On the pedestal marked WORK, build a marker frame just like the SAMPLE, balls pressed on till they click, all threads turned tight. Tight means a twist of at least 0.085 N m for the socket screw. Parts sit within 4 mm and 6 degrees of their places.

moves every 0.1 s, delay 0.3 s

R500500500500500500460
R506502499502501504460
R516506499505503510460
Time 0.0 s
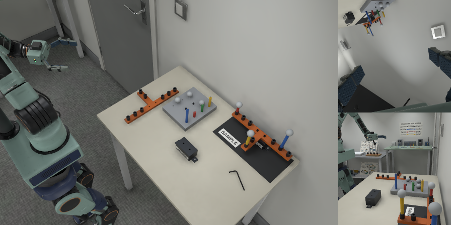C553 R395724497600507493507491599138e338649452

R529511498507505514460
R539515497508506516460
R545518496508506516460
R549519495507507516460
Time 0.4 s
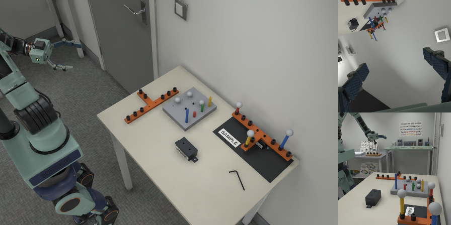C553 R399726497598517491511487599115e341646452

R550521495507508516471
R550521496507509516500
R549522496506509516500
R549523495506509515500
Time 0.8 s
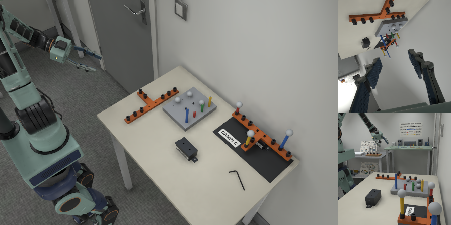C553 R420734495590540484525481595057e355638452

R549523495506510515500
R548524495505511515500e534504513
R548526495504511514500
R546528496504511514500
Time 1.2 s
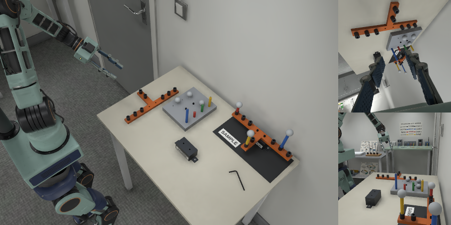C553 R441744494575561476544480588050e370635455

R545531495503512514500
R541533495503513513500
R531533497502512513500
R519530498501511512500
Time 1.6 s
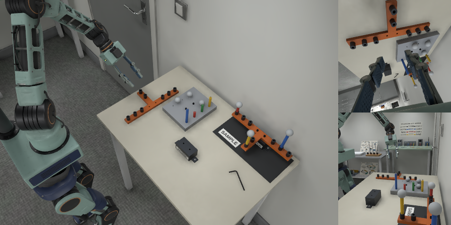C553 R461756492555577468563487577050e387639463

R509524498501508508500
R502516499501504503500
R500508500
R500503500
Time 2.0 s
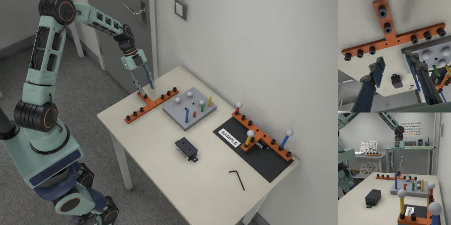C553 R473770491533586461577500564050e407649470

R500501500
hold
hold
R499506501500499500500
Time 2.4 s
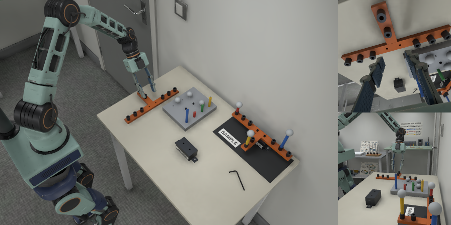C553 R473773491531587461578500562050e410652472

R497516503
R496525503500499501500
R497528503
R499524502
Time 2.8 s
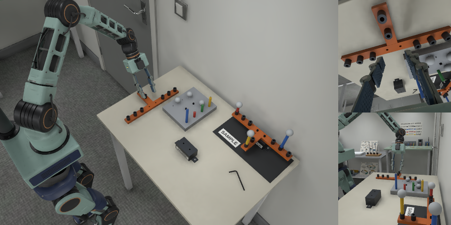C553 R473775491532587461578500563050e410652472

R500517501
R500511500
R500508500
R500504500
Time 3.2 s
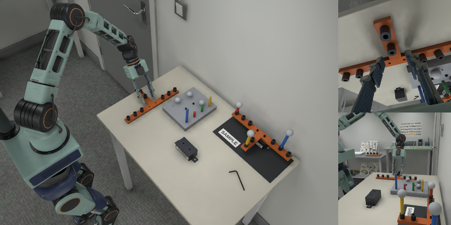C553 R472786492531587461577501563050e411659476

hold
hold
R500500500500499500460
R500500500500500500460
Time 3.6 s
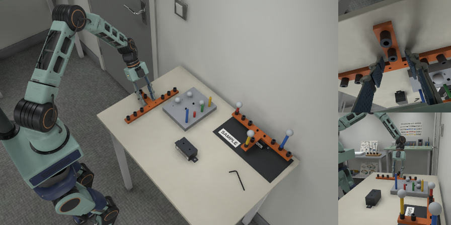C553 R472789492531587461577501563050e412662478

R499500500500500500460
R500500500500500500460
R500500500500500500468
hold
hold
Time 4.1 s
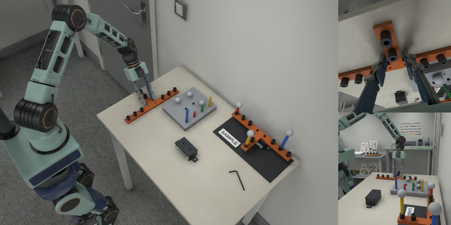C553 R472789492531587461577501564032e412661478

R500497500
R500492500
R501486500501502499500
R501483500504506497500
R501481500507510495500
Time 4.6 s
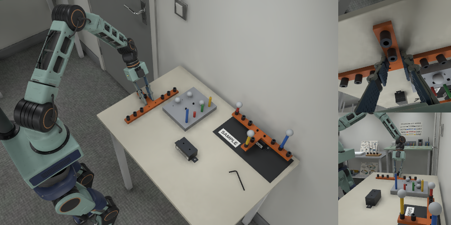C553 R472789492531587462577501564029e412661478

R502480500509513493500
R504481499510515493500
R505482498510515494500
R506482499510514494500
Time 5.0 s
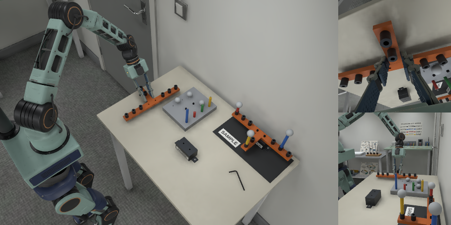C553 R472782492531588464582494557029e410656474

R506483498510515494500e491488492
R507484497510515495500e493489492
R508484497510515495500
R509484496510516495500
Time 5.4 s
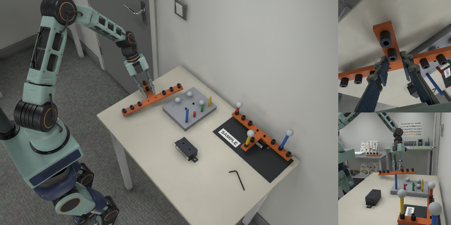C553 R474775492533590472591478534029e407649470

R510485495510516495500
R511485495510515496500
R511486495510515496500
R511487494510516496500
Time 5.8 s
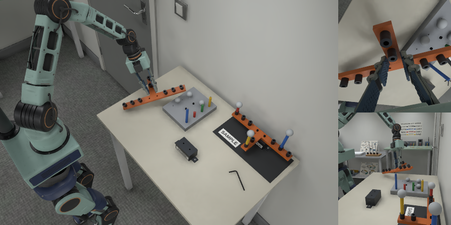C553 R478769490533592478594468508029e405644466

R511488493510515497500
R511488493510515497500
R512488493510516497500
R511489493509515497500
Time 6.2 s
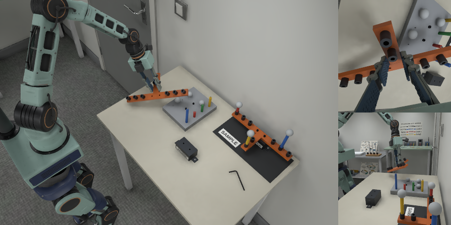C553 R483763488534593485591463479029e405640461

R512490491509515498500
R512490491510516498500
R512490490510516498500
R511491490510516498500
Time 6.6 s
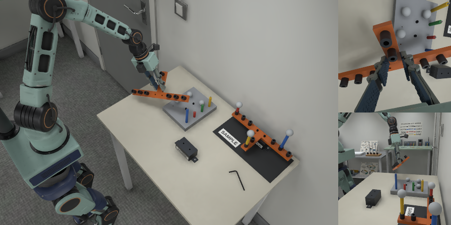C553 R488759485535593491581465453029e406637457

R512492489510516499500
R512492489510516500500
R512492489510515500500
R510493488509515499500
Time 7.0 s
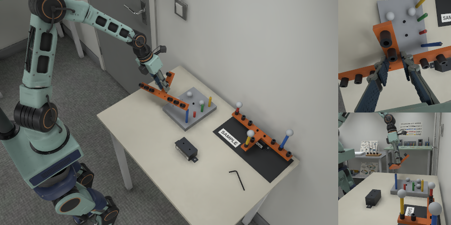C553 R493755481536593497566472430029e407634453

R510494487509516499500
R510494487509516500500
R511494486510516501500
R510495486510515501500
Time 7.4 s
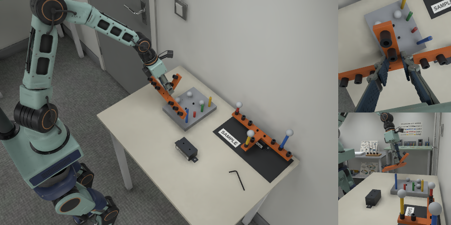C553 R498752476536593503546485413029e410632449

R509496486509515500500
R508496486509516500500
R508496485509516501500
R508496484509516502500
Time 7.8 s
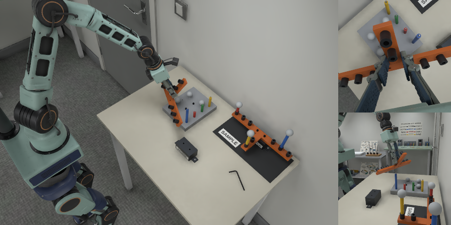C553 R503751471536593508523499403029e413630444

R508497484510516502500
R507498484510515502500
R506498483509515502500
R505498484509516502500
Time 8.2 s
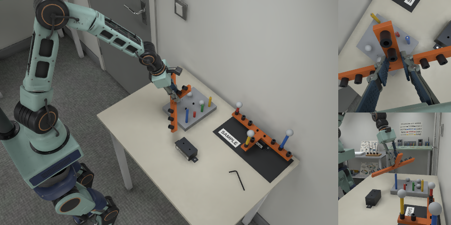C553 R507750464537592512499513401029e415629440

R504499484509516502500
R504500483509515503500e505499494
R504500483509515503500e505500494
R503500483508516503500
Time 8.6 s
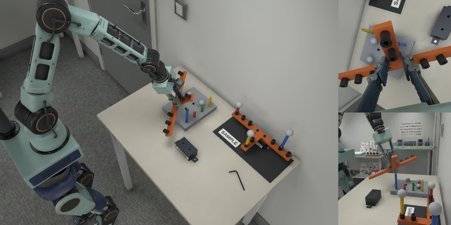C553 R510749458537591516474527407029e418628435

R503500482508516503500
R502500483509516503500
R502501482509516503500
R501501483509515503500
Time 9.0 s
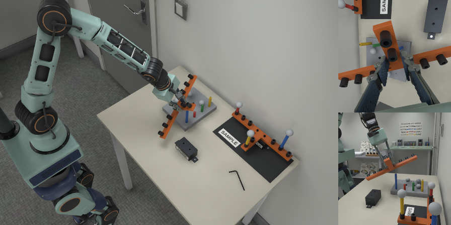C553 R512750450537591519452537420029e420628432

R500501483509515504500
R500502482509515504500
R500503482509516504500
R499503483508516504500
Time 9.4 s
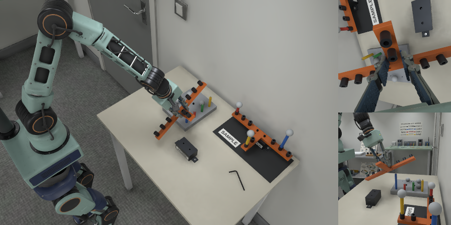C553 R513750443538590523433543440029e423627427

R498503483508515504500
R497503483508515504500
R498503483509516504500
R498503484508515504500
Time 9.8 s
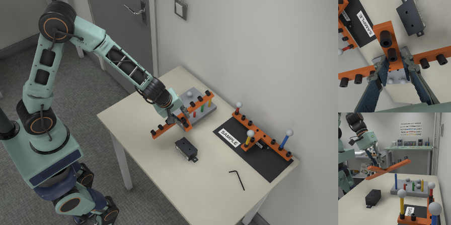C553 R513752436538589525418545464029e425628424

R497504483508515505500
R497503487506511504500
R498501494503505501500
hold
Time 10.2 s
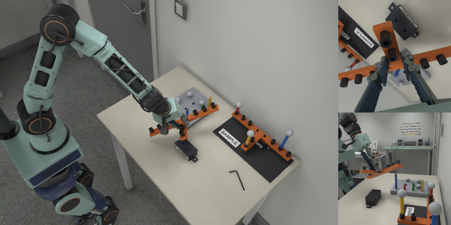C553 R512754428538588528410542490029e427628421

hold
R500499499500501500500
R499501493504506502500
R497504488507512504500
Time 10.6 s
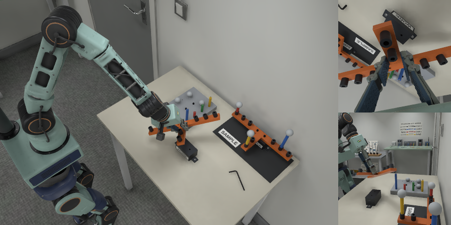C553 R512755425538588529408539502029e428628420

R496505484508516505500
R495505484508516505500
R494506485508515505500
R494507485508515505500
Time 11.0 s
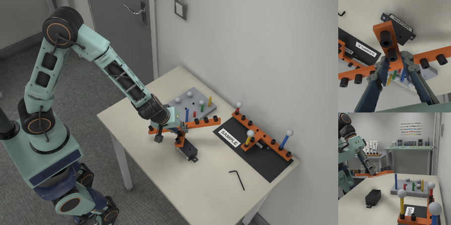C553 R511756422538588529407536513029e430629420

R494507485507515505500
R495507486507515505500
R495508487508515505500
R494509487508515505500
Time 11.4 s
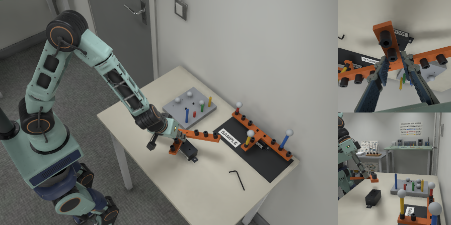C553 R509759416538587531411525538029e433630417

R494510487507515505500
R494512489507515505500
R495514492506513504500
R497514495505510503500
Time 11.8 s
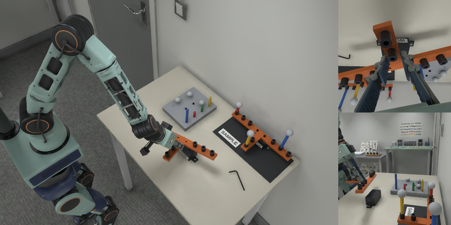C553 R507763410538587532421512560029e436632415

R498512498503506502500
R499508499
R499503500
R500500500
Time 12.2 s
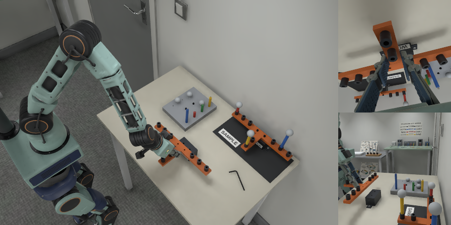C553 R506769406538587532434501575029e441636414

hold
hold
R504499505e502502506
R509500511e503504509
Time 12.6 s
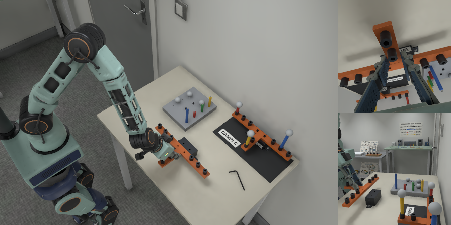C553 R505772406538587532436500576029e443637414

R511502515
R510503514
R510503513
R508506510501499500500
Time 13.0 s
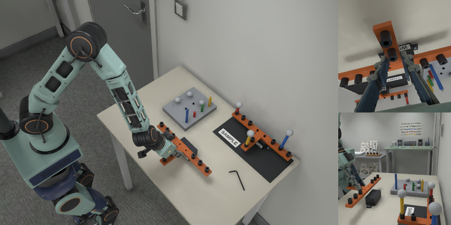C553 R508773409538587532436500576029e444638416

R504507506
R501505502
R500503500
R500502499
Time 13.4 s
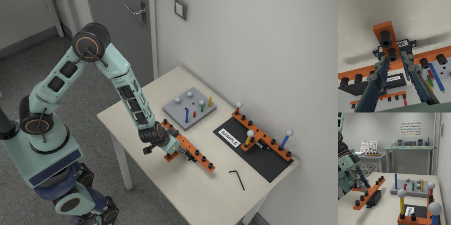C553 R512775414537587533435499576029e446641419

R500501499
R499499500
hold
hold
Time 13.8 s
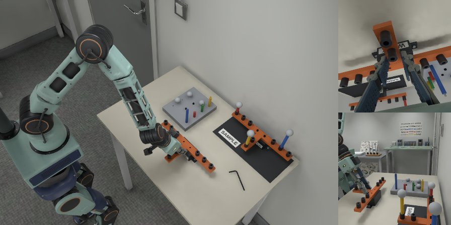C553 R512777414537587533435499576029e448642419

R500500500500500500512
hold
hold
hold
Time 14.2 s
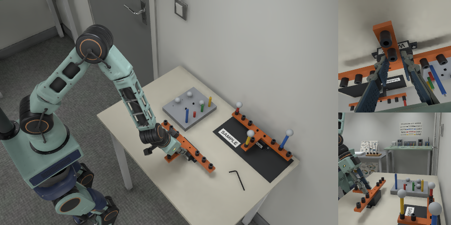C553 R512777415537587533435499576029e448642419

hold
hold
R500493500
R500485501499498500500
R501477507493488498500
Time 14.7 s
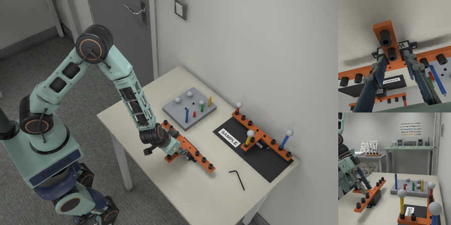C553 R512777415537587533435499576041e448642419

R503471516486476495500
R506469529482466494500
R508470539480459494500
R508475545480457495500
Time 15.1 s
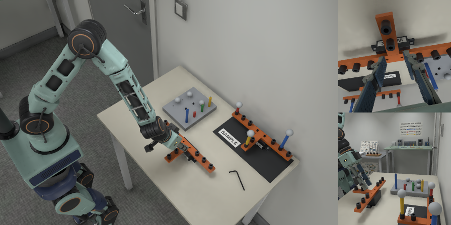C553 R512770417535588531426506567041e444638420

R508480547480457496500
R509484550482455497500
R509489551483454498500
R508495550484454499500
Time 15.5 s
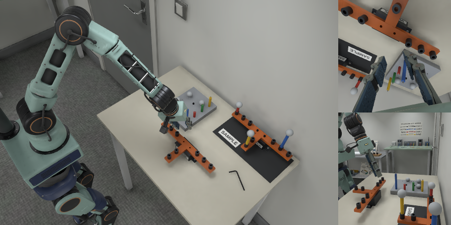C553 R515758434527593524404526508041e433633429

R508500550486455500500
R508508550487454501500
R507517547489454502500e519530524
R506529539490453503500
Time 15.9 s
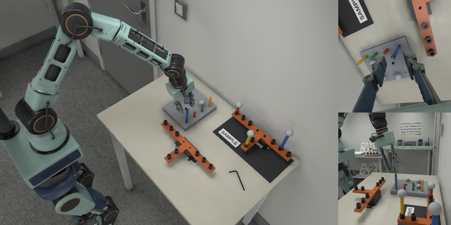C553 R518754455516598514424521439041e432638440

R504537530491454504500
R503537516493460504500
R501530507496467504500
R500520501498481502500
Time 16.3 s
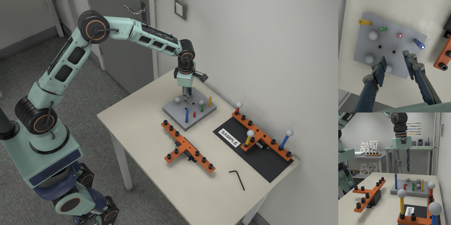C553 R521763474505600504483505402041e440651450

R500512500
R499506501501499500500
hold
hold
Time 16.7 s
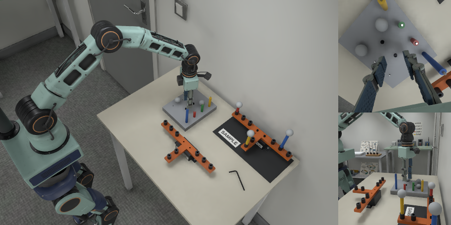C553 R521774477500600499523499403041e448662453

hold
R497505498500501500478
R495510497
R496512498
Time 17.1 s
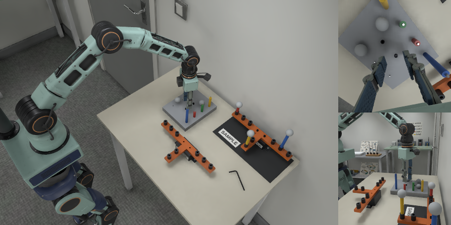C553 R521775477500600500524500403041e449663452

R498511499
R500510500
R500509500
R500507500
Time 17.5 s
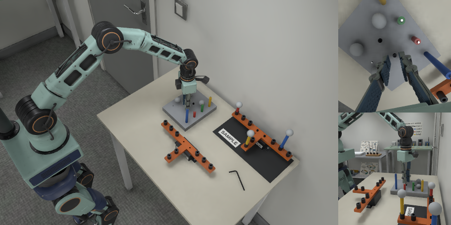C553 R519779476500600500523500403020e449663453

R500506500
hold
hold
hold
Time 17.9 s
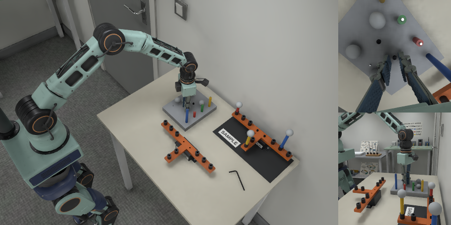C553 R519783476500600500523500403019e450665453

R500500500500500500480
hold
hold
hold
hold
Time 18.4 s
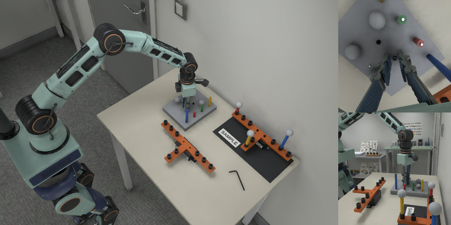C553 R519784476500600500523500403016e450665453

hold
R500498500
R500493500
R500489500
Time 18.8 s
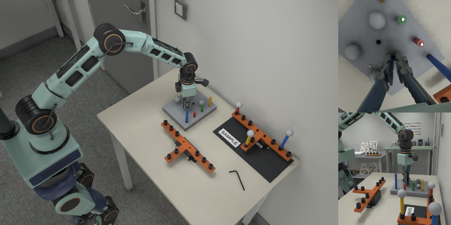C553 R519784476500600500523500403008e450665453

R500487500
R500485500
R500483500
R500478498500493500500
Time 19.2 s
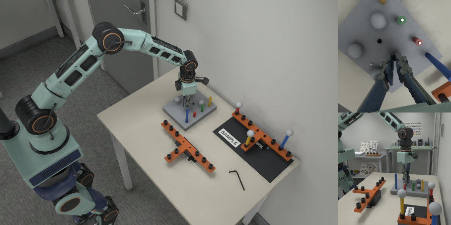C553 R519780476500600500523500403008e450664453

R500469496500479500500
R500462491499465500500
R499461485499453501500
R498466477499447501500
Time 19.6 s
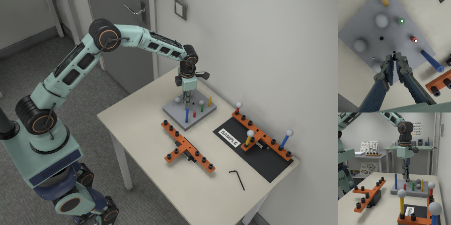C553 R519772476500600500531500405008e448660451

R498471470499446501500
R498478465499447501500
R498484461499446501500e497483470
R498491458500445501500e497485469
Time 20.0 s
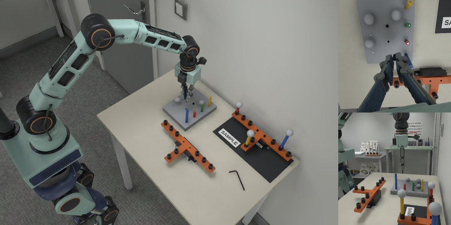C553 R519756468501600500586499449008e445649441

R497497458500446501500
R497503457499446500500
R498507457499446500500
R498513460499445500500
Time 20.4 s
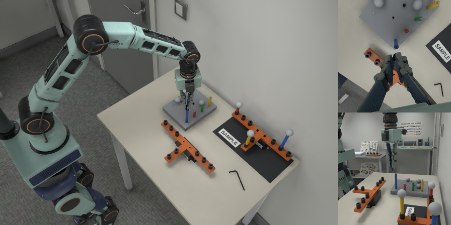C553 R518750451500600500596500528008e444641427

R498519463499446500500
R498524470499451500500
R498525480500459501500
R499521490500472500500
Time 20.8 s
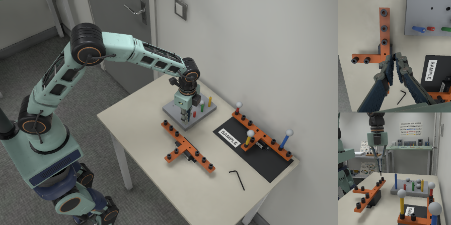C553 R517754433500600500545500589008e445638413

R500516496500487500500e507507489
R500508499e504505493
R500504500500500500500
hold
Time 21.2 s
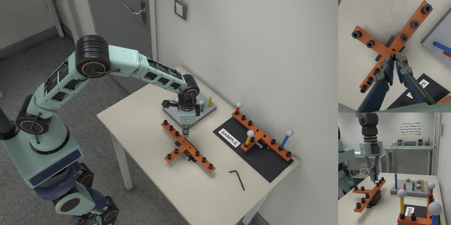C553 R517764425500600500493500600008e449641404

hold
hold
R498506499e502502495
R497511499e504504491
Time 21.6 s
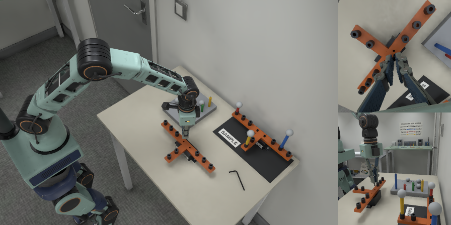C553 R517765425500600500493500600008e451643403

R497512499e504505494
R499509500e504504498
R500508500
R501507500
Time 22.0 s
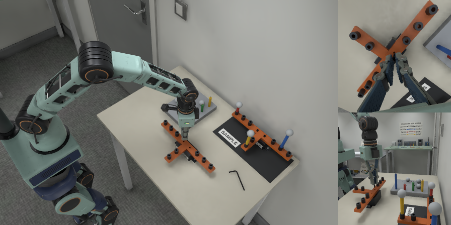C553 R516768425500600500493500600008e451644401

hold
hold
hold
R499503499
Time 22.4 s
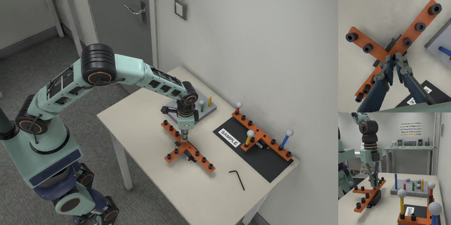C553 R516772425500600500493500600008e453645400

R500506499
R500507500
R500506500500503499500
R500504500500523499500
R500502500500544500500
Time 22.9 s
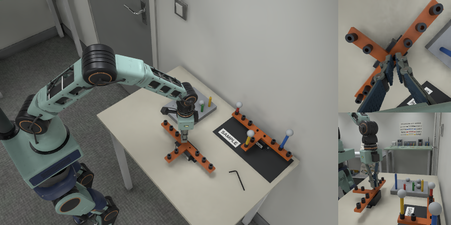C553 R516773424500600500493500600008e454646400

R500500500500553500500
R500500500500554500500
R499500500501555500500
R499500500500554500500
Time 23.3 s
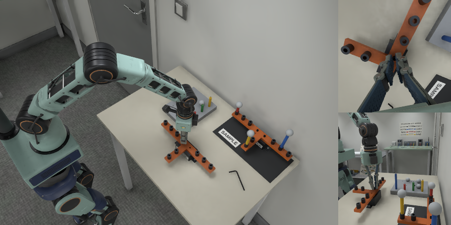C553 R516775424500600500527500596008e454646404

R499500500500555500500
R499500500500554500500
R499500500500555500500
R499500500500555500500
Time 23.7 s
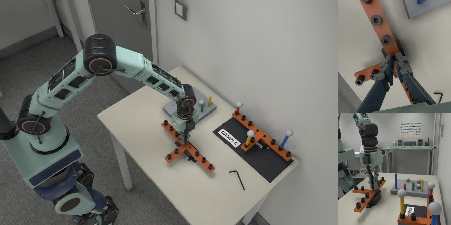C553 R516775424500600500589500545008e453645412

R499500500501555500500
R499500500501555500500e497503521
R499500500500555500500
R499500500499554500500
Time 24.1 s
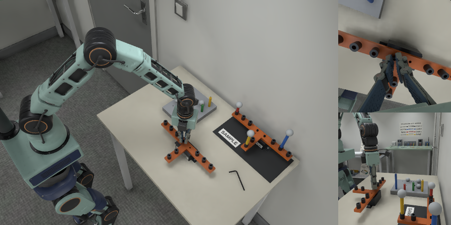C553 R516775424500600500593500464008e451645420

R499500500500554500500
R499500500500555499500
R499500500500555499500
R499500500500555500500
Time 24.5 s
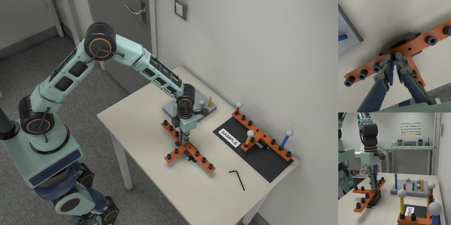C553 R516775424500600500536500407008e450647428

R499500500500556500500
R499500500500554500500
R499500500500554499500
R499500500500555499500
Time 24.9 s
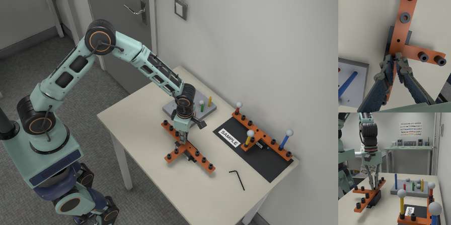C553 R516775425500600500454500411008e449650436

R499500499500555499500e498512520
R499500499501554500500
R499500499500555500500
R499500499500555500500
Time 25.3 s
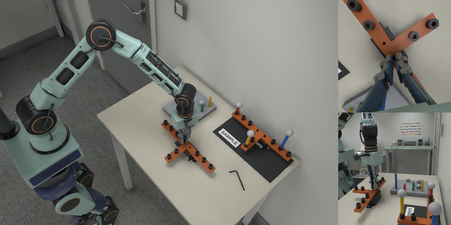C553 R516775425500600500403500474008e447653444

R499500499500555499500
R499500499500555499500e497515517
R499500499500555500500
R499500499500555500500
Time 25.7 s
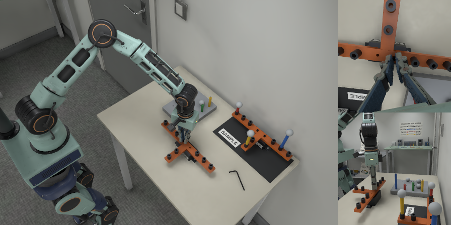C553 R516775425500600501416500554008e447659452

R498500499500554500500
R498500499500552500500
R498500499500532500500
R498500499499511500500
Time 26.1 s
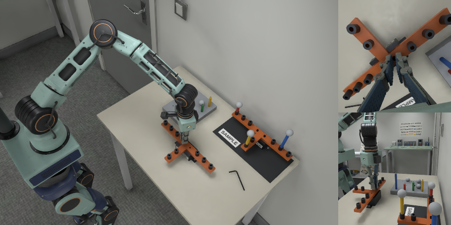C553 R516775425501600501483499599008e446665458

hold
R498500499500500501500
hold
hold
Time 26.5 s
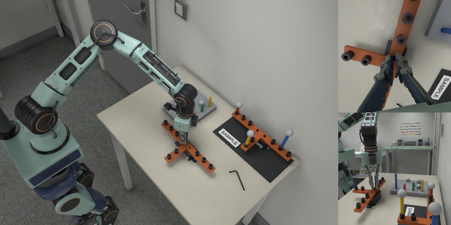C553 R516775425501600500533500595008e445668461

R498500499500499501512
hold
hold
R500500500500500500500
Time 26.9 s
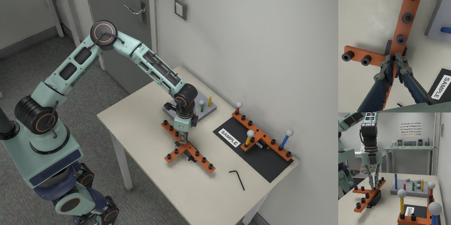C553 R516775425501600500533500594008e445668461

hold
hold
R500494500
R501486501500497500500e496496501
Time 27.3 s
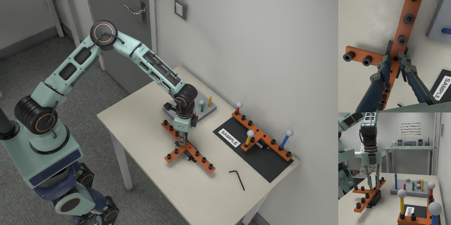C553 R516775424500600500533500594020e445668461

R502475505500486500500
R503468512500472500500
R505469521499460501500
R506475529499452501500
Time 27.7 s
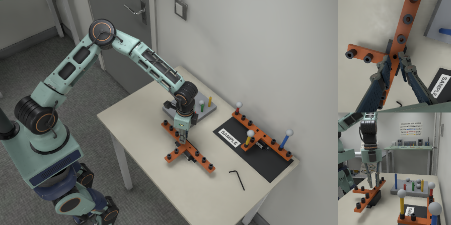C553 R516771425500600500529500596020e444667461

R508481535499449501500
R509486537500449501500e496493498
R509492539500450501500e499497499
R509496540500449500500e501499499
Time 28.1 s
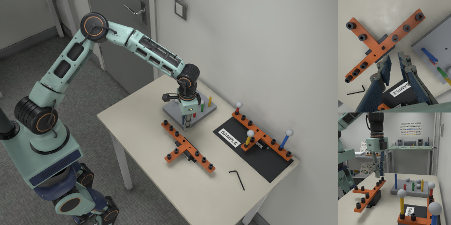C553 R518758435500600500466500594020e440658459

R510499540500448500500
R509502540500449501500
R509506540500449501500
R509509539500449500500
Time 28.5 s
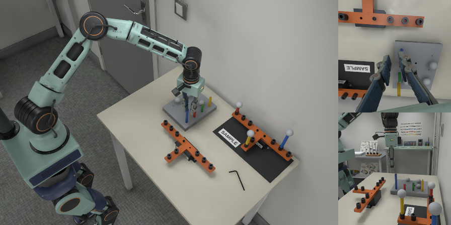C553 R522755452500600499410501543020e439657458

R509512538500450500500
R509517537500449500500
R508523533501449500500e514521502
R506528528501450500500e513523503
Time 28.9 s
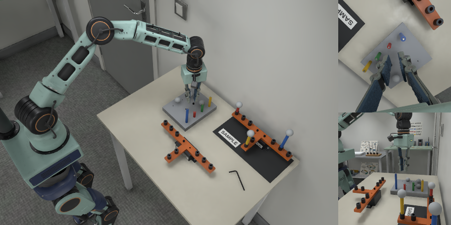C553 R526757469500600499406500467020e442660458

R504529518500456500500
R503526510500465500500
R501519504501480500500
R500512501
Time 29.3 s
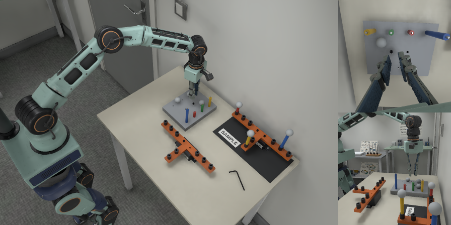C553 R528768483500600499454499411020e448670459

R499507500
hold
hold
hold
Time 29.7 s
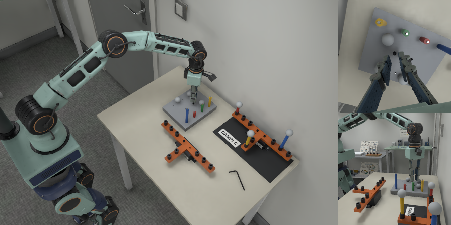C553 R529776484500600500478500403020e451675459

R501504500
R501508500
R500511499
R500510499
R500510500
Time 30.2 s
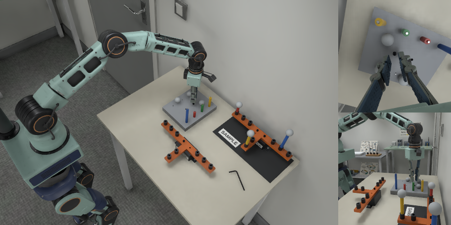C553 R529776484500600500477500403020e451675459

R501509500
R500508500
R500505500
R500502500
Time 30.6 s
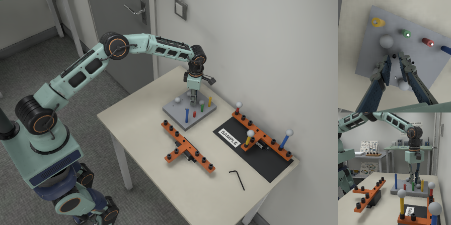C553 R529781484500600500477500403020e452677459

hold
hold
R500501499
hold
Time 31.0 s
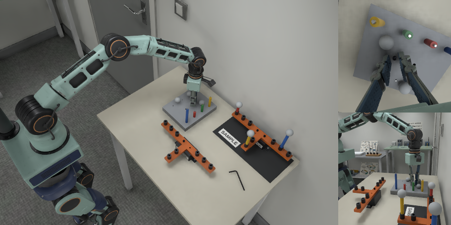C553 R529783484500600500477500403020e453679459

R500501500
hold
hold
R500500500500500501480
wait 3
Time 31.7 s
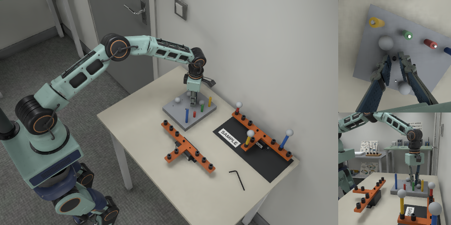C553 R529784484500600500477500403020e453679459

hold
hold
R500498500
R500494500
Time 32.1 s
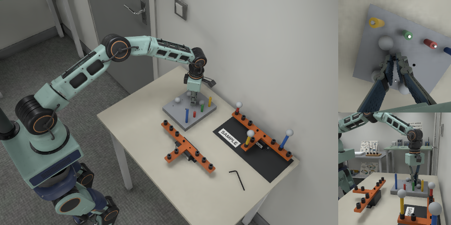C553 R529784484499600500477500403009e453679459

R500489500
R501486500
R500485500
R500484500
R500479497499493500500
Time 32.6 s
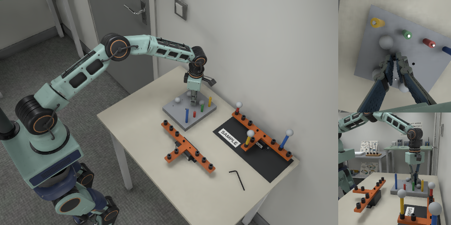C553 R529781484500600500477500403009e453678459

R500470491499479500500
R498467482500465501500
R497470474500455501500
R496476467499450501500
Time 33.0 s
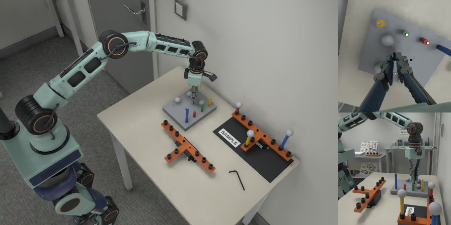C553 R529773484500600500481500402009e451674458

R496480463499448501500e497472476
R496484461499448501500e497475475
R496488459499448501500
R495491458499447501500
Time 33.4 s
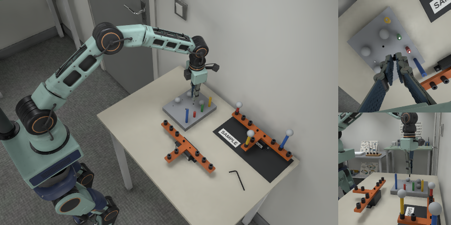C553 R528761473500600500543500410009e450660449

R495493458500448501500
R495496458500448501500
R495498459499448501500
R495501459499448501500
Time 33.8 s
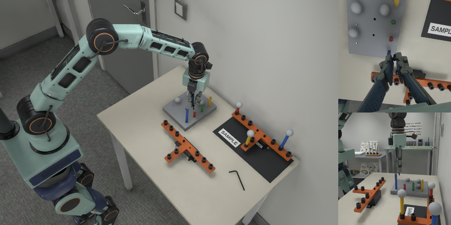C553 R526755456500600500594500467009e449650437

R495503459499449501500
R495507458500448501500
R496510460500448501500e501496471
R496516466500452500500e503500475
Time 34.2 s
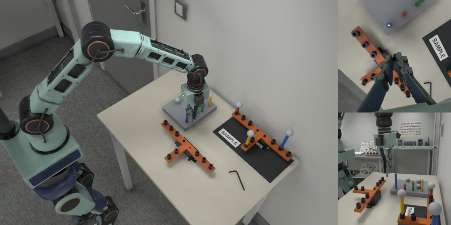C553 R524754437499600500590501544009e449644422

R497520476500459500500
R498520486500472500500
R500515495500488500500e506506488
R499509500500497500500e504504492
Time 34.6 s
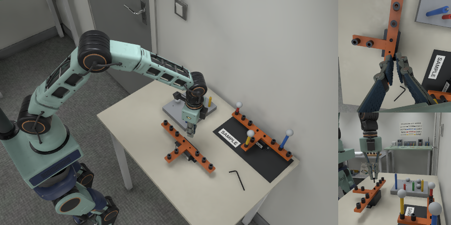C553 R523759420499600500535501594009e450642409

hold
hold
hold
R501506500
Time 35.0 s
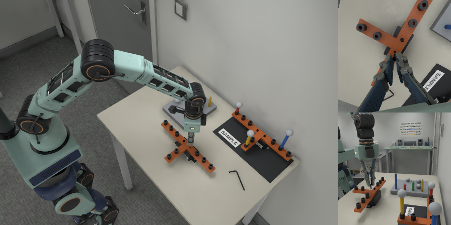C553 R522765417499600500510500600009e453645404

R501511501
R501511501
R500509500
R500508500
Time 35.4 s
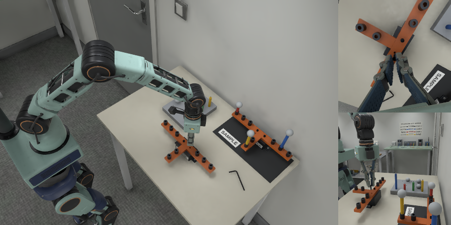C553 R522767417499600500510500600009e453645404

R500507500
hold
hold
hold
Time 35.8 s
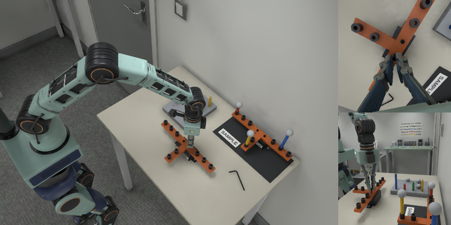C553 R522771417499600500510500600009e455647404

R500503500
R500506500
R500507500
R500507500500503500500e503504496
R500504500500524500500e502502500
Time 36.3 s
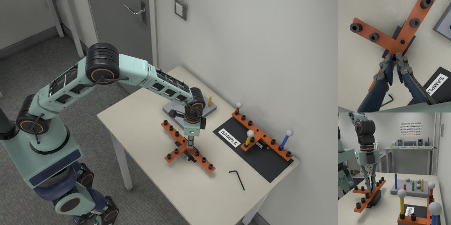C553 R522772417499600500510500600009e455648404

R500502501501546499500
R500501500501556499500
R500501500500557500500
R500501500500558500500
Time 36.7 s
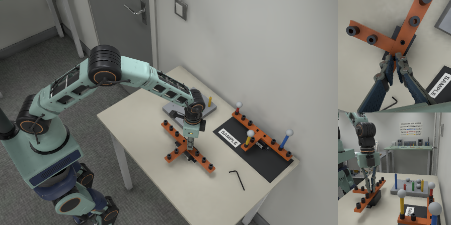C553 R522774417499600499525501597008e457649404

R500501500500558500500
R500501500500559500500
R499501500499558500500
R499501500499558500500
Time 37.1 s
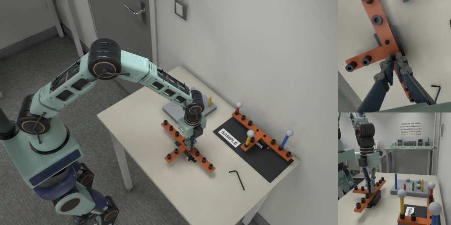C553 R522774417500600500589500545008e456649411

R499501500500558500500
R499501500500558500500e498505523
R499501501499558500500
R499501501499557500500
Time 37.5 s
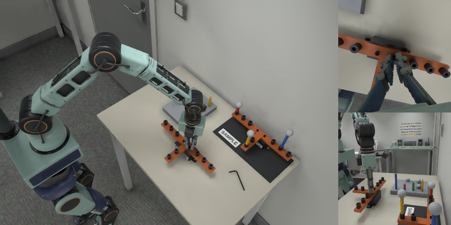C553 R522774417499600500592500460008e455649419

R499501500500558499500
R499501500500558499500
R499501500500558500500
R499501501500558500500
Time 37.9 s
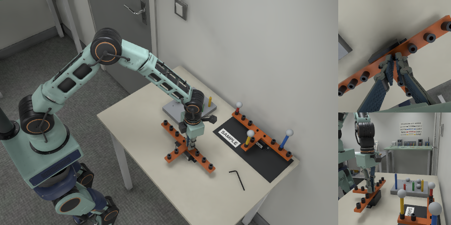C553 R522775417499600500528500404008e454652428

R499501501499557500500
R499501500499557500500
R499501500500558499500e498513521
R499501500500557499500
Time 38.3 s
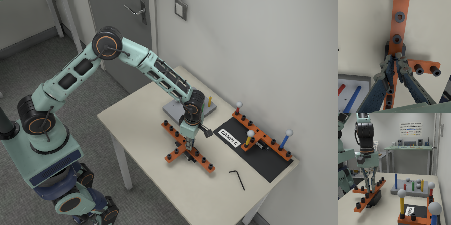C553 R522775417499600500444500417008e453655436

R499501500499557500500
R499501500499557500500
R499501500499557499500
R499501500500558499500
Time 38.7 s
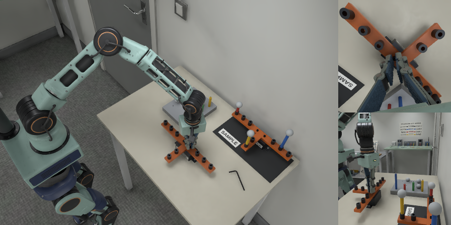C553 R523775417500600500400500490008e453660444

R499501500500557499500
R499501500499557500500e499516515
R498501500499558500500e499521518
R498501500500558499500
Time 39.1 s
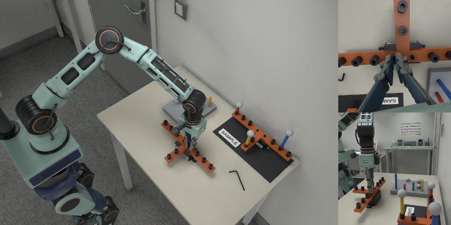C553 R523775417500600500429500570008e452665450

R498501500500553499500e499517512
R498501500500533500500
R498501500499512501500
hold
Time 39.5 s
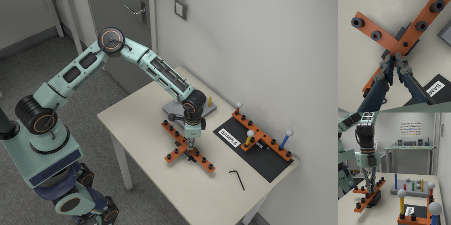C553 R523775417500600500508500600008e452672457

hold
R498501500500475501510
R498501500500451502509
R499501500500442502500e502487490
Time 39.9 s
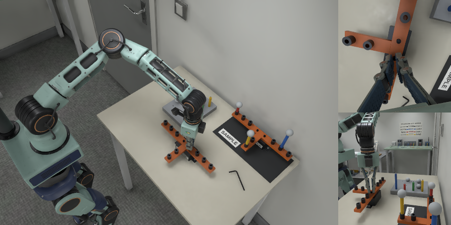C553 R523775417500600500538500593008e451675459

R501500499500442501500
R500500500500442501500
R500500500500442501500e501487488
R501500500500443501500
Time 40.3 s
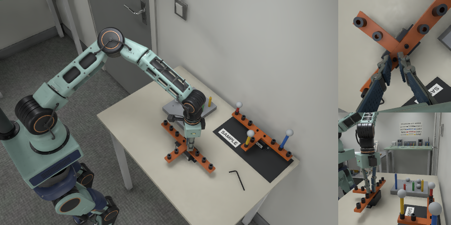C553 R522775417499600500482500598017e452671456

R501500500500443501500
R500500500501443501500
R499500499501443501500e501489486
R500500500500443501500
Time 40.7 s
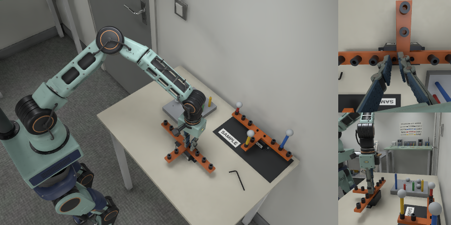C553 R522775417499600499413500550017e452665451

R500500501500444501500
R501500500500444501500
R500500499500443501500
R500500500500443501500
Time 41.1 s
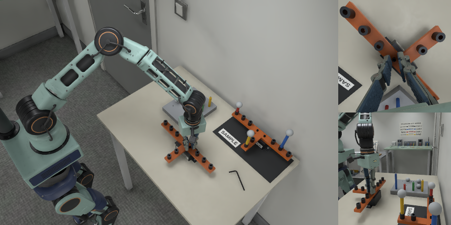C553 R522775417499600500406499466017e453660444

R500500500500443501500
R500500500501444501500e502492483
R500500500501444501500
R500500500500443500500
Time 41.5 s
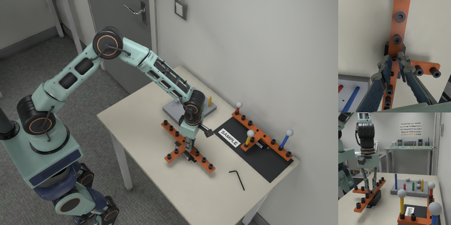C553 R522775417499600499465499406017e454655436

R500500500500444500500
R500500500500443501500
R501500500500443501500
R501500500500443501500e501498483
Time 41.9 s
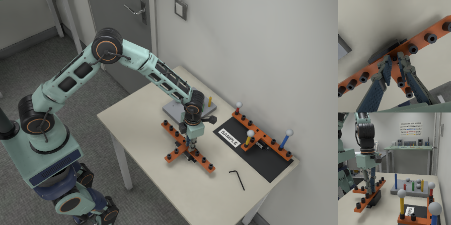C553 R522775417499600500548500412017e455652428

R500501500500444501500
R500501500500444501500
R500500500501443500500
R500500500501443500500
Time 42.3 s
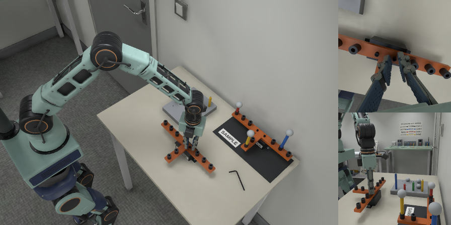C553 R523775417499600499598501480017e455650420

R500500500500444500500
R500500500500444501500e502500485
R500500500500448501500
R500501500500467500500
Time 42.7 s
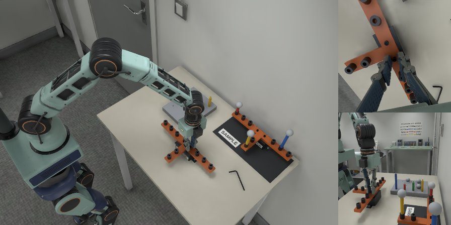C553 R522776417499600500578501562017e456650411

hold
hold
hold
R500500500500523500483
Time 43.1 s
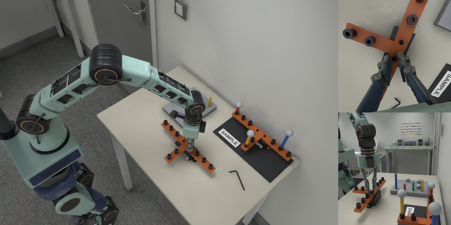C553 R523776417499600499519501598017e457650405

R500500500500545500500
R500499501500553500500
R500499500500554499500
R500499500500553499500
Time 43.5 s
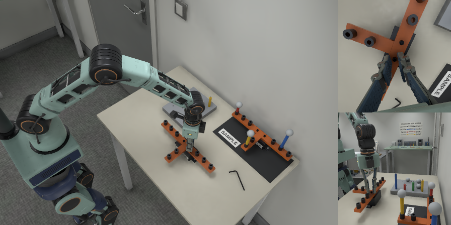C553 R522776417499600499531501595015e457650406

R500499500500553499500
R500499500500553500500
R500499500500553500500e498503522
R500499500499554500500
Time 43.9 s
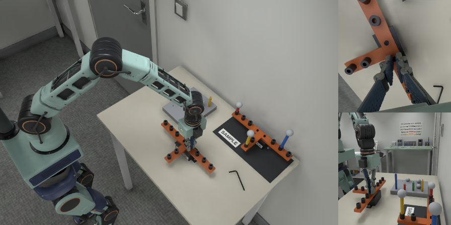C553 R522776417499600500590501543008e456649413

R500499500499553500500
R500499500499553499500
R500499500499553499500
R500499500500554499500
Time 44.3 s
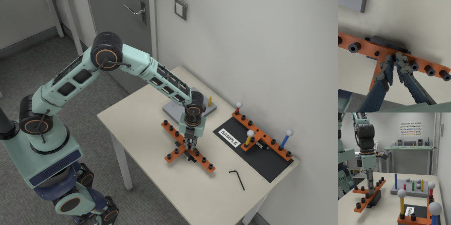C553 R522776417499600500593501463008e455651422

R500499500500554499500
R500498500500553499500
R500498500499554499500
R500498500499554499500e498509521
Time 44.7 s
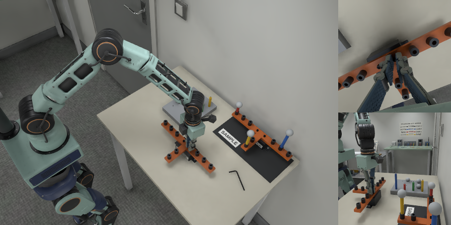C553 R522776417499600500538500407008e455653429

R500498500500553499500
R500498500500553499500
R500498500499554499500
R499498500499553499500
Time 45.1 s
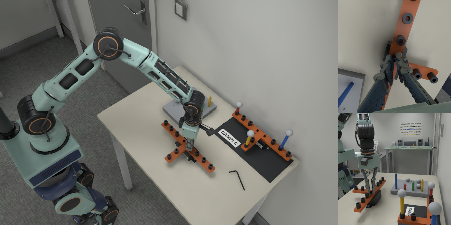C553 R522776417499600500459499409008e454656437

R499498500500553499500e497512518
R499498500500553499500
R499498500499554499500
R499498500499553499500
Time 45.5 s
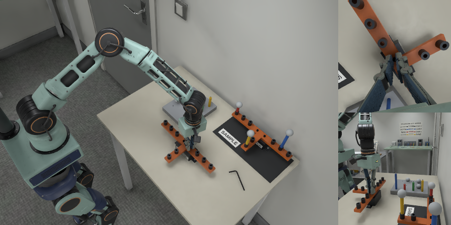C553 R523776417499600500405499468008e453660444

R499498500499554499500
R499498500500553499500
R499498500500553499500
R498498500499553499500e498514513
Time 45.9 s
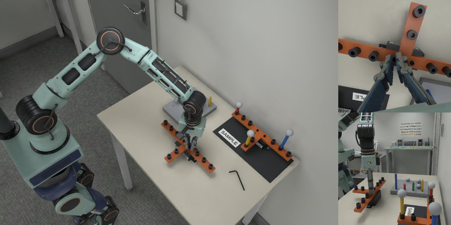C553 R523776417499600500411499546008e453666450

R498498500499554500500
R498498500500553500500
R498498500500550499500e499513510
R498498500499531500500
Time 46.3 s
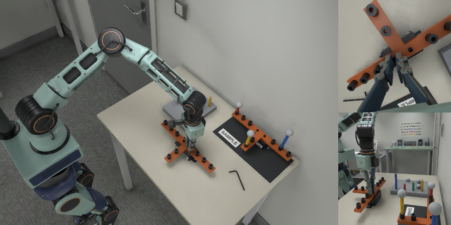C553 R523776417500600500473500596008e452671455

R498498500499511500500
hold
hold
R498498500500477501510
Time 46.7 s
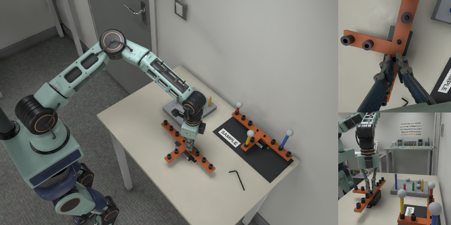C553 R523776417500600500538500592008e452676459

R498498500500455501508
R498498500500446502500
R500500500500446501500e502488490
R501500500501445501500
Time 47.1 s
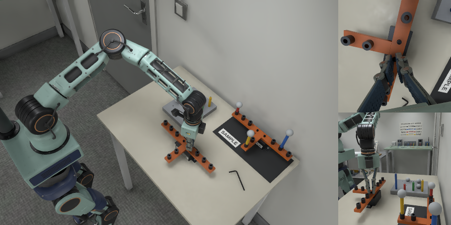C553 R523776417500600499528501596010e452676459

R500500499500446501500
R500500499500447501500
R500500500500446501500e501489489
R501500500500447501500
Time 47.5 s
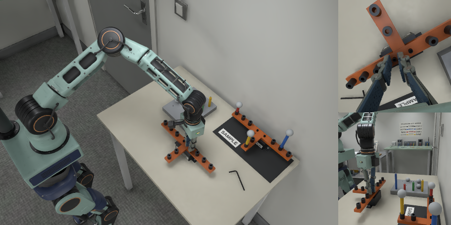C553 R522776417499600500449500586016e452669454

R500500500500447501500
R500500500500447501500
R500499500501447501500e501489486
R500500500501447501500
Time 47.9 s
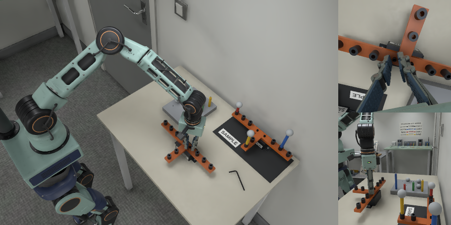C553 R522776417499600499403499522016e453664449

R500500500500447501500
R500500500500446501500
R500499500500447500500
R500500500500447500500
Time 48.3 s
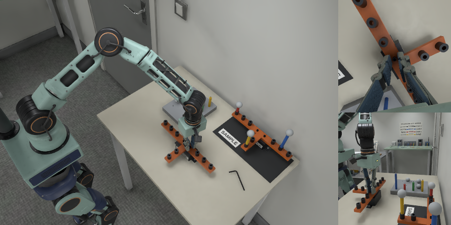C553 R522776417499600500416499445016e453659442

R500500500500447501500e502494485
R501500500500447501500
R500500500500446501500
R500500500500446501500
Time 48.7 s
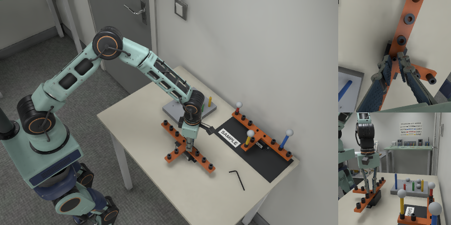C553 R522776417500600499483499402016e454654435

R500500500500447501500
R500500500500448501500
R500499500501447501500e501497484
R500500500501446501500
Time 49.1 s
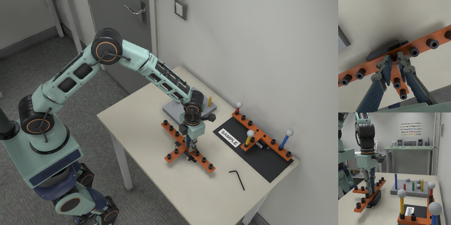C553 R522776417500600499560500420016e455652427

R500501500500447500500
R500500500500447500500
R500499500500447501500
R500500500500447501500
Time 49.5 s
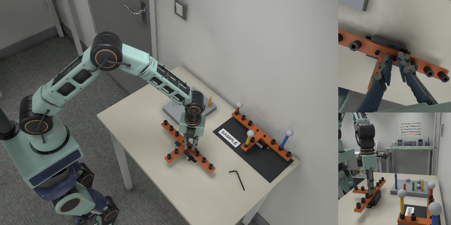C553 R522776417499600500599501488016e456650420

R500500500500447500500
R500500500500447500500
R500500500500450500500
R500500500501469501500e501501492
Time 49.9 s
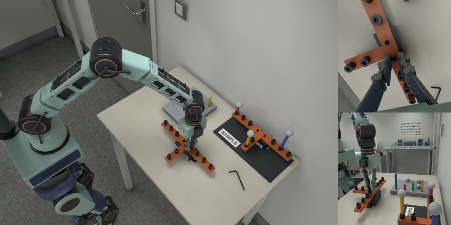C553 R522776417499600499577501564016e456650412

hold
R500500501500499500500
hold
R500500500500504500483
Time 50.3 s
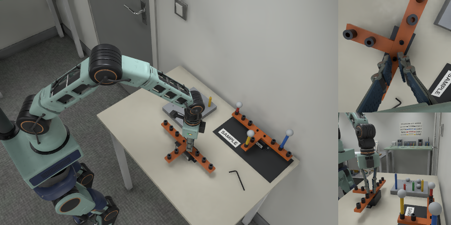C553 R522776417499600500521501598016e457650405

R500500500500523500500
R500500500500543499500
R500500500500552499500
R500500500500553500500
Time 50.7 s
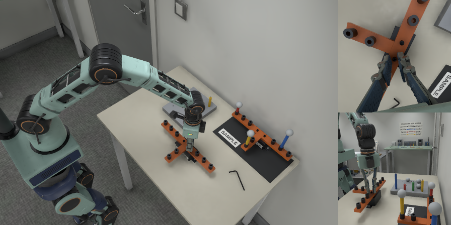C553 R522776417499600500522501598016e457650406

R500500500500554500500
R500500500500553500500
R500500500499552500500
R500499500499553499500
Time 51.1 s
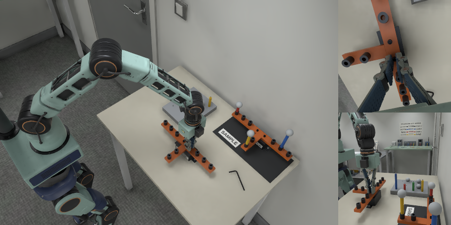C553 R522776417499600500581501559009e456650412

R500499500500553499500
R500499500500554499500e498504521
R500499500500553500500
R500499500499553500500
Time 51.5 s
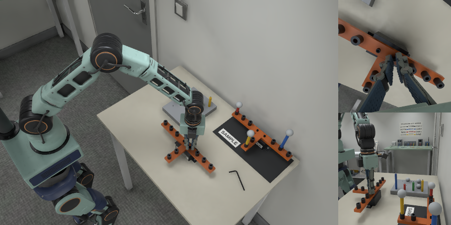C553 R522776417499600500599501483009e455650420

R500499500499553499500
R500499500499553499500
R500499500500554499500
R500499500500553499500
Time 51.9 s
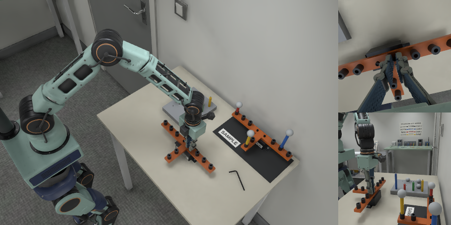C553 R522776417499600500555501417009e455652428

R500499500500553499500e498509520
R500499500500553499500
R499499500499553499500
R499499500499553499500
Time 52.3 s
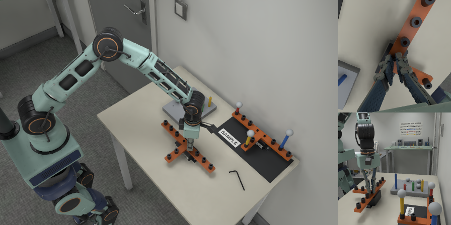C553 R522776417499600500478500403009e454655435

R499499500500553500500
R499499500500552500500
R499499500500553499500e498512517
R499499500499554499500
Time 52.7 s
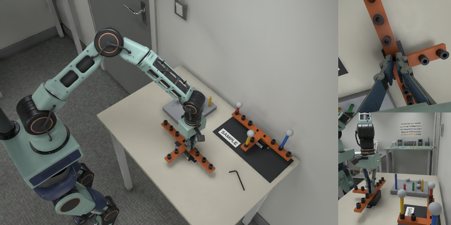C553 R523776417500600500414499450009e453659443

R499499500499554499500
R499499500499553499500
R499499500500553499500
R499499500500553500500e499514512
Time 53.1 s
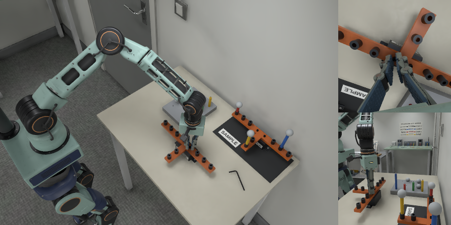C553 R523776417499600500404499527009e453665449

R499499500500554500500
R498499500499553499500
R498499500499553499500
R498498500499550500500e499513509
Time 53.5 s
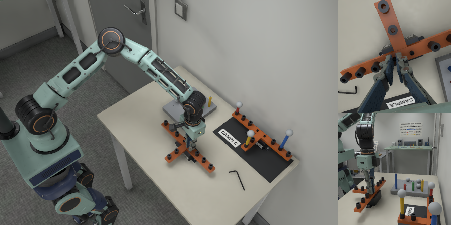C553 R523776417499600500454499589009e452670454

R498498500500531500500
hold
hold
R498498500500500501500
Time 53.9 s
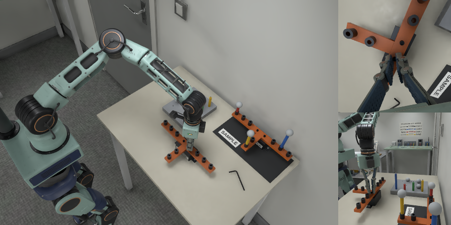C553 R523776417500600500530500595009e452675458

hold
hold
R498498500500477501510
R499498500500454501508e501490493
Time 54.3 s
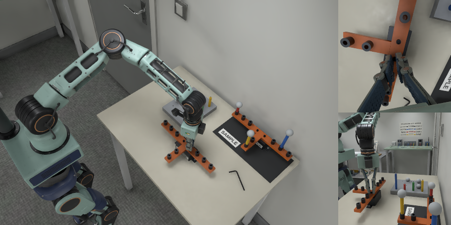C553 R523776417500600500539500592009e452676459

R500499500500446501500
R500501500500446501500
R500500499500447501500
R500500499500447501500e500489491
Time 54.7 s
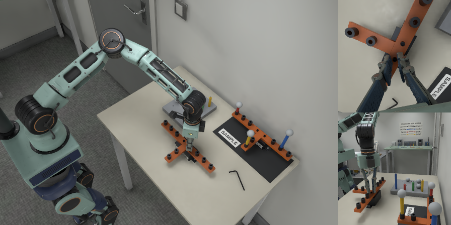C553 R522775417500600500507500600017e452674458

R500500500500446501500
R500500500500447501500
R501499500500447501500
R500500500500447501500e501489488
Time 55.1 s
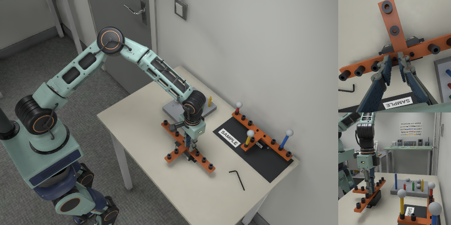C553 R522776417499600500432500573017e452668453

R500500500500447501500
R500500500500447501500
R500500499501447501500
R500500500501447501500e501490485
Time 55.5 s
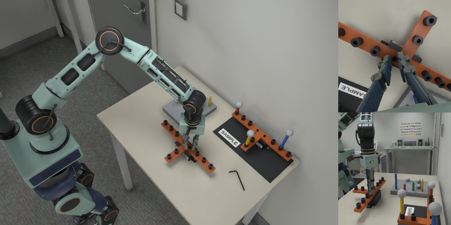C553 R522776417499600499400499501017e453663448

R500499500500446501500
R500500500500447500500
R500500500500447501500
R500500500500448501500
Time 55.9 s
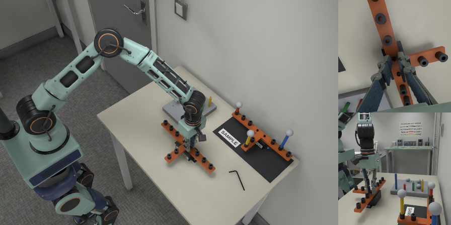C553 R522776417499600500430499429017e454658441

R501499501500447501500
R500500500500446501500e501494484
R500500500501447501500
R500500500501447501500
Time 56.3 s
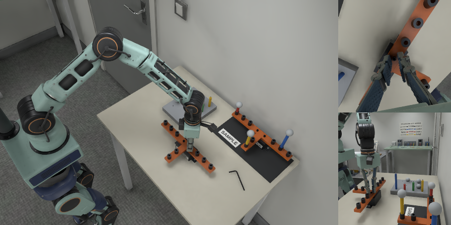C553 R522776417499600499503499400017e454654433

R501500499500447500500
R500500500500447500500e501496485
R500500501500447501500
R500500500500447501500
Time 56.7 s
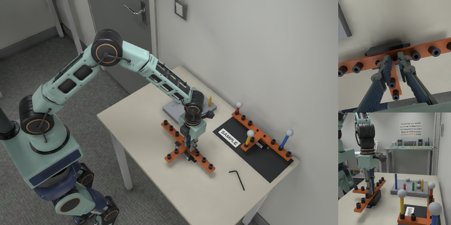C553 R522776417499600500575501433017e455652425

R500500499500447500500
R500500500500448500500
R500500501500447501500
R500500500500447501500
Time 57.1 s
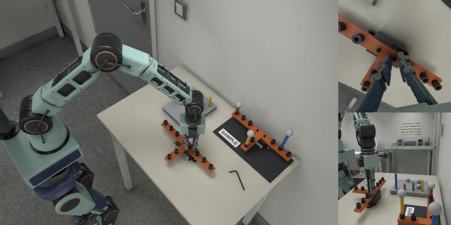C553 R523776417499600499600501509017e456650418

R500500500501446501500e501499484
R500500500501450500500
R500500500500469500500
hold
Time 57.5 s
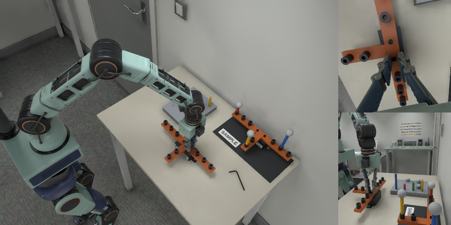C553 R522776417499600499563501578017e457650410

R500500501500499500500
hold
R500500500500504500483
R500500500500523500500
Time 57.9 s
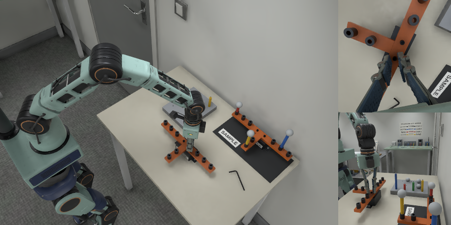C553 R522776417499600499520501598017e457650406

R500500500500543500500
R500500500500551499500
R500500500500553499500
R500500500500553500500
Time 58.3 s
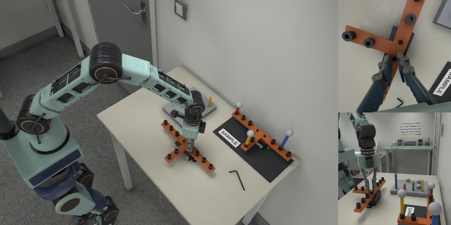C553 R522776417499600499534501594010e457650407

R500499500500553500500
R500499500499553499500
R500499500499553499500e498503522
R500499500500553499500
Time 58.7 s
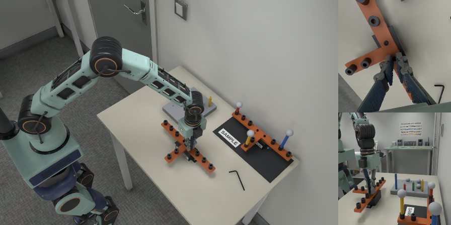C553 R522776417499600500591501541009e456650414

R500499500500552499500
R500499500500552500500
R500499500500553500500
R500499500499554499500
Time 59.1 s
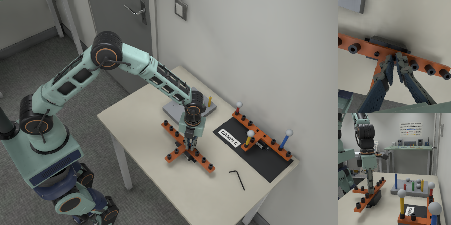C553 R522776417499600500593501462009e455651422

R500499500499554499500e497507522
R500499500500553499500
R500499500500553499500
R500499500499553499500
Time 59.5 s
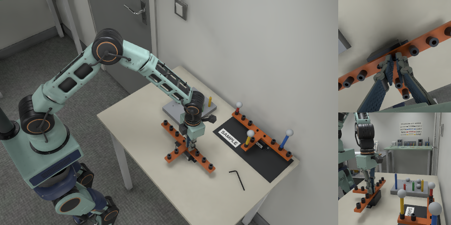C553 R522776417499600500537500407009e455653430

R500499500499553499500
R500499500500553499500e498511518
R500499500500553499500
R499498500500553499500
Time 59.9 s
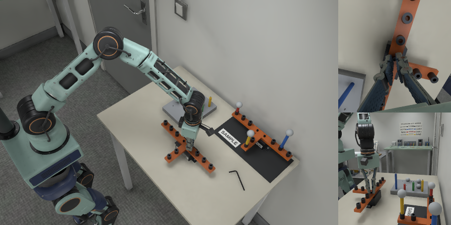C553 R522776417499600500458499409009e454656438

R499498500499554499500
R499498500499553499500
R499498500500554499500
R499498499500553499500e499513515
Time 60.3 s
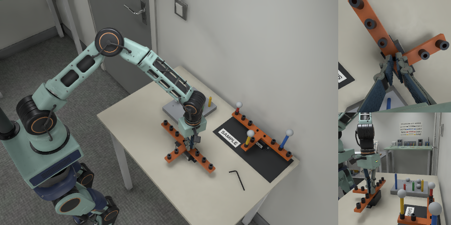C553 R523776417499600500405499468009e453661445

R499498500500553499500
R499498500499553500500
R499498500499553500500
R498498500499554499500
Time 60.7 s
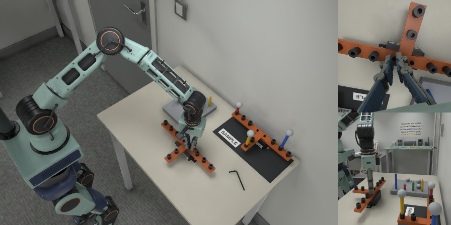C553 R523776417499600500411499546009e453666451

R498498500499553499500e498514512
R498498500499554499500
R498498500500550500500
R498498500500531500500
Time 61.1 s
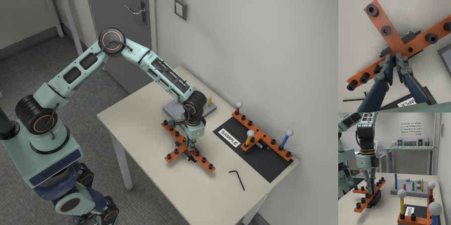C553 R523776417499600500472500596009e452671455

hold
hold
hold
R498498500500477501510e500497498
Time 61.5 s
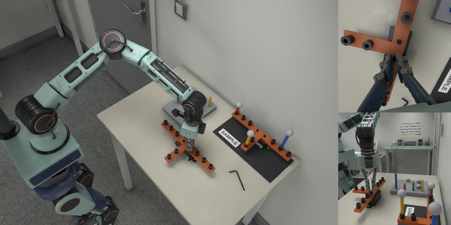C553 R523776417500600500538500592009e452676459

R498498500500455501508
R499499500500446501500
R500501499500446501500
R501500499500446501500e501489491
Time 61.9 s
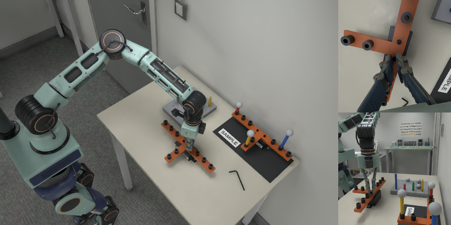C553 R523776417499600500527500596012e452676459

R500500500500447501500
R500500501500446501500
R500500500500446501500
R500500500500447501500e501488488
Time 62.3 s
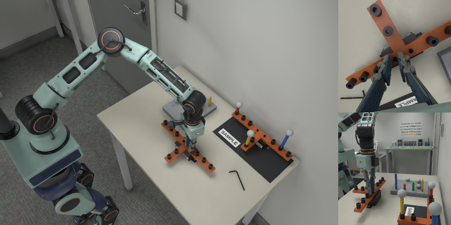C553 R522776417499600500449500586017e452670455

R500500500500447501500
R500500500500447501500
R500499499501447501500e501489486
R500500499501447501500
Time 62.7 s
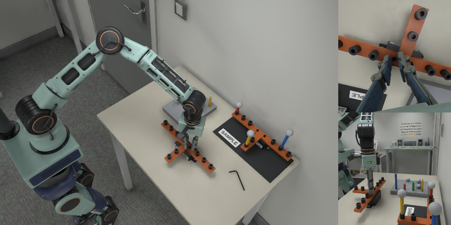C553 R522776417499600499402499522017e453665449

R500500500500447501500
R500500500500447501500
R501499500500446501500
R500500500500447501500
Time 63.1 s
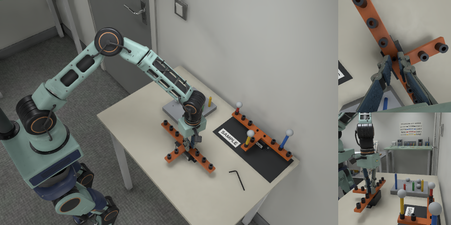C553 R522776417499600500417499444017e453660443

R500500500500447500500e501492485
R500500501501446501500
R500500500500447501500
R500500499500448501500
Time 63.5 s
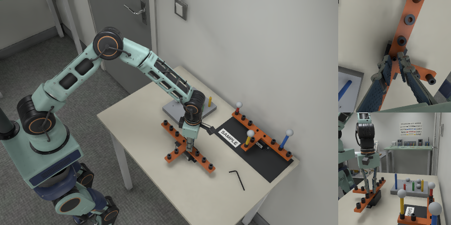C553 R522776417499600499483499401017e454655435

R500500500500447501500
R501500500500447500500e501495484
R500500500501447500500
R499499500500447501500
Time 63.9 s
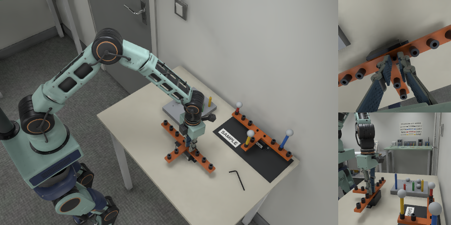C553 R522776417499600499560500420017e455652428

R500500500500446501500
R501500501500447501500
R500500500500446500500e501498484
R500500500500446500500
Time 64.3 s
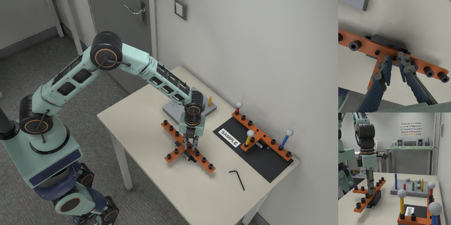C553 R522776417499600499599501488017e455650420

R499500500500447501500
R501500500500447501500
R500500500501450500500
R500500500501470500500
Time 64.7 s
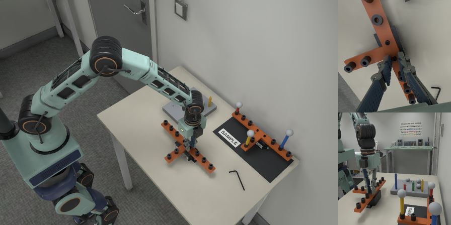C553 R522776417499600499577501564017e456649413

R500500500500490500500
hold
hold
R500500499500523500483
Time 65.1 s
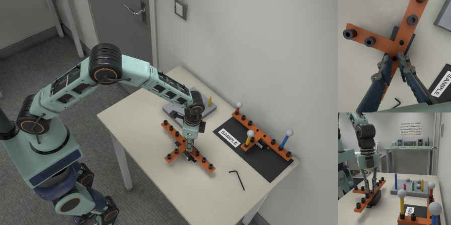C553 R522776417500600500520500598017e457650405

R500500499500545500500e498499518
R500499501500553500500
R500499500500554499500
R500499501500554499500
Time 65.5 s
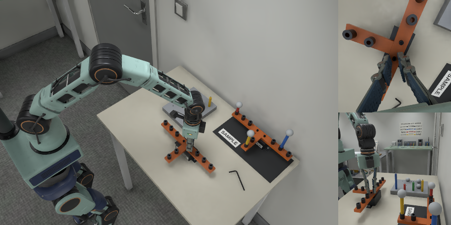C553 R522776417499600499532501595016e457650407

R500499501500554499500
R500499501500553500500
R500499501500552500500
R500499500500553500500e498504522
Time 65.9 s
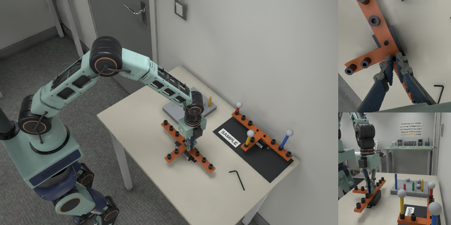C553 R522776417499600500591501542009e456650415

R500499500499553499500
R500499501499553499500
R500499500500553499500
R500499500500554500500
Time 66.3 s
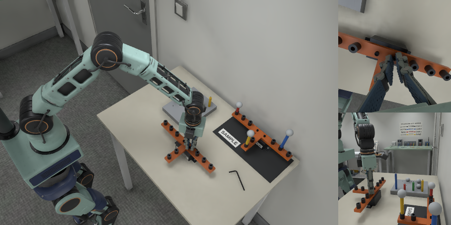C553 R522776417499600500593501463009e455651423

R500499500500553500500
R500499500500554499500
R500499500499554499500
R500498500499553499500
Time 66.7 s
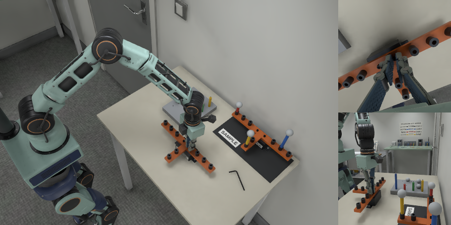C553 R522776417499600500538500407008e455653431

R500498500500553499500e498510519
R500498500500553499500
R500498500499554499500
R499498499499553499500
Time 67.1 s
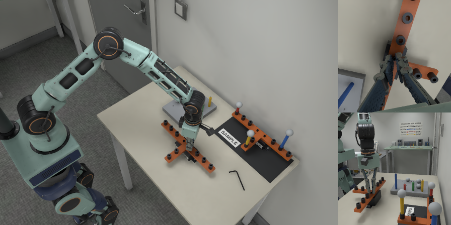C553 R522776417499600500458499409008e454657438

R499498499500553499500
R499498499500553499500
R499498499499554500500e498514517
R499498500499553500500
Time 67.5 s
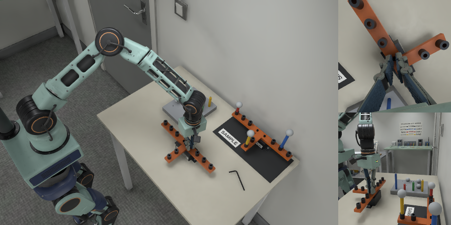C553 R523776417499600500405499468008e453661445

R499498500499554499500
R498498500499553499500
R498498499499553499500
R498498500500553500500e499515512
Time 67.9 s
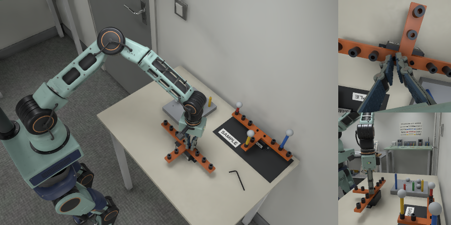C553 R523776417499600500411499546008e453667451

R498498500500554500500
R499499500499554500500
R498499500499549499500
R498499500500531499500
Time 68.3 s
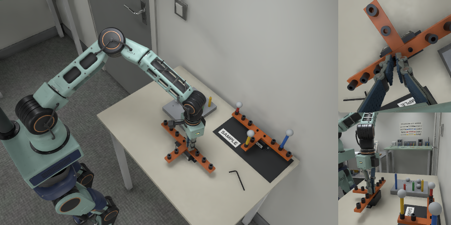C553 R523776417500600500472500596008e452672456

R499499500500511500500
hold
hold
R499499500500479501510e500497498
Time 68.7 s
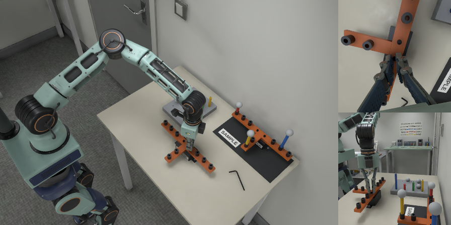C553 R523776417500600500538500593008e452676459

R499499500500457501509
R499499500500449501500
R500500499500450501500e501490492
R500500499500450501500
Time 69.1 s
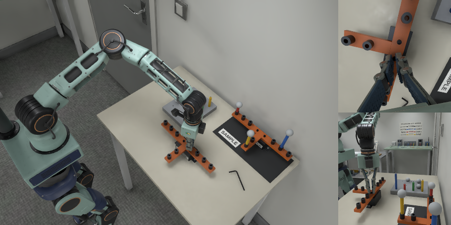C553 R523776417499600500528500596009e452676459

R500500501500449501500
R500500500500449501500
R500500500500449501500e501489490
R500500500501450501500
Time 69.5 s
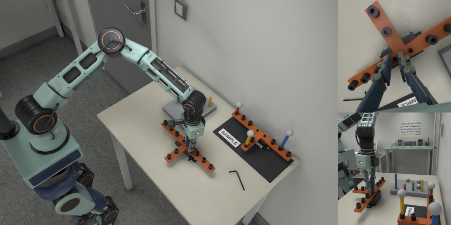C553 R522776417499600500453500588017e452671455

R500500499500450501500
R500499499500450501500e500489489
R500499500500450501500
R500500501501449501500
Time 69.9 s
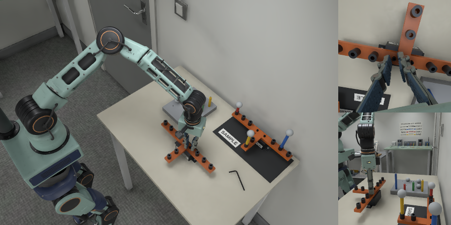C553 R522776417499600500405499531017e453665450

R501500500501449501500
R501500500500450500500e501491487
R500500500500449500500
R499500500500449501500
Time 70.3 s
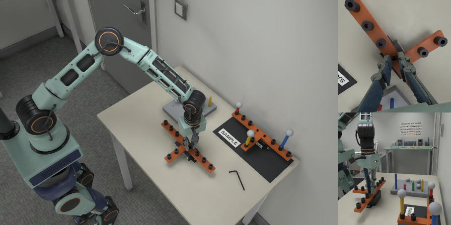C553 R522776417499600500410499456017e453661444

R500499500500449501500
R501500500500450501500
R500500500500450501500e502494486
R500500500500449501500
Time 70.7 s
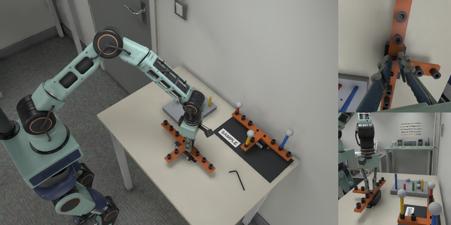C553 R522776417499600500466499406017e454656438

R500500500500453501500
R500500500501471500500
R500500500501490500500
hold
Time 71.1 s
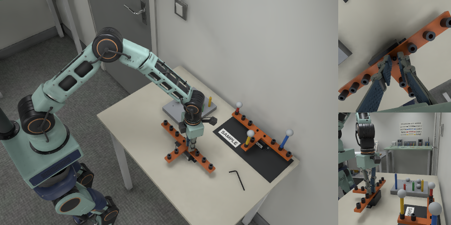C553 R522776417499600499541500409017e454653431

hold
R500501500500500500483
R500502500500504500500
R500502500500521500500
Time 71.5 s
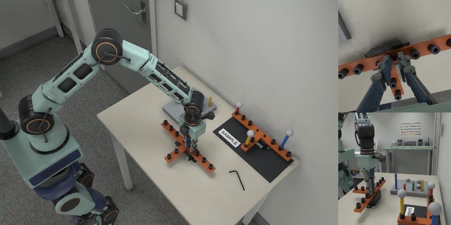C553 R522776417499600500563501422017e455652428

R500501500500539500500
R500501500499549499500
R500501500499551499500e498509521
R499501500500551499500
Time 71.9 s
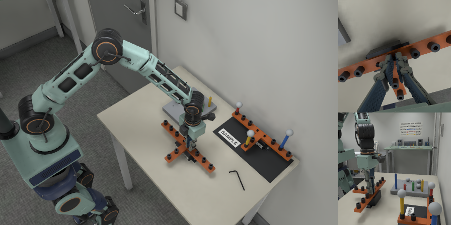C553 R522776417499600500553500415008e455653429

R500501500500551499500
R500501500500550500500
R500501500500551500500
R500501499499550499500
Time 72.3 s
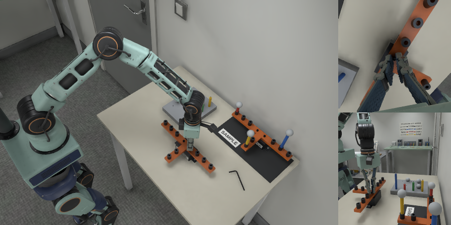C553 R522776417500600500482500402009e454656436

R500501499499551499500e498513518
R500501499500551499500
R499501499500550500500
R499501500500550500500
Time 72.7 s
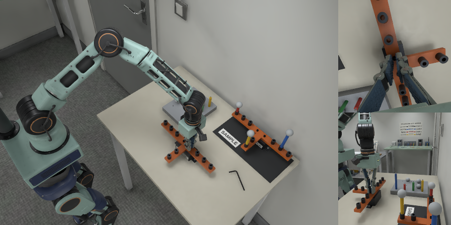C553 R522776417499600500420499441009e453659443

R499501500499550500500
R499501500499551499500e499514515
R499501500500551499500
R499501500500551499500
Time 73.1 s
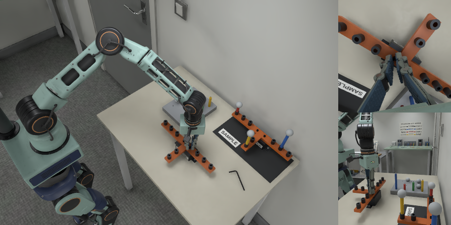C553 R523776417499600500401499511008e453664448

R499501500500546500500e499513511
R499501501500529500500
hold
R500501501500502500500
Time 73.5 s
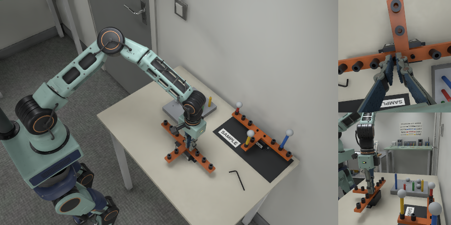C553 R523776417500600500436500577008e452669454

hold
R500501500500500500512
hold
hold
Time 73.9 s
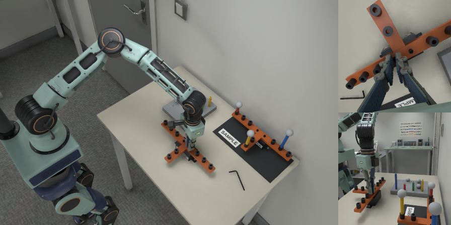C553 R522776417499600500458500591008e452672456

hold
hold
R500497500
R500493501
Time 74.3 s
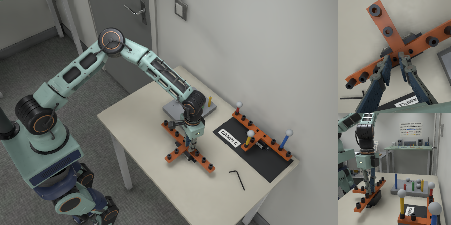C553 R522776417499600500458500591020e452672456

R500490500
R500491500500498500500
R500494501500486500500
R500496501500471501500
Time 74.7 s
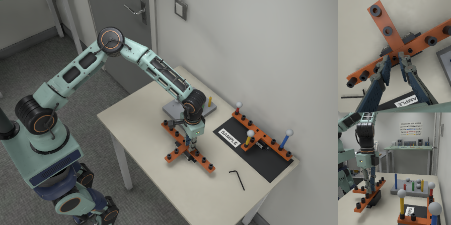C553 R522774417499600500458500591020e452671456

R499497501500459501500
R499498502500451501500e498488492
R498499502500447501500
R498499502500447500500
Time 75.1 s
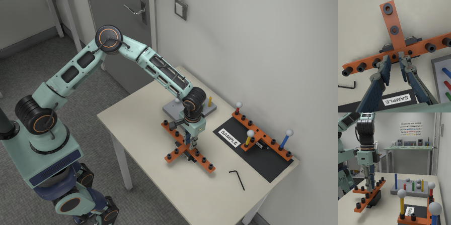C553 R522772417499600500433500574020e451668454

R498499502501447501500e498486489
R498499502500447501500
R499500503500447501500
R497500503500447501500
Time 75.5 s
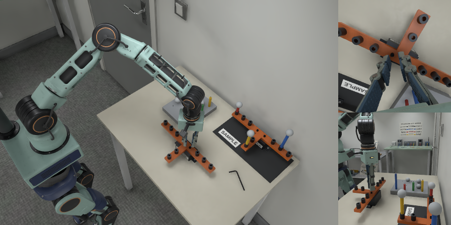C553 R521771418500600500400500504020e450661450

R498499502500447501500
R498499502500447501500e499490486
R498500503500446501500
R498500503500447501500
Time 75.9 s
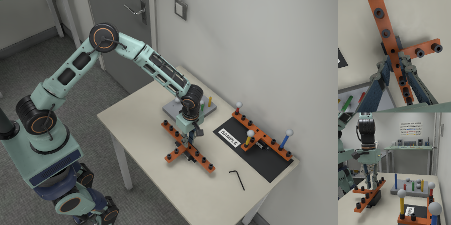C553 R520771419499600499428499431020e450656444

R498500503500447501500
R498500502500448501500
R498500503501447501500e500492485
R498500503500447501500
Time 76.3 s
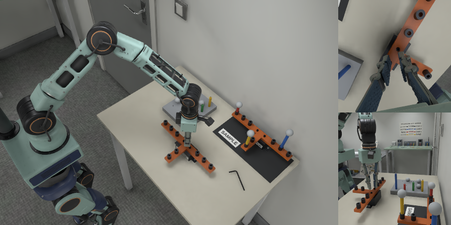C553 R519771421499600499501499400020e450651437

R498501503500446500500
R498501502500447500500
R498500502500448501500
R498500503500446501500
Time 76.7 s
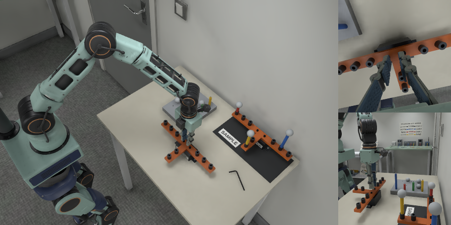C553 R518771422500600499573500432020e450648431

R498501503500447500500e501496486
R498501502500447500500
R498500503500446501500
R498501502500446501500
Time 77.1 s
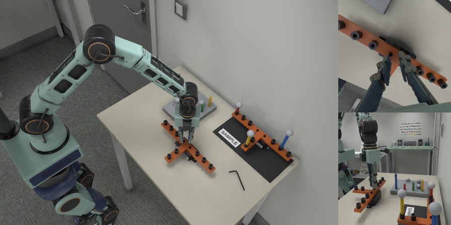C553 R517771423500600500600500505020e451646423

R498501502500447500500
R498502502500448500500
R498502502500455500500
R499504502500465501500
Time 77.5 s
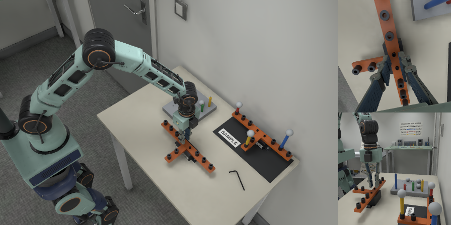C553 R517772424500600500565501576020e451644416

R499506501500480500500
R500508500e504504494
R500507500e504504495
R500506500
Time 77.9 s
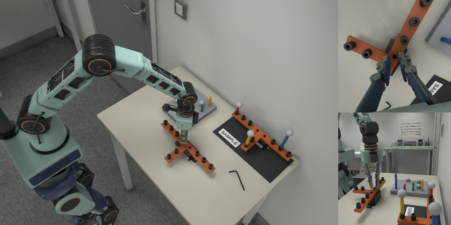C553 R516773425500600500509500600020e452645409

hold
hold
hold
R500500500500523500480
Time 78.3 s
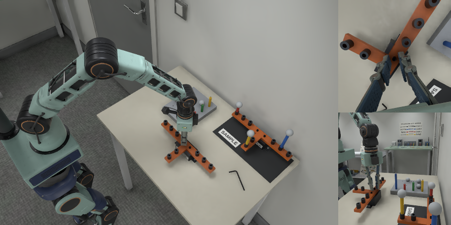C553 R516776424500600500507500600020e454646408

R500500500500546500500
R501500501501555500500
R500500500501555500500
R500500500500554500500
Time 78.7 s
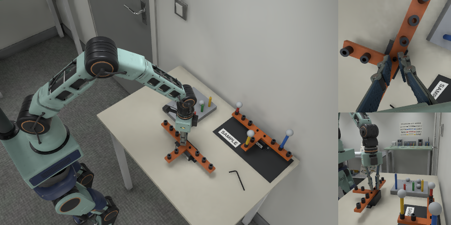C553 R516776424500600500530500595013e454646409

R500499500499554499500
R500499500500554499500e496501523
R500499500500555499500
R500499500500555500500
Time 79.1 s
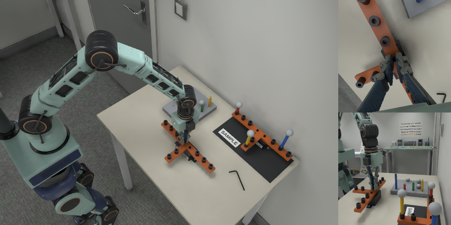C553 R516776424499600500591500542008e453646416

R500499500500553500500
R500499500500554499500
R500499500500554499500
R500499500500554499500
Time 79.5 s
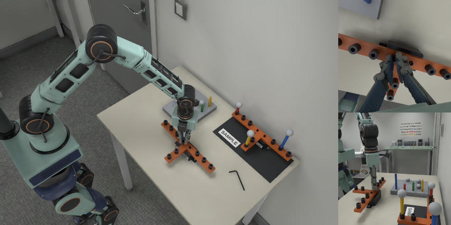C553 R516776425500600500592500461008e451647425

R500499500500555500500
R500499500500554499500
R500499500500554499500e496508521
R500499500500555499500
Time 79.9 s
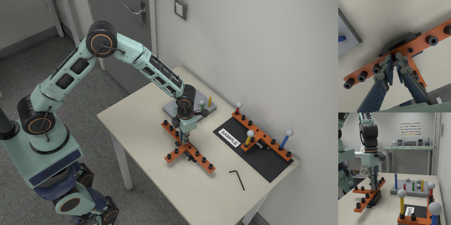C553 R516776425500600500534500406008e450649433

R500498500500554499500
R500498500500554499500
R500498499500555499500
R500498499500554499500e496512519
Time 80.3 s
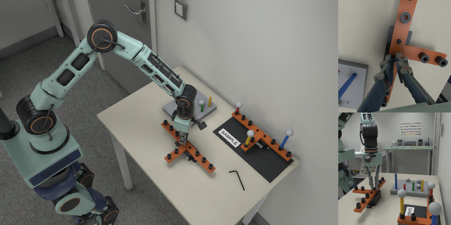C553 R516776425500600500454500411008e449653441

R500498499500555499500
R499498500500555499500
R499498500500555499500
R499498500499554499500
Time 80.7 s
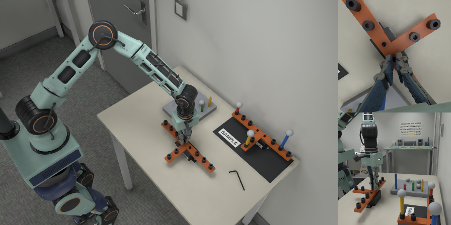C553 R516776425500600500404500473008e448657449

R499498500499554499500
R499498500500554499500e497514515
R499498499500555499500
R499498500500555499500
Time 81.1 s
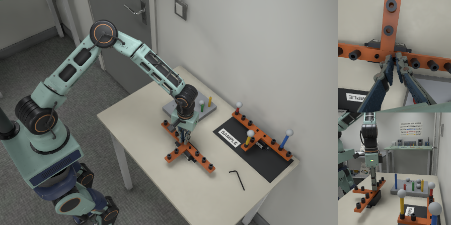C553 R516776425500600500415500553008e446663455

R499498500500555499500e498515512
R499498500500555499500
R499498500500551500500
R499498500500531500500
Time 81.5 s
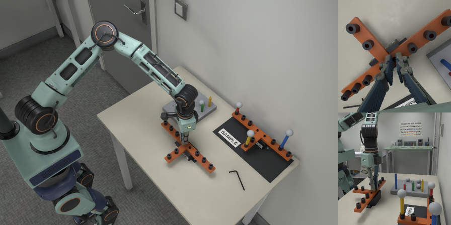C553 R516776425500600500481500598008e446669461

R499498500500511500500
hold
hold
R499498500500477500510e500496498
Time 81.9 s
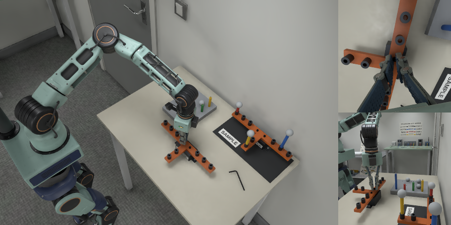C553 R516776425500600500540500592008e445674464

R499498500500454501508
R499498500500447501500
R500500500500446501500
R500501500500445501500e501487490
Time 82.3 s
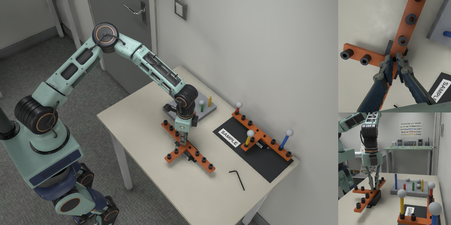C553 R516776424500600500517500599014e445673464

R500500500500446501500
R500500500500445501500
R500500499500446500500
R501499500500446500500e501488488
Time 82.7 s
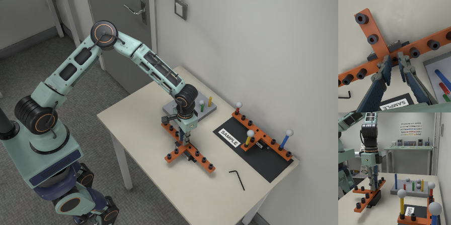C553 R516776425500600500440500580016e446667460

R500499500500446501500
R500500500500446501500
R501500500500446501500
R500500500500446501500
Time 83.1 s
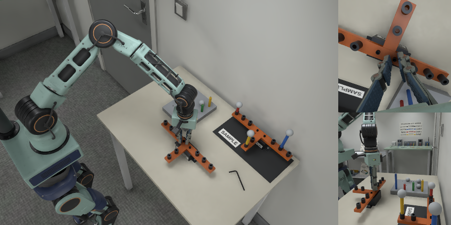C553 R516776425500600500400500510016e447661454

R500500500500446501500
R500500500500446500500e501491486
R500499500500446500500
R500500500499446501500
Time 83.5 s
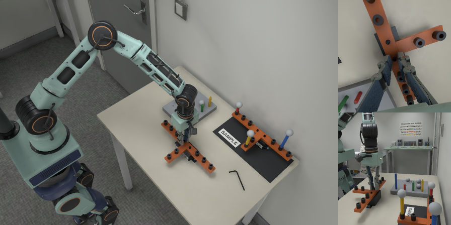C553 R516776425500600500425499434016e448656446

R501500500500447501500
R500500500500446501500
R500499500500446500500
R500500500500446501500
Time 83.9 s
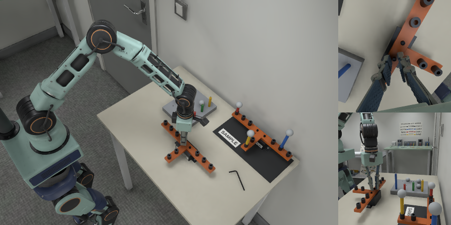C553 R516776425500600499498499400016e449652440

R500500500500446501500
R500500500500446500500e502496485
R500500500500446500500
R500500501499446501500
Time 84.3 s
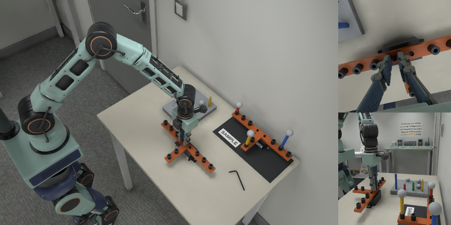C553 R516776424500600500572500430016e450649431

R501500500499446501500
R500500500500446500500
R500500500501446500500
R499500500500446501500
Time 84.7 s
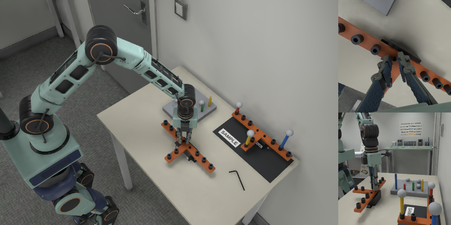C553 R516776425499600499600501505016e451647424

R500500500500446501500
R500500500500446500500e503500484
R500500500500450500500
R500500501500468500500
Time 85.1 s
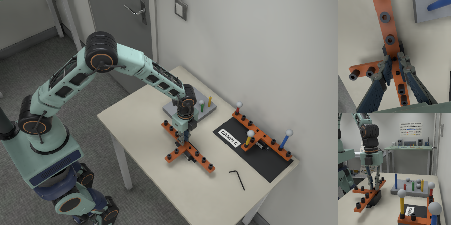C553 R516776425500600499564501577016e453646415

hold
hold
hold
R499501500500523500483
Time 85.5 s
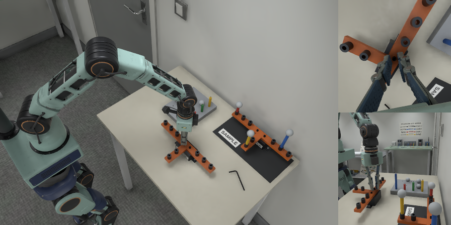C553 R516776424500600500510500599016e454646409

R499500500500546500500
R500500500500553500500
R501500500500554500500
R501500500500554499500
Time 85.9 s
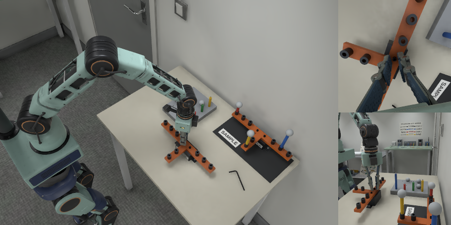C553 R516776424500600500533500594014e454646410

R501499500500554499500
R500499500500555499500e496502522
R500499500500554499500
R500499500500554499500
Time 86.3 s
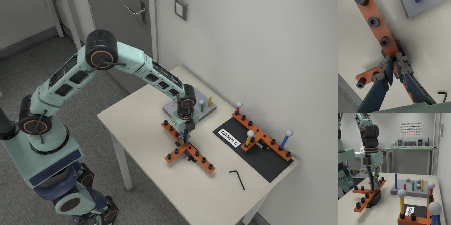C553 R516776425500600500592500539009e453646417

R500499500500554500500
R500499499500554500500
R500499499500554499500
R500499500500553499500
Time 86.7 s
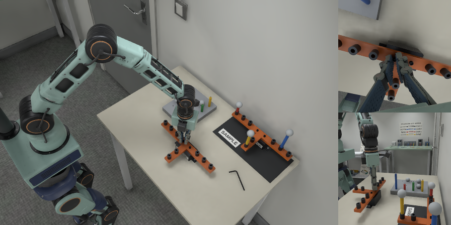C553 R516776425500600500591500460009e451647426

R500499500500554499500e496507522
R500499500500554500500
R500499500500554500500
R499499500500554499500
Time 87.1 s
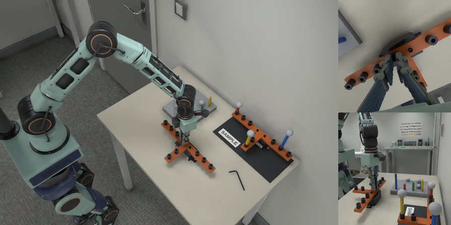C553 R516776425500600500533500405009e450649433

R499499500499555499500
R499499500500553499500
R499498500500553499500e497511519
R499498500500554499500
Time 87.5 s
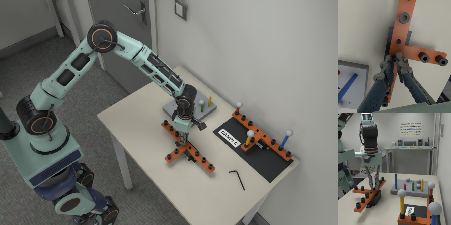C553 R516776425500600500452500412009e449653441

R499498500500555500500
R499498500500554499500
R499498500500554499500
R499498500500554499500e497515517
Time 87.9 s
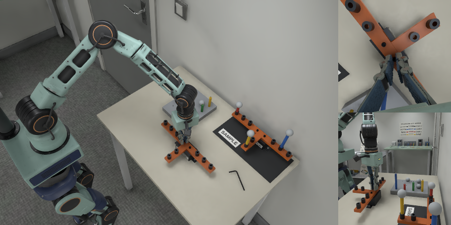C553 R516776425500600500403500475009e447658449

R499498500500554499500
R499498500500555499500
R499498500500554499500
R499498500500554500500
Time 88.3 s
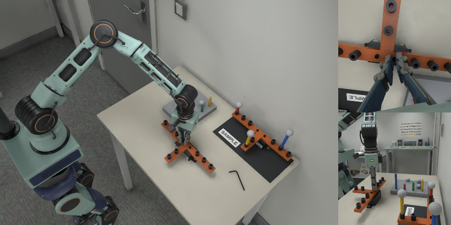C553 R516776425500600500416500554009e446663456

R499498500500555500500e498516513
R499498500500554499500
R499498500499550499500
R499498500499531500500
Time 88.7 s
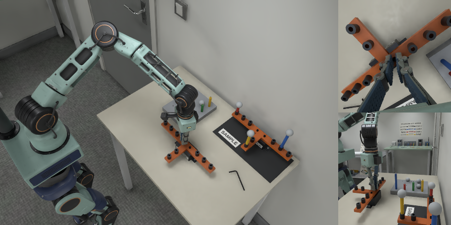C553 R516776425500600500482500598009e446669461

R499498500500511500500
R499498499500502500500
hold
R499498500500496500510
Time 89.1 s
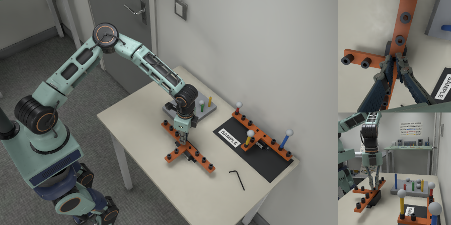C553 R516776425500600500539500592009e445674465

R499498500500477501508
R499499499500456501500e501490493
R500501499500447501500
R500500500500447501500
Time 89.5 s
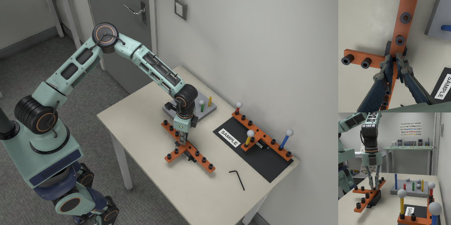C553 R516776425500600500534500594014e445674465

R500500500500446501500e501488490
R501500500500445501500
R500500501500446501500
R500499499500446500500
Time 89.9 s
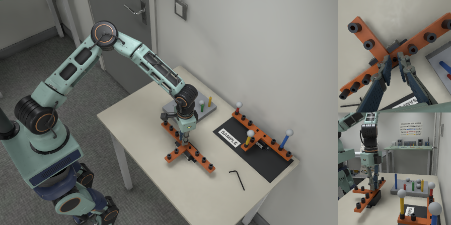C553 R516776425500600500458500591017e446669461

R500500499500446500500e501487488
R501500500500446501500
R500500501499447501500
R500499500500446500500
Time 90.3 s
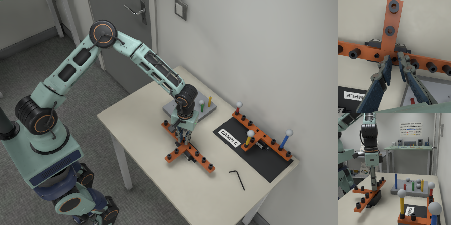C553 R516776424500600500405500530017e446663455

R499500500500446501500
R500500500500446501500e503491485
R501500500500446501500
R500500500500446501500
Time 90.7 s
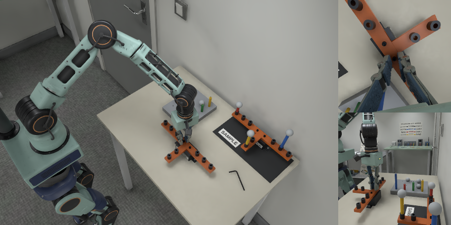C553 R516776425500600500413500452017e447657449

R501499500500446500500
R500500500500447500500
R500500500499446501500
R500500500499446501500
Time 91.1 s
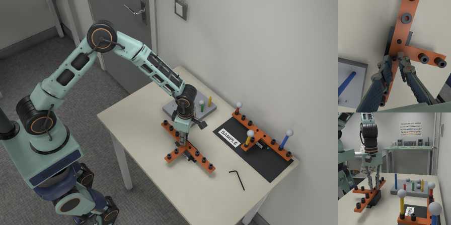C553 R516776425500600500476500403017e449653442

R500500500500446501500e503495484
R500500500500446501500
R501500501500446500500
R500500500500447500500
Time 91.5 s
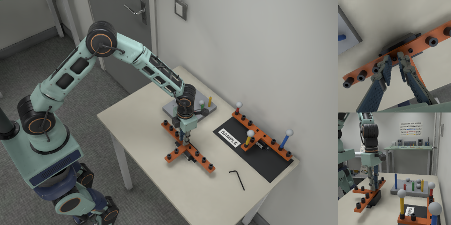C553 R516776425500600499555500416017e450649433

R499500499500446501500
R500500500500446501500
R501500501500446501500
R500500500500446500500e502498485
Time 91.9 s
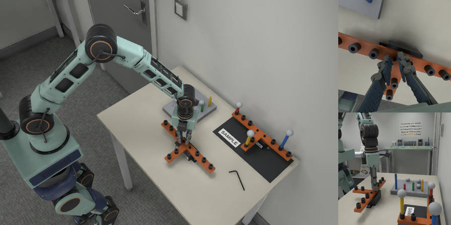C553 R516776424500600500599500483017e451647426

R500500500500447500500
R499500500500446500500
R500500500500446500500
R500500500500450501500
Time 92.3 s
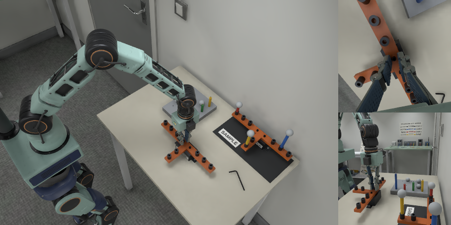C553 R516776424500600500580500560017e452646418

R500500500500468501500
R500500500500490500500
hold
hold
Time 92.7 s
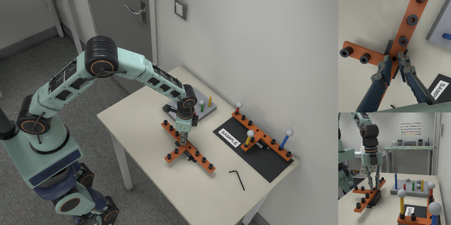C553 R516776425499600500516500599017e454646410

R500500500500523500483
R500500500500545500500
R500500500500553499500
R500500500500555499500e496500522
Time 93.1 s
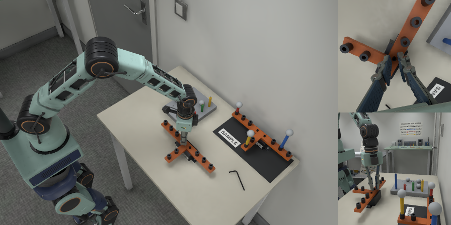C553 R516776424500600500518500598017e454646409

R500500500500555500500
R500500500500554500500
R500500500500554499500
R500500500500554499500
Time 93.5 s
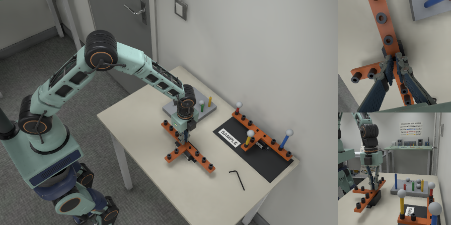C553 R516776424500600500583500556009e453646416

R500500500500554499500
R500500500500553500500e497504522
R500500500500554500500
R500499500500554500500
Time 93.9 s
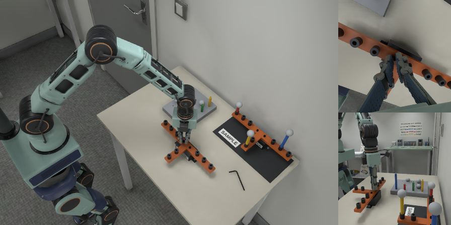C553 R516776424500600500597500477008e451647424

R500499500500553499500
R500499500500554499500
R500499500500555499500
R500499500500553500500
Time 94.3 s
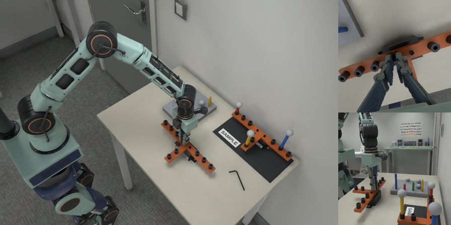C553 R516776425500600500550500413008e450649432

R500499500500554500500e497511521
R500499500500553499500
R500499500499554499500
R500499499500554499500
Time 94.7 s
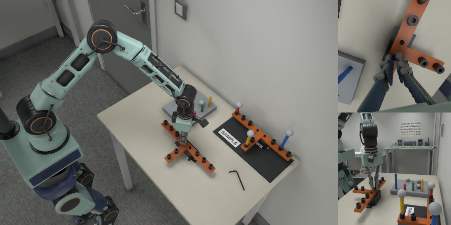C553 R516776425499600500471500404008e449652440

R500499499500554499500
R500499499500554499500
R499499500500554499500e497514519
R499499500499554499500
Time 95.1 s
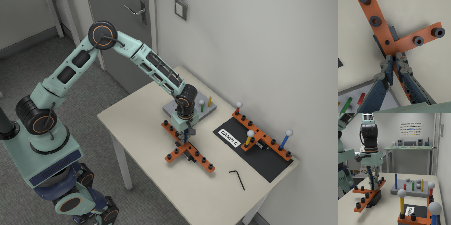C553 R516776425500600500410500456008e448657448

R499499500499554500500
R499499499500553500500
R499499499500554499500
R499499500499554499500e497515514
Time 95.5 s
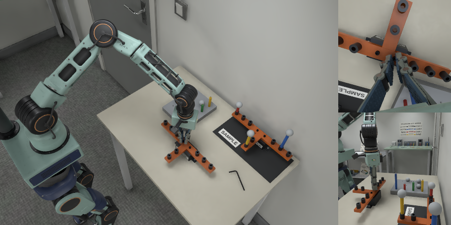C553 R516776425500600500407500536008e446662455

R499499500500554499500
R499499500500554499500
R499499500500554500500e498516511
R499499500500550500500
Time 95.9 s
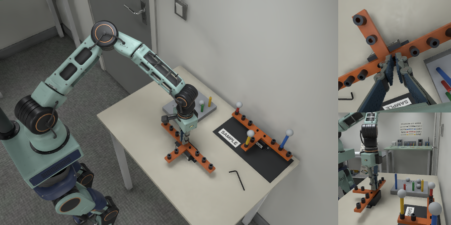C553 R516776425500600500463500593008e446668461

R499499500499531500500
R499499500499511500500
R499499500500502500500
hold
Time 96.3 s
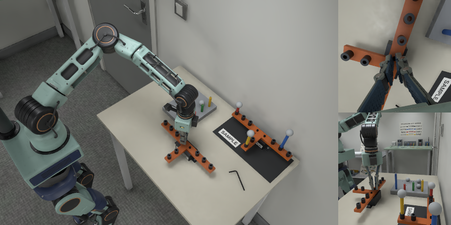C553 R516776425500600500536500593008e445674465

R499499500500496500510
R499500500500477501509
R499500500500457501500e502490493
R500500499500447501500
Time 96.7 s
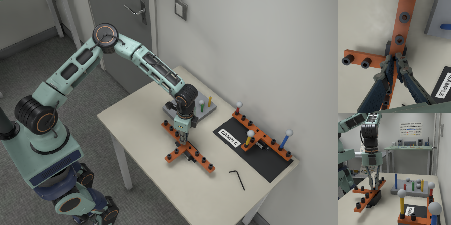C553 R516776425500600500539500592008e445675465

R500500500500446501500
R501499500500445501500e501487490
R501499500500446501500
R500500500500446501500
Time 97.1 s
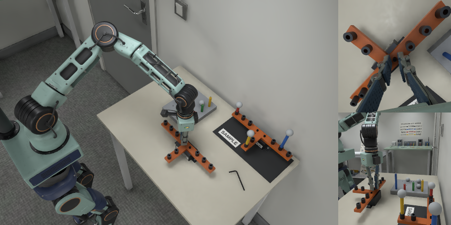C553 R516776425500600500477500597017e445671463

R500500499500447500500
R500500499500446500500e501487488
R500500500500445501500
R500500501499446501500
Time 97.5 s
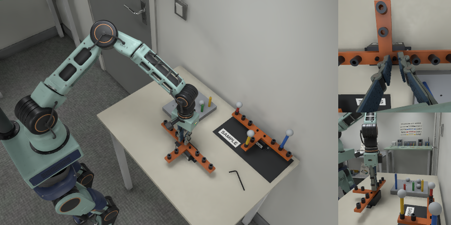C553 R516776425500600500413500550017e446665458

R500499500500446501500
R499500500500446501500
R501500500500446501500e502490485
R501500500500447501500
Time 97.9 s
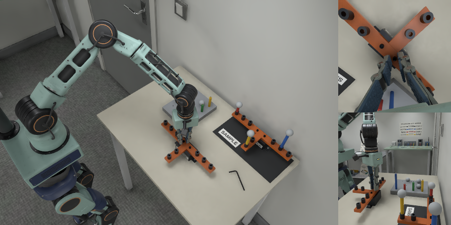C553 R516776425500600499404500470017e447659452

R500500500500446501500
R500499499500446500500
R500500500500446500500
R500500500500447501500e502494485
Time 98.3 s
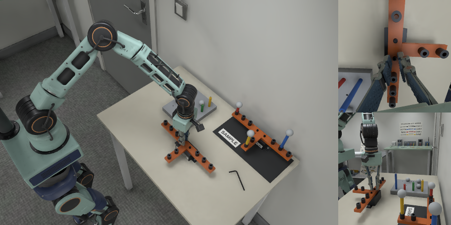C553 R516776425499600500456499410017e448654444

R500500500500447501500
R500500501500446501500
R500500500499446501500
R501500500500447500500
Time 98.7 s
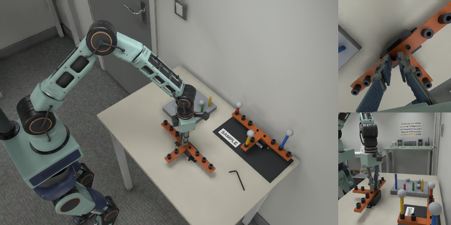C553 R516776424500600500535500406017e449650436

R500500500500446500500
R499500499500446501500
R500500501500447501500e503497485
R501500500500446500500
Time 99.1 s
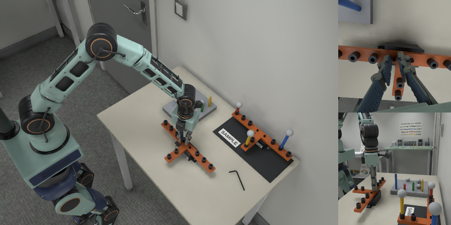C553 R516776425500600500592500462017e451648428

R500500500500446500500
R500500500500446501500
R500500500500446501500
R500500500500447500500
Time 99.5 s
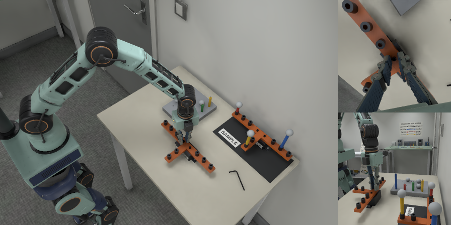C553 R516776424500600500591500541017e452646421

R499500500500450500500
R500500500500470500500
R500501500500489500500
hold
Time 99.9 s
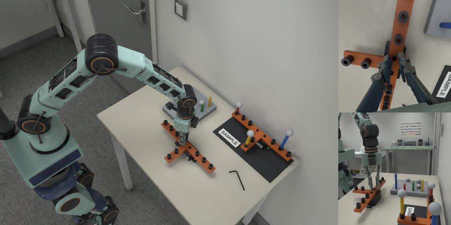C553 R516776424500600500533500594017e454646412

hold
R500500500500523500483e498500511
R500500500500546500500
R500499501500554500500
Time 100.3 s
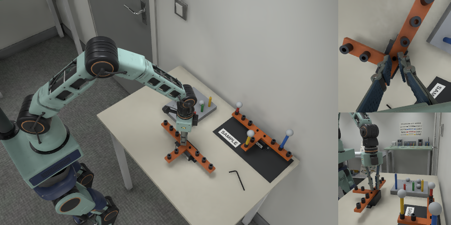C553 R516776424500600500515500599017e454646409

R500499500500554499500
R500499500500553499500
R500499500500553499500e497501521
R500499500500554500500
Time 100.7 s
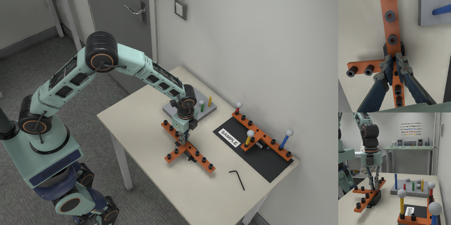C553 R516776424499600500571501570008e453646415

R500499500500554500500
R500499500500554499500
R500499500500554499500
R500499500500554499500
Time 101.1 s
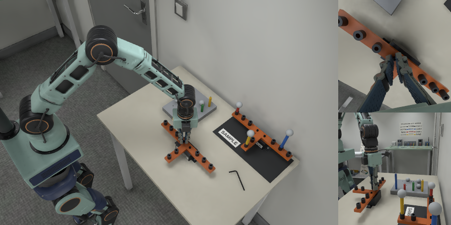C553 R516776425499600500600501496008e452647423

R500499500500553500500e496506521
R500499500500553499500
R500499500500553499500
R500499500500553499500
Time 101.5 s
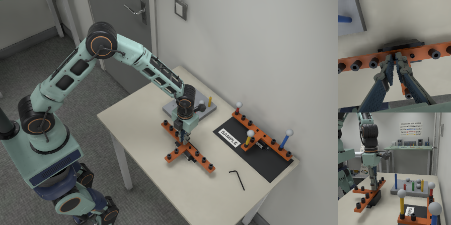C553 R516776425500600500565500424008e450648431

R500499500500554500500
R500499500500554500500
R500499500500554499500e496510520
R500499500500553499500
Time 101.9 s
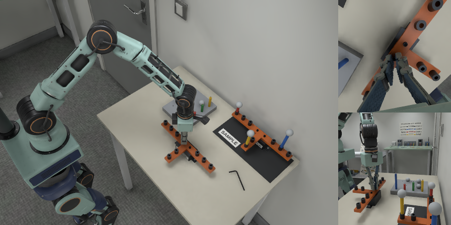C553 R516776425500600500490500401008e449651439

R500499500499554499500
R500499500499554499500
R499499499500553499500
R499499499500554499500e497513517
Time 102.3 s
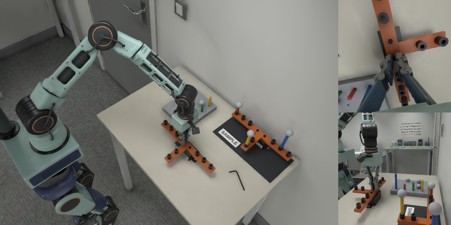C553 R516776425499600500420500440008e448656447

R499499500500554499500
R499499500499553499500
R499499500500553499500
R499499500500554499500e498515514
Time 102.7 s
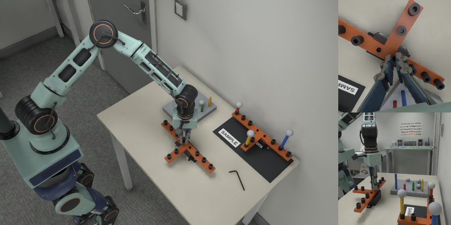C553 R516776425500600500402500518008e447661454

R499499500500554499500
R499499500500554500500
R499499500500554500500e498515511
R499499500500554499500
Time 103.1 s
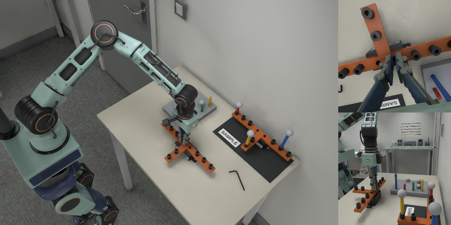C553 R516776425500600500445500583008e446667460

R499499500499551499500
R499499500500532500500
R499499500500511500500
hold
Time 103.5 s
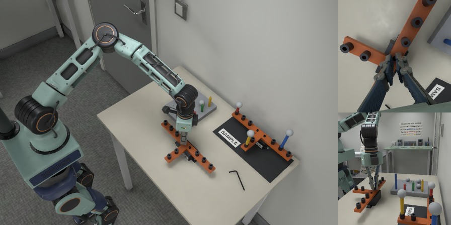C553 R516776425500600500522500597008e445673464

hold
R499499500500477501510e501497498
R499499500500454501509
R499499499500445501500
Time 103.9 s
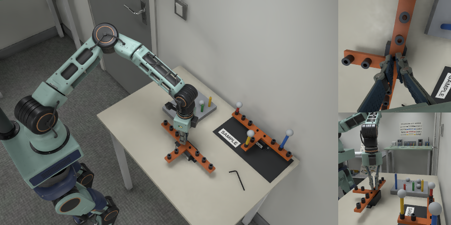C553 R516776425500600500540500592008e445675465

R500500499499444501500
R501500500499445501500e501488490
R501500500500445501500
R500500500500444501500e502487488
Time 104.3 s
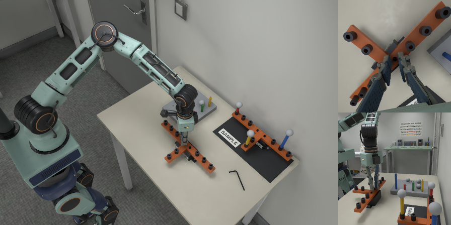C553 R516776424500600500476500597017e445671463

R500499499500445501500
R500499500500445501500
R500500500500445501500e502488487
R500500500500445501500
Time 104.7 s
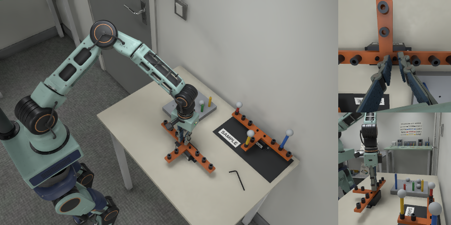C553 R516776425500600500412500548017e446665458

R500500500500445501500
R501500500500446500500
R500500500500446500500
R500499500500445501500e502490485
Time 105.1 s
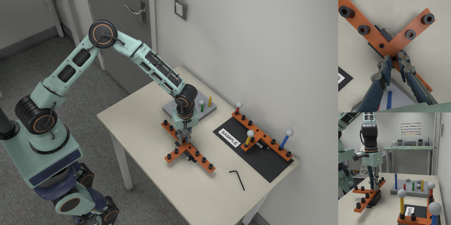C553 R516776425499600500406499466017e447659452

R500499500499445501500
R500500500500446501500
R500500500500449501500
R501500500500468500500
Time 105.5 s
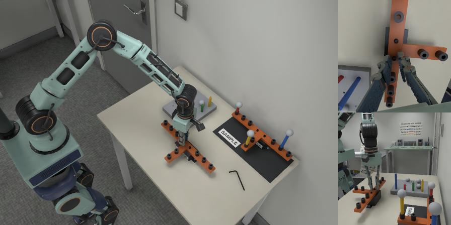C553 R516776424500600500461500408017e448654444

hold
R500500500500499500500
hold
R500500499500500500483
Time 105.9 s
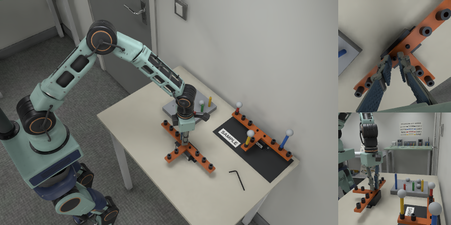C553 R516776425500600500520500402017e449651438

R500501500
R500502500500504500500
R500501500500524500500
R500501500500544500500
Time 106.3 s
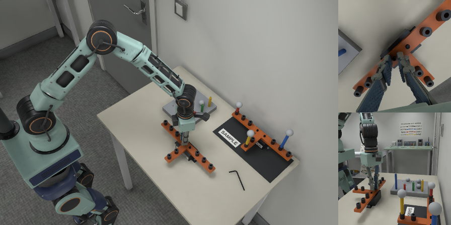C553 R516776424500600500520500402011e449651437

R500501500500553499500e497511521
R499501500500554499500
R500501500500556499500
R500501499500555500500
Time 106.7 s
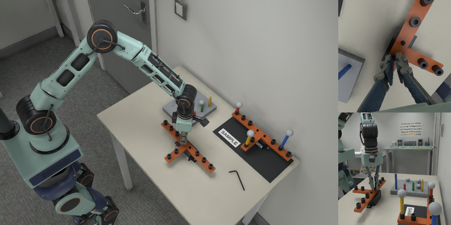C553 R516776425500600500476500403008e449652440

R500501499500556500500
R499501500500556499500
R499501500500555499500e497516519
R499501500500555500500
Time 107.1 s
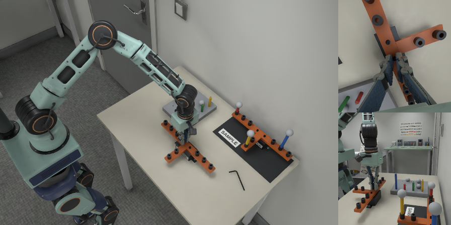C553 R516776425500600500412500453009e448657448

R499501500500555500500
R499501500500555499500
R499501500500555499500
R500501500500552500500e499516513
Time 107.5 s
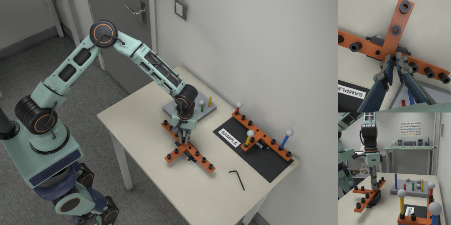C553 R516776424500600500406500533009e447663455

R500501501500532500500
hold
hold
R500501500
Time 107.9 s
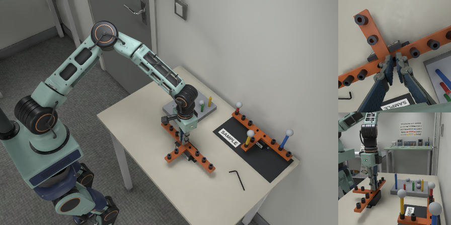C553 R516776424499600500455500589008e446669461

R500501500500504500500
R500501500500521500500
R500501500500537500500
R500501500500529500500
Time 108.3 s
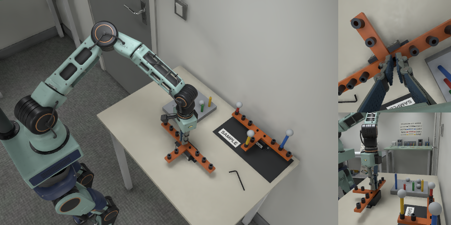C553 R516776424500600500459500591008e445669462

hold
hold
hold
R500501500500521499500
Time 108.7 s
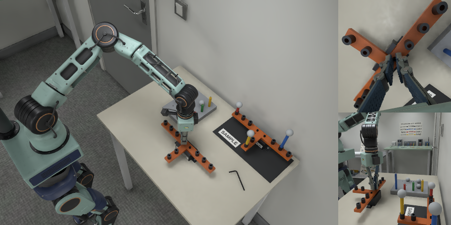C553 R516776425499600500496500600009e445672463

R500501500500539499500e498512508
R500501500500529500500
R500501499499511500500
hold
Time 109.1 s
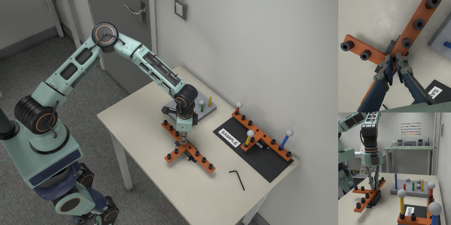C553 R516776425500600500517500599008e445672464

R500501499500500500500
R500501499500499500516
R500500499
hold
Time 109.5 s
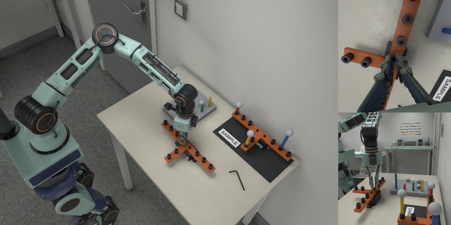C553 R516776425500600500534500594008e445675466

hold
R500500501500500500500
hold
hold
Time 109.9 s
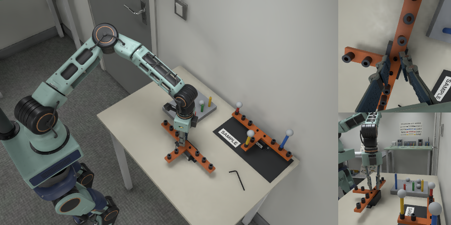C553 R516776424500600500534500594024e445675465

R500500500
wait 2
R500493500500500500516
R501485501500498500500
R502479508501486499500
R502477516501472497500
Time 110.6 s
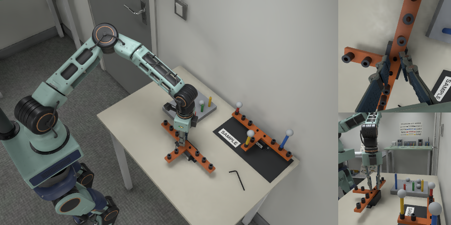C553 R516776425500600500534500594024e445675466

R503479524501459496500e484477500
R504484529501451495500e485479499
R505490532500449494500e485480498
R504492533499448493500e486480497
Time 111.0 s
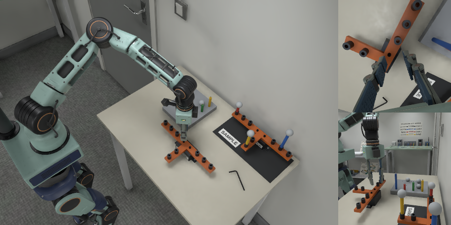C553 R516767429503600502504498600040e441668465

R504493534498448492500e486481496
R505494533498449491500e488483495
R505496533497449490500e490485495
R504497534495448489500
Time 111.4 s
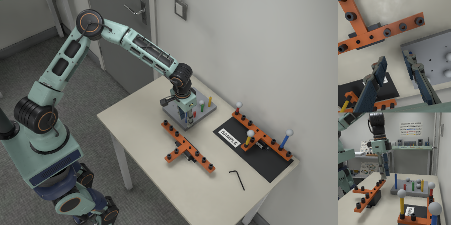C553 R518762443511599507433502574040e435659464

R504498534493449489500
R505498535493449488500
R505500534492449488500
R504501533491450487500e497494495
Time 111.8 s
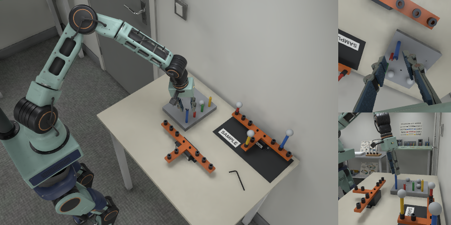C553 R520760458519597512402518506040e430653462

R504502534490451486500
R504503535489451485500
R505504533488452485500
R505506533487451484500
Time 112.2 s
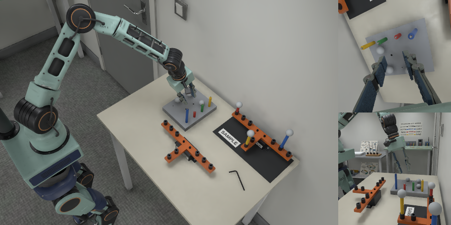C553 R522761473527595518431532434040e429649459

R504509532486452483500
R503512530485454483500e509504496
R503517524487461485500e512506497
R502520518490469488500
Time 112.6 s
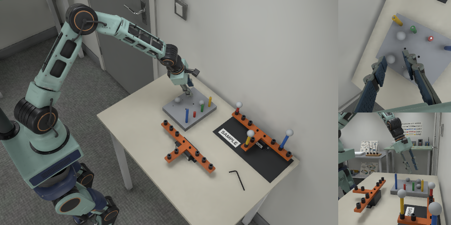C553 R524763488534591523502524403040e430648457

R501517508494483493500
R500512502498494497500
hold
R501501499
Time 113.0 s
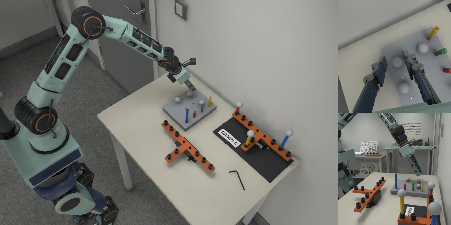C553 R524770497539588527554501416040e435650455

hold
hold
R499508500
R498515500
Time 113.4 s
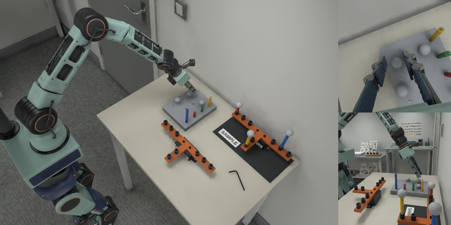C553 R525773497540587527556500417040e437651455

R498516499500500501500
R499513499
R500510500
R500510500
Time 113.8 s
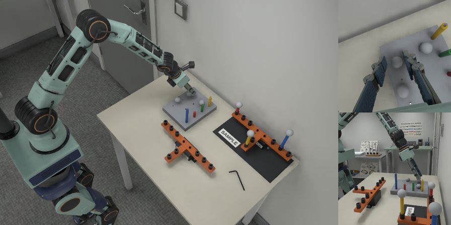C553 R524777497540588527556500417040e439653454

R500508500
R500505500
R500502500
hold
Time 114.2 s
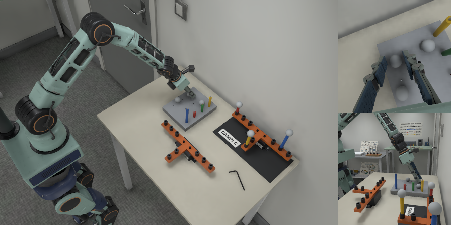C553 R524781497539588527556500417040e442655454

hold
hold
R500500500500500500460
hold
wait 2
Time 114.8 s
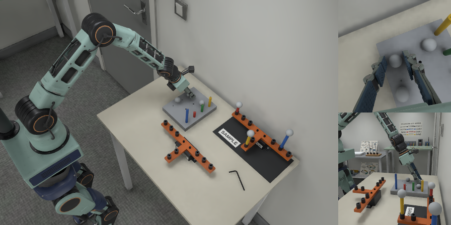C553 R524782497539588527556500417040e443656454

hold
hold
R500496500
R500491500
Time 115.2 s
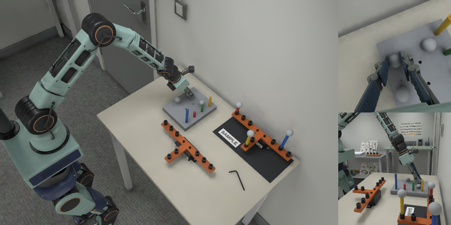C553 R524782497539588527556500417028e443656454

R503483497500501500500
R509476493500503500500
R516473489500504500500
R520474486500504500500
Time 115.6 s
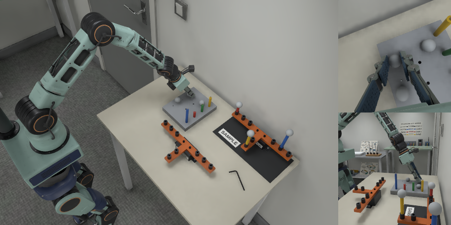C553 R524780497540588527556500417028e442655454

R522478484500504500500
R524480483500504500500
R525481482500504500500
R525483481500504500500
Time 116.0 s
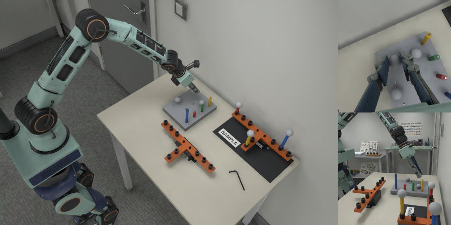C553 R530769493541588525552501415028e438652454

R524488482500504499500
R522496485500504499500
R516502489
R507506495500501500500e504508503
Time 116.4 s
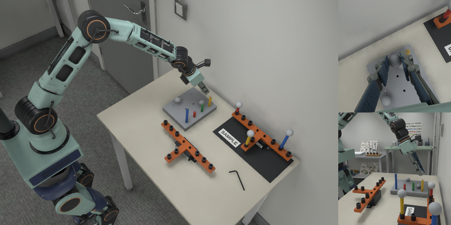C553 R541761485542588523547501412028e440652452

R501506499e501506505
Re500502502
R500501500
hold
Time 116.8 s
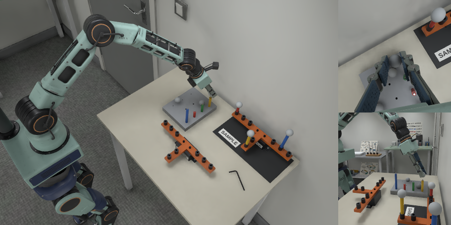C553 R548761480543588521543501410028e444655452

R500500500
R500501501
R500503501
R500506501
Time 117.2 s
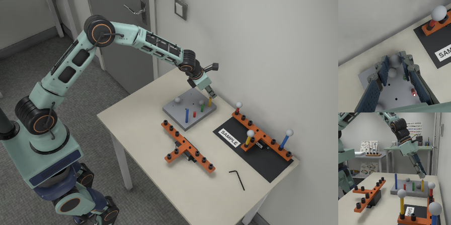C553 R548762480543588521543501410028e444656452

R500507500
R499507500
R499507500
R500507500
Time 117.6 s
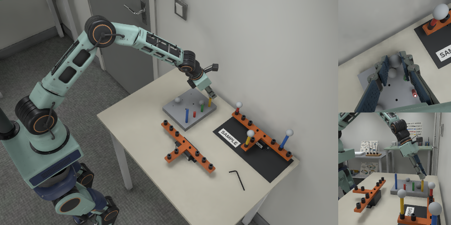C553 R548764481543588521543501410028e444656452

R500507500
R500509500
R500511500
R499512500
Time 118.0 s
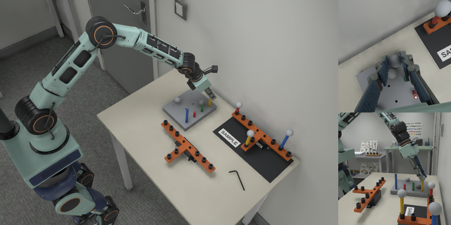C553 R548766481544587521543501410028e445657452

hold
hold
hold
R499506500
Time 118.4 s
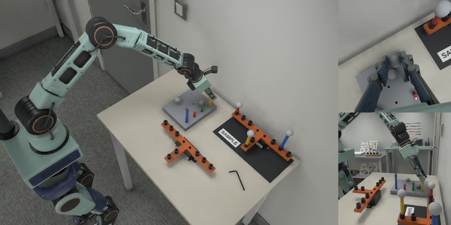C553 R548766481545587522543501410028e446658452

R499500500
R499495500
R499490500
hold
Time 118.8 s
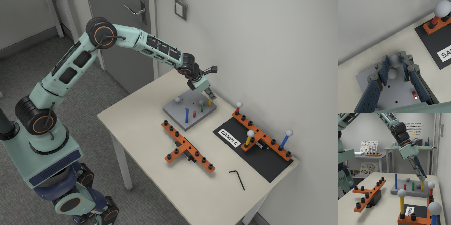C553 R548766481544587522543501410028e445658452

R500497500
hold
hold
R500495500
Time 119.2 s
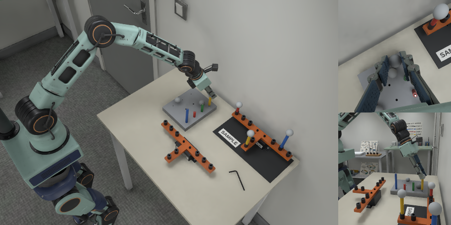C553 R548763481543588521543501410028e444656452

R500491500
R500487500
R499484499500501500500
R496477495500503500500
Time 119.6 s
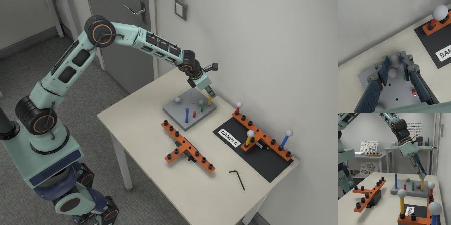C553 R548762481543588521543501410028e444656452

R492471488499505501500
R485469475499506501500
R477472465500507501500
R473477457500507500500
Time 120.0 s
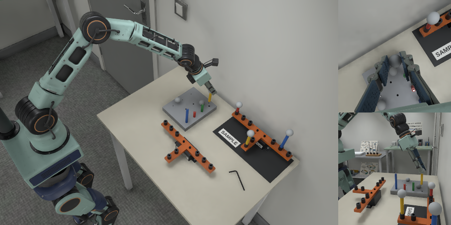C553 R547754479544588520540501409028e441652452

R472484456499506501500
R471489454499506501500e475476482
R470491454499507501500e476478482
R470493453499507501500e477479479
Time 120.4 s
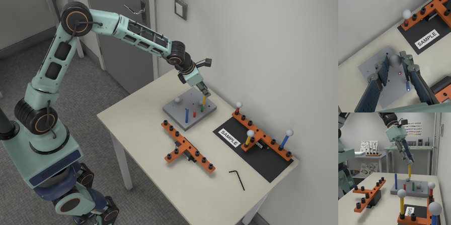C553 R537742463546588516531501405028e430640446

R470495452499507501500e478481478
R470498452500507501500e479484477
R469500452500507501500
R470501453499506500500
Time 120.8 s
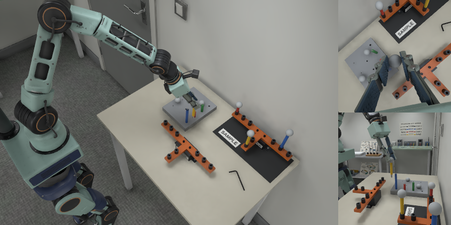C553 R524739443546588511522500402028e420629436

R471503454499506500500
R471506455499507501500
R473509457499507501500
R479512467500506500500
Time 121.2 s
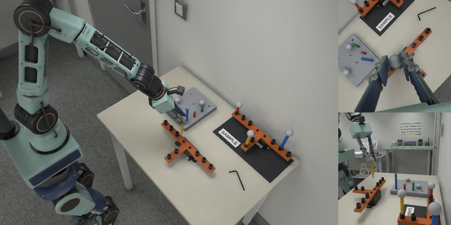C553 R511738423547588506513500401028e411622424

R486514477500506500500
R493514487499504500500
R499511496
R500507499
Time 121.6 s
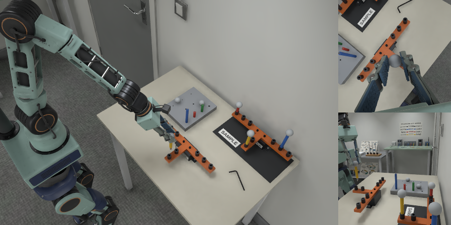C553 R500743406548588502503501400028e405619414

hold
hold
hold
hold
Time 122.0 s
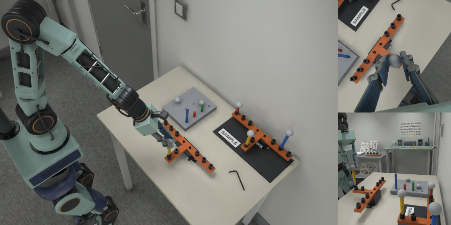C553 R499747404548588500501500400028e408620414

R501503502
R501506502
R501506501
R500504501
R500503500
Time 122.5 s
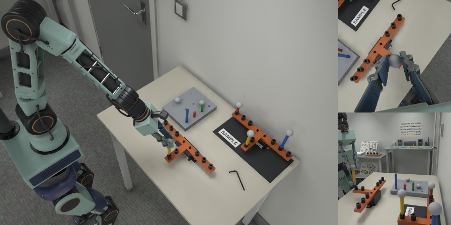C553 R499747405548588500501500400028e408620414

R500504500
R500505500
R499504500
hold
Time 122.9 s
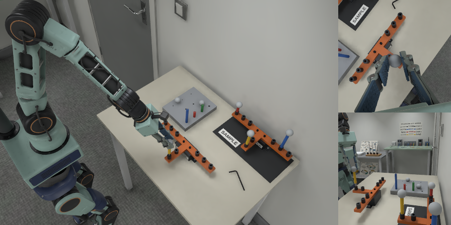C553 R500749405548588500501500400028e410620413

R500500500
hold
hold
hold
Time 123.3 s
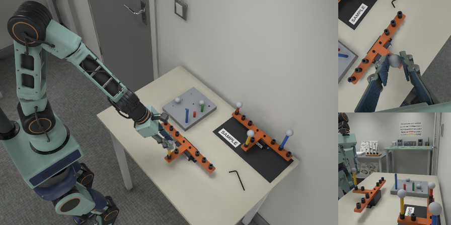C553 R500750405548588500501500400028e412621412

R500504500
R500509500
R500509501501500500500
R499507501
hold
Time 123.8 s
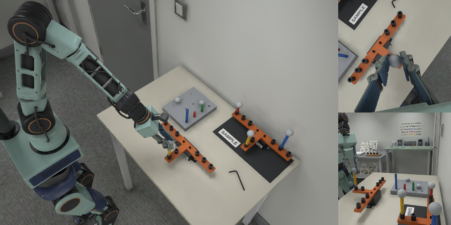C553 R500751405548588500501500400028e413621412

hold
R500503501
hold
hold
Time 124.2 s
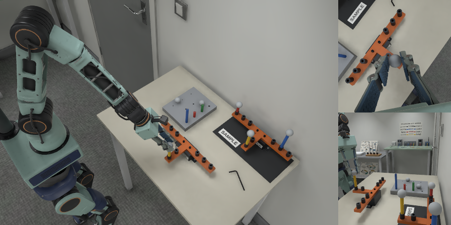C553 R500753405549587500500500400028e415621408

R500503501500500501512e502501508
R500502501
hold
R500499499
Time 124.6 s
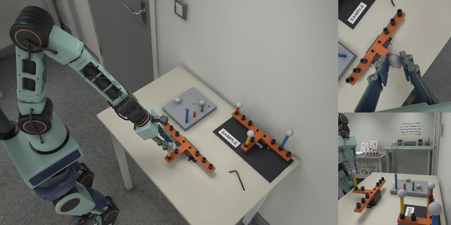C553 R500753405549587500501500400028e415621407

hold
hold
hold
R501493500
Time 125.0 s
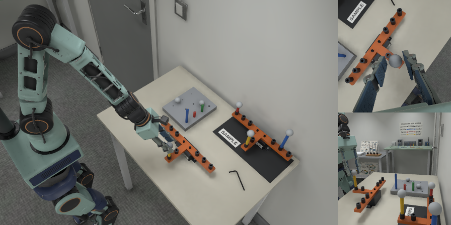C553 R500754405548588500500500400040e415622410

R501485501500499500500
R504477508500496501500
R507473513499493502500e484496509
R513477524498489503500e492499509
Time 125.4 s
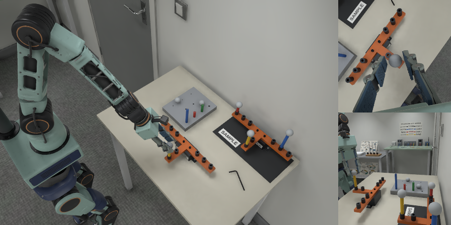C553 R500753405548588500500500400040e414621412

R519483534498486503500
R524491543498484503500
R524497545498483503500
R523502544499483503500
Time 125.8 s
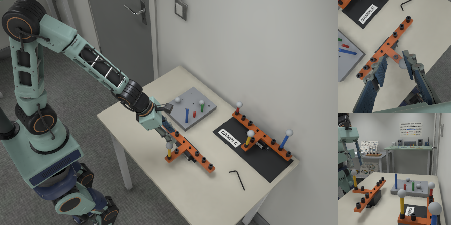C553 R502743411545589505511499401040e408620416

R523505544500484502500
R524508545500484502500
R523510544500483501500
R523513543501483501500
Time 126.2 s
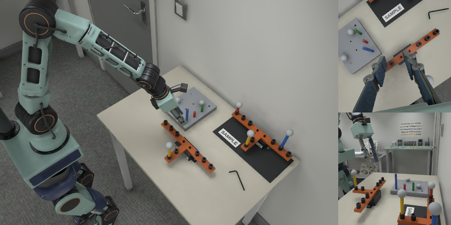C553 R512740430538592512536498407040e416624424

R522515543502483501500e529520513
R522517543502483500500
R522519542502483499500
R522522539502484499500
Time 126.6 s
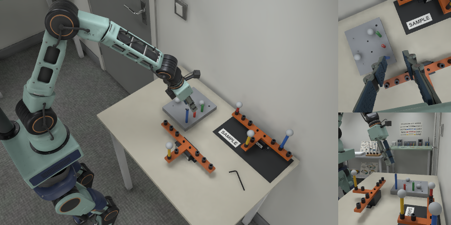C553 R522745450531593521558499418040e428631431

R521524538503484499500
R519529536503483498500
R517533532503483497500
R512533523503486497500
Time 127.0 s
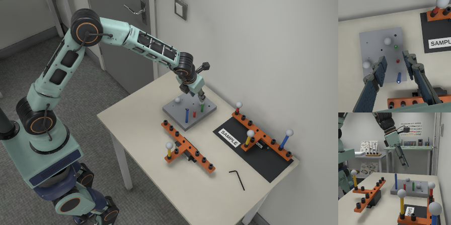C553 R532753468524592529577501436040e441642437

R507529512503489498500
R503520504502493498500e512515498
R502513500
R500507501
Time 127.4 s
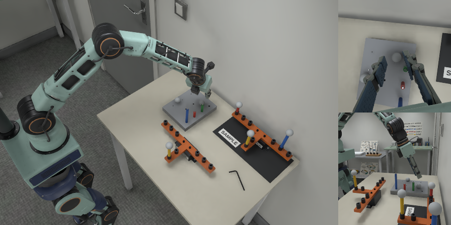C553 R538766482518591538590501456040e454657438

hold
R500500499
hold
hold
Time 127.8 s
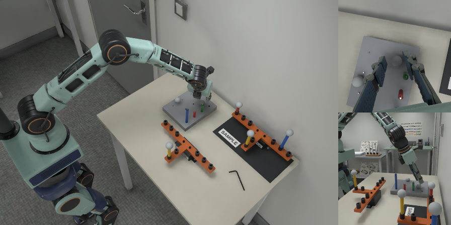C553 R539773483516590540593500462040e457661438

R500505501
R500510501
R500513501500500501500
R500513500
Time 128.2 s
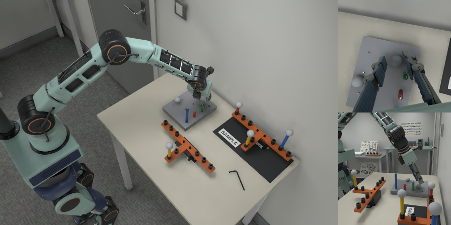C553 R539773483517590540592500462040e457661438

R500512500
R500510500
R500508500
R500505500
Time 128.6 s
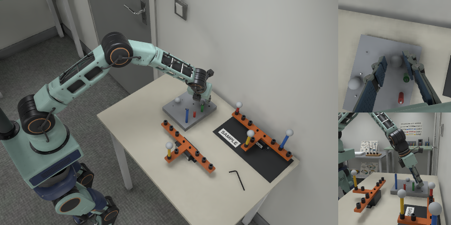C553 R539778483516590540592501462040e459664438

R500502500
R500501500
hold
hold
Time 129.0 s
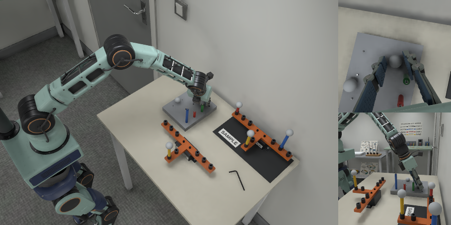C553 R539782483516590540592501462040e460666438

R500500500500500500460
hold
hold
hold
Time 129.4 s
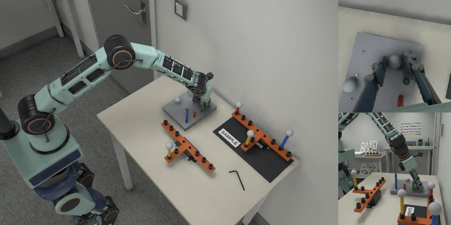C553 R539782483516590540592501462040e460666438

hold
R499495500
R499489500
R499478498501508502500
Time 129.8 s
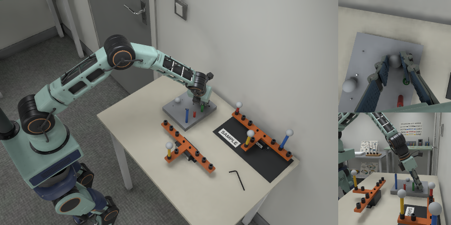C553 R539782483516590540592501462027e460666438

R498470495502518505500
R494467488501523506500
R488470481500524505500
R484479473499525502500
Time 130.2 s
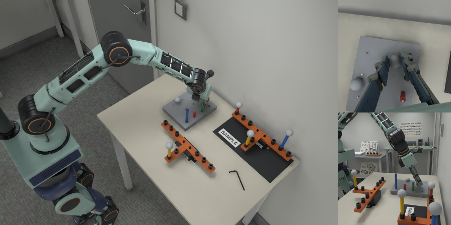C553 R539775483518590540589503454027e458663438

R482489468498526500500
R484501471497526497500
R488509478496526495500
R493512487497518495500
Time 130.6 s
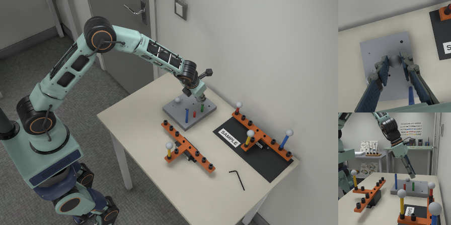C553 R533764473527591532565507425027e447650439

R498511496e496504511
R500508499499501500500e501505507
Re501502502
R500500500
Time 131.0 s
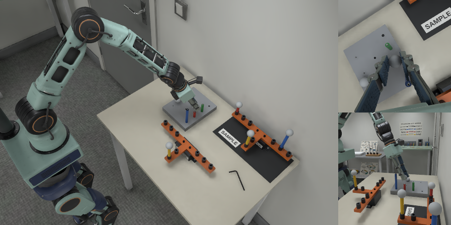C553 R529767465540590518539501408027e438644444

hold
hold
R499503500
R499507499
R500509499
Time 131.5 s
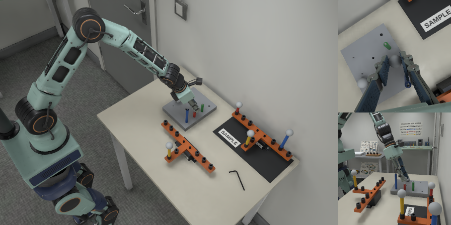C553 R529769465540590518539501408027e438645445

R500508500
R500506500
R500506500
R500507500
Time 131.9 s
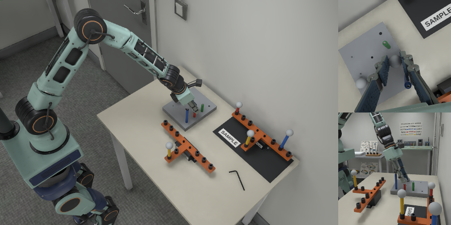C553 R529771465540590518539501408027e440646445

R500508500
R500510500
R499511500
R499511500
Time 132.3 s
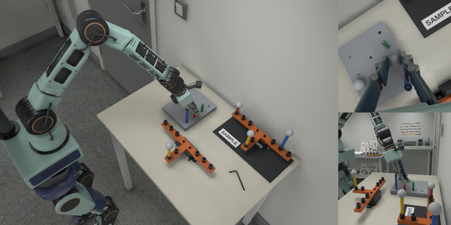C553 R529773465540590518539501408027e441647444

hold
hold
R499506500
R499500500
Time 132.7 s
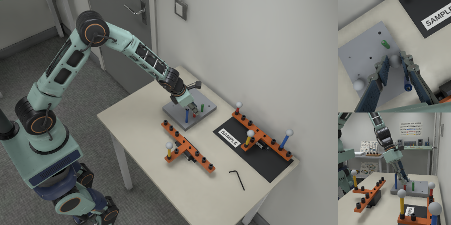C553 R529773465541589518539501408027e442647443

R499495500
R500490500
R500492500
R500497500
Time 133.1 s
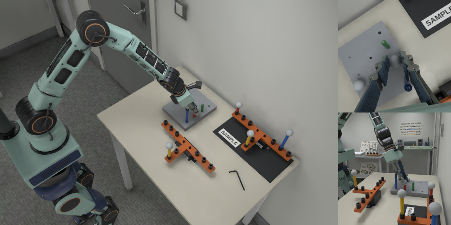C553 R529773465540590518539501408027e441647444

hold
hold
R500496500
R500491500
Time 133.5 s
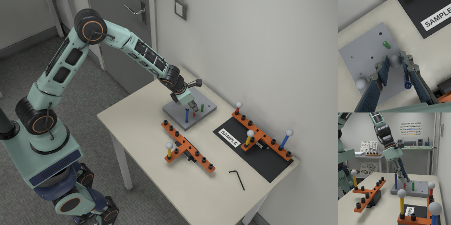C553 R529771465540590518539501408027e440646444

R500487500
R500484500
R499476500
R496467498
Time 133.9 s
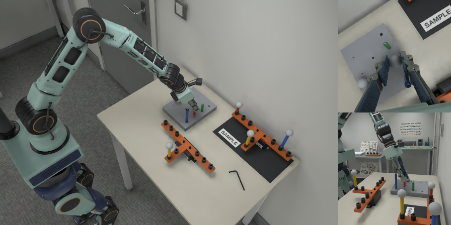C553 R529768465540590518539501408027e439645445

R492460496
R487458494e471481497
R481461491
R475466488
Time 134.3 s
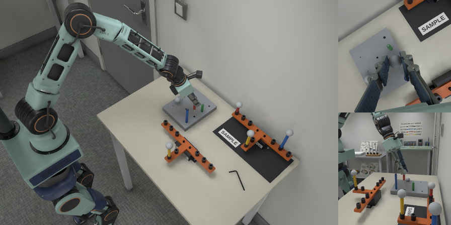C553 R528756464540590518539501408027e433640444

R469473485499501500500
R464481483
R462493482
R462505482
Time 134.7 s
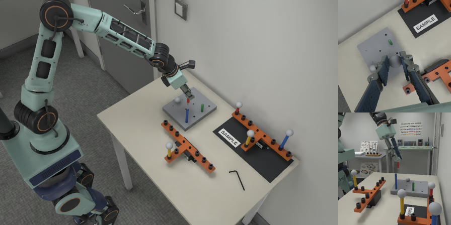C553 R518740460540590518539501408027e419631440

R466519484
R472529487
R483531492500501501500
R491529495
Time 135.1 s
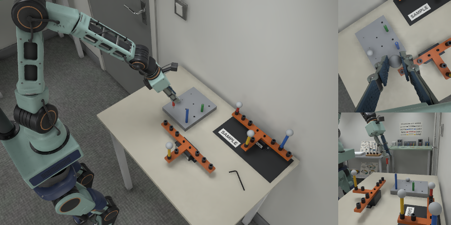C553 R502739452541590517539500408027e406623429

R496521498500500501500
R499513499
R500506500
hold
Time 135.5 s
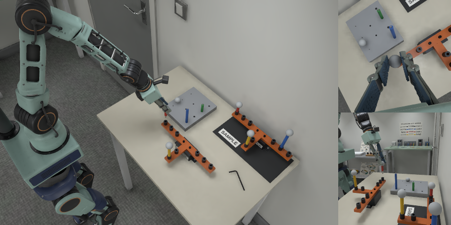C553 R495751448540590517538500407027e409623426

R499500500
hold
hold
R500503499
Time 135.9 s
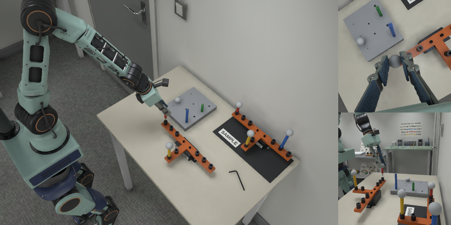C553 R495754448540590517538501408027e412623426

R501506498
R500506499
R500505500
R500504500
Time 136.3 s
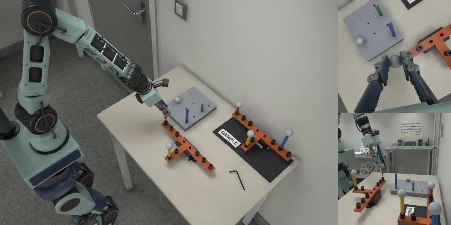C553 R495754448540590517538501408027e412623426

R500504500
R499504500
R500504500
hold
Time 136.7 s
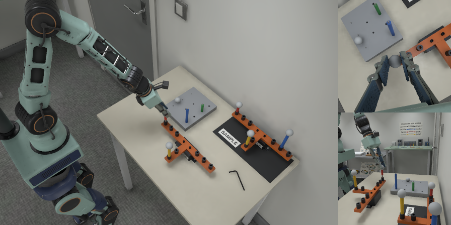C553 R495757448540590517538500408027e415624426

hold
hold
R500504500
R500508500
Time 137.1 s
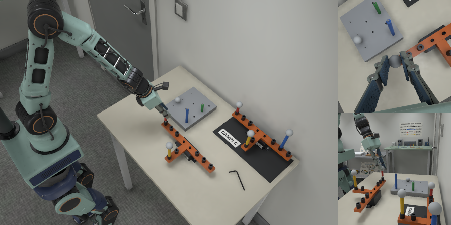C553 R495758448540590517538501408027e416624425

R499509500
R499507499
R500504500
R500503500e502501504
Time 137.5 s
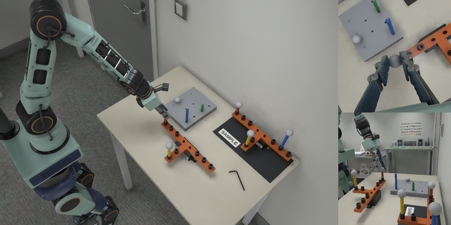C553 R495760448540590517538500408027e418625424

Re500501506
hold
hold
R500502500500500501512
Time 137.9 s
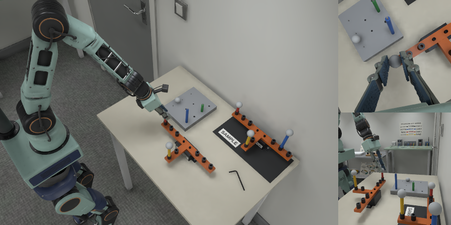C553 R495761448540590517538501408027e420625423

hold
R500501500
hold
hold
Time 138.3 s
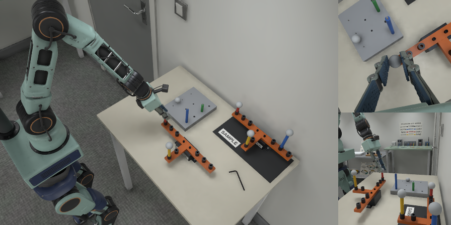C553 R495761448540590517538501408031e420625424

hold
R500493500
R501485501
R502475507500498499500
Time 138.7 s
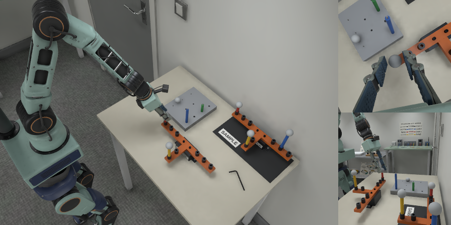C553 R495761448540590517538501408040e420625424

R505471513499496500500
R510479525499496500500
R514492537500496500500
R516506542500495500500
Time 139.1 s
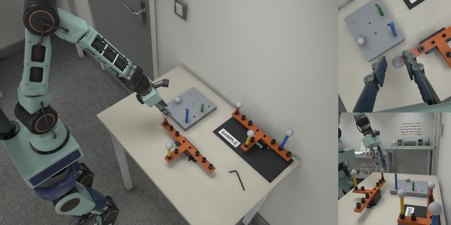C553 R496753450540590518540501408040e413624427

R515515542500495500500
R514521541500495499500
R514524538500495499500
R513528536501496499500
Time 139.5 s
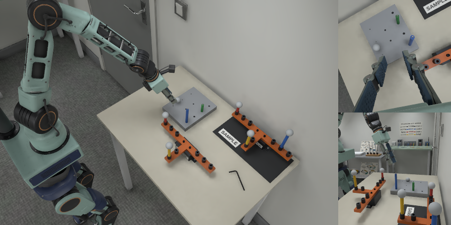C553 R501751465538590520546500411040e412627436

R512530533501495500500
R509528524501495500500
R506525516501496499500
R503518507
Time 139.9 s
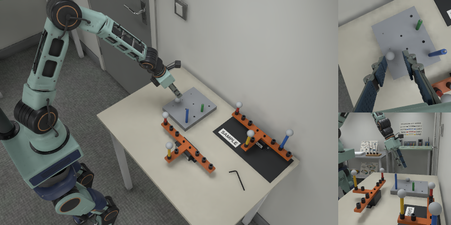C553 R507762482537590522552500415040e421636448

R500513502
hold
hold
R500500500500499500500
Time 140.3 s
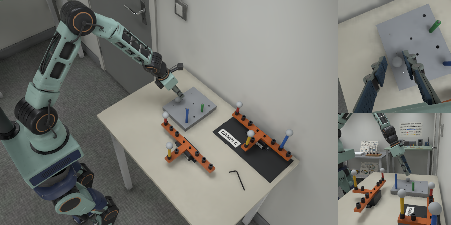C553 R509772488536590524556500417040e430643451

hold
hold
R500507499
R501514498
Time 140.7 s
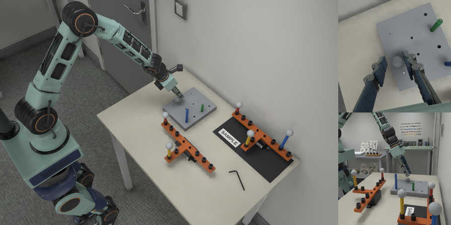C553 R509773488536590525557500418040e431643450

R501516499501501501500
R500513500
R499510500500500500500
R499509500
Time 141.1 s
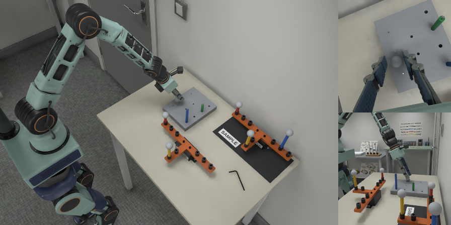C553 R509777487536590525557500418040e434644449

R500508500
R500505500
R501502500
hold
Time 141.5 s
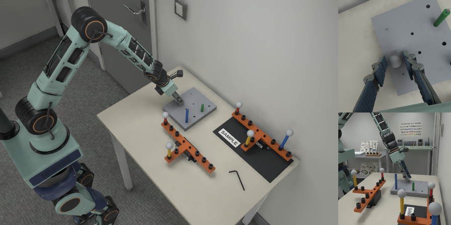C553 R509781487536590525556500417040e438647448

hold
hold
R500500500500500500460
hold
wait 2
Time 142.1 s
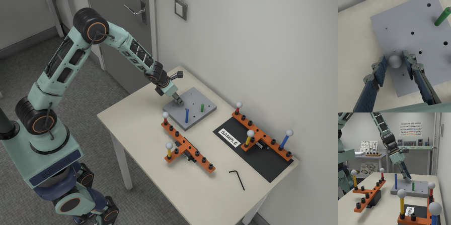C553 R509782487536590525556500417040e439648447

hold
hold
R500497500
R500491500
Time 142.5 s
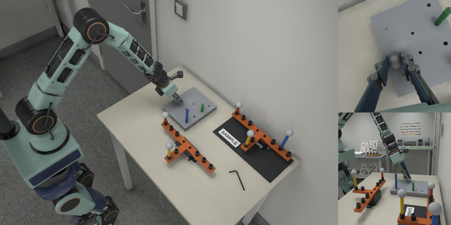C553 R509782487536590525556500417028e439648447

R501482497500501500500
R502473491500504500500
R505468482500506500500
R508466474500506500500e477484500
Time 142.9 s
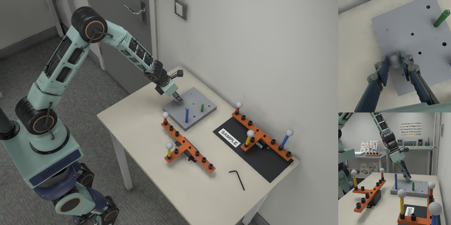C553 R510779487536590525556500417028e438647448

R510467469500506500500e481486496
R511469466499506500500e486486491
R512471463499506500500e490488488
R513473461499506500500e493489488
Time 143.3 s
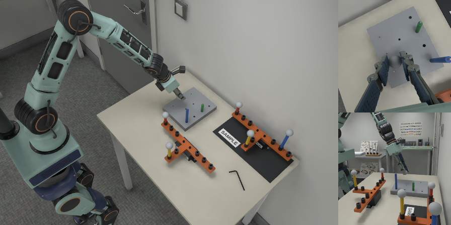C553 R512765479538590523550501413028e429640448

R512481464500506500500e497493490
R510492472500506500500e501498494
R506501482499505500500
R503506492
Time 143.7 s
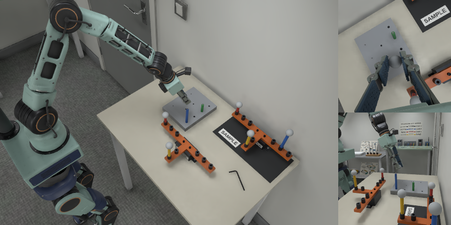C553 R517753463540590519542500409028e424634442

R500507498
R500504500
hold
hold
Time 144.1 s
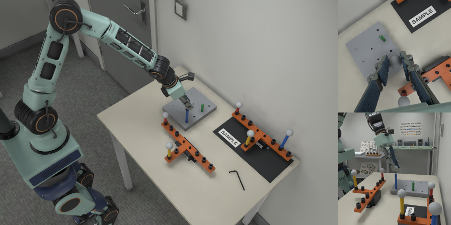C553 R520754456540590516537500407028e425634441

R499503501
R499506502
R500508502
R500507501
R500506500
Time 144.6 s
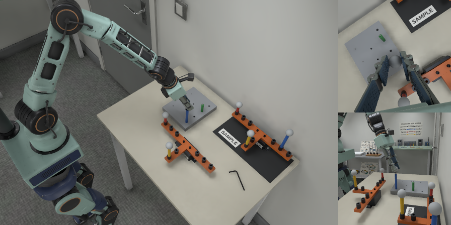C553 R520755456540590516537500407028e425634441

R500506499501500500500
R500507500
R499508500
R499510501
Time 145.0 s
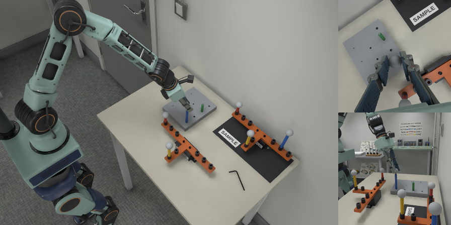C553 R520758457541590516537500407028e427635441

R499512501
hold
hold
hold
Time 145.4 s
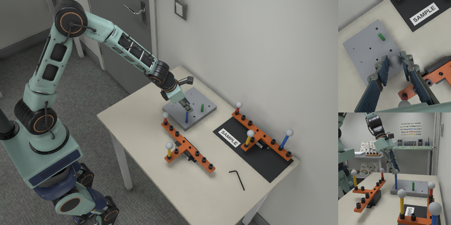C553 R520759457542589517536500407028e429635440

hold
R499504500
R499499500
R500494500
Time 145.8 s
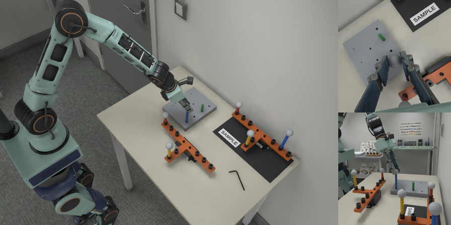C553 R520759457542589517536501407028e429635440

R500489500
R500491500
hold
hold
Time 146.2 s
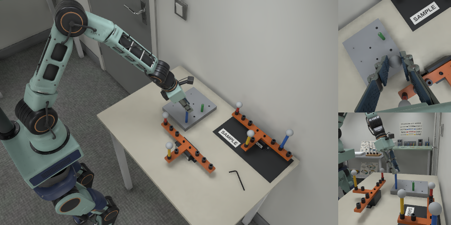C553 R520758457540590517537501407028e428635440

hold
R500496500
R500491500
R500487500
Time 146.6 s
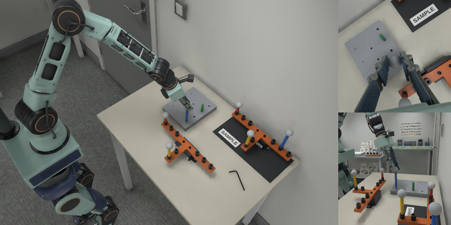C553 R520756457540590517537501407028e426634440

R500485498500499500500
R503481489499496500500
R506478478499493501500
R509479468500492501500
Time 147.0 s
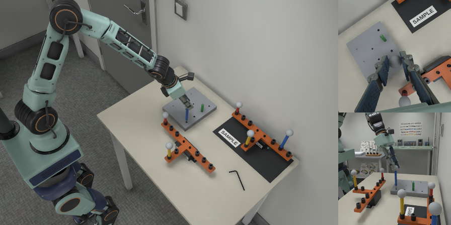C553 R519753457540590517537501407028e424633440

R511482462500492501500
R511485459499491501500e509497480
R512487458499491500500e511500482
R512490457500491500500e513502481
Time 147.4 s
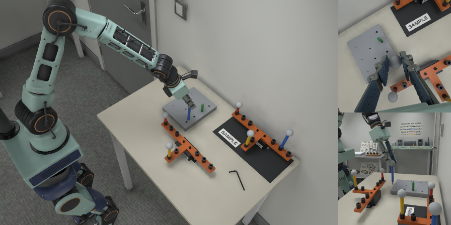C553 R522744448538590519545500411028e424630433

R512491457500491500500
R512493457500491500500
R512494458500492500500
R512496457500492500500
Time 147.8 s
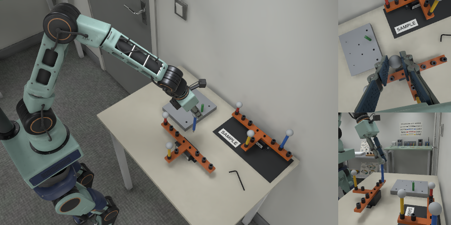C553 R527738430535590524557500418028e429630424

R511499458500491499500
R509505465500491499500
R506511476500492499500
R504512488
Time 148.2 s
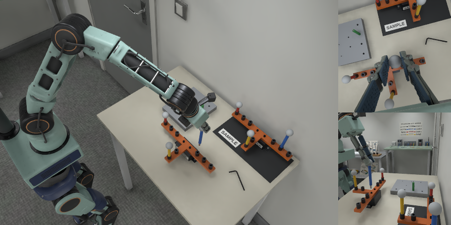C553 R533735412531590529567501426028e436632416

R502510496
hold
R499502500
hold
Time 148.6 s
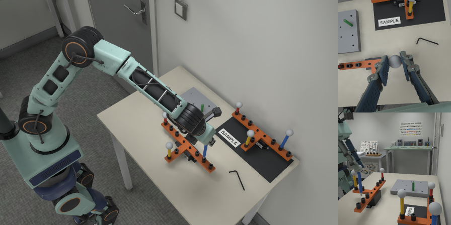C553 R536738401529590533575500434028e444637409

hold
R501500503500499501500
R502501506
R502502505500500500500
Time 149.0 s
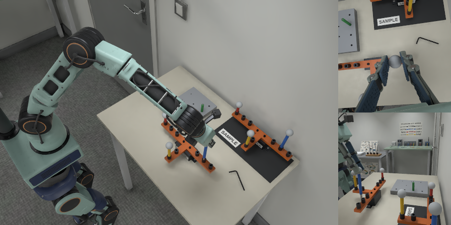C553 R536740400529590532575499434028e444637409

R501503502
R499504500
R499505499
R500505500
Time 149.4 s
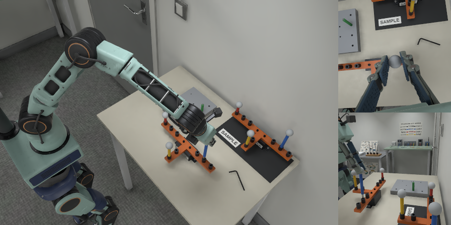C553 R537740402529590532575500434028e445638410

R500505500
hold
hold
R501502500
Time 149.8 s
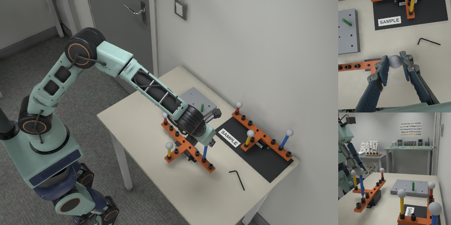C553 R536741402529590533575500434028e445638409

R501498500
R500496500
R500494500
R500496500
hold
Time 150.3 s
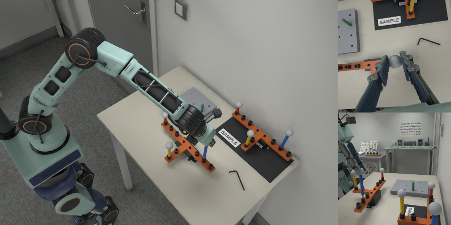C553 R537741402529590533575500434028e445638409

hold
R500501500
R500502500
R500503500
R500504500
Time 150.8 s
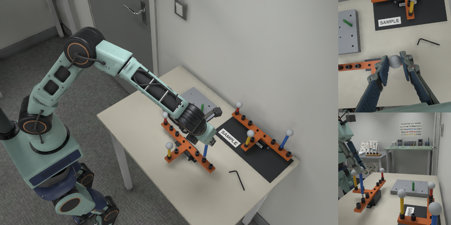C553 R537740402529590533575500434028e444637410

R500504500
R500504500
R500504500
R500504500e503502503
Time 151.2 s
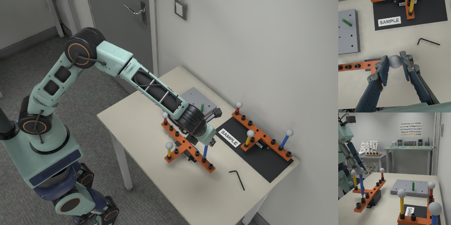C553 R537741402529590533575500434028e445638409

hold
hold
hold
R500504500
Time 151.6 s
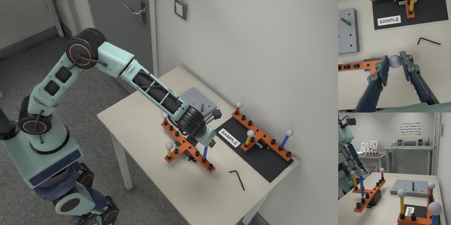C553 R537743402529590533575500434028e446638410

R500508501
R500509501
R500507500
R499505500
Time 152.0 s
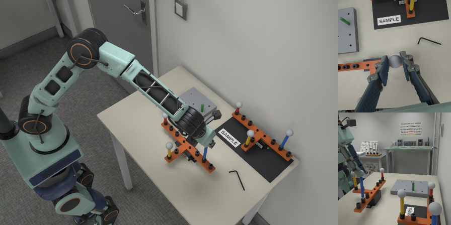C553 R537744402529590532575500434028e446639410

hold
hold
R500502501500500501512
hold
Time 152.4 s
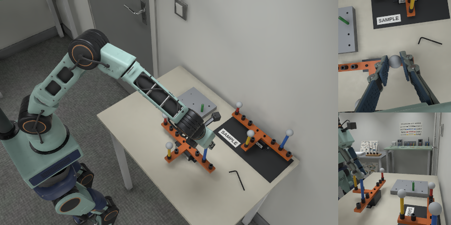C553 R537746402529590533575499434028e447639410

R500501500
hold
hold
hold
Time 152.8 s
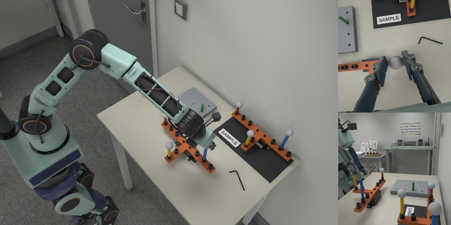C553 R537746402529590533575500434040e447640410

hold
hold
hold
hold
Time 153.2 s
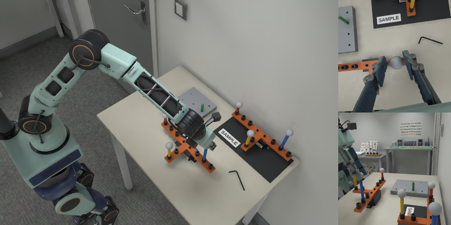C553 R537746402529590533575500434040e447640410

R500493500
R500485500
R499476499
R499469498
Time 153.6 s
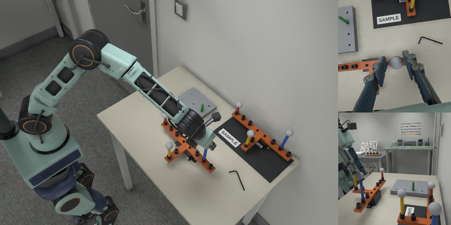C553 R536746402529590533575500434040e447640410

R497466497
R496467496
R495467494
R495468494
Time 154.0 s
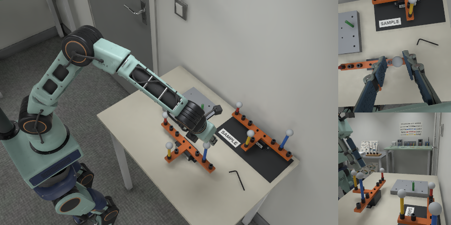C553 R536734402529590533575500434040e443636410

R496474495
R497483497
R499492498
R499498499
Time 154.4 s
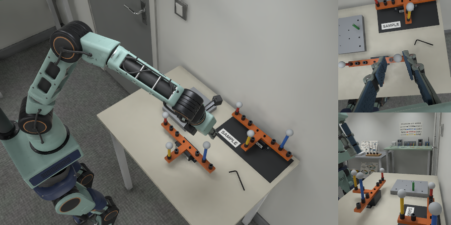C553 R534720399529590533575500434040e437632409

hold
hold
hold
hold
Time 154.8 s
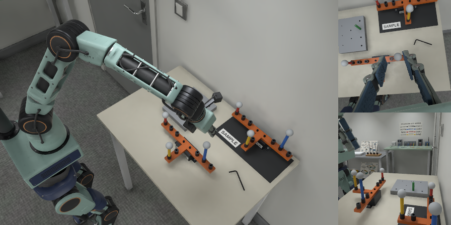C553 R533717399529590533575500434040e435631408

hold
hold
hold
hold
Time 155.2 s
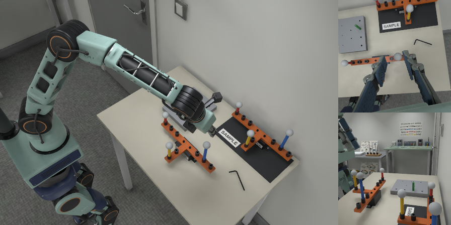C553 R533717399529590533575500434040e435631408

hold
hold
hold
hold
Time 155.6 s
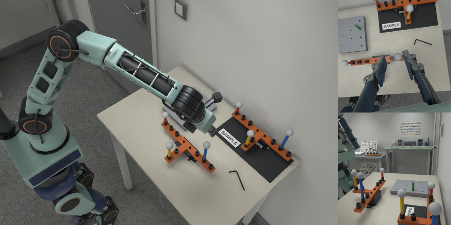C553 R533717399529590533575500434040e436631408

done
